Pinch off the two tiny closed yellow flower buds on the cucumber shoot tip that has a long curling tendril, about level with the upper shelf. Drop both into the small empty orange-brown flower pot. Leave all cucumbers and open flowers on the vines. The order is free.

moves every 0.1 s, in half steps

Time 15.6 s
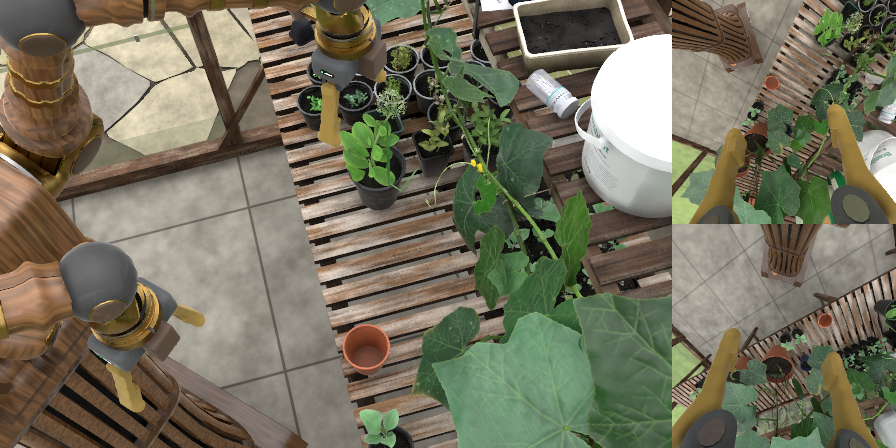C561 R434706319500600499552501586100e362629293 L490696399499600500552501586100e412625385

R494500500 L494500502
Le543526471
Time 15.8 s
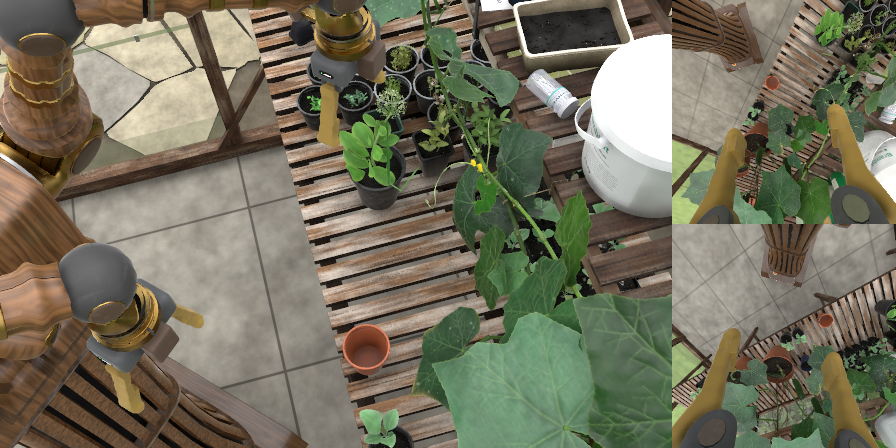C561 R433706319500600499552501586100e362629293 L490696399499600500552501586100e412625385

Le548536444
Le555550420
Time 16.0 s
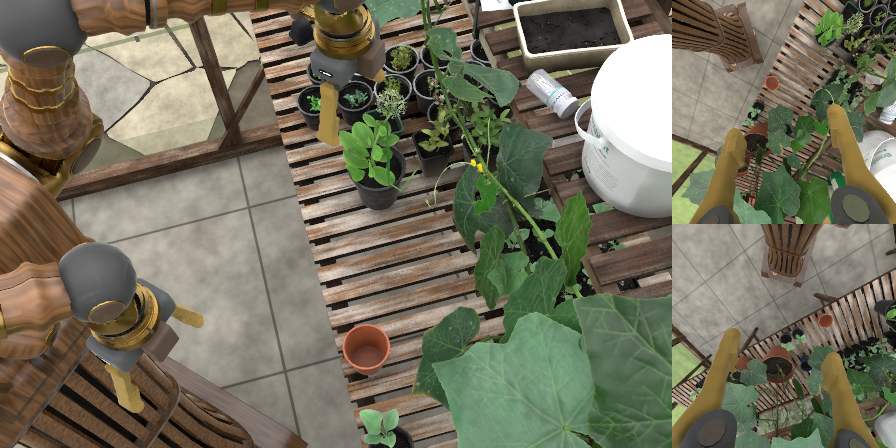C561 R433706319500600500552501586100e362629293 L490696399499600500552501586100e413626383

Le559560410
Le563568412
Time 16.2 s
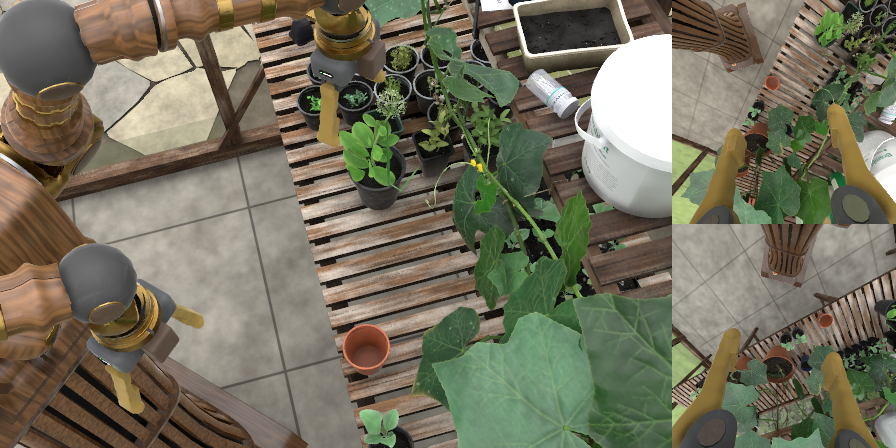C561 R434706319500600500552500586100e362630293 L490696399499600500552501586100e415630375

R496498504 Le565572418
L496500504e567576426
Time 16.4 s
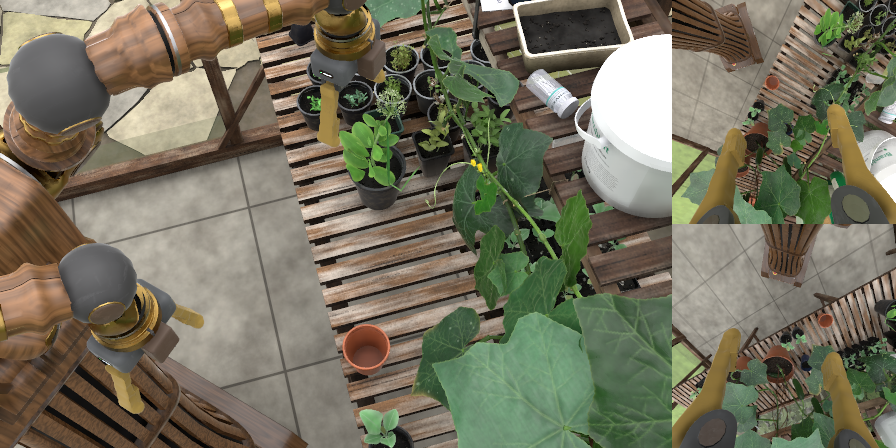C561 R433706319500600500552500586100e362629293 L490696399499600500552501586100e418634368

Le566582434
Le566586444
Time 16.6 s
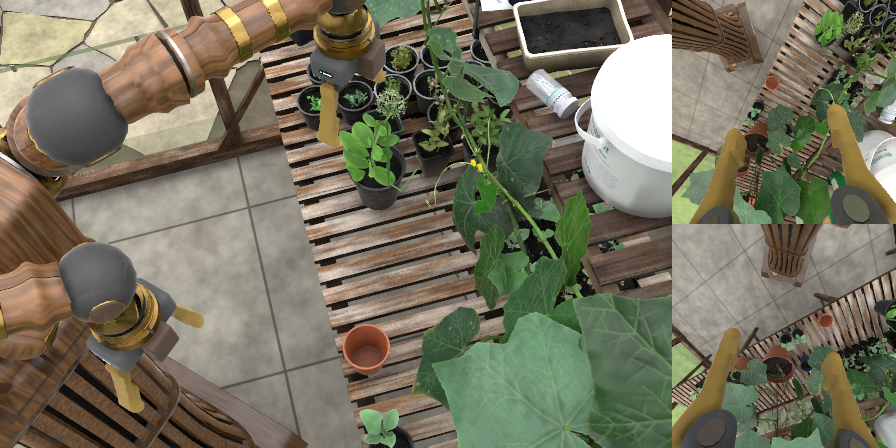C561 R433706319500600500552501586100e362629293 L490696399500600500552501586100e421639362

Le568590452
Le568592458
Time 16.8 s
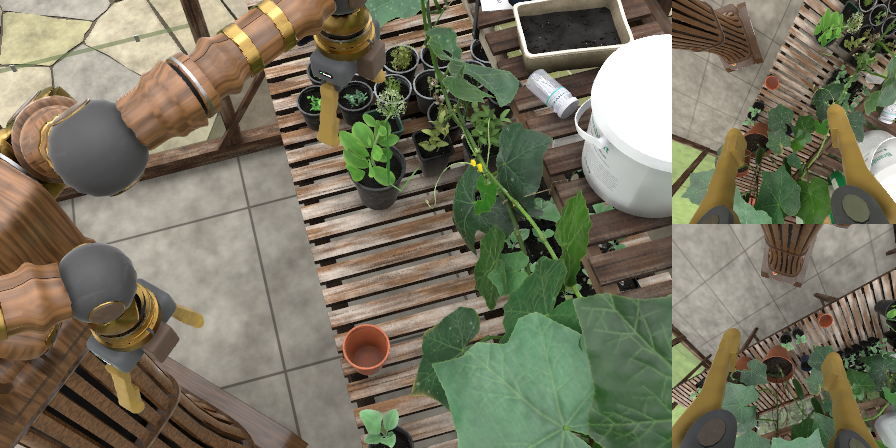C561 R433706319500600500552501586100e362630293 L490696399500600500552501586100e425645357

L500502506500500498460e559578472
L504512512500502496460e544552492
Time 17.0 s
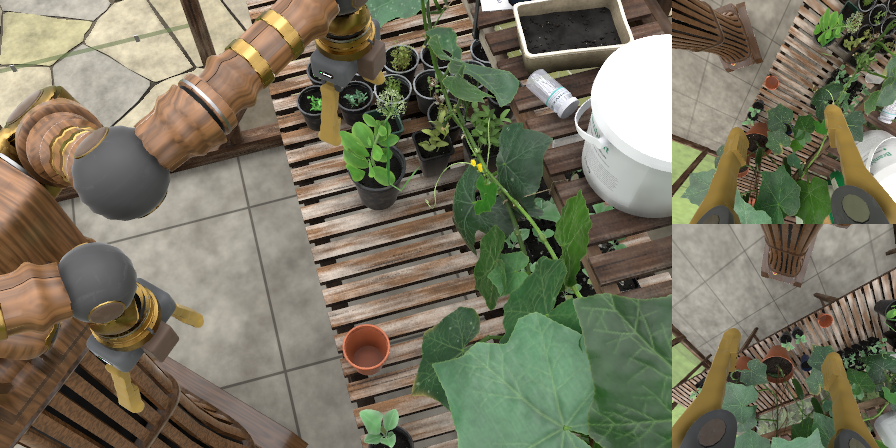C561 R434706319500600500552500586100e362629293 L490696399500600500552500585087e429652354

L511528522498504490460
L521548539495510480460
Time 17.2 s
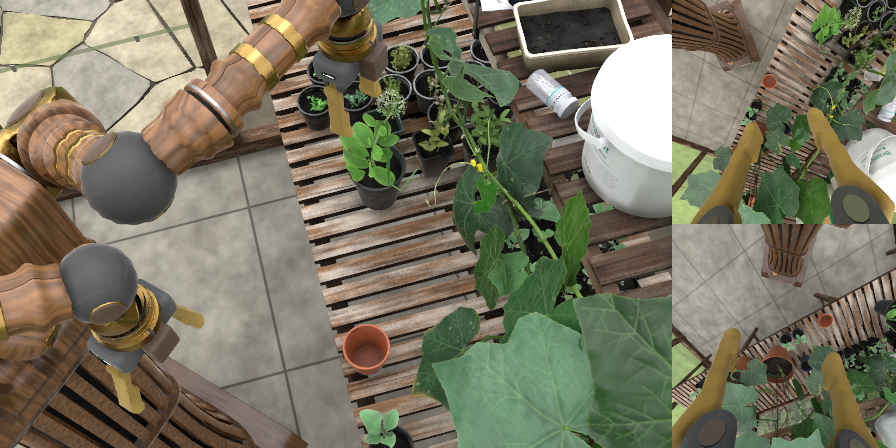C561 R434706319500600500552500586100e362630293 L491699401503600499553499585049e430653354

L530564549493514468463
L540576555491518460500e535518517
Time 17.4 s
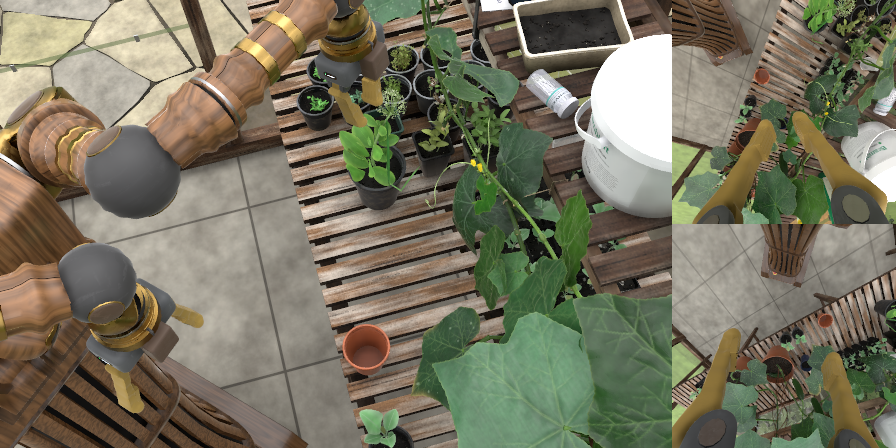C561 R433706319500600500552500586100e362630293 L494705405513599496557496582021e431653355

L544582556491518458500e541522521
L548584556492518456500e547524530
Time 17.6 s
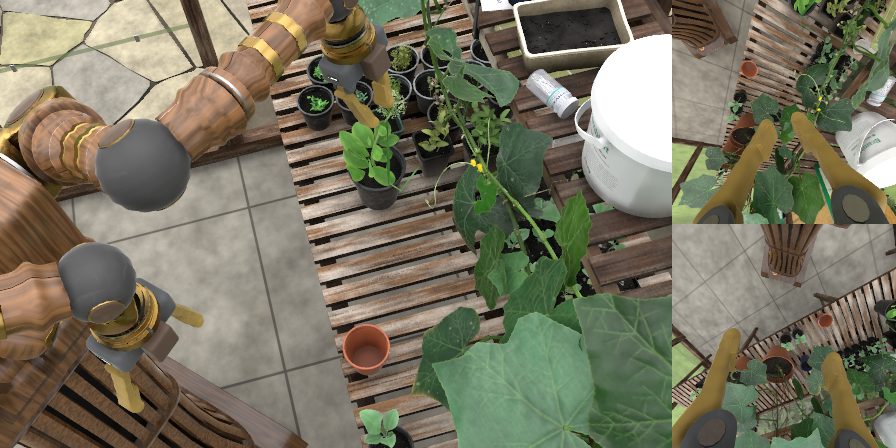C561 R433706319500600500552500586100e362629293 L499712409525597492561491579021e433653357

L550584552494518456500e549522540
L552584548494520456500e554526546
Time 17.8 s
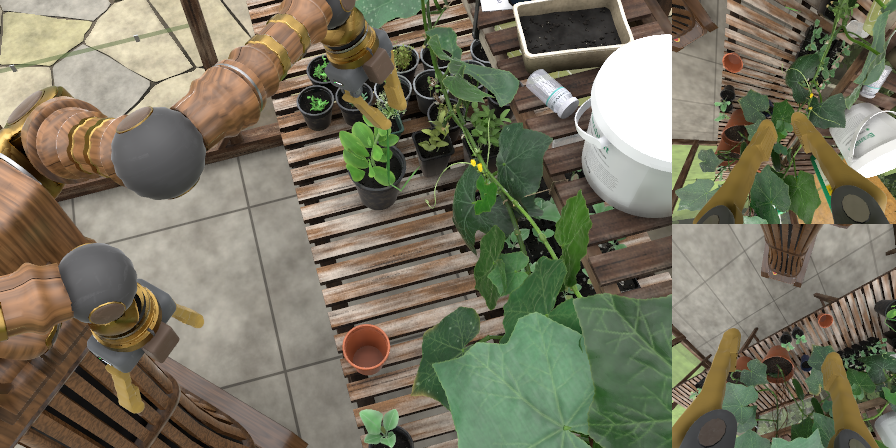C561 R433706319500600500552500586100e362629293 L503720414536592488564485576021e437654361

L555584542492520456500e560532552
L559584536492520456500e564542558
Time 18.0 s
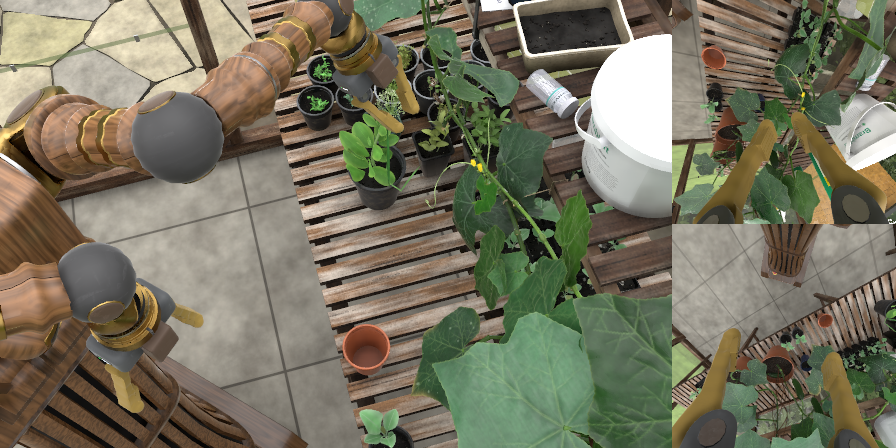C561 R433706319500600500552500586100e362629293 L508727417547587483566478572021e441655366

L563584528492518456500e566552560
L565582518492518456500e564566552
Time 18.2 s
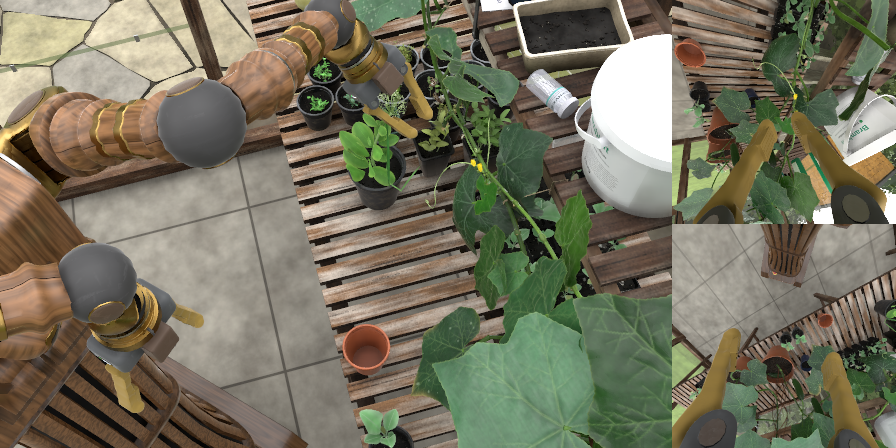C561 R433706319500600500552500586100e362629293 L514734419557579478567472569021e446657372

L564576510491518458500e564584544
L558566502493516462500
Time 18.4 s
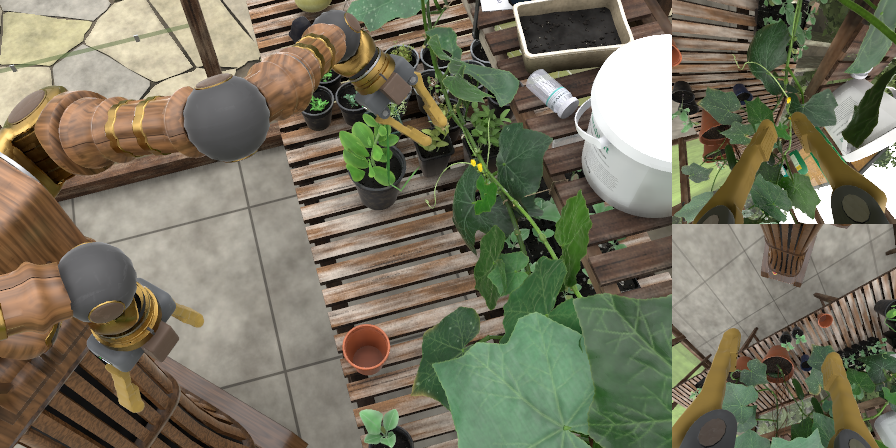C561 R433706320500600500552500586100e362629293 L520741420564571473567465566021e451662377

L552554496495514468500
L542542489495510478500
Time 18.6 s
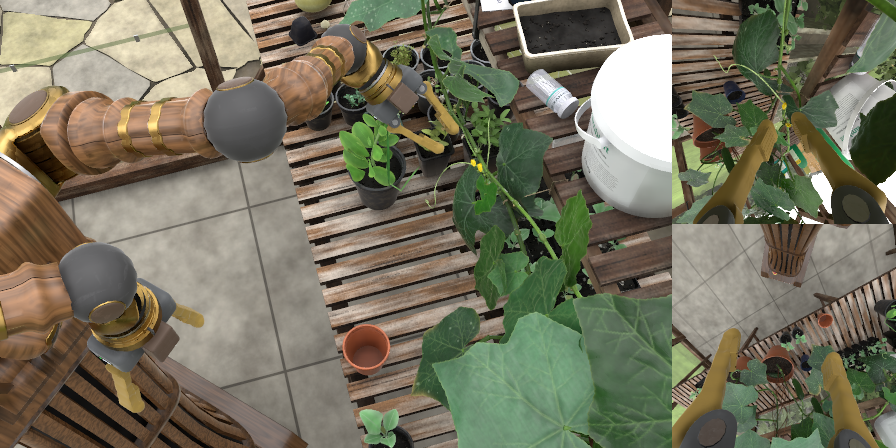C561 R434706319500600500552500586100e362629293 L525746419570565469566460564021e455668380

L532532489496506486500
L522520491
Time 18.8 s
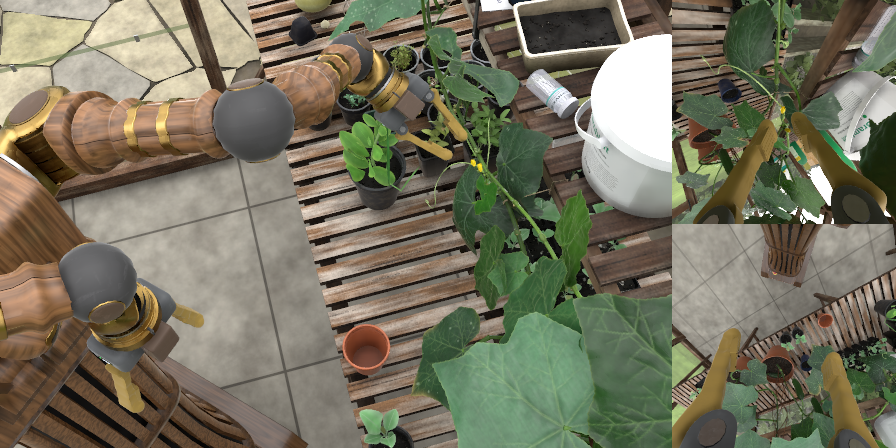C561 R433706320500600500552500586100e362629293 L528749418571562467565458563021e457671382

L512512494
hold
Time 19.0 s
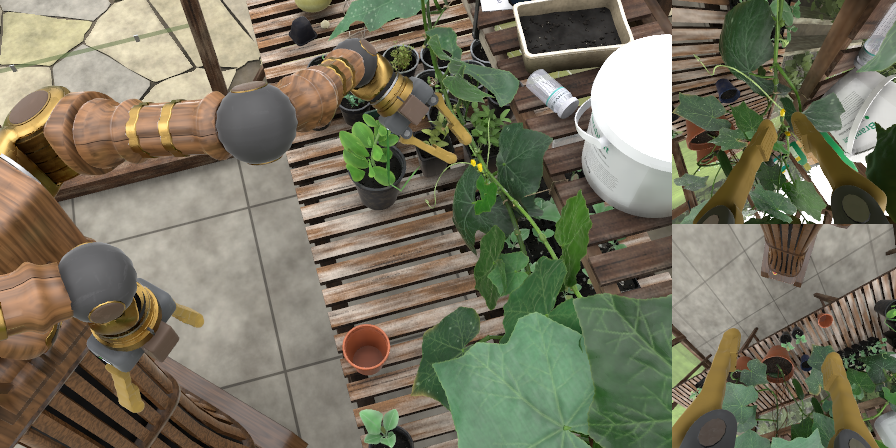C561 R434706319500600500552500586100e362629293 L529750418572562467565458563021e458673383

hold
hold
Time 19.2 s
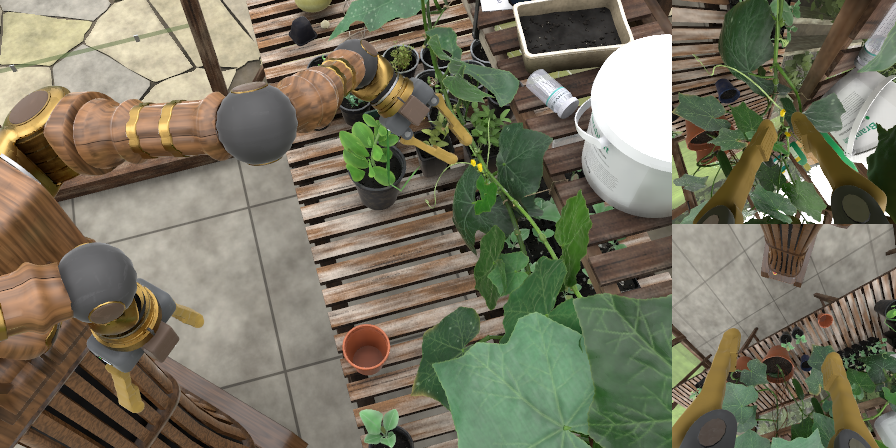C561 R433706319500600500552500586100e362629293 L529750418572562467565458563021e458673383

hold
hold
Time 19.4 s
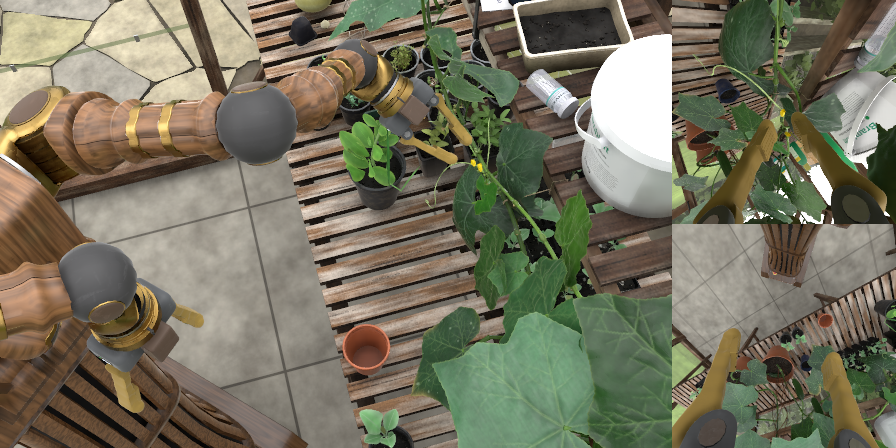C561 R433706319500600500552500586100e362629293 L529750418572562467565458563021e458673383

hold
L494498504
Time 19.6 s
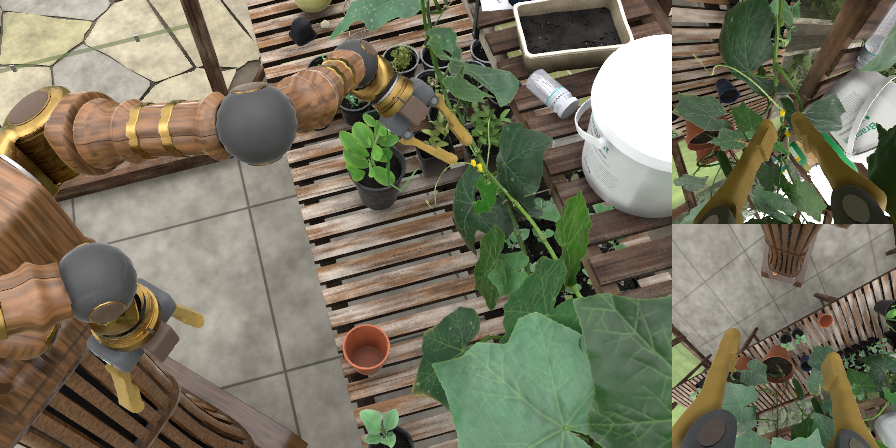C561 R434706319500600500552500586100e362629293 L529750418572562467565458563021e458673383

hold
hold
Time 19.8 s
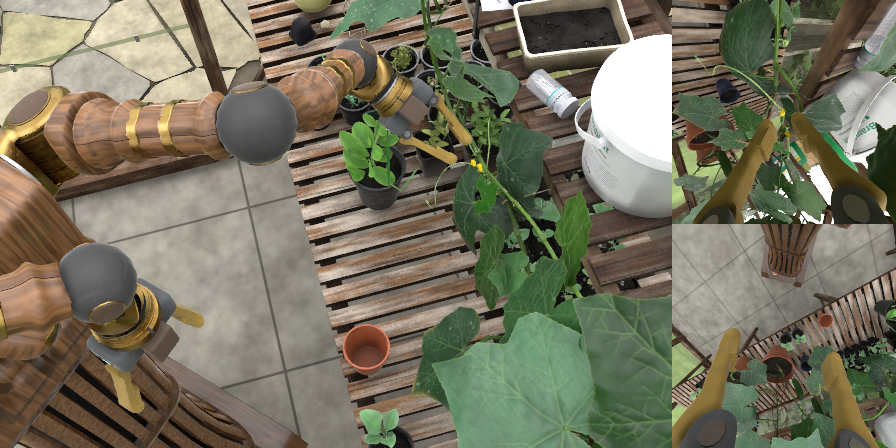C561 R433706319500600500552500586100e362629293 L529750418572562467565458563021e458673383

hold
L498504500494506492500
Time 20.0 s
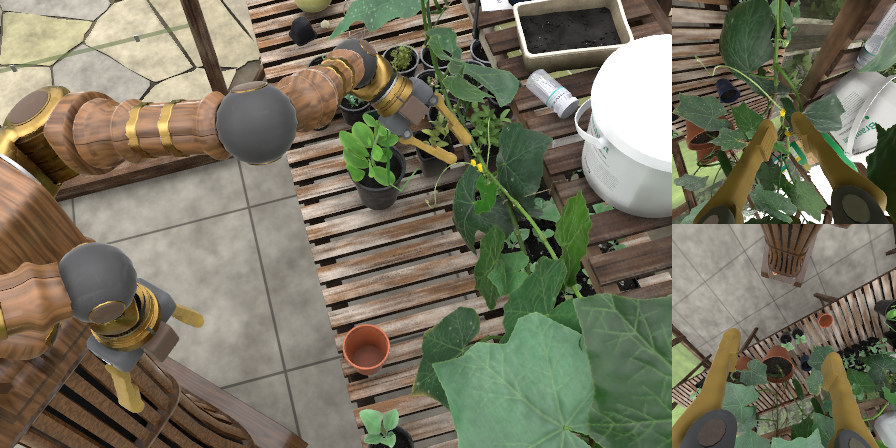C561 R433706319500600500552500586100e362629293 L529750418572561467565458563021e458673383

L502508498487512484500
L506514498481518475500
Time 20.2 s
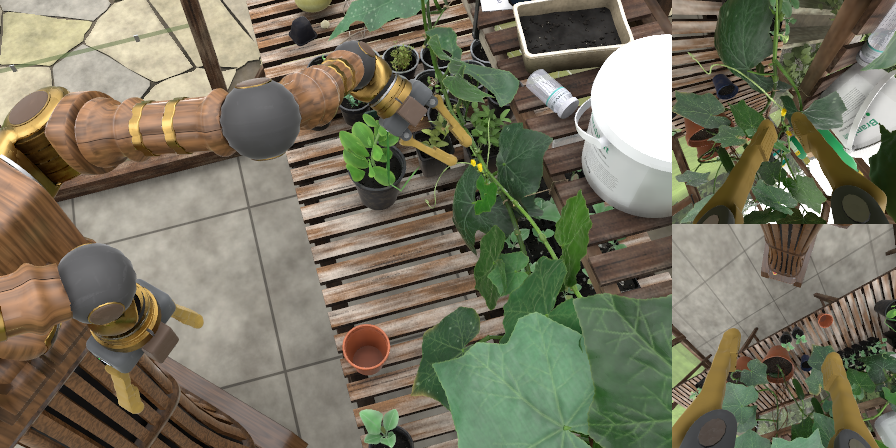C561 R433706319500600500552500586100e362629293 L530751417574556462565457563021e459674385

L508514498479522471500
L508514496477522469500
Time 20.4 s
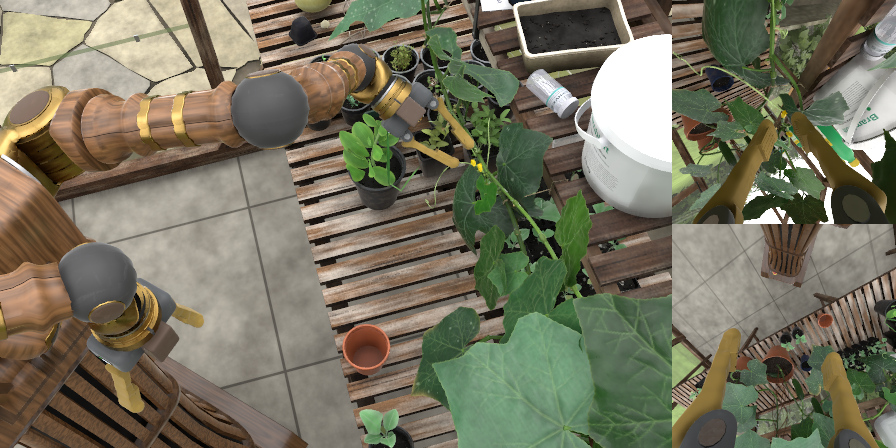C561 R433706320500600500552500586100e362629293 L531752417575547454565455561021e461677391

L510512494477522467500
L510510494477520469500
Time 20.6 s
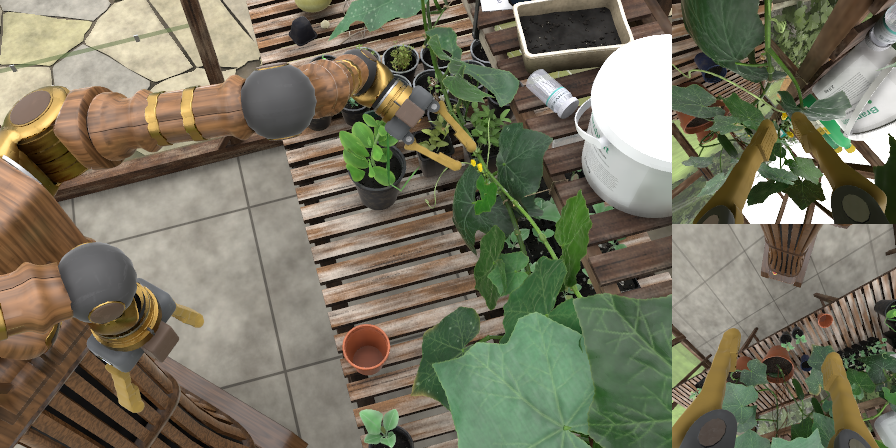C561 R433706319500600500552500586100e362629293 L532753416576536446565453560021e462681397

L510508494479520471500
L510506494485514479500
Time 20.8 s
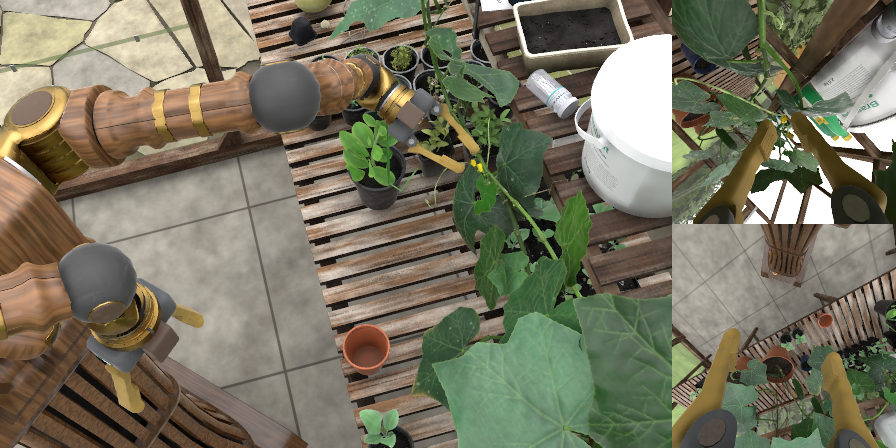C561 R433706320500600500552500586100e362629293 L533754415575526439564452559021e463686402

L508506492e506544504
L506504492
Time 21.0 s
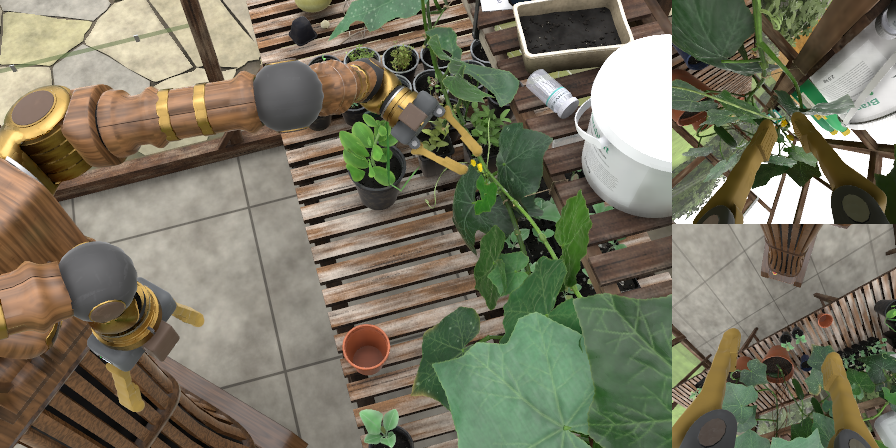C561 R434706320500600500552500586100e362629293 L534755415575522437564451559021e464689404

L502502492
L500500498
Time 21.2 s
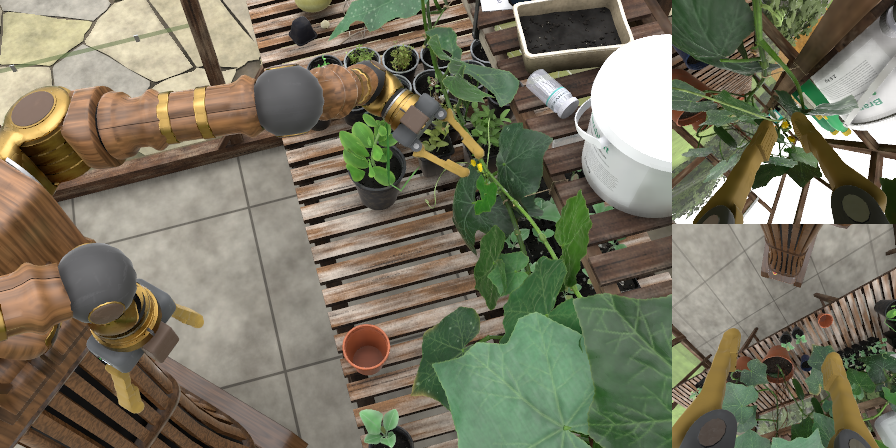C561 R433706319500600500552500586100e362629293 L535755414575522437564451559021e464690404

hold
hold
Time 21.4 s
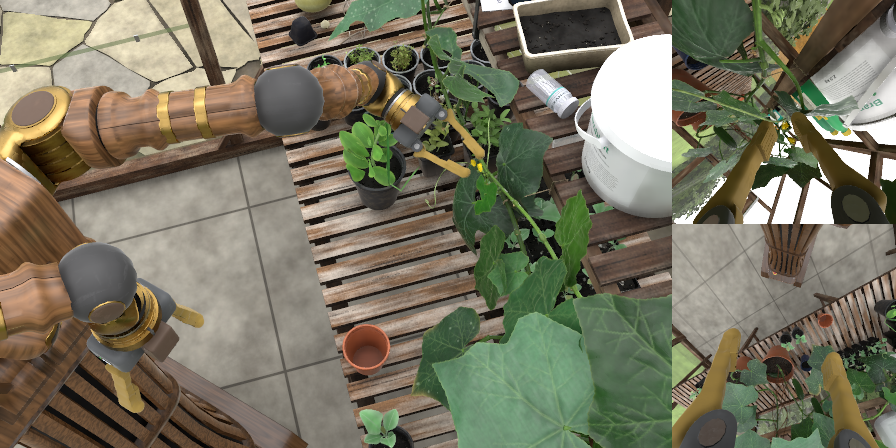C561 R434706320500600500552500586100e362629293 L535755414575522437564451559021e464690404

L496498502500500500480
hold
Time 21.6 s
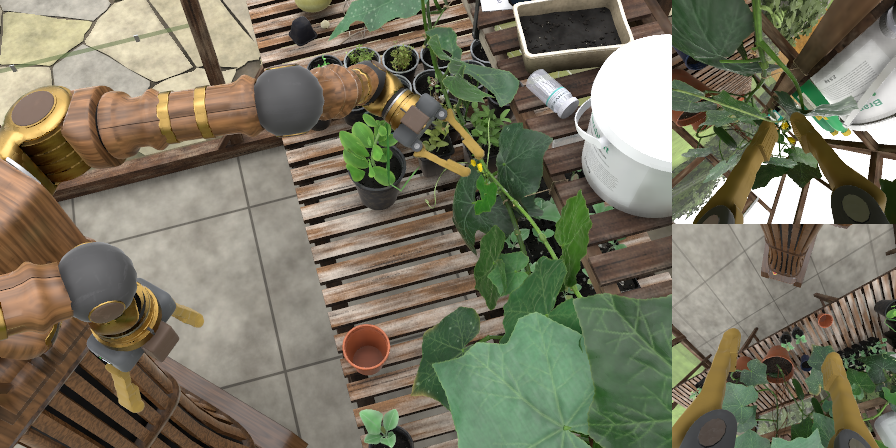C561 R433706319500600500552500586100e362629293 L535755414575522437564451559012e464690404

hold
hold
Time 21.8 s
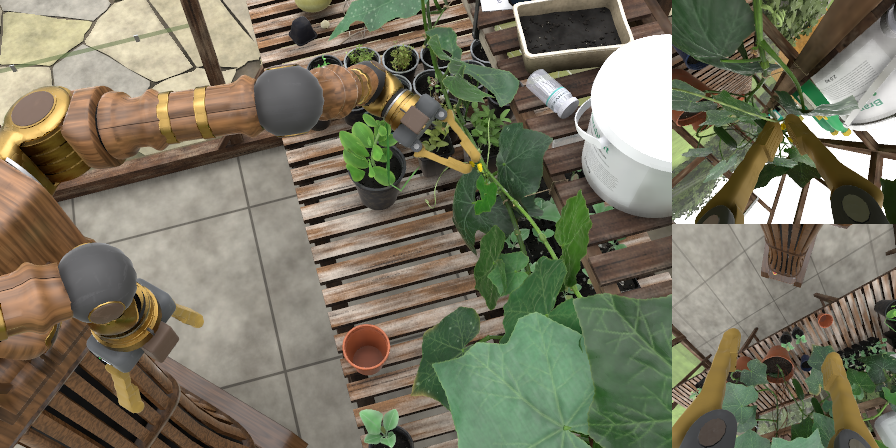C561 R433706319500600500552500586100e362629293 L535755414575522437564451559005e464690404

hold
hold
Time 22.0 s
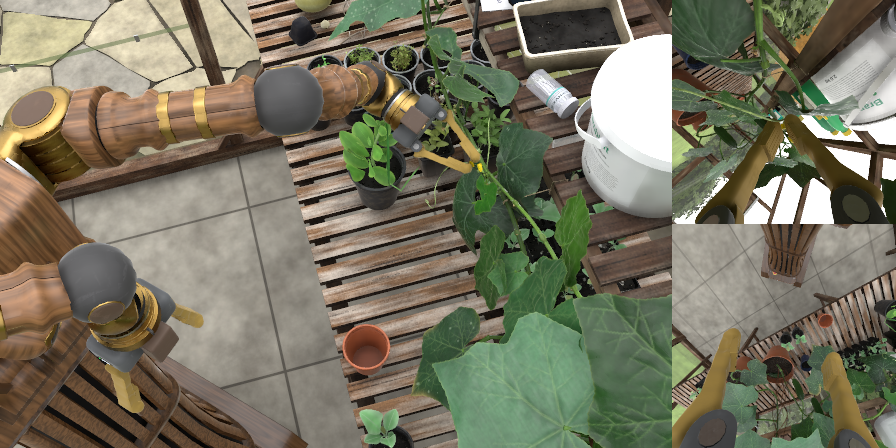C561 R433706319500600500552500586100e362629293 L535755414575522437564451559005e464690404

hold
L496496504
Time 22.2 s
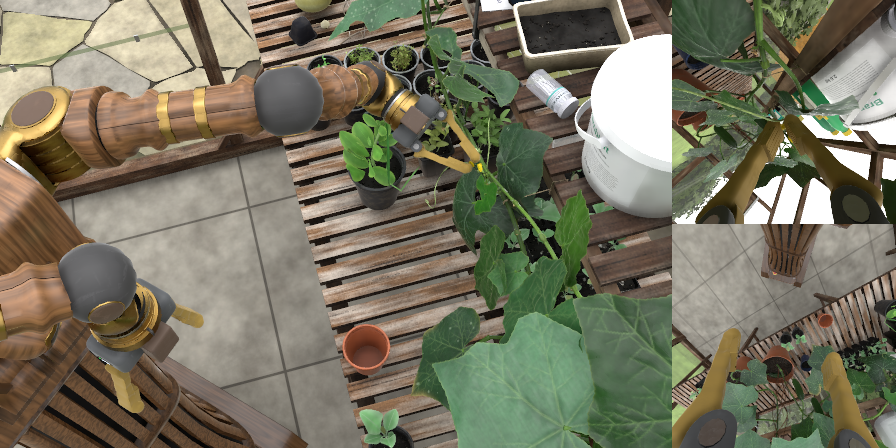C561 R433706319500600500552500586100e362629293 L535755414575522437564451559004e464690404

L492496508
L490496510
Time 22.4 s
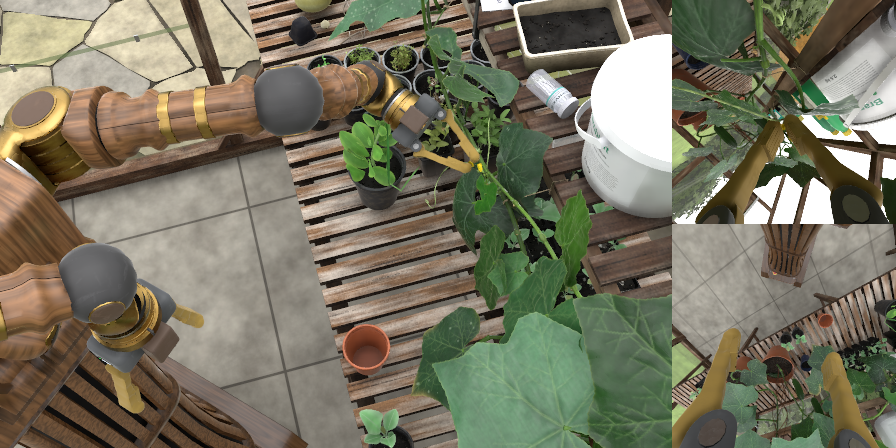C561 R434706319500600500552500586100e362629293 L535755414575522437564451559004e464690404

L488496512
L486496513
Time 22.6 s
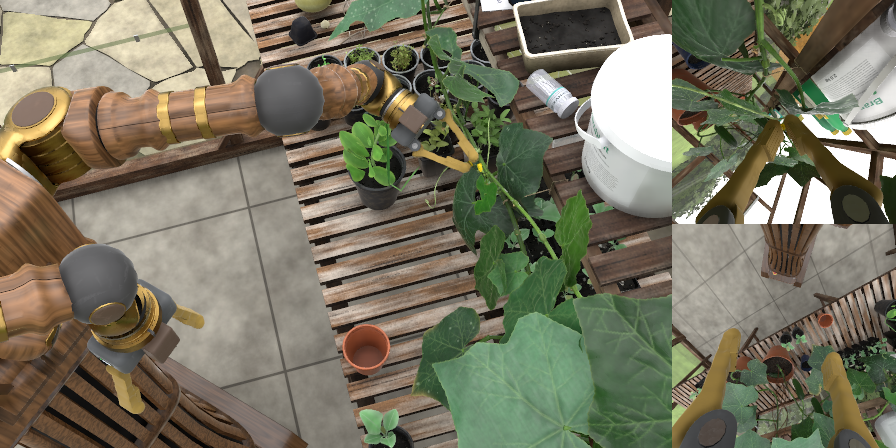C561 R434706319500600500552500586100e362629293 L534755414574522437564451559004e464690404

L485496517
L483498519
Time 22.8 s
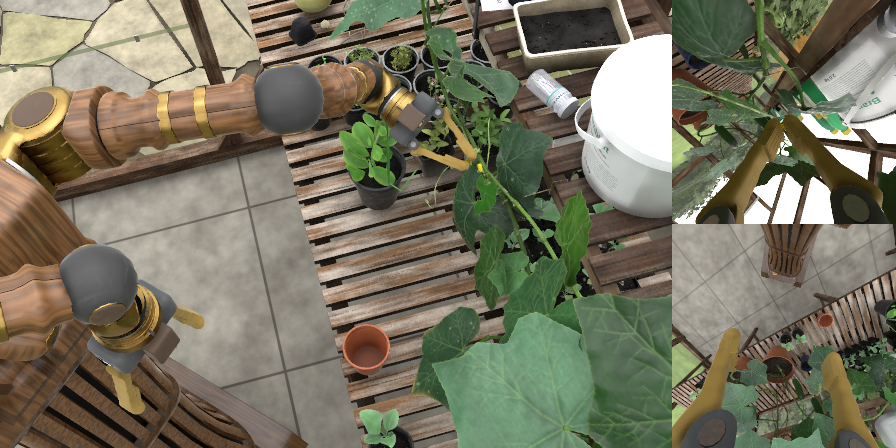C561 R434706319500600500552500586100e362629293 L533755415575522437564451559003e464689404

L483498517
L488498508
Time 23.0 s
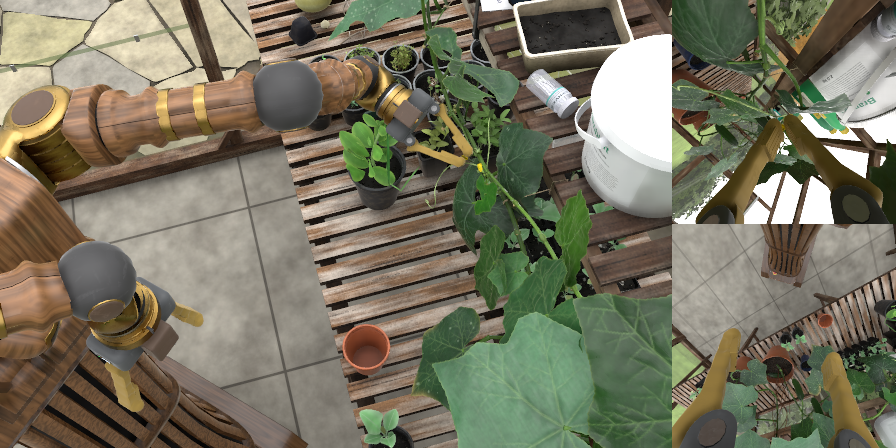C561 R433706320500600499552501586100e362629293 L532755417575522438564451559003e464689405

hold
hold
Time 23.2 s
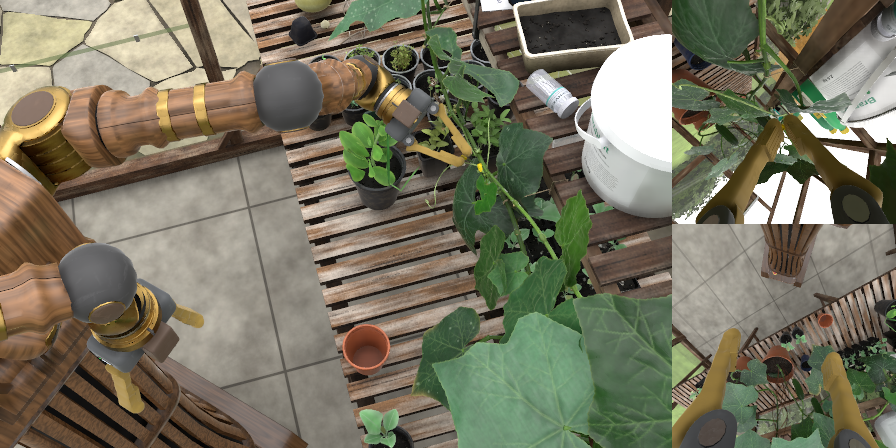C561 R434706319500600500552500586100e362629293 L532755417575522438564451559003e464689405

hold
hold
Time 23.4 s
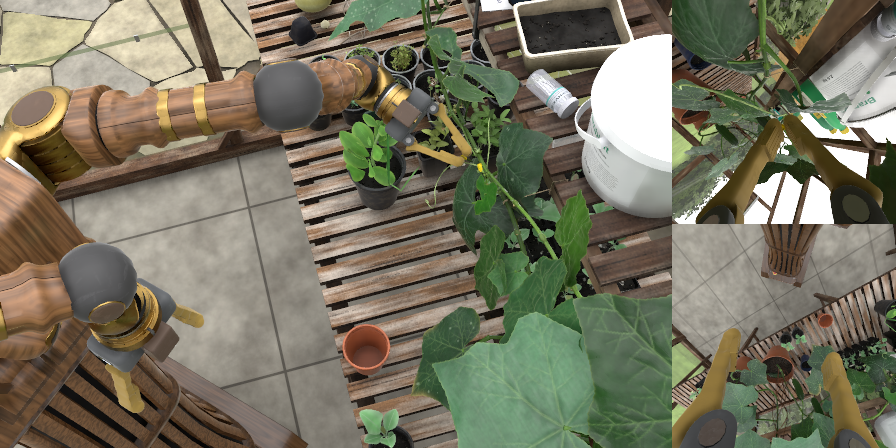C561 R433706320500600500552500586100e362629293 L532755417575522437564451559003e464689405

L484498503
L470500501502500500500
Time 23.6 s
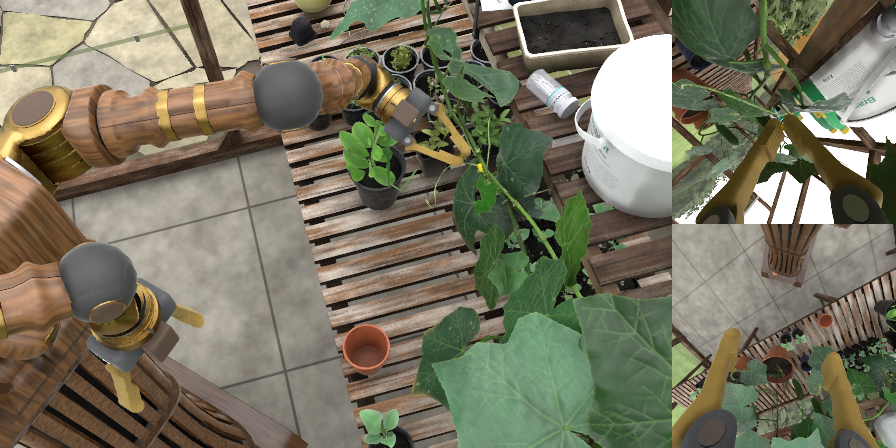C561 R434706319500600500552500586100e362629293 L531755417575522438564451559003e464689405

L444508496504498506500
L420518485504498512500e500498448
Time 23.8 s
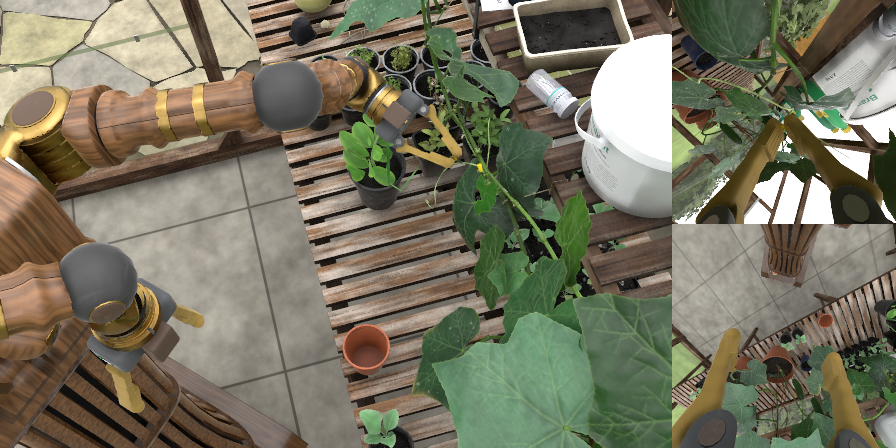C561 R434706320500600500552501586100e362629293 L526756416575524439564451559003e464688404

L401534471505496522500e499504422
L391552456509496530500e497518408
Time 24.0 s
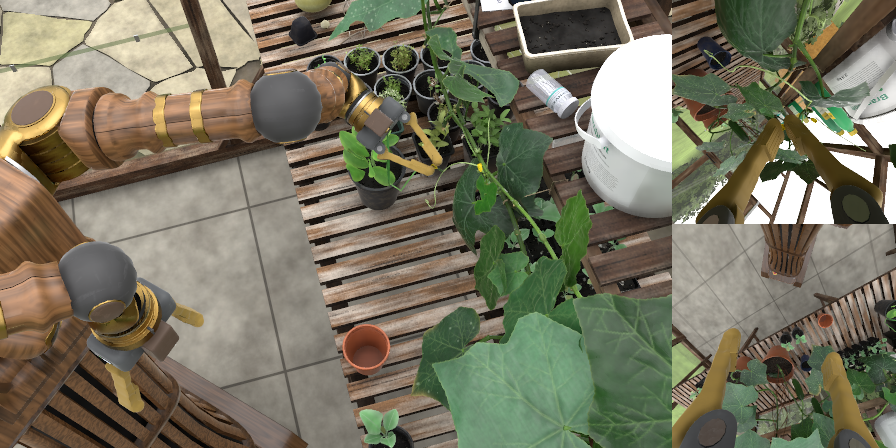C561 R433706320500600499552501586100e362629293 L518759414574530440566455560003e464687399

L392568446511494536500e492520398
L396580442511494538500e489524406
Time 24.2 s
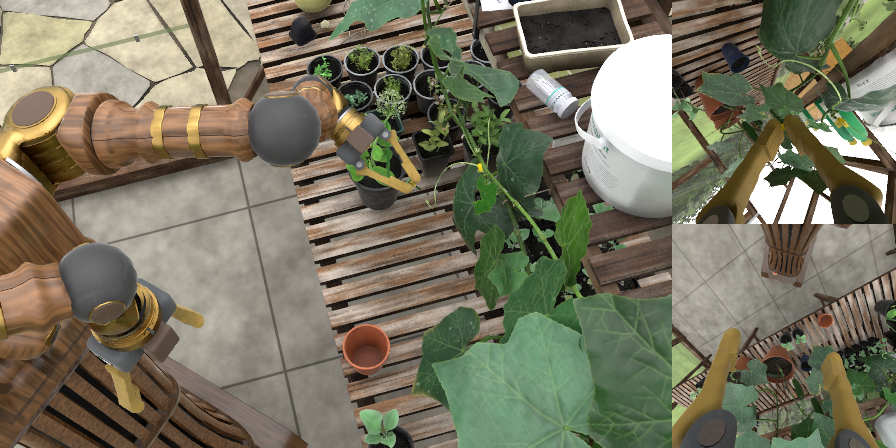C561 R434706319500600500552501586100e362629293 L509765409572540443570460560003e463688392

L406590441511494540500e485526407
L416600441511494540500
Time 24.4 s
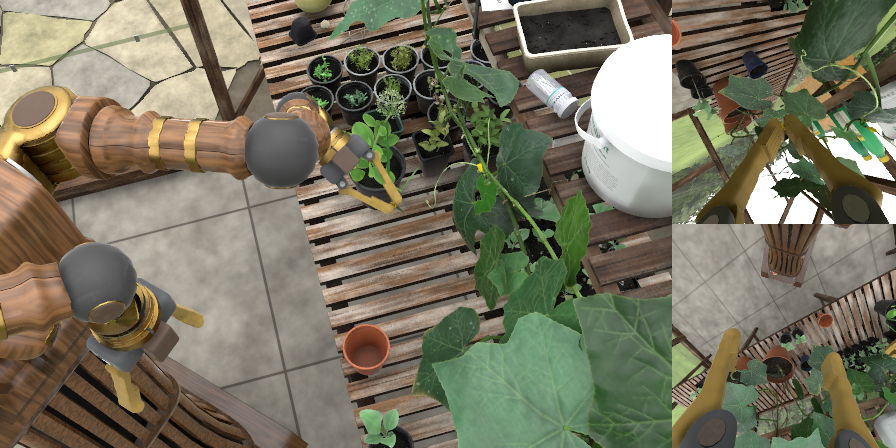C561 R433706319500600500552501586100e362629293 L501772404568550446573467560003e462690385

L426608439511494540500
Re532522487 L434612440511494540500e471554405
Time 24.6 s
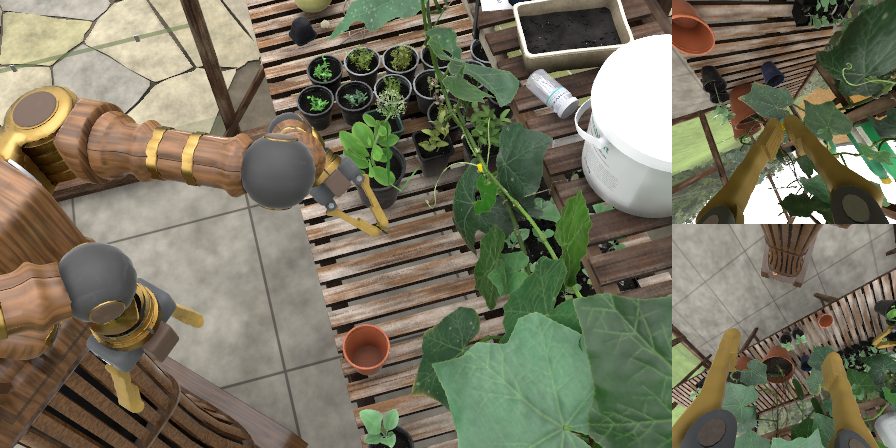C561 R433706319500600499552501586100e362629293 L495782398563559449575473561003e461693379

L444616440511494538500e465562405
L450620442511492538500
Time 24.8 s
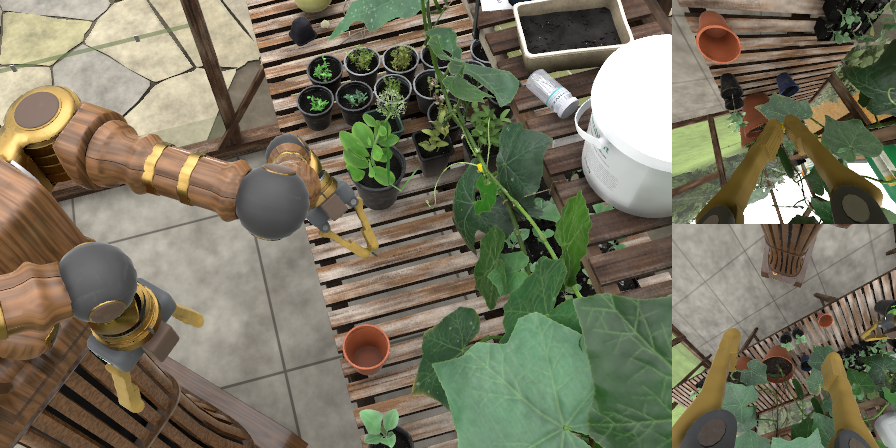C561 R433706319500600499552501586100e362629293 L491792393556567452577480561003e459699371

L460624445511492538500
L468626449511492538500
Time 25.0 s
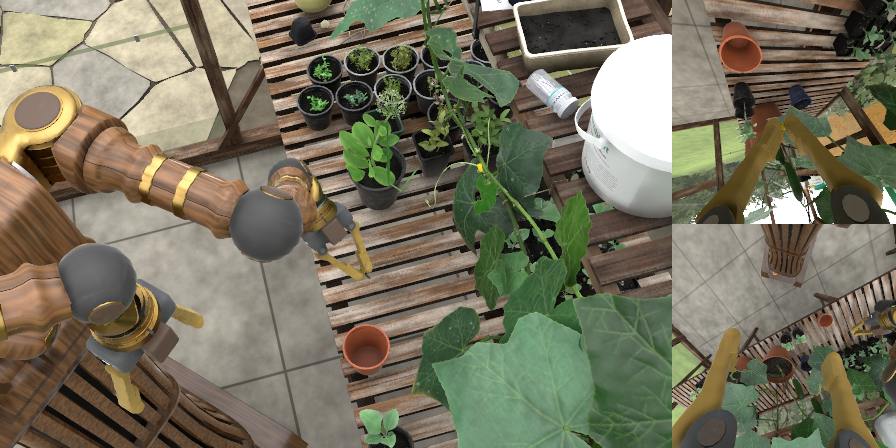C561 R433706319500600500552500586100e362629293 L488803388549575455577487563003e457704366

L476626451511492538500
L480626453513492538500
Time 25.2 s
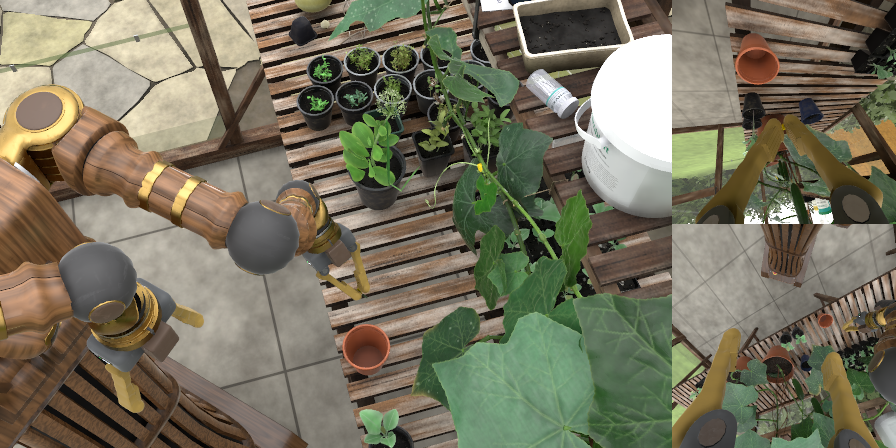C561 R433706320500600500552501586100e362629293 L486814384541581459576494564003e455708364

L485626457513492538500
L489624462511494536500
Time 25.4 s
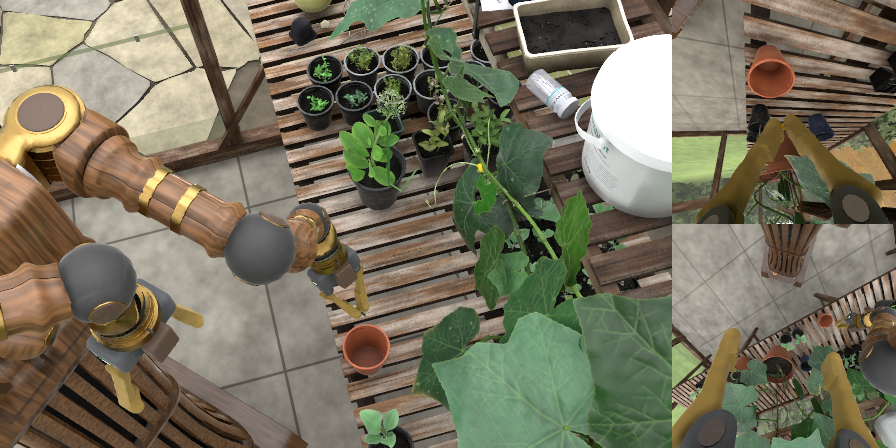C561 R433706319500600500552500586100e362629293 L485826379532587462575501566003e453713362

L495614468509494532500
L499600474507494524500
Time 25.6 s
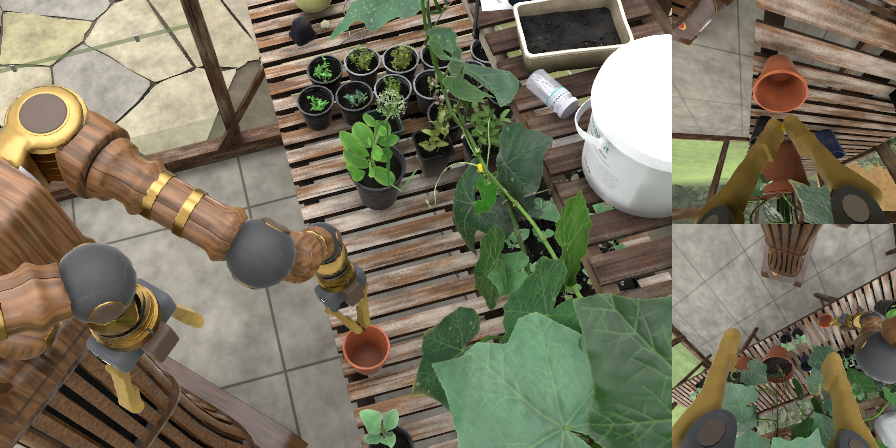C561 R433706319500600500552500586100e362629293 L485836377524591465574506567003e453718363

L501580480505496516500
L499562482
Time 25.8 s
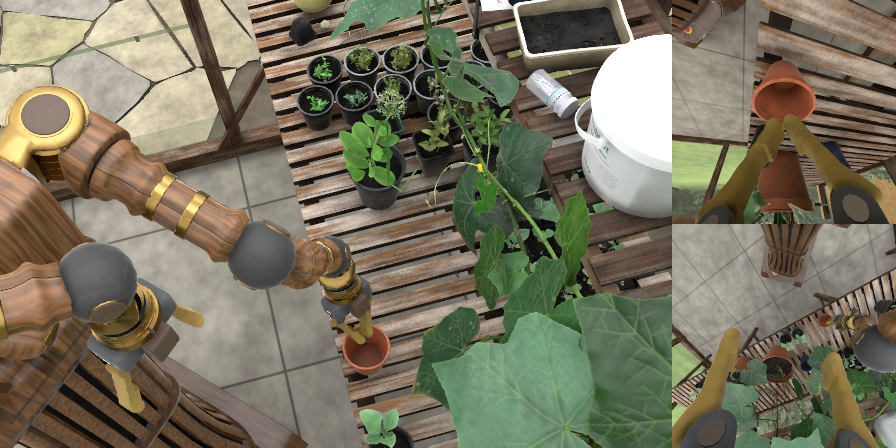C561 R434706319500600500552500586100e362629293 L486843375520592467573509568003e452723365

L498542490
L496528494
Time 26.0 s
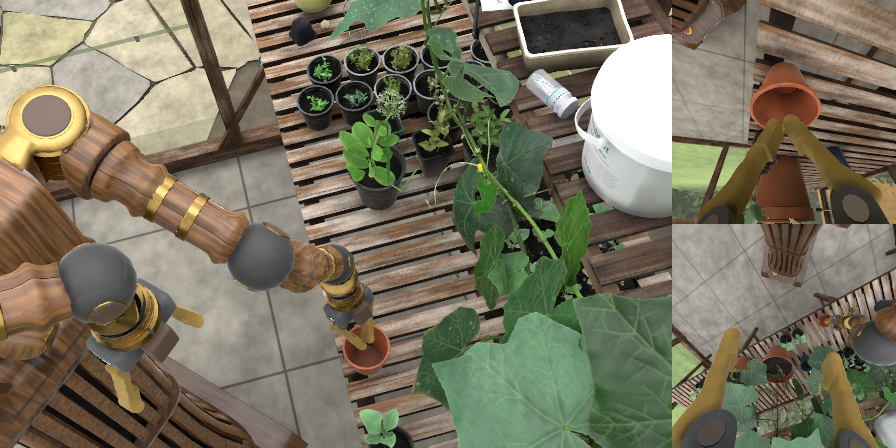C561 R433706319500600500552500586100e362629293 L486847374520592467573509568003e451727366

L496514498
hold
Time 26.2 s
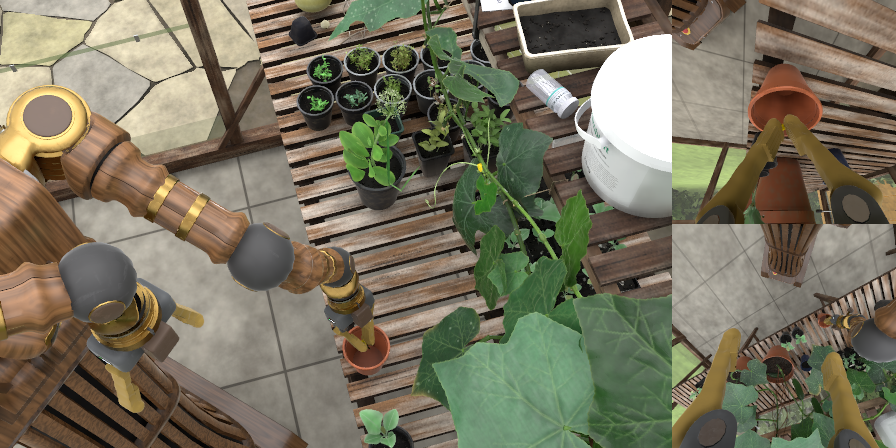C561 R433706319500600500552500586100e362629293 L486848373520592467573509568003e451729367

L494498500
hold
hold
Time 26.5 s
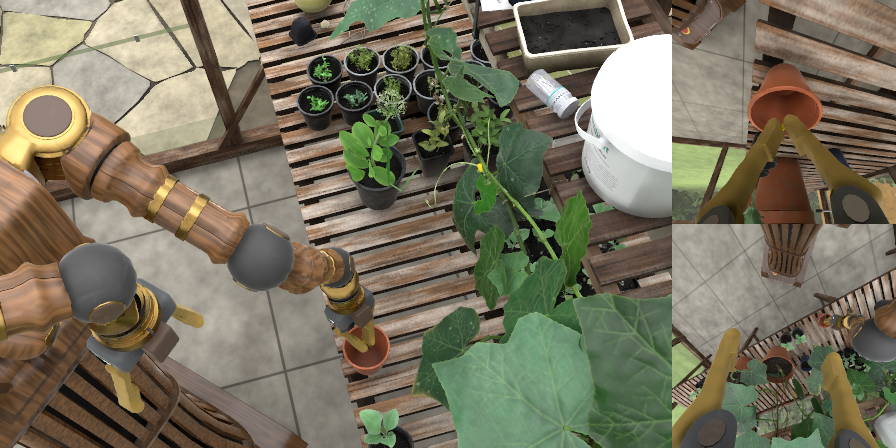C561 R433706319500600500552500586100e362629293 L486848373520592467573509568003e451729367

L494496502500500500512
hold
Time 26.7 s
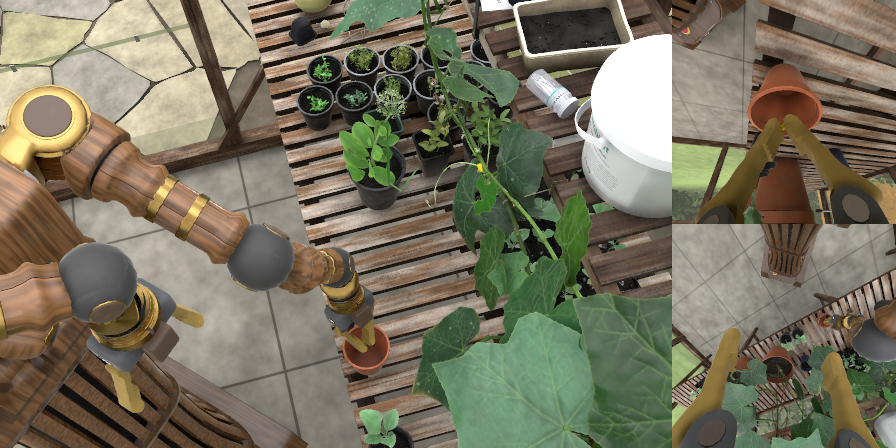C561 R433706319500600500552500586100e362629293 L486848373520592467573508568009e451729367

hold
L492498500
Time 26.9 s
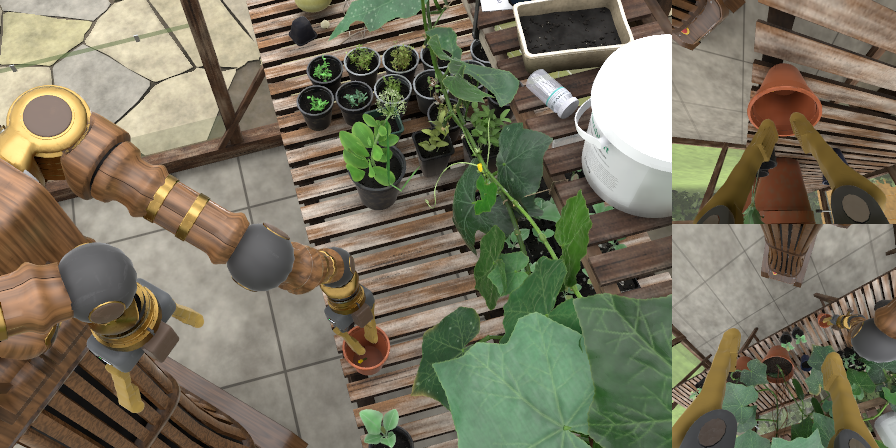C561 R433706319500600500552500586100e362629293 L486848373520592468573508568018e451729367

hold
hold
hold
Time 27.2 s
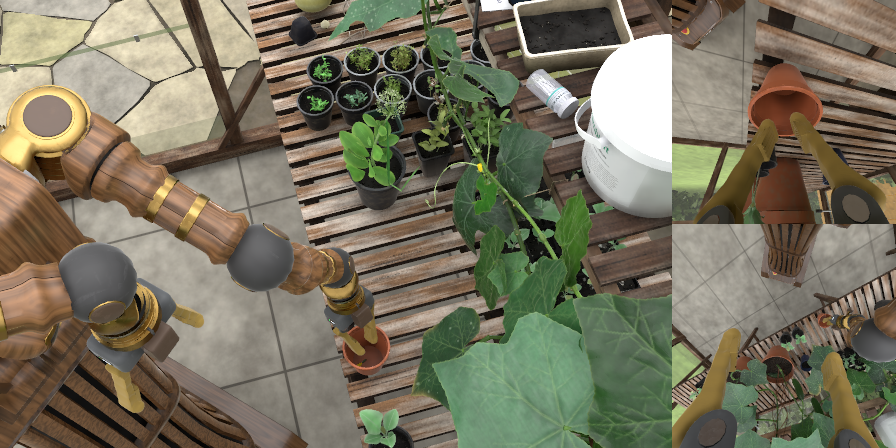C561 R433706319500600500552500586100e362629293 L486848373520592468573508568018e451729367

L492486504498500500496
L492472510
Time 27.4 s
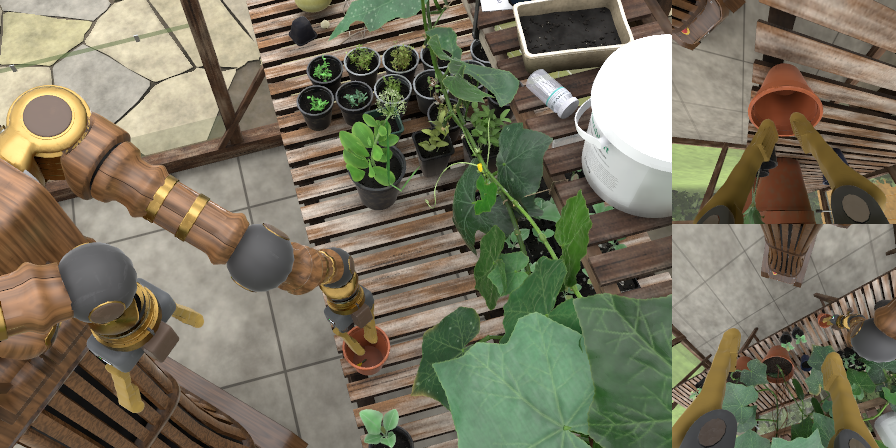C561 R433706319500600500552500586100e362629293 L486848373520592467573508568016e451729367

L491446518494498498500
L493424526490496494500
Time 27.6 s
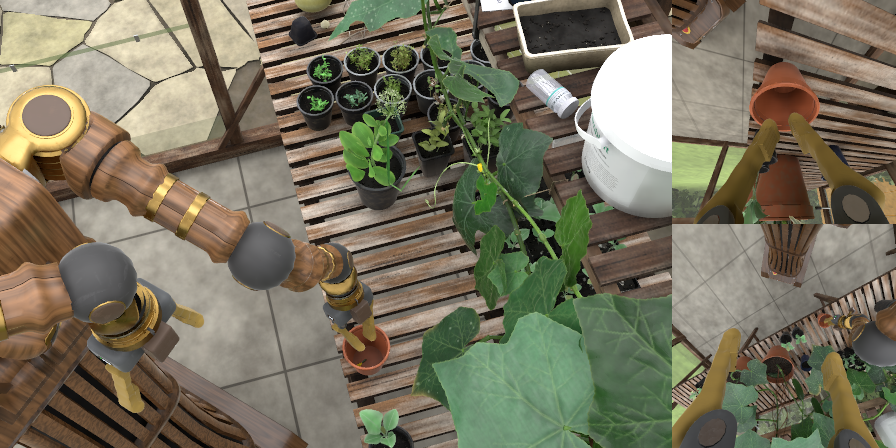C561 R434706319500600500552501586100e362629293 L486845374521592467572509568014e452726366

L497398536482492487500
L500384544475488483500
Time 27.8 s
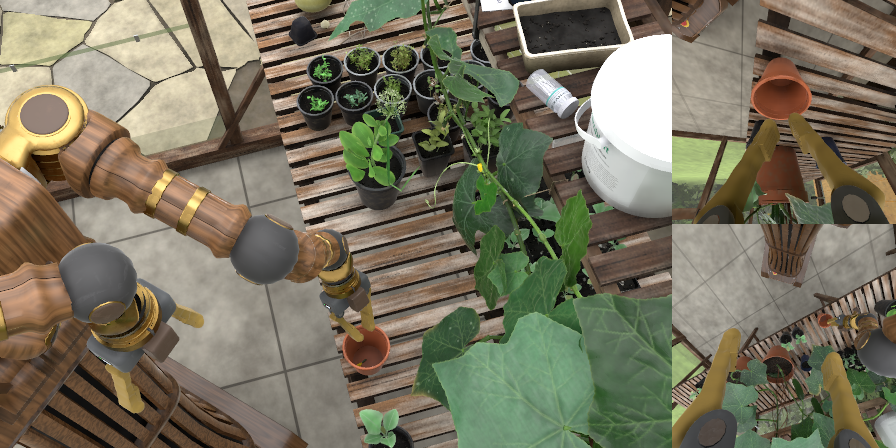C561 R433706319500600500552500586100e362629293 L486837377524590464571509569014e454720367

L506376552469486481500
L512374558467486481500
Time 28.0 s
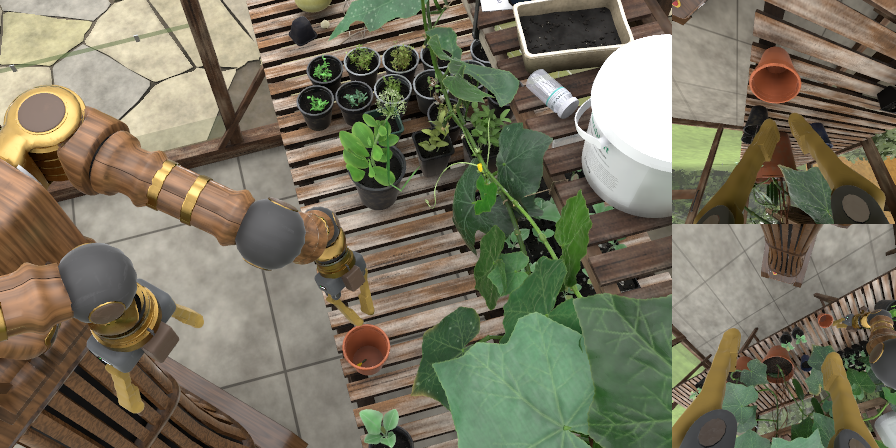C561 R433706319500600500552500586100e362629293 L486826381531585457569511572014e457713370

L520374561467486479500
L524376561467486479500
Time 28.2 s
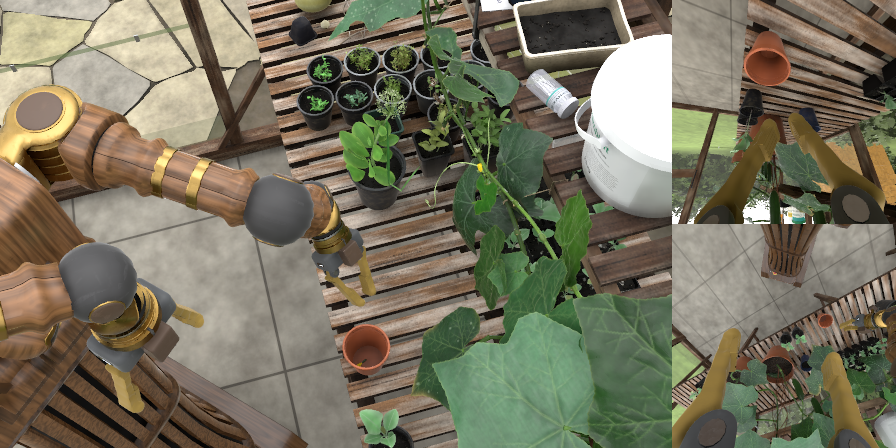C561 R433706319500600500552501586100e362629293 L488815386538579451566514573014e460707376

L530376563469486479500
L532378563467486479500
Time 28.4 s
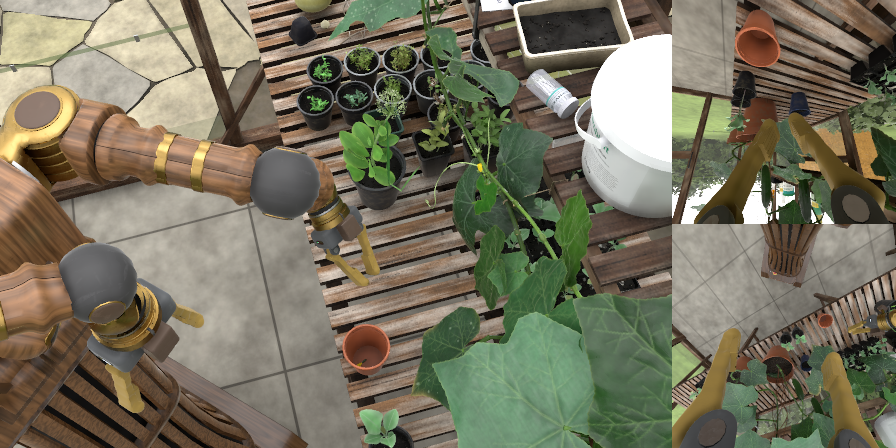C561 R433706319500600500552500586100e362629293 L491805391545571446564516575014e462702382

L538378565467486479500
L542380566467486479500e508452570
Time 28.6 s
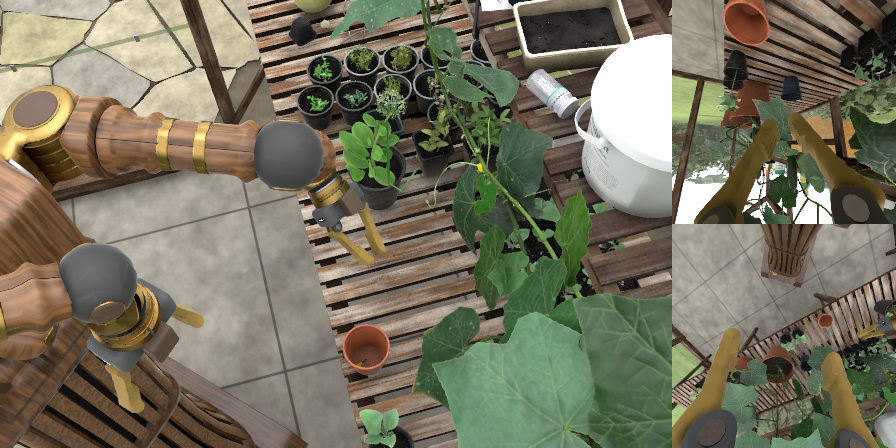C561 R433706319500600500552500586100e362629293 L494794396552563442562520576014e464696390

L548382566467486479500e502452562
L552382564469486479500
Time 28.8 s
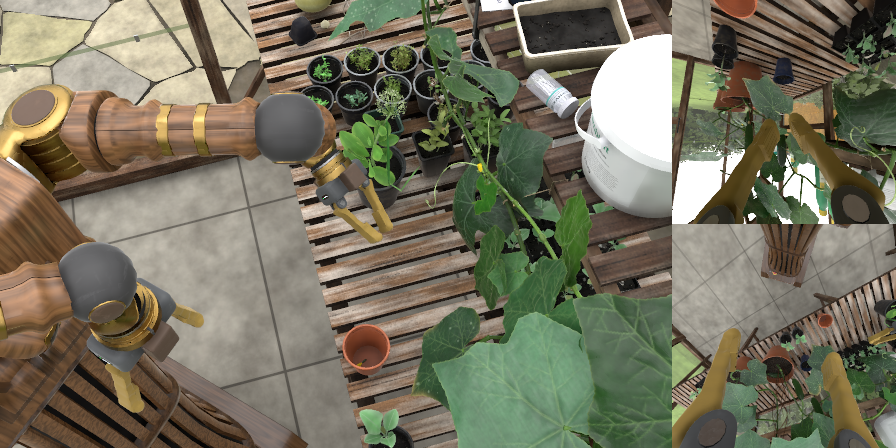C561 R433706320500600500552500586100e362629293 L498784402558554439560523577014e464691396

L556384560469486479500
L562384556469486479500
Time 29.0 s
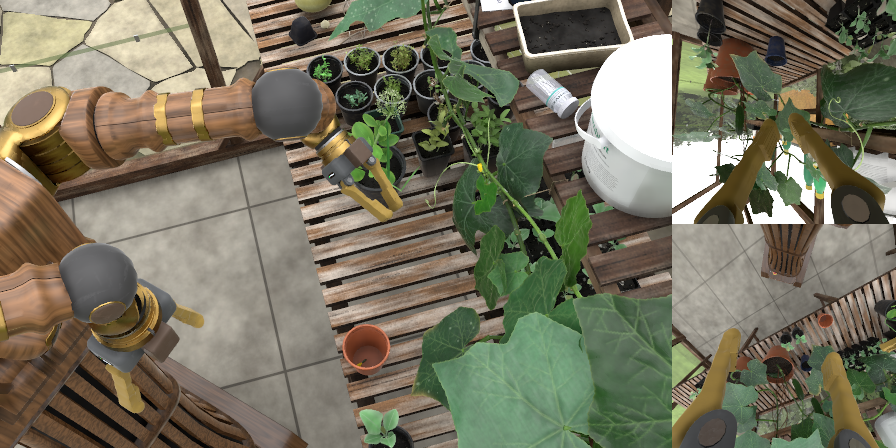C561 R434706319500600500552500586100e362630293 L503774407563545437558527577014e464687402

L568388552469486479500e490462550
L574394545469486479500e491470540
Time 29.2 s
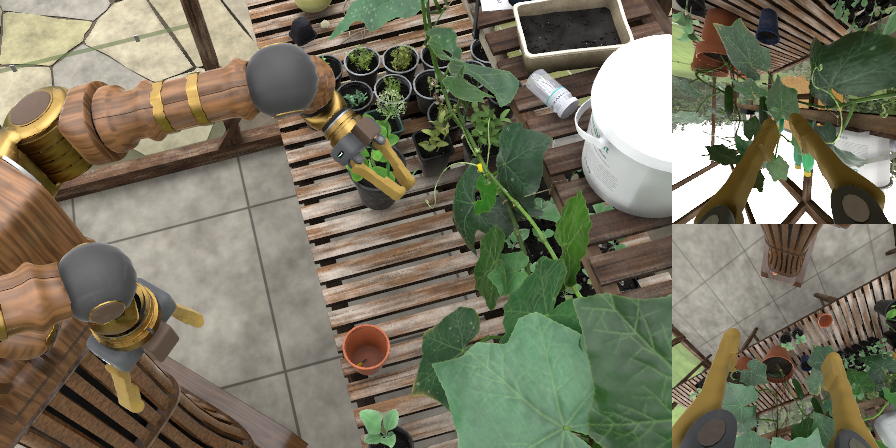C561 R433706320500600500552500586100e362630293 L509764411569535436556531577014e462682408

L579406533471488479500e493482528
L579420519475488481500
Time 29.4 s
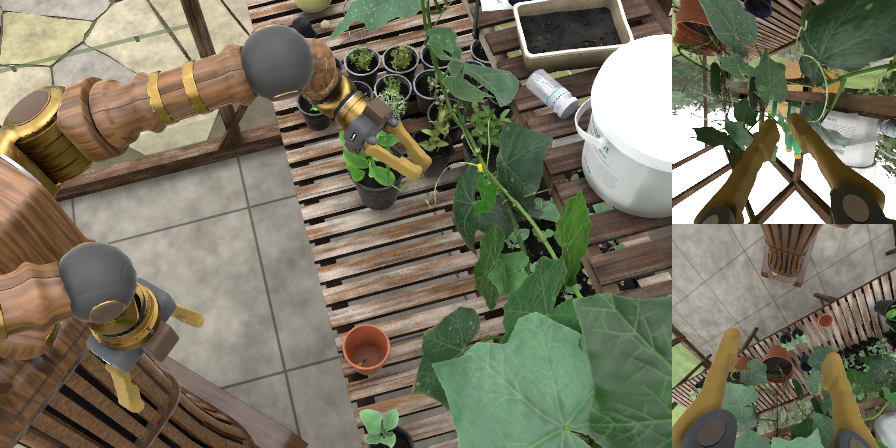C561 R433706320500600500552500586100e362629293 L516756415573524436555534576014e461679412

L574442505481490485500
L568458492484492489500
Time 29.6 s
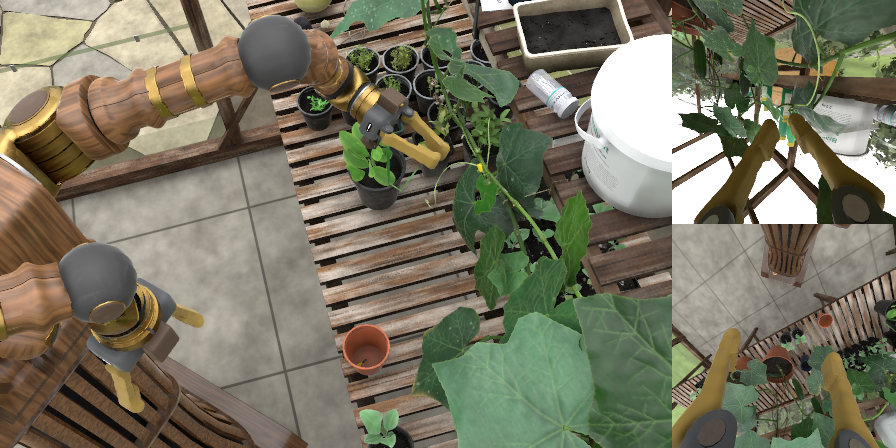C561 R433706319500600500552500586100e362629293 L523750415576517437555537575014e461678414

L555476484
L543486481
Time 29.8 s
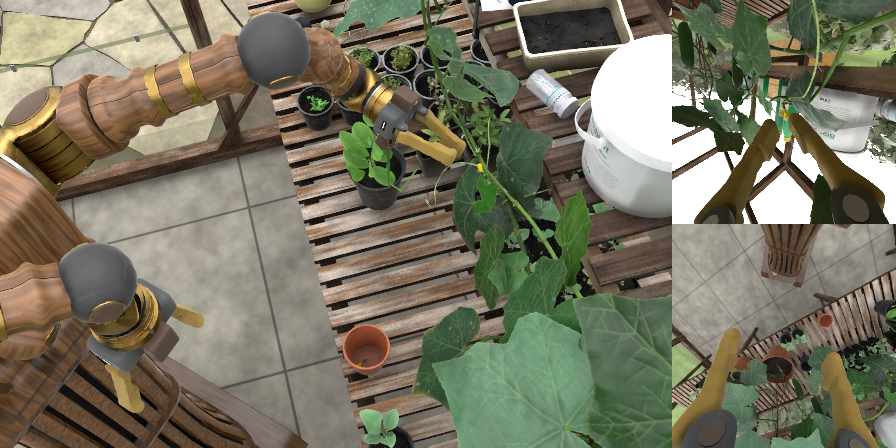C561 R433706319500600500552500586100e362629293 L529748414577513437554538575014e461678414

L529496483
L516498489
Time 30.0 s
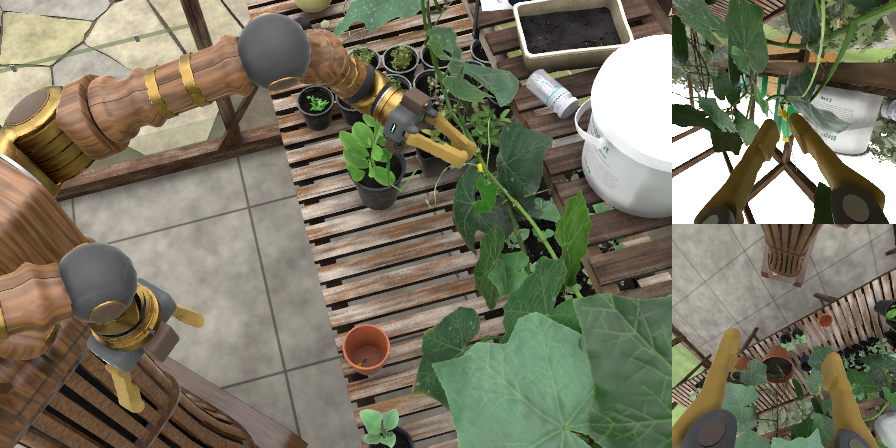C561 R434706319500600500552500586100e362629293 L532747412577512438554538575014e461678414

L506500494
L500498498
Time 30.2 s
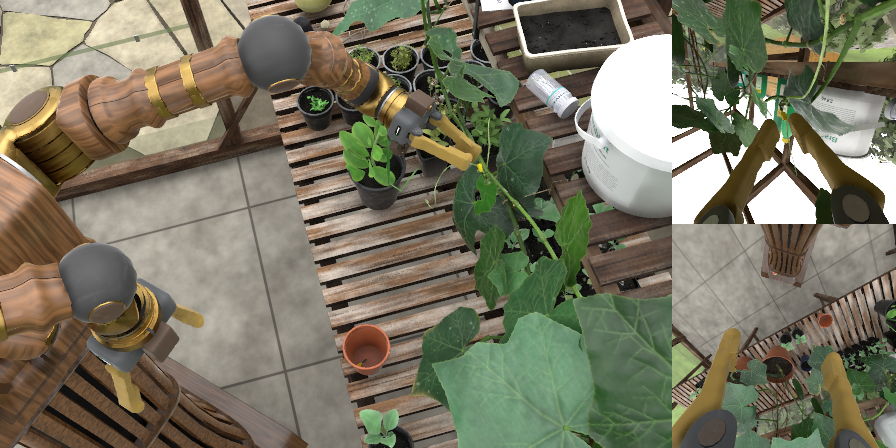C561 R433706319500600500552500586100e362629293 L534747411577512438554538575014e461678413

hold
hold
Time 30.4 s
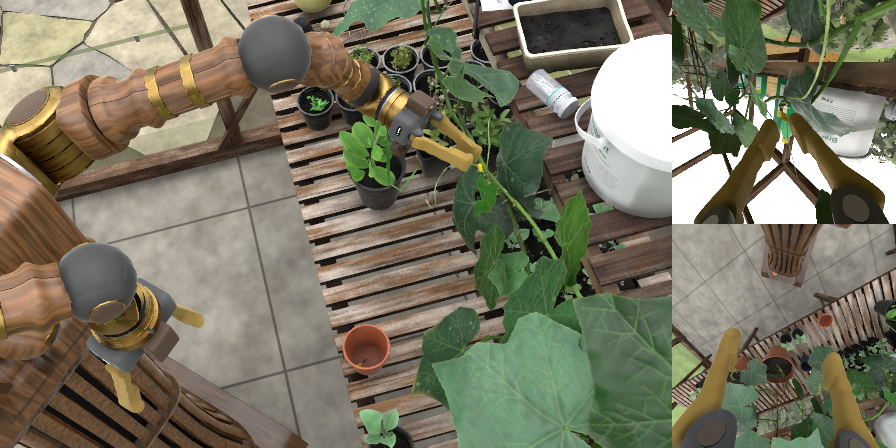C561 R433706319500600500552500586100e362629293 L534747411577512438554538575014e461678413

hold
L504500496
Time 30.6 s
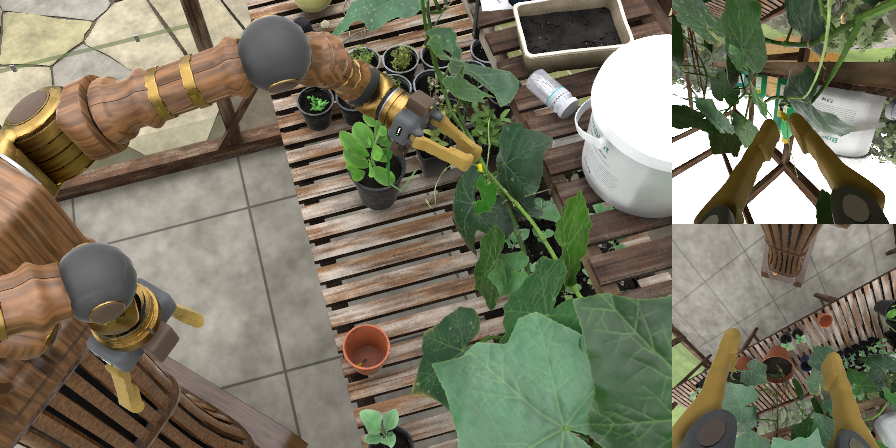C561 R433706319500600500552500586100e362629293 L534747411577512438554538575014e461678413

L510502492
L514502488
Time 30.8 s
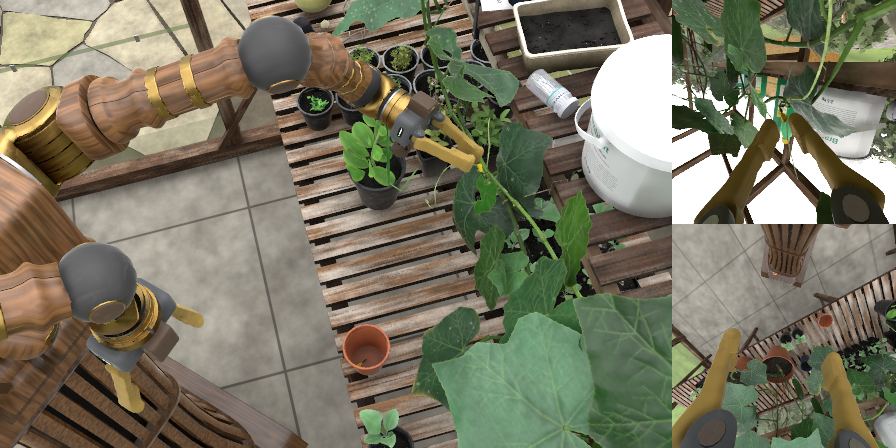C561 R433706320500600500552500586100e362629293 L535748410577512438554538575014e461679413

L512502488
L508500490
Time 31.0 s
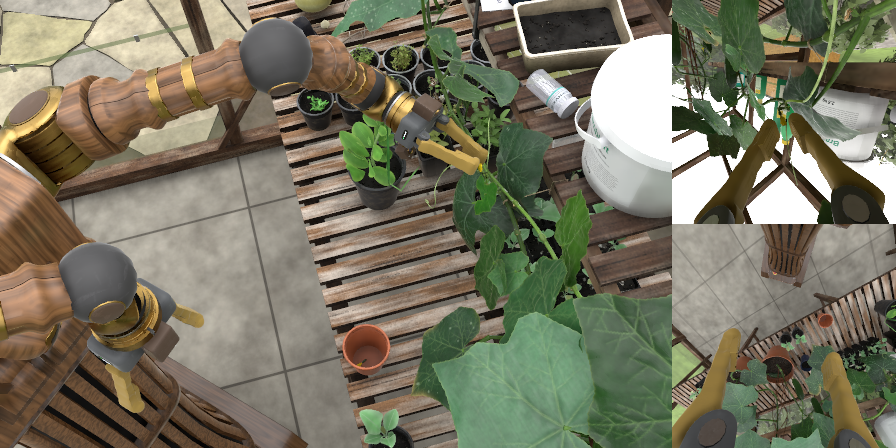C561 R434706319500600500552500586100e362629293 L536748409577512438554538575014e461679413

L504500494
hold
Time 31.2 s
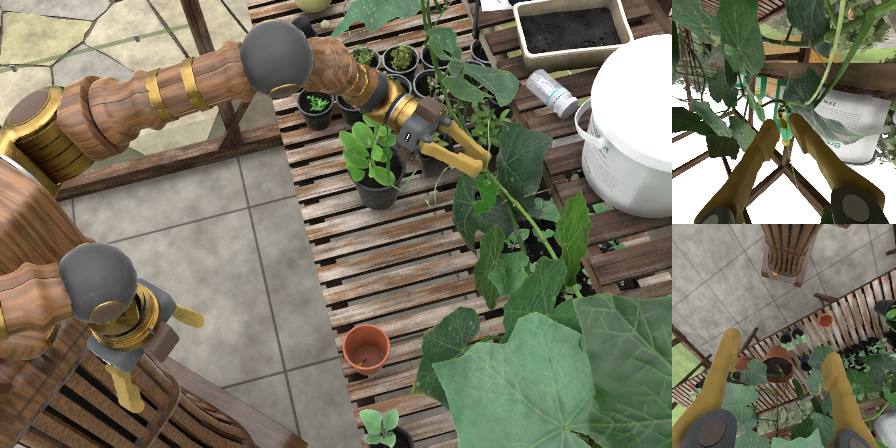C561 R433706319500600500552500586100e362629293 L537748409577512438554538575014e461679412

hold
hold
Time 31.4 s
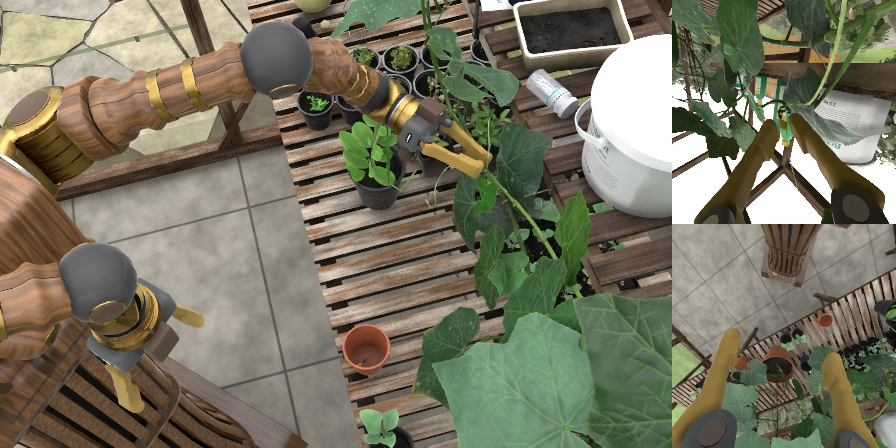C561 R433706319500600500552500586100e362629293 L537748408577512438554538575014e461680412

L496498502500500498486
hold
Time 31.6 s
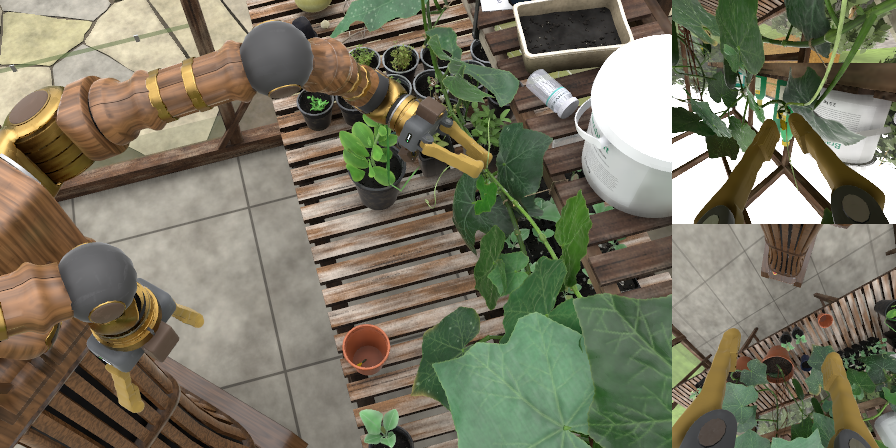C561 R433706319500600500552500586100e362629293 L537748408577512438554538575012e461680412

hold
hold
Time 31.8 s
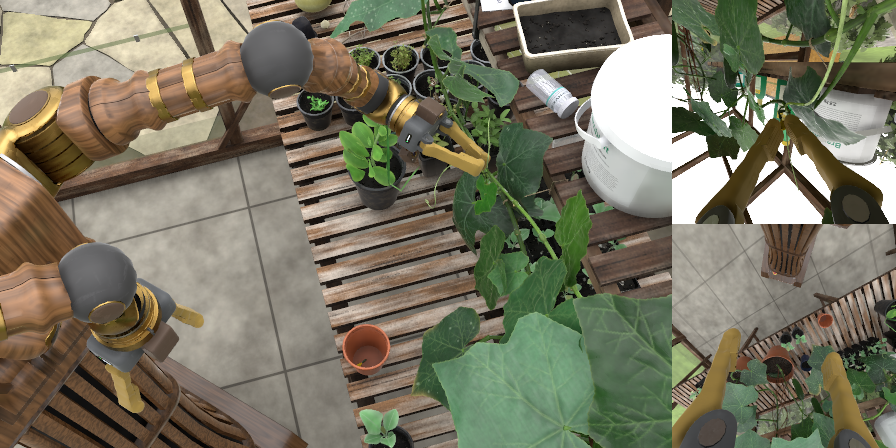C561 R433706319500600500552500586100e362629293 L537748408577512438554538575004e461680412

hold
hold
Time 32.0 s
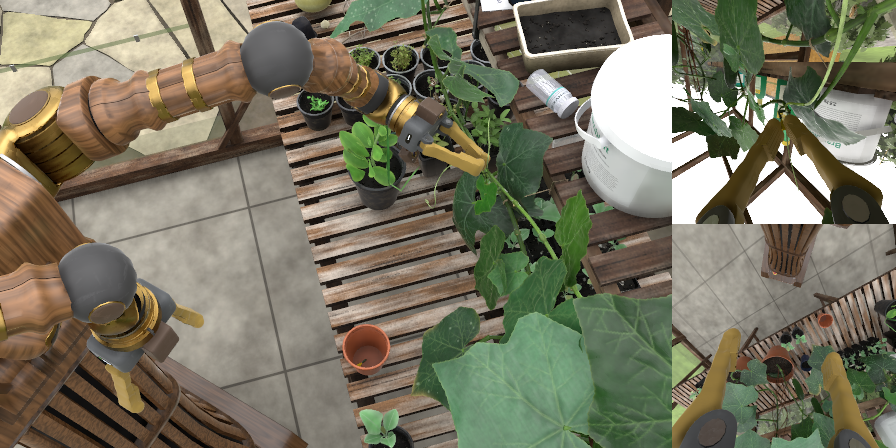C561 R433706319500600500552500586100e362629293 L537748408577512438554538575003e461680412

L496496504
L494496506
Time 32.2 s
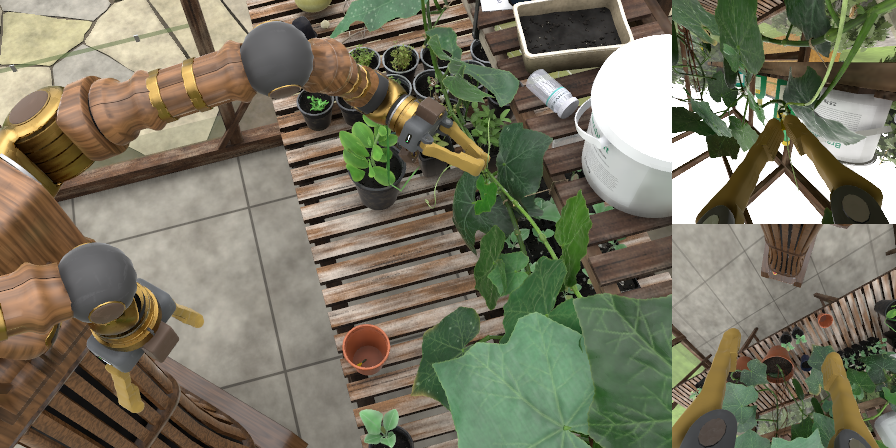C561 R433706319500600500552500586100e362629293 L537748408577512438554538575003e461680412

L492494510
L490492512e504514486
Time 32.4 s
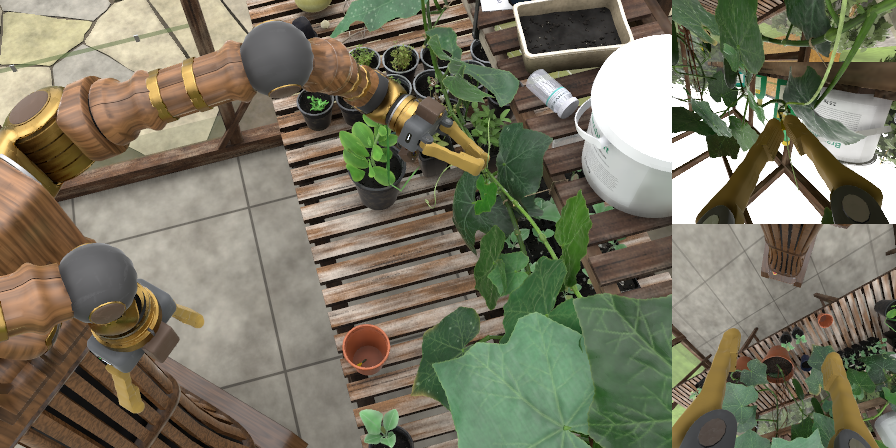C561 R434706319500600500552500586100e362629293 L537748408577512438554538575003e461680412

L490490514e504512486
L487490516e504512488
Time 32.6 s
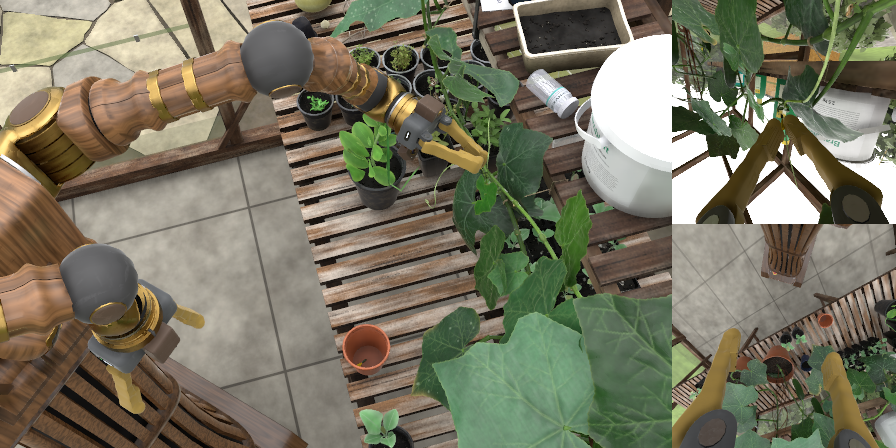C561 R434706319500600500552500586100e362630293 L537748410577512438554538575003e461679412

L488490512500500500500e504512490
L490492512
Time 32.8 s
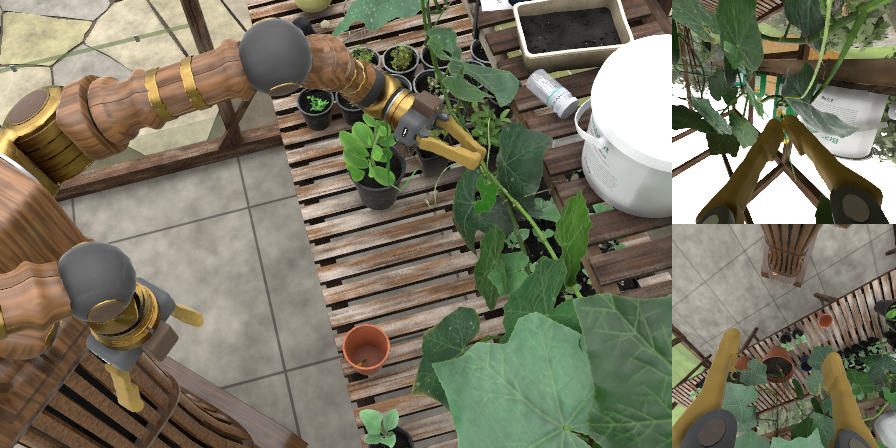C561 R433706320500600500552500586100e362629293 L536747411578512438554538575003e461679412

L492492510
hold
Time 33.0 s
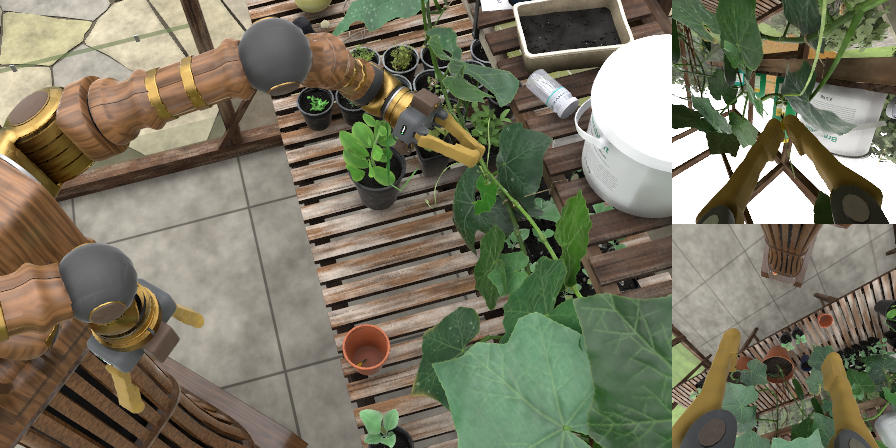C561 R434706319500600500552500586100e362630293 L536746411578512438554538575003e461678413

hold
hold
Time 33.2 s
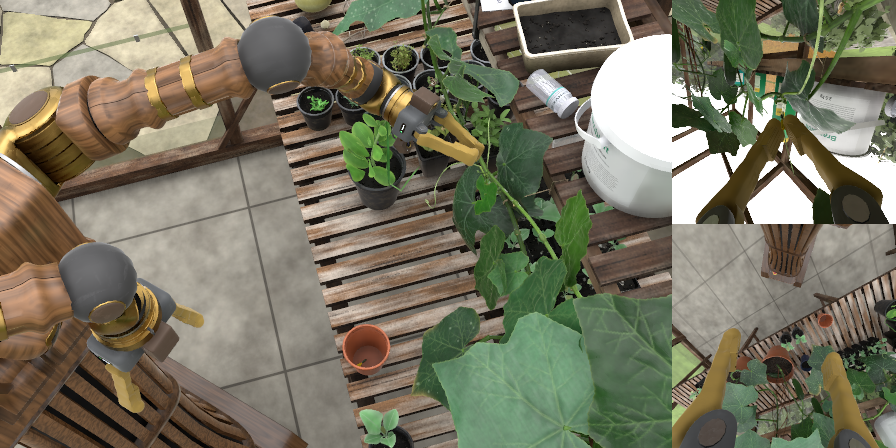C561 R433706320500600500552500586100e362630293 L535746412578512438554538575003e461678413

hold
L484498501
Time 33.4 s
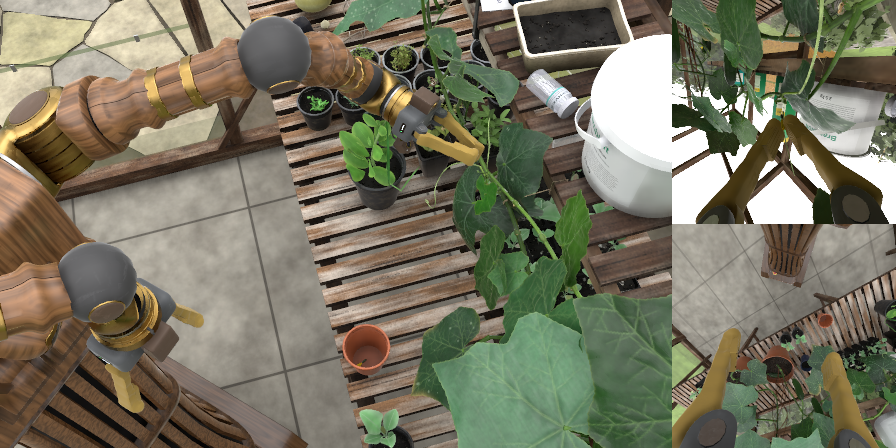C561 R433706319500600500552500586100e362630293 L535746412578512438554538575003e461678413

L470500503
L442510496504502504500
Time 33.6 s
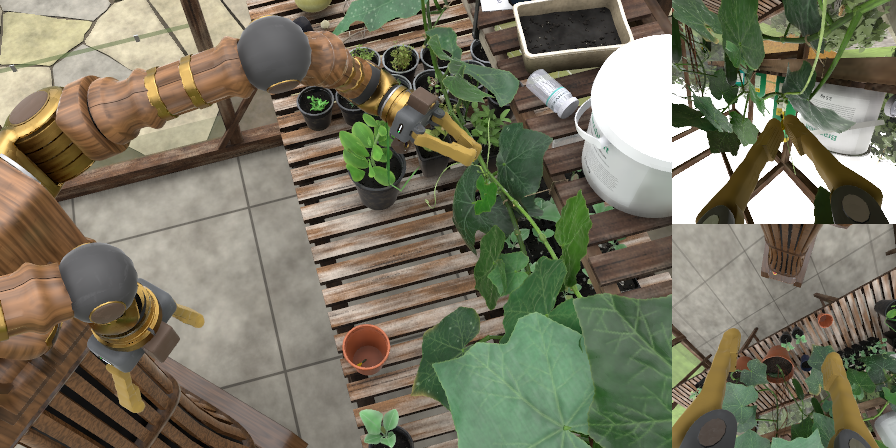C561 R434706319500600500552500586100e362630293 L534746412578512438554538575003e461678413

L420526485508502510500
L405550471515504519500
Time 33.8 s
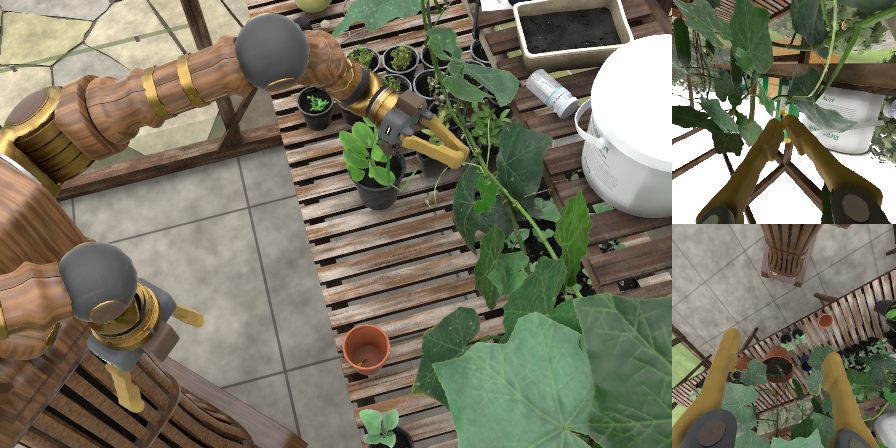C561 R433706320500600500552501586100e362630293 L528748411577515438553538576003e460676412

L397570460519506527500e508506434
L400588454523508531500e511520424
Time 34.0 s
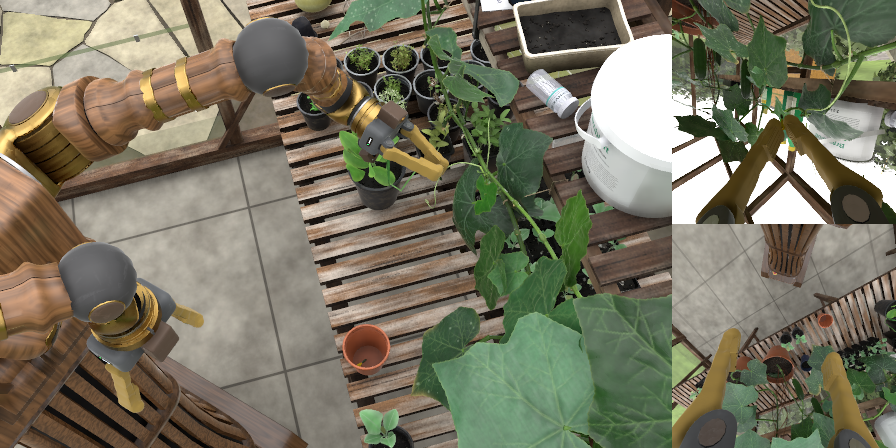C561 R433706319500600500552501586100e362630293 L520753408575523438551538577003e461675408

L404600453525508533500
L414610451525508533500
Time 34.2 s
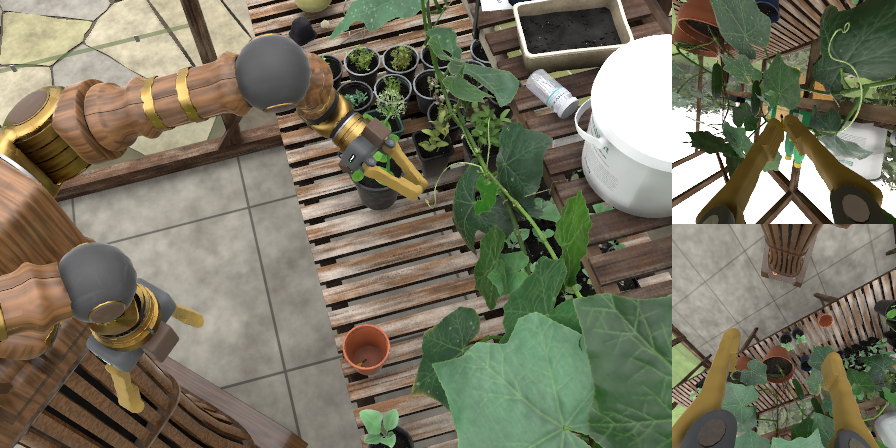C561 R433706319500600500552501586100e362630293 L511761403571534439550537579003e461677402

L420614451525506533500
L428618451525506533500
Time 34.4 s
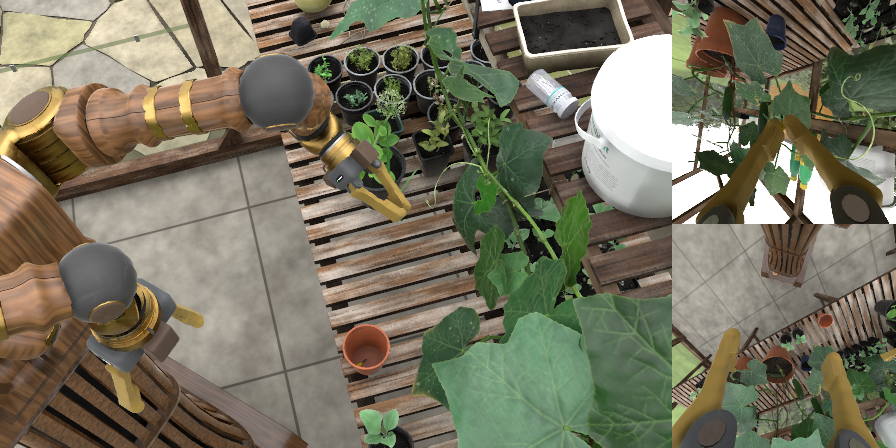C561 R433706319500600499552501586100e362630293 L505771399566545441548536580003e462680397

L434622452525506531500e503560418
L442624452525508533500e499568416
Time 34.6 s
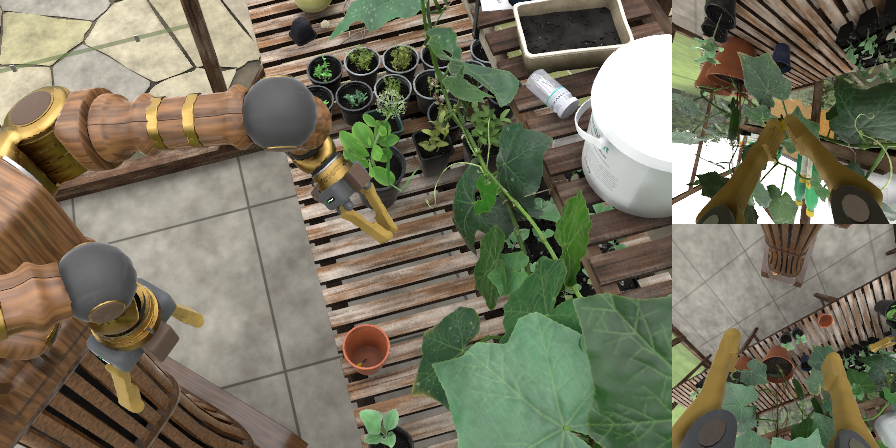C561 R433706319500600500552501586100e362630293 L499782395561556443546534582003e463685392

L448626454525506533500
L454628454525506533500
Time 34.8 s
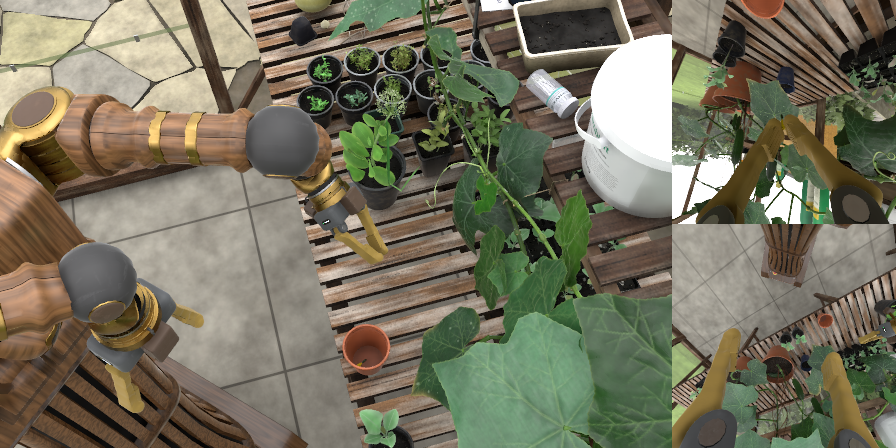C561 R433706319500600500552501586100e362630293 L495793390554565446544532584003e463691386

L458630454525506531500
L464630457525506531500
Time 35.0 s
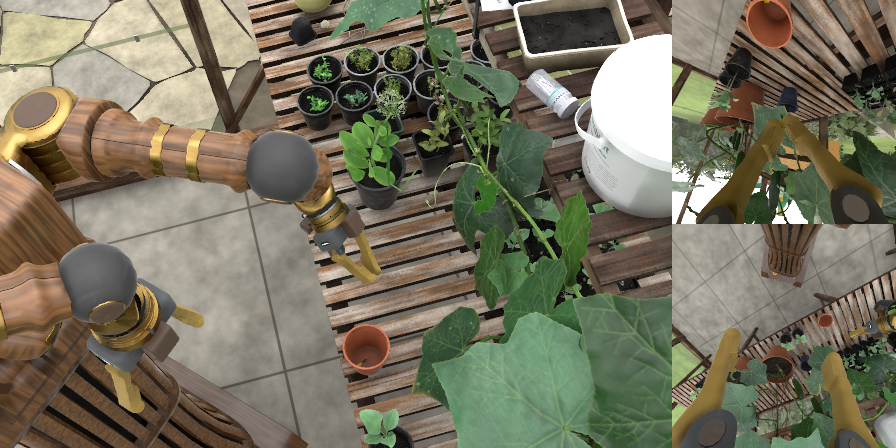C561 R433706319500600500552500586100e362630293 L491804386546574451543530585003e462697380

L469630457525506531500
L475630459525506531500
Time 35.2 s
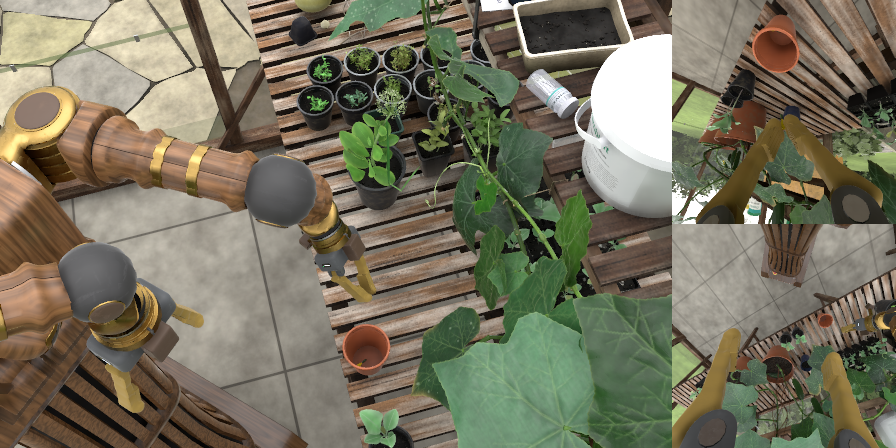C561 R433706319500600500552500586100e362630293 L489816383538581455542528587003e460703376

L479628461523506531500
L485616467521504527500
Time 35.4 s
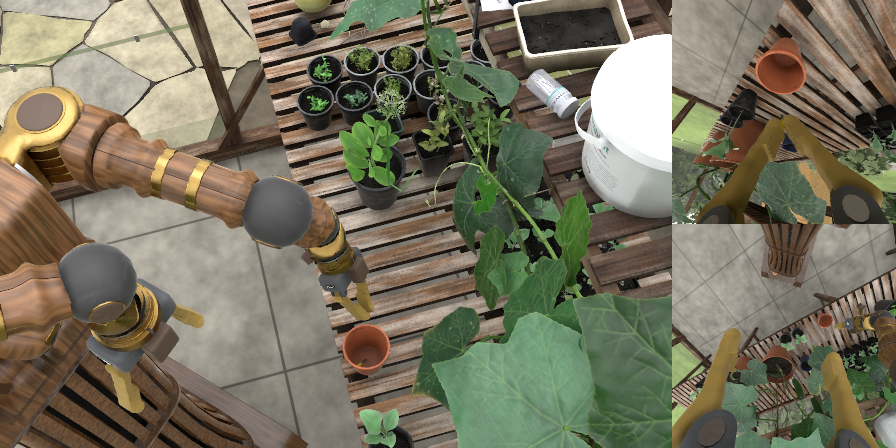C561 R433706319500600500552500586100e362630293 L487828379529587461541526588003e459710373

L489602474515502521500
L495582480510502512500
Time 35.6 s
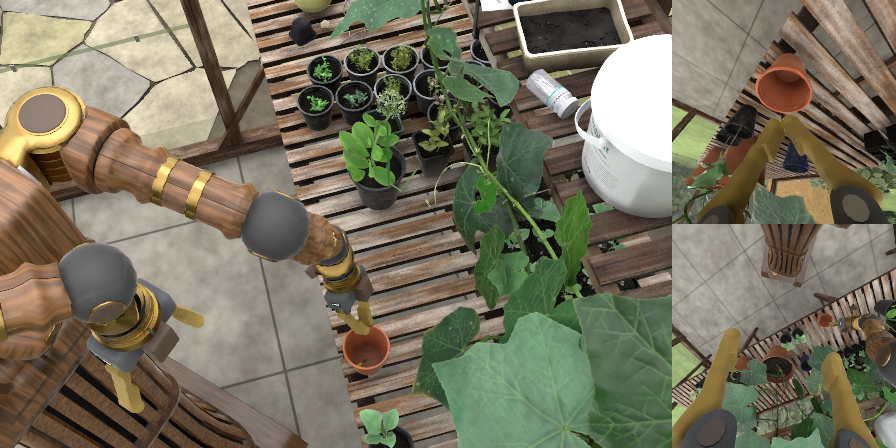C561 R433706319500600500552500586100e362630293 L487837376523591465540524589003e457717372

L495566484
L496544490502500502500
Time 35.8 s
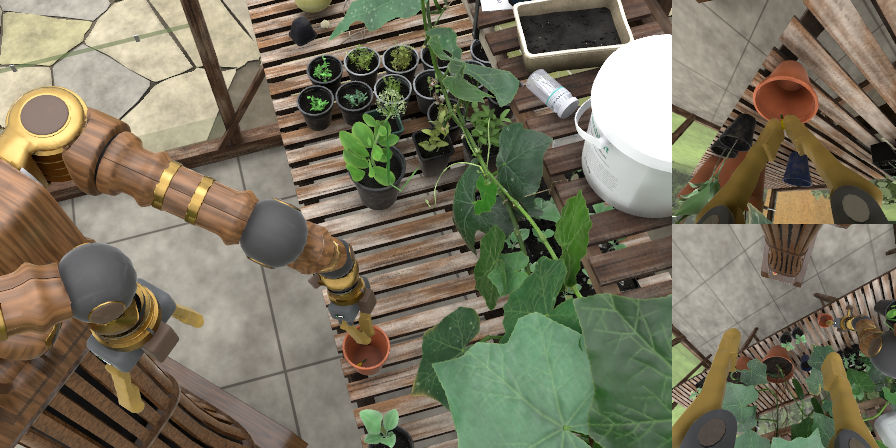C561 R433706319500600500552500586100e362630293 L487844375520592467540523589003e456722372

L494528492
L494514496
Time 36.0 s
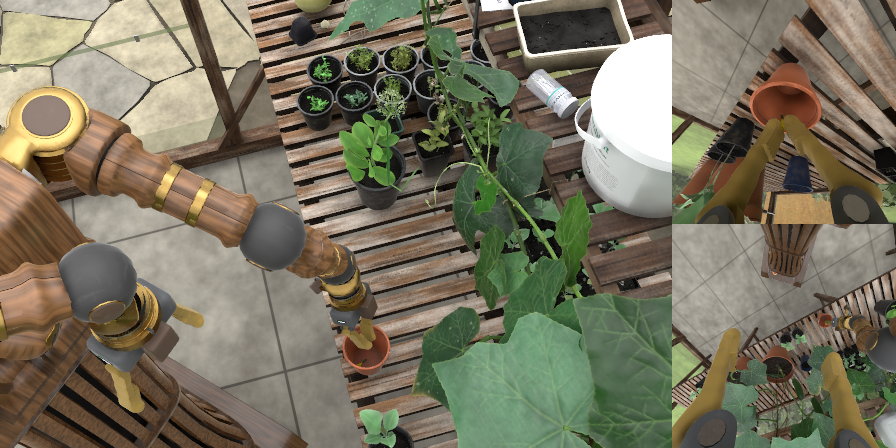C561 R433706319500600500552500586100e362630293 L487847374520592468540523589003e455725373

L494504498
hold
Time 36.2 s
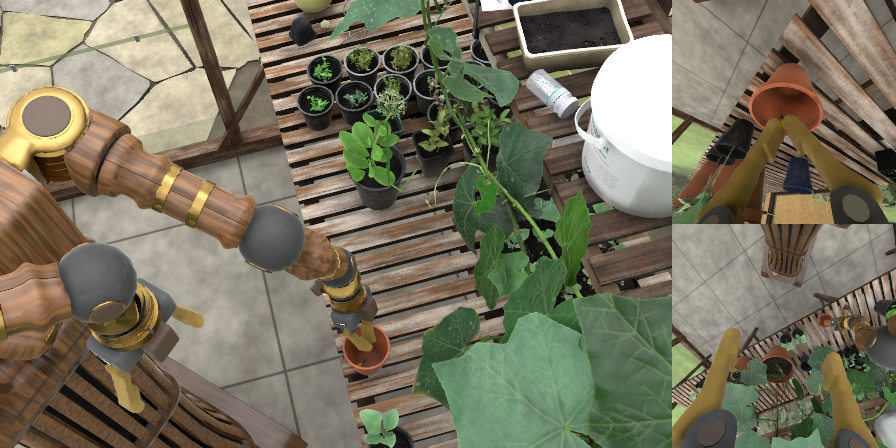C561 R433706319500600500552500586100e362630293 L487848373520592468540522589003e455726373

hold
hold
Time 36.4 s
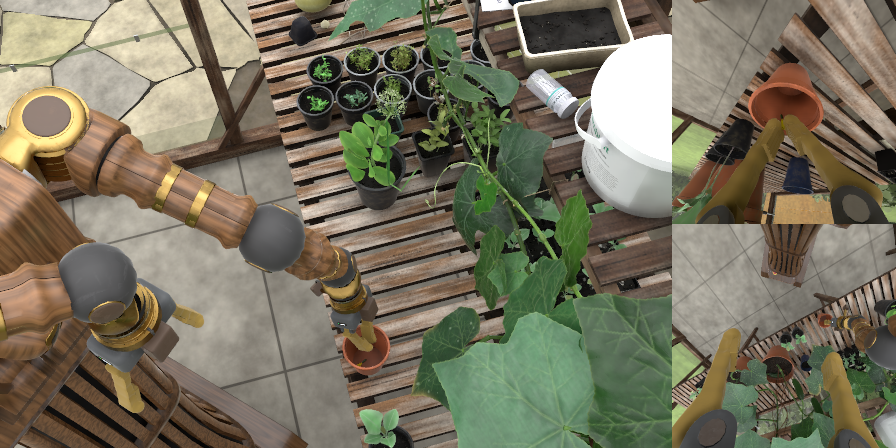C561 R433706319500600500552500586100e362630293 L487848373520592468540522589003e455726373

L492496502500500500512
hold
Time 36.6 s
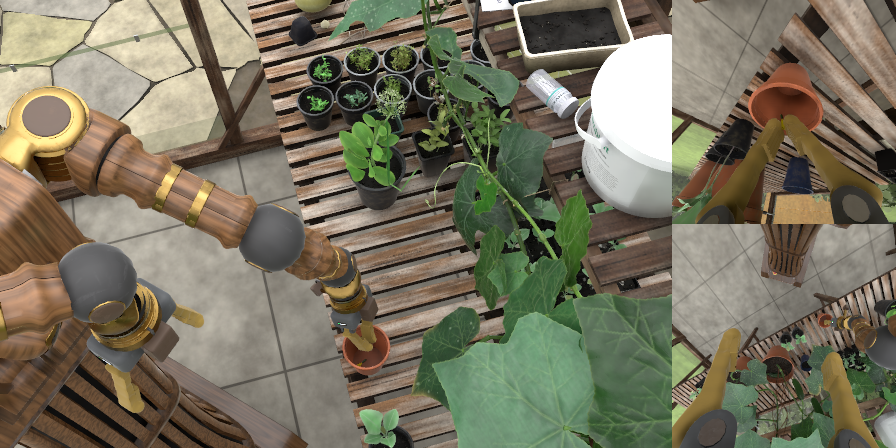C561 R433706319500600500552500586100e362630293 L487848373520592468540522589004e455726373

hold
L492498500
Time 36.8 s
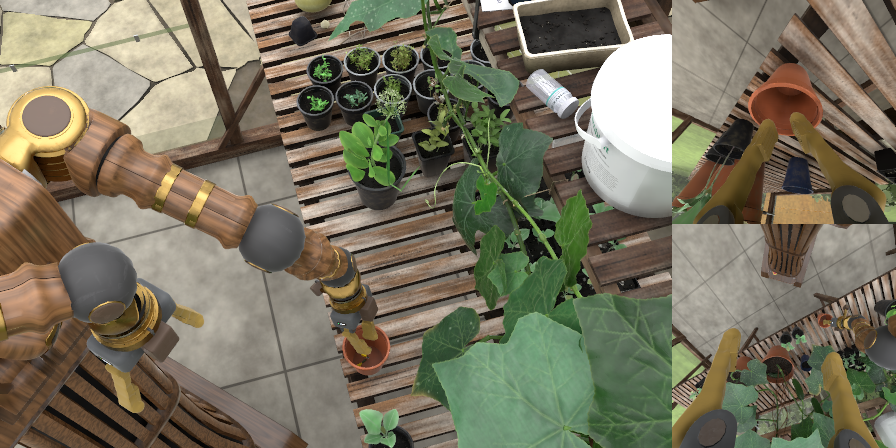C561 R433706319500600500552500586100e362630293 L487848374520593468540522589018e455726373

L492492502
L490482506
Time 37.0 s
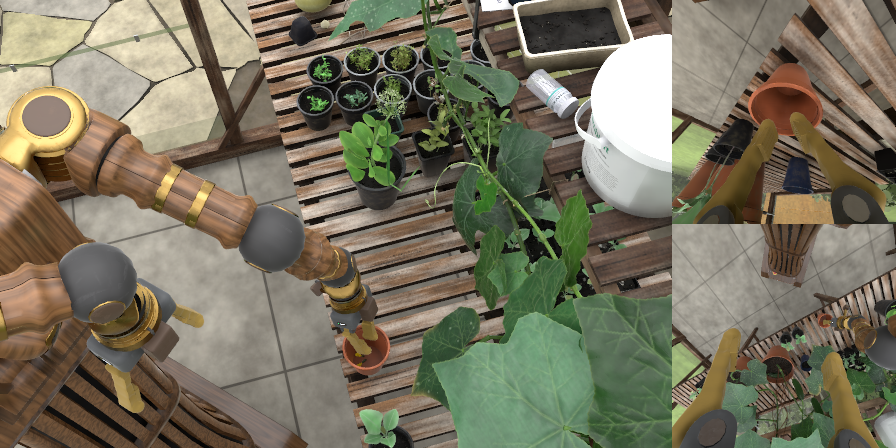C561 R433706319500600500552500586100e362630293 L487848374520593468540522589018e455726372

L486458513504500504514
L479434523512500510500
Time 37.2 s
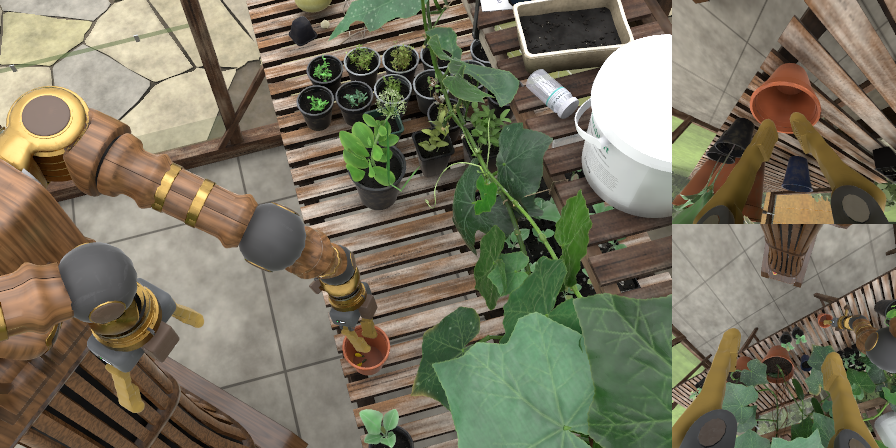C561 R434706319500600500552501586100e362630293 L487846374520593468539522589018e455723372

L475414527520500513540e505420466
L473406529521500515530e501414464
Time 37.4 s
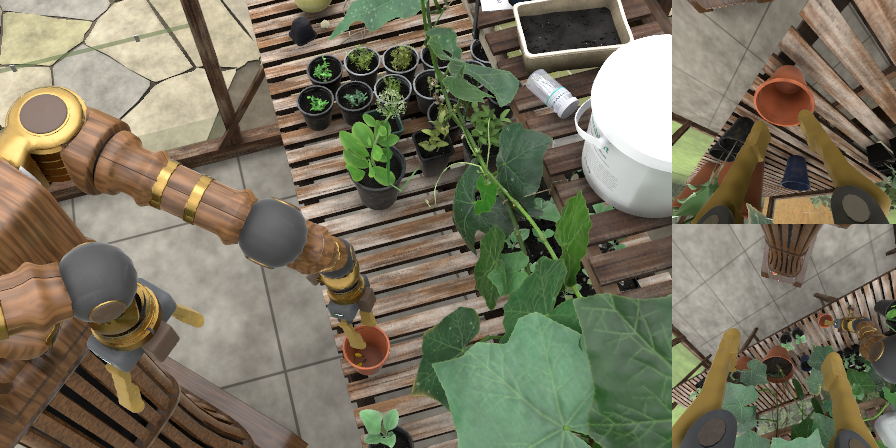C561 R434706320500600500552501586100e362630293 L485839377517595473539519590047e456716370

L475412525521502515540e497422468
L479424521517500515500e497438478
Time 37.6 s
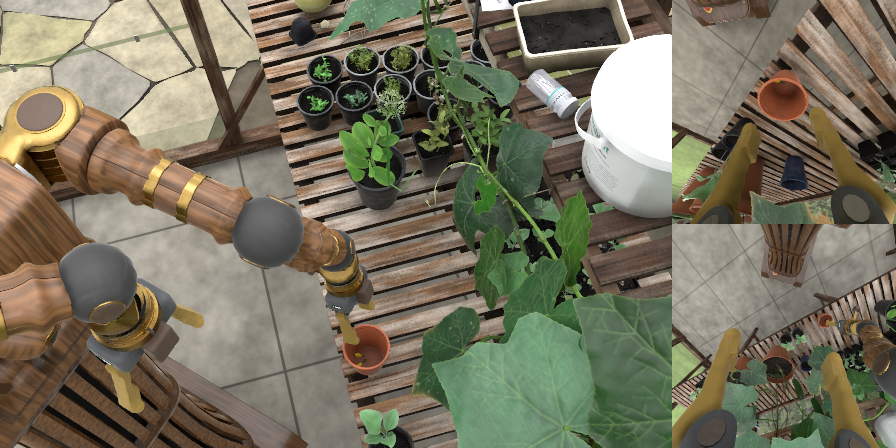C561 R433706319500600500552501586100e362630293 L484831379513597480538514591070e456707366

L483444515514500510530e495452484
L488460512510500506500
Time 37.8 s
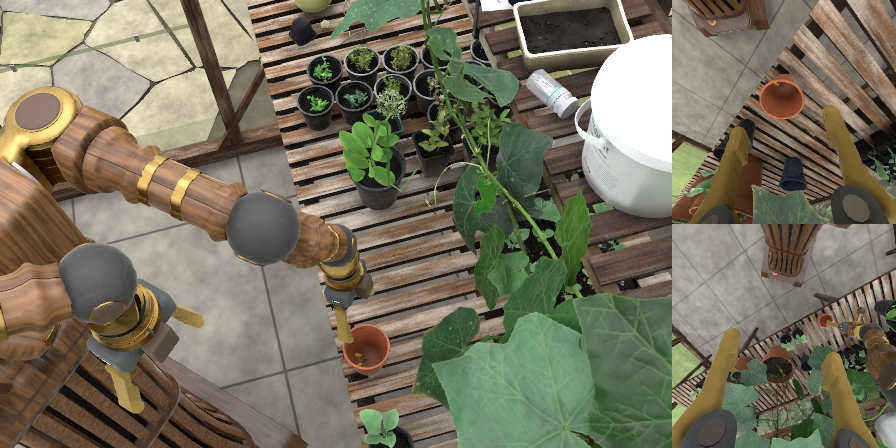C561 R433706319500600500552501586100e362630293 L483825380510598484538511592098e456702364

L488476506
hold
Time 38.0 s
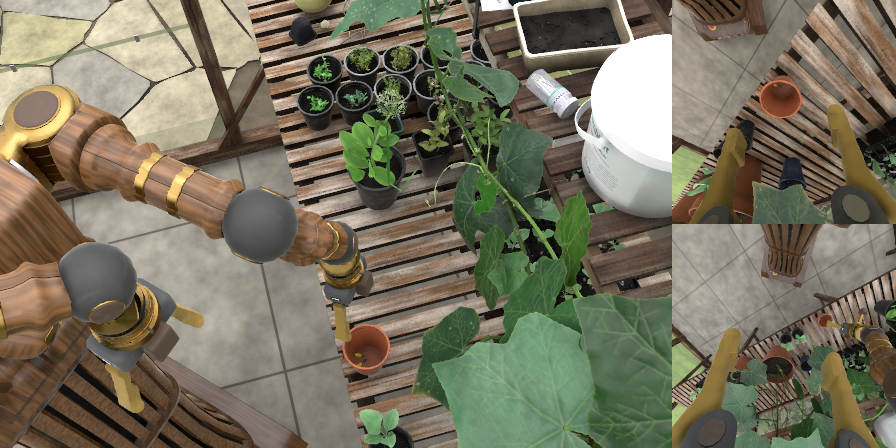C561 R433706319500600500552501586100e362629293 L483823381509599487538509592100e455699364

L490496502500500502500
hold
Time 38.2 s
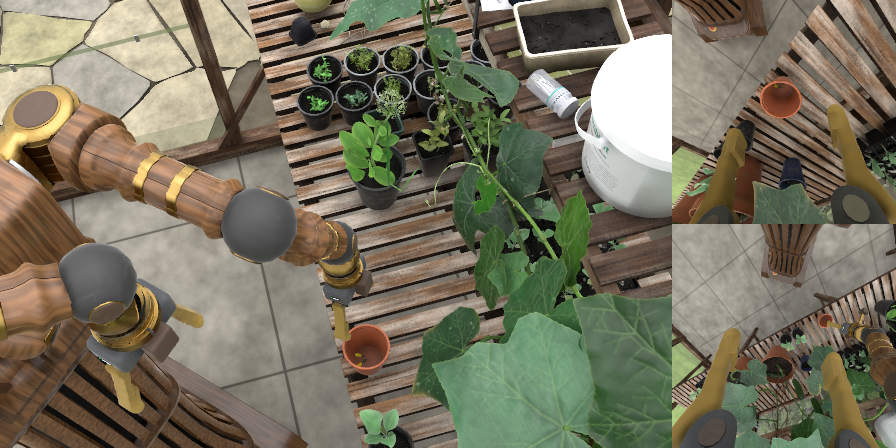C561 R433706319500600500552501586100e362629293 L483822381508599487538509592100e455699363

hold
hold
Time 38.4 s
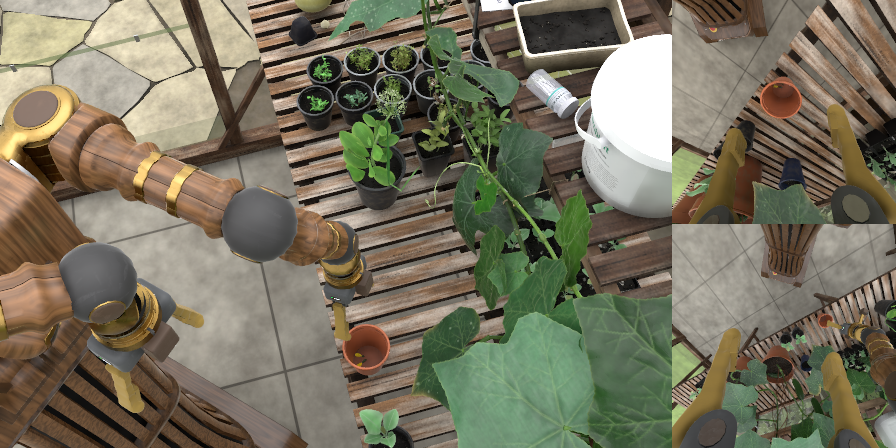C561 R433706319500600500552501586100e362629293 L483822381508599487538509592100e455699364

hold
hold
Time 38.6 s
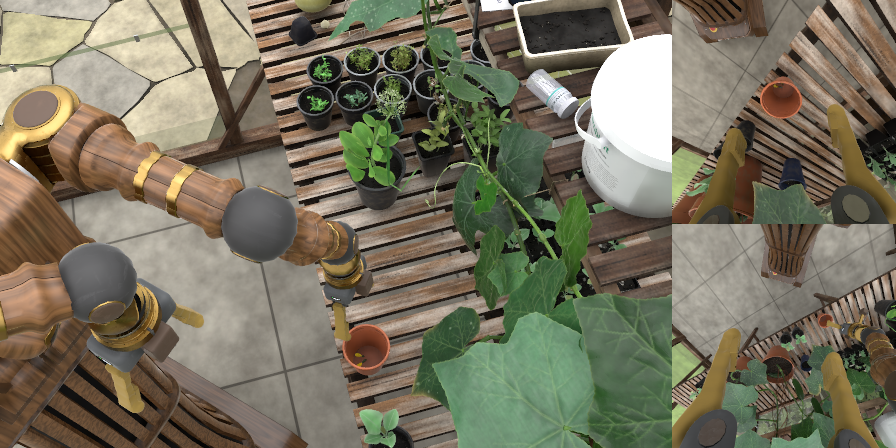C561 R433706319500600500552500586100e362629293 L483822381508599487538509592100e455699364

hold
hold
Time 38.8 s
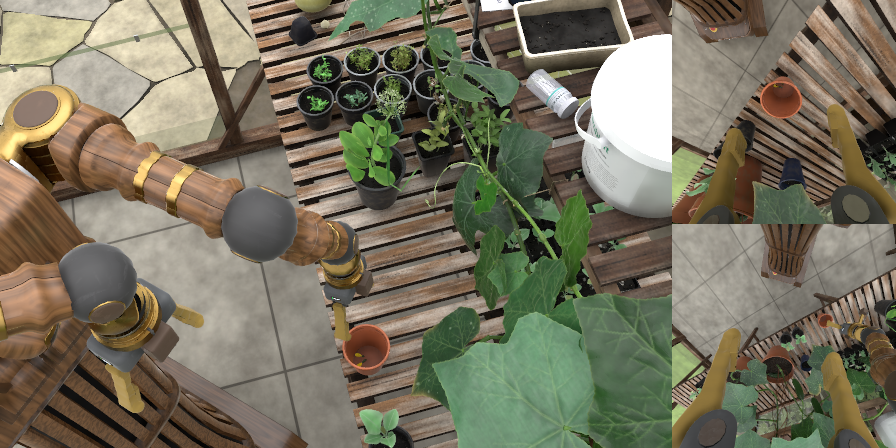C561 R433706319500600500552500586100e362629293 L483822381508599487538509592100e455699364

hold
hold
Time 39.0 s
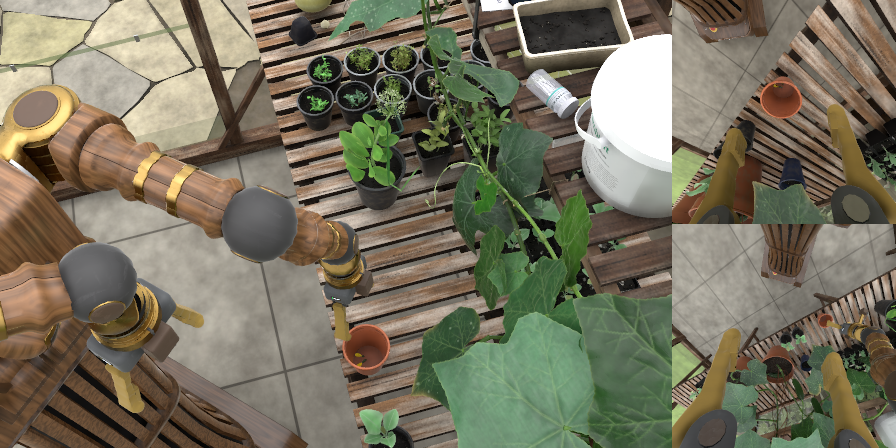C561 R433706319500600500552500586100e362629293 L483822381508599487538509592100e455699364

hold
hold
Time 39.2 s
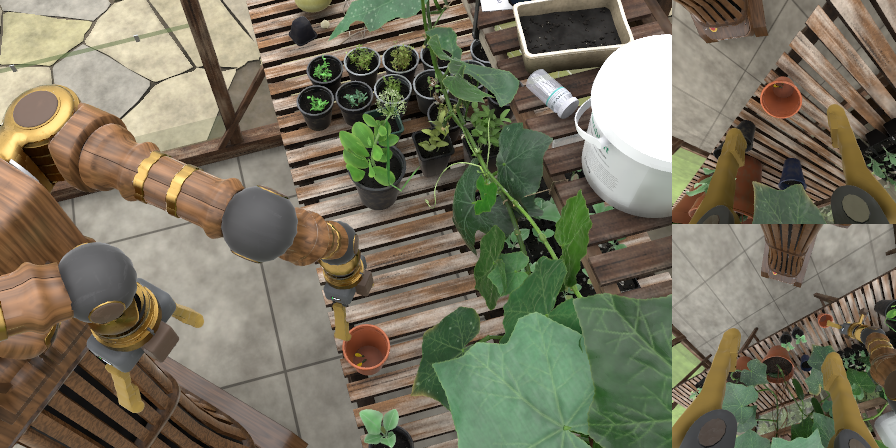C561 R433706319500600500552500586100e362629293 L483822381508599487538509592100e455699364

hold
hold
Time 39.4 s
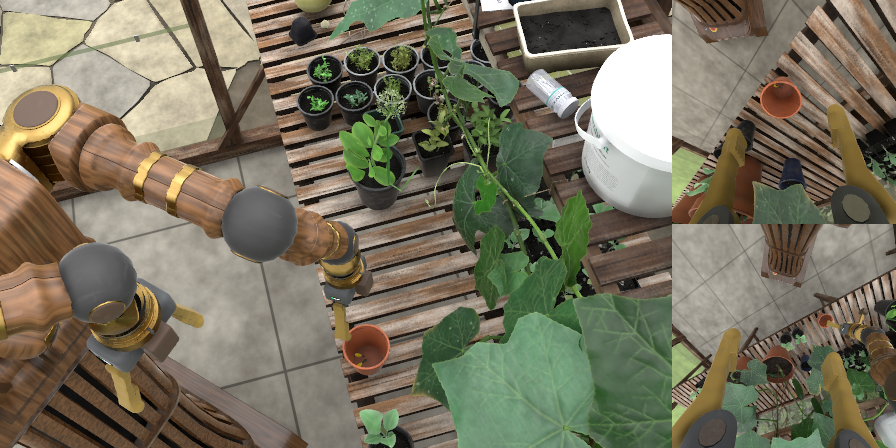C561 R433706319500600500552500586100e362629293 L483822381508599487538509592100e455699364

hold
hold
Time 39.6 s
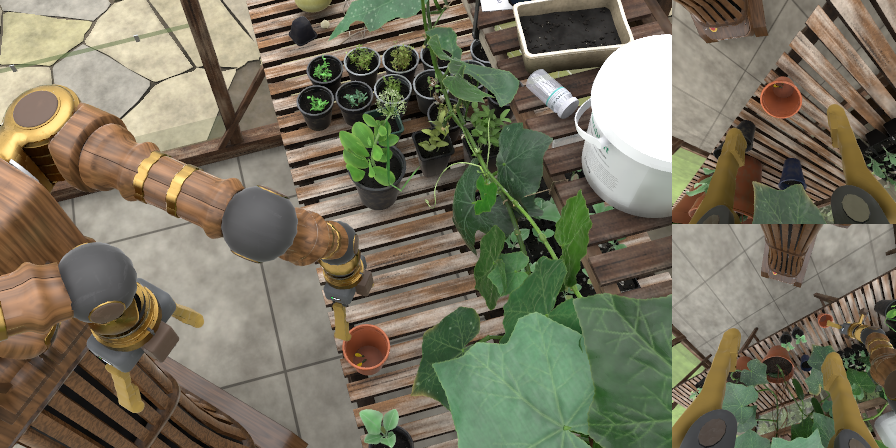C561 R433706319500600500552500586100e362629293 L483822381508599487538509592100e455699364

done
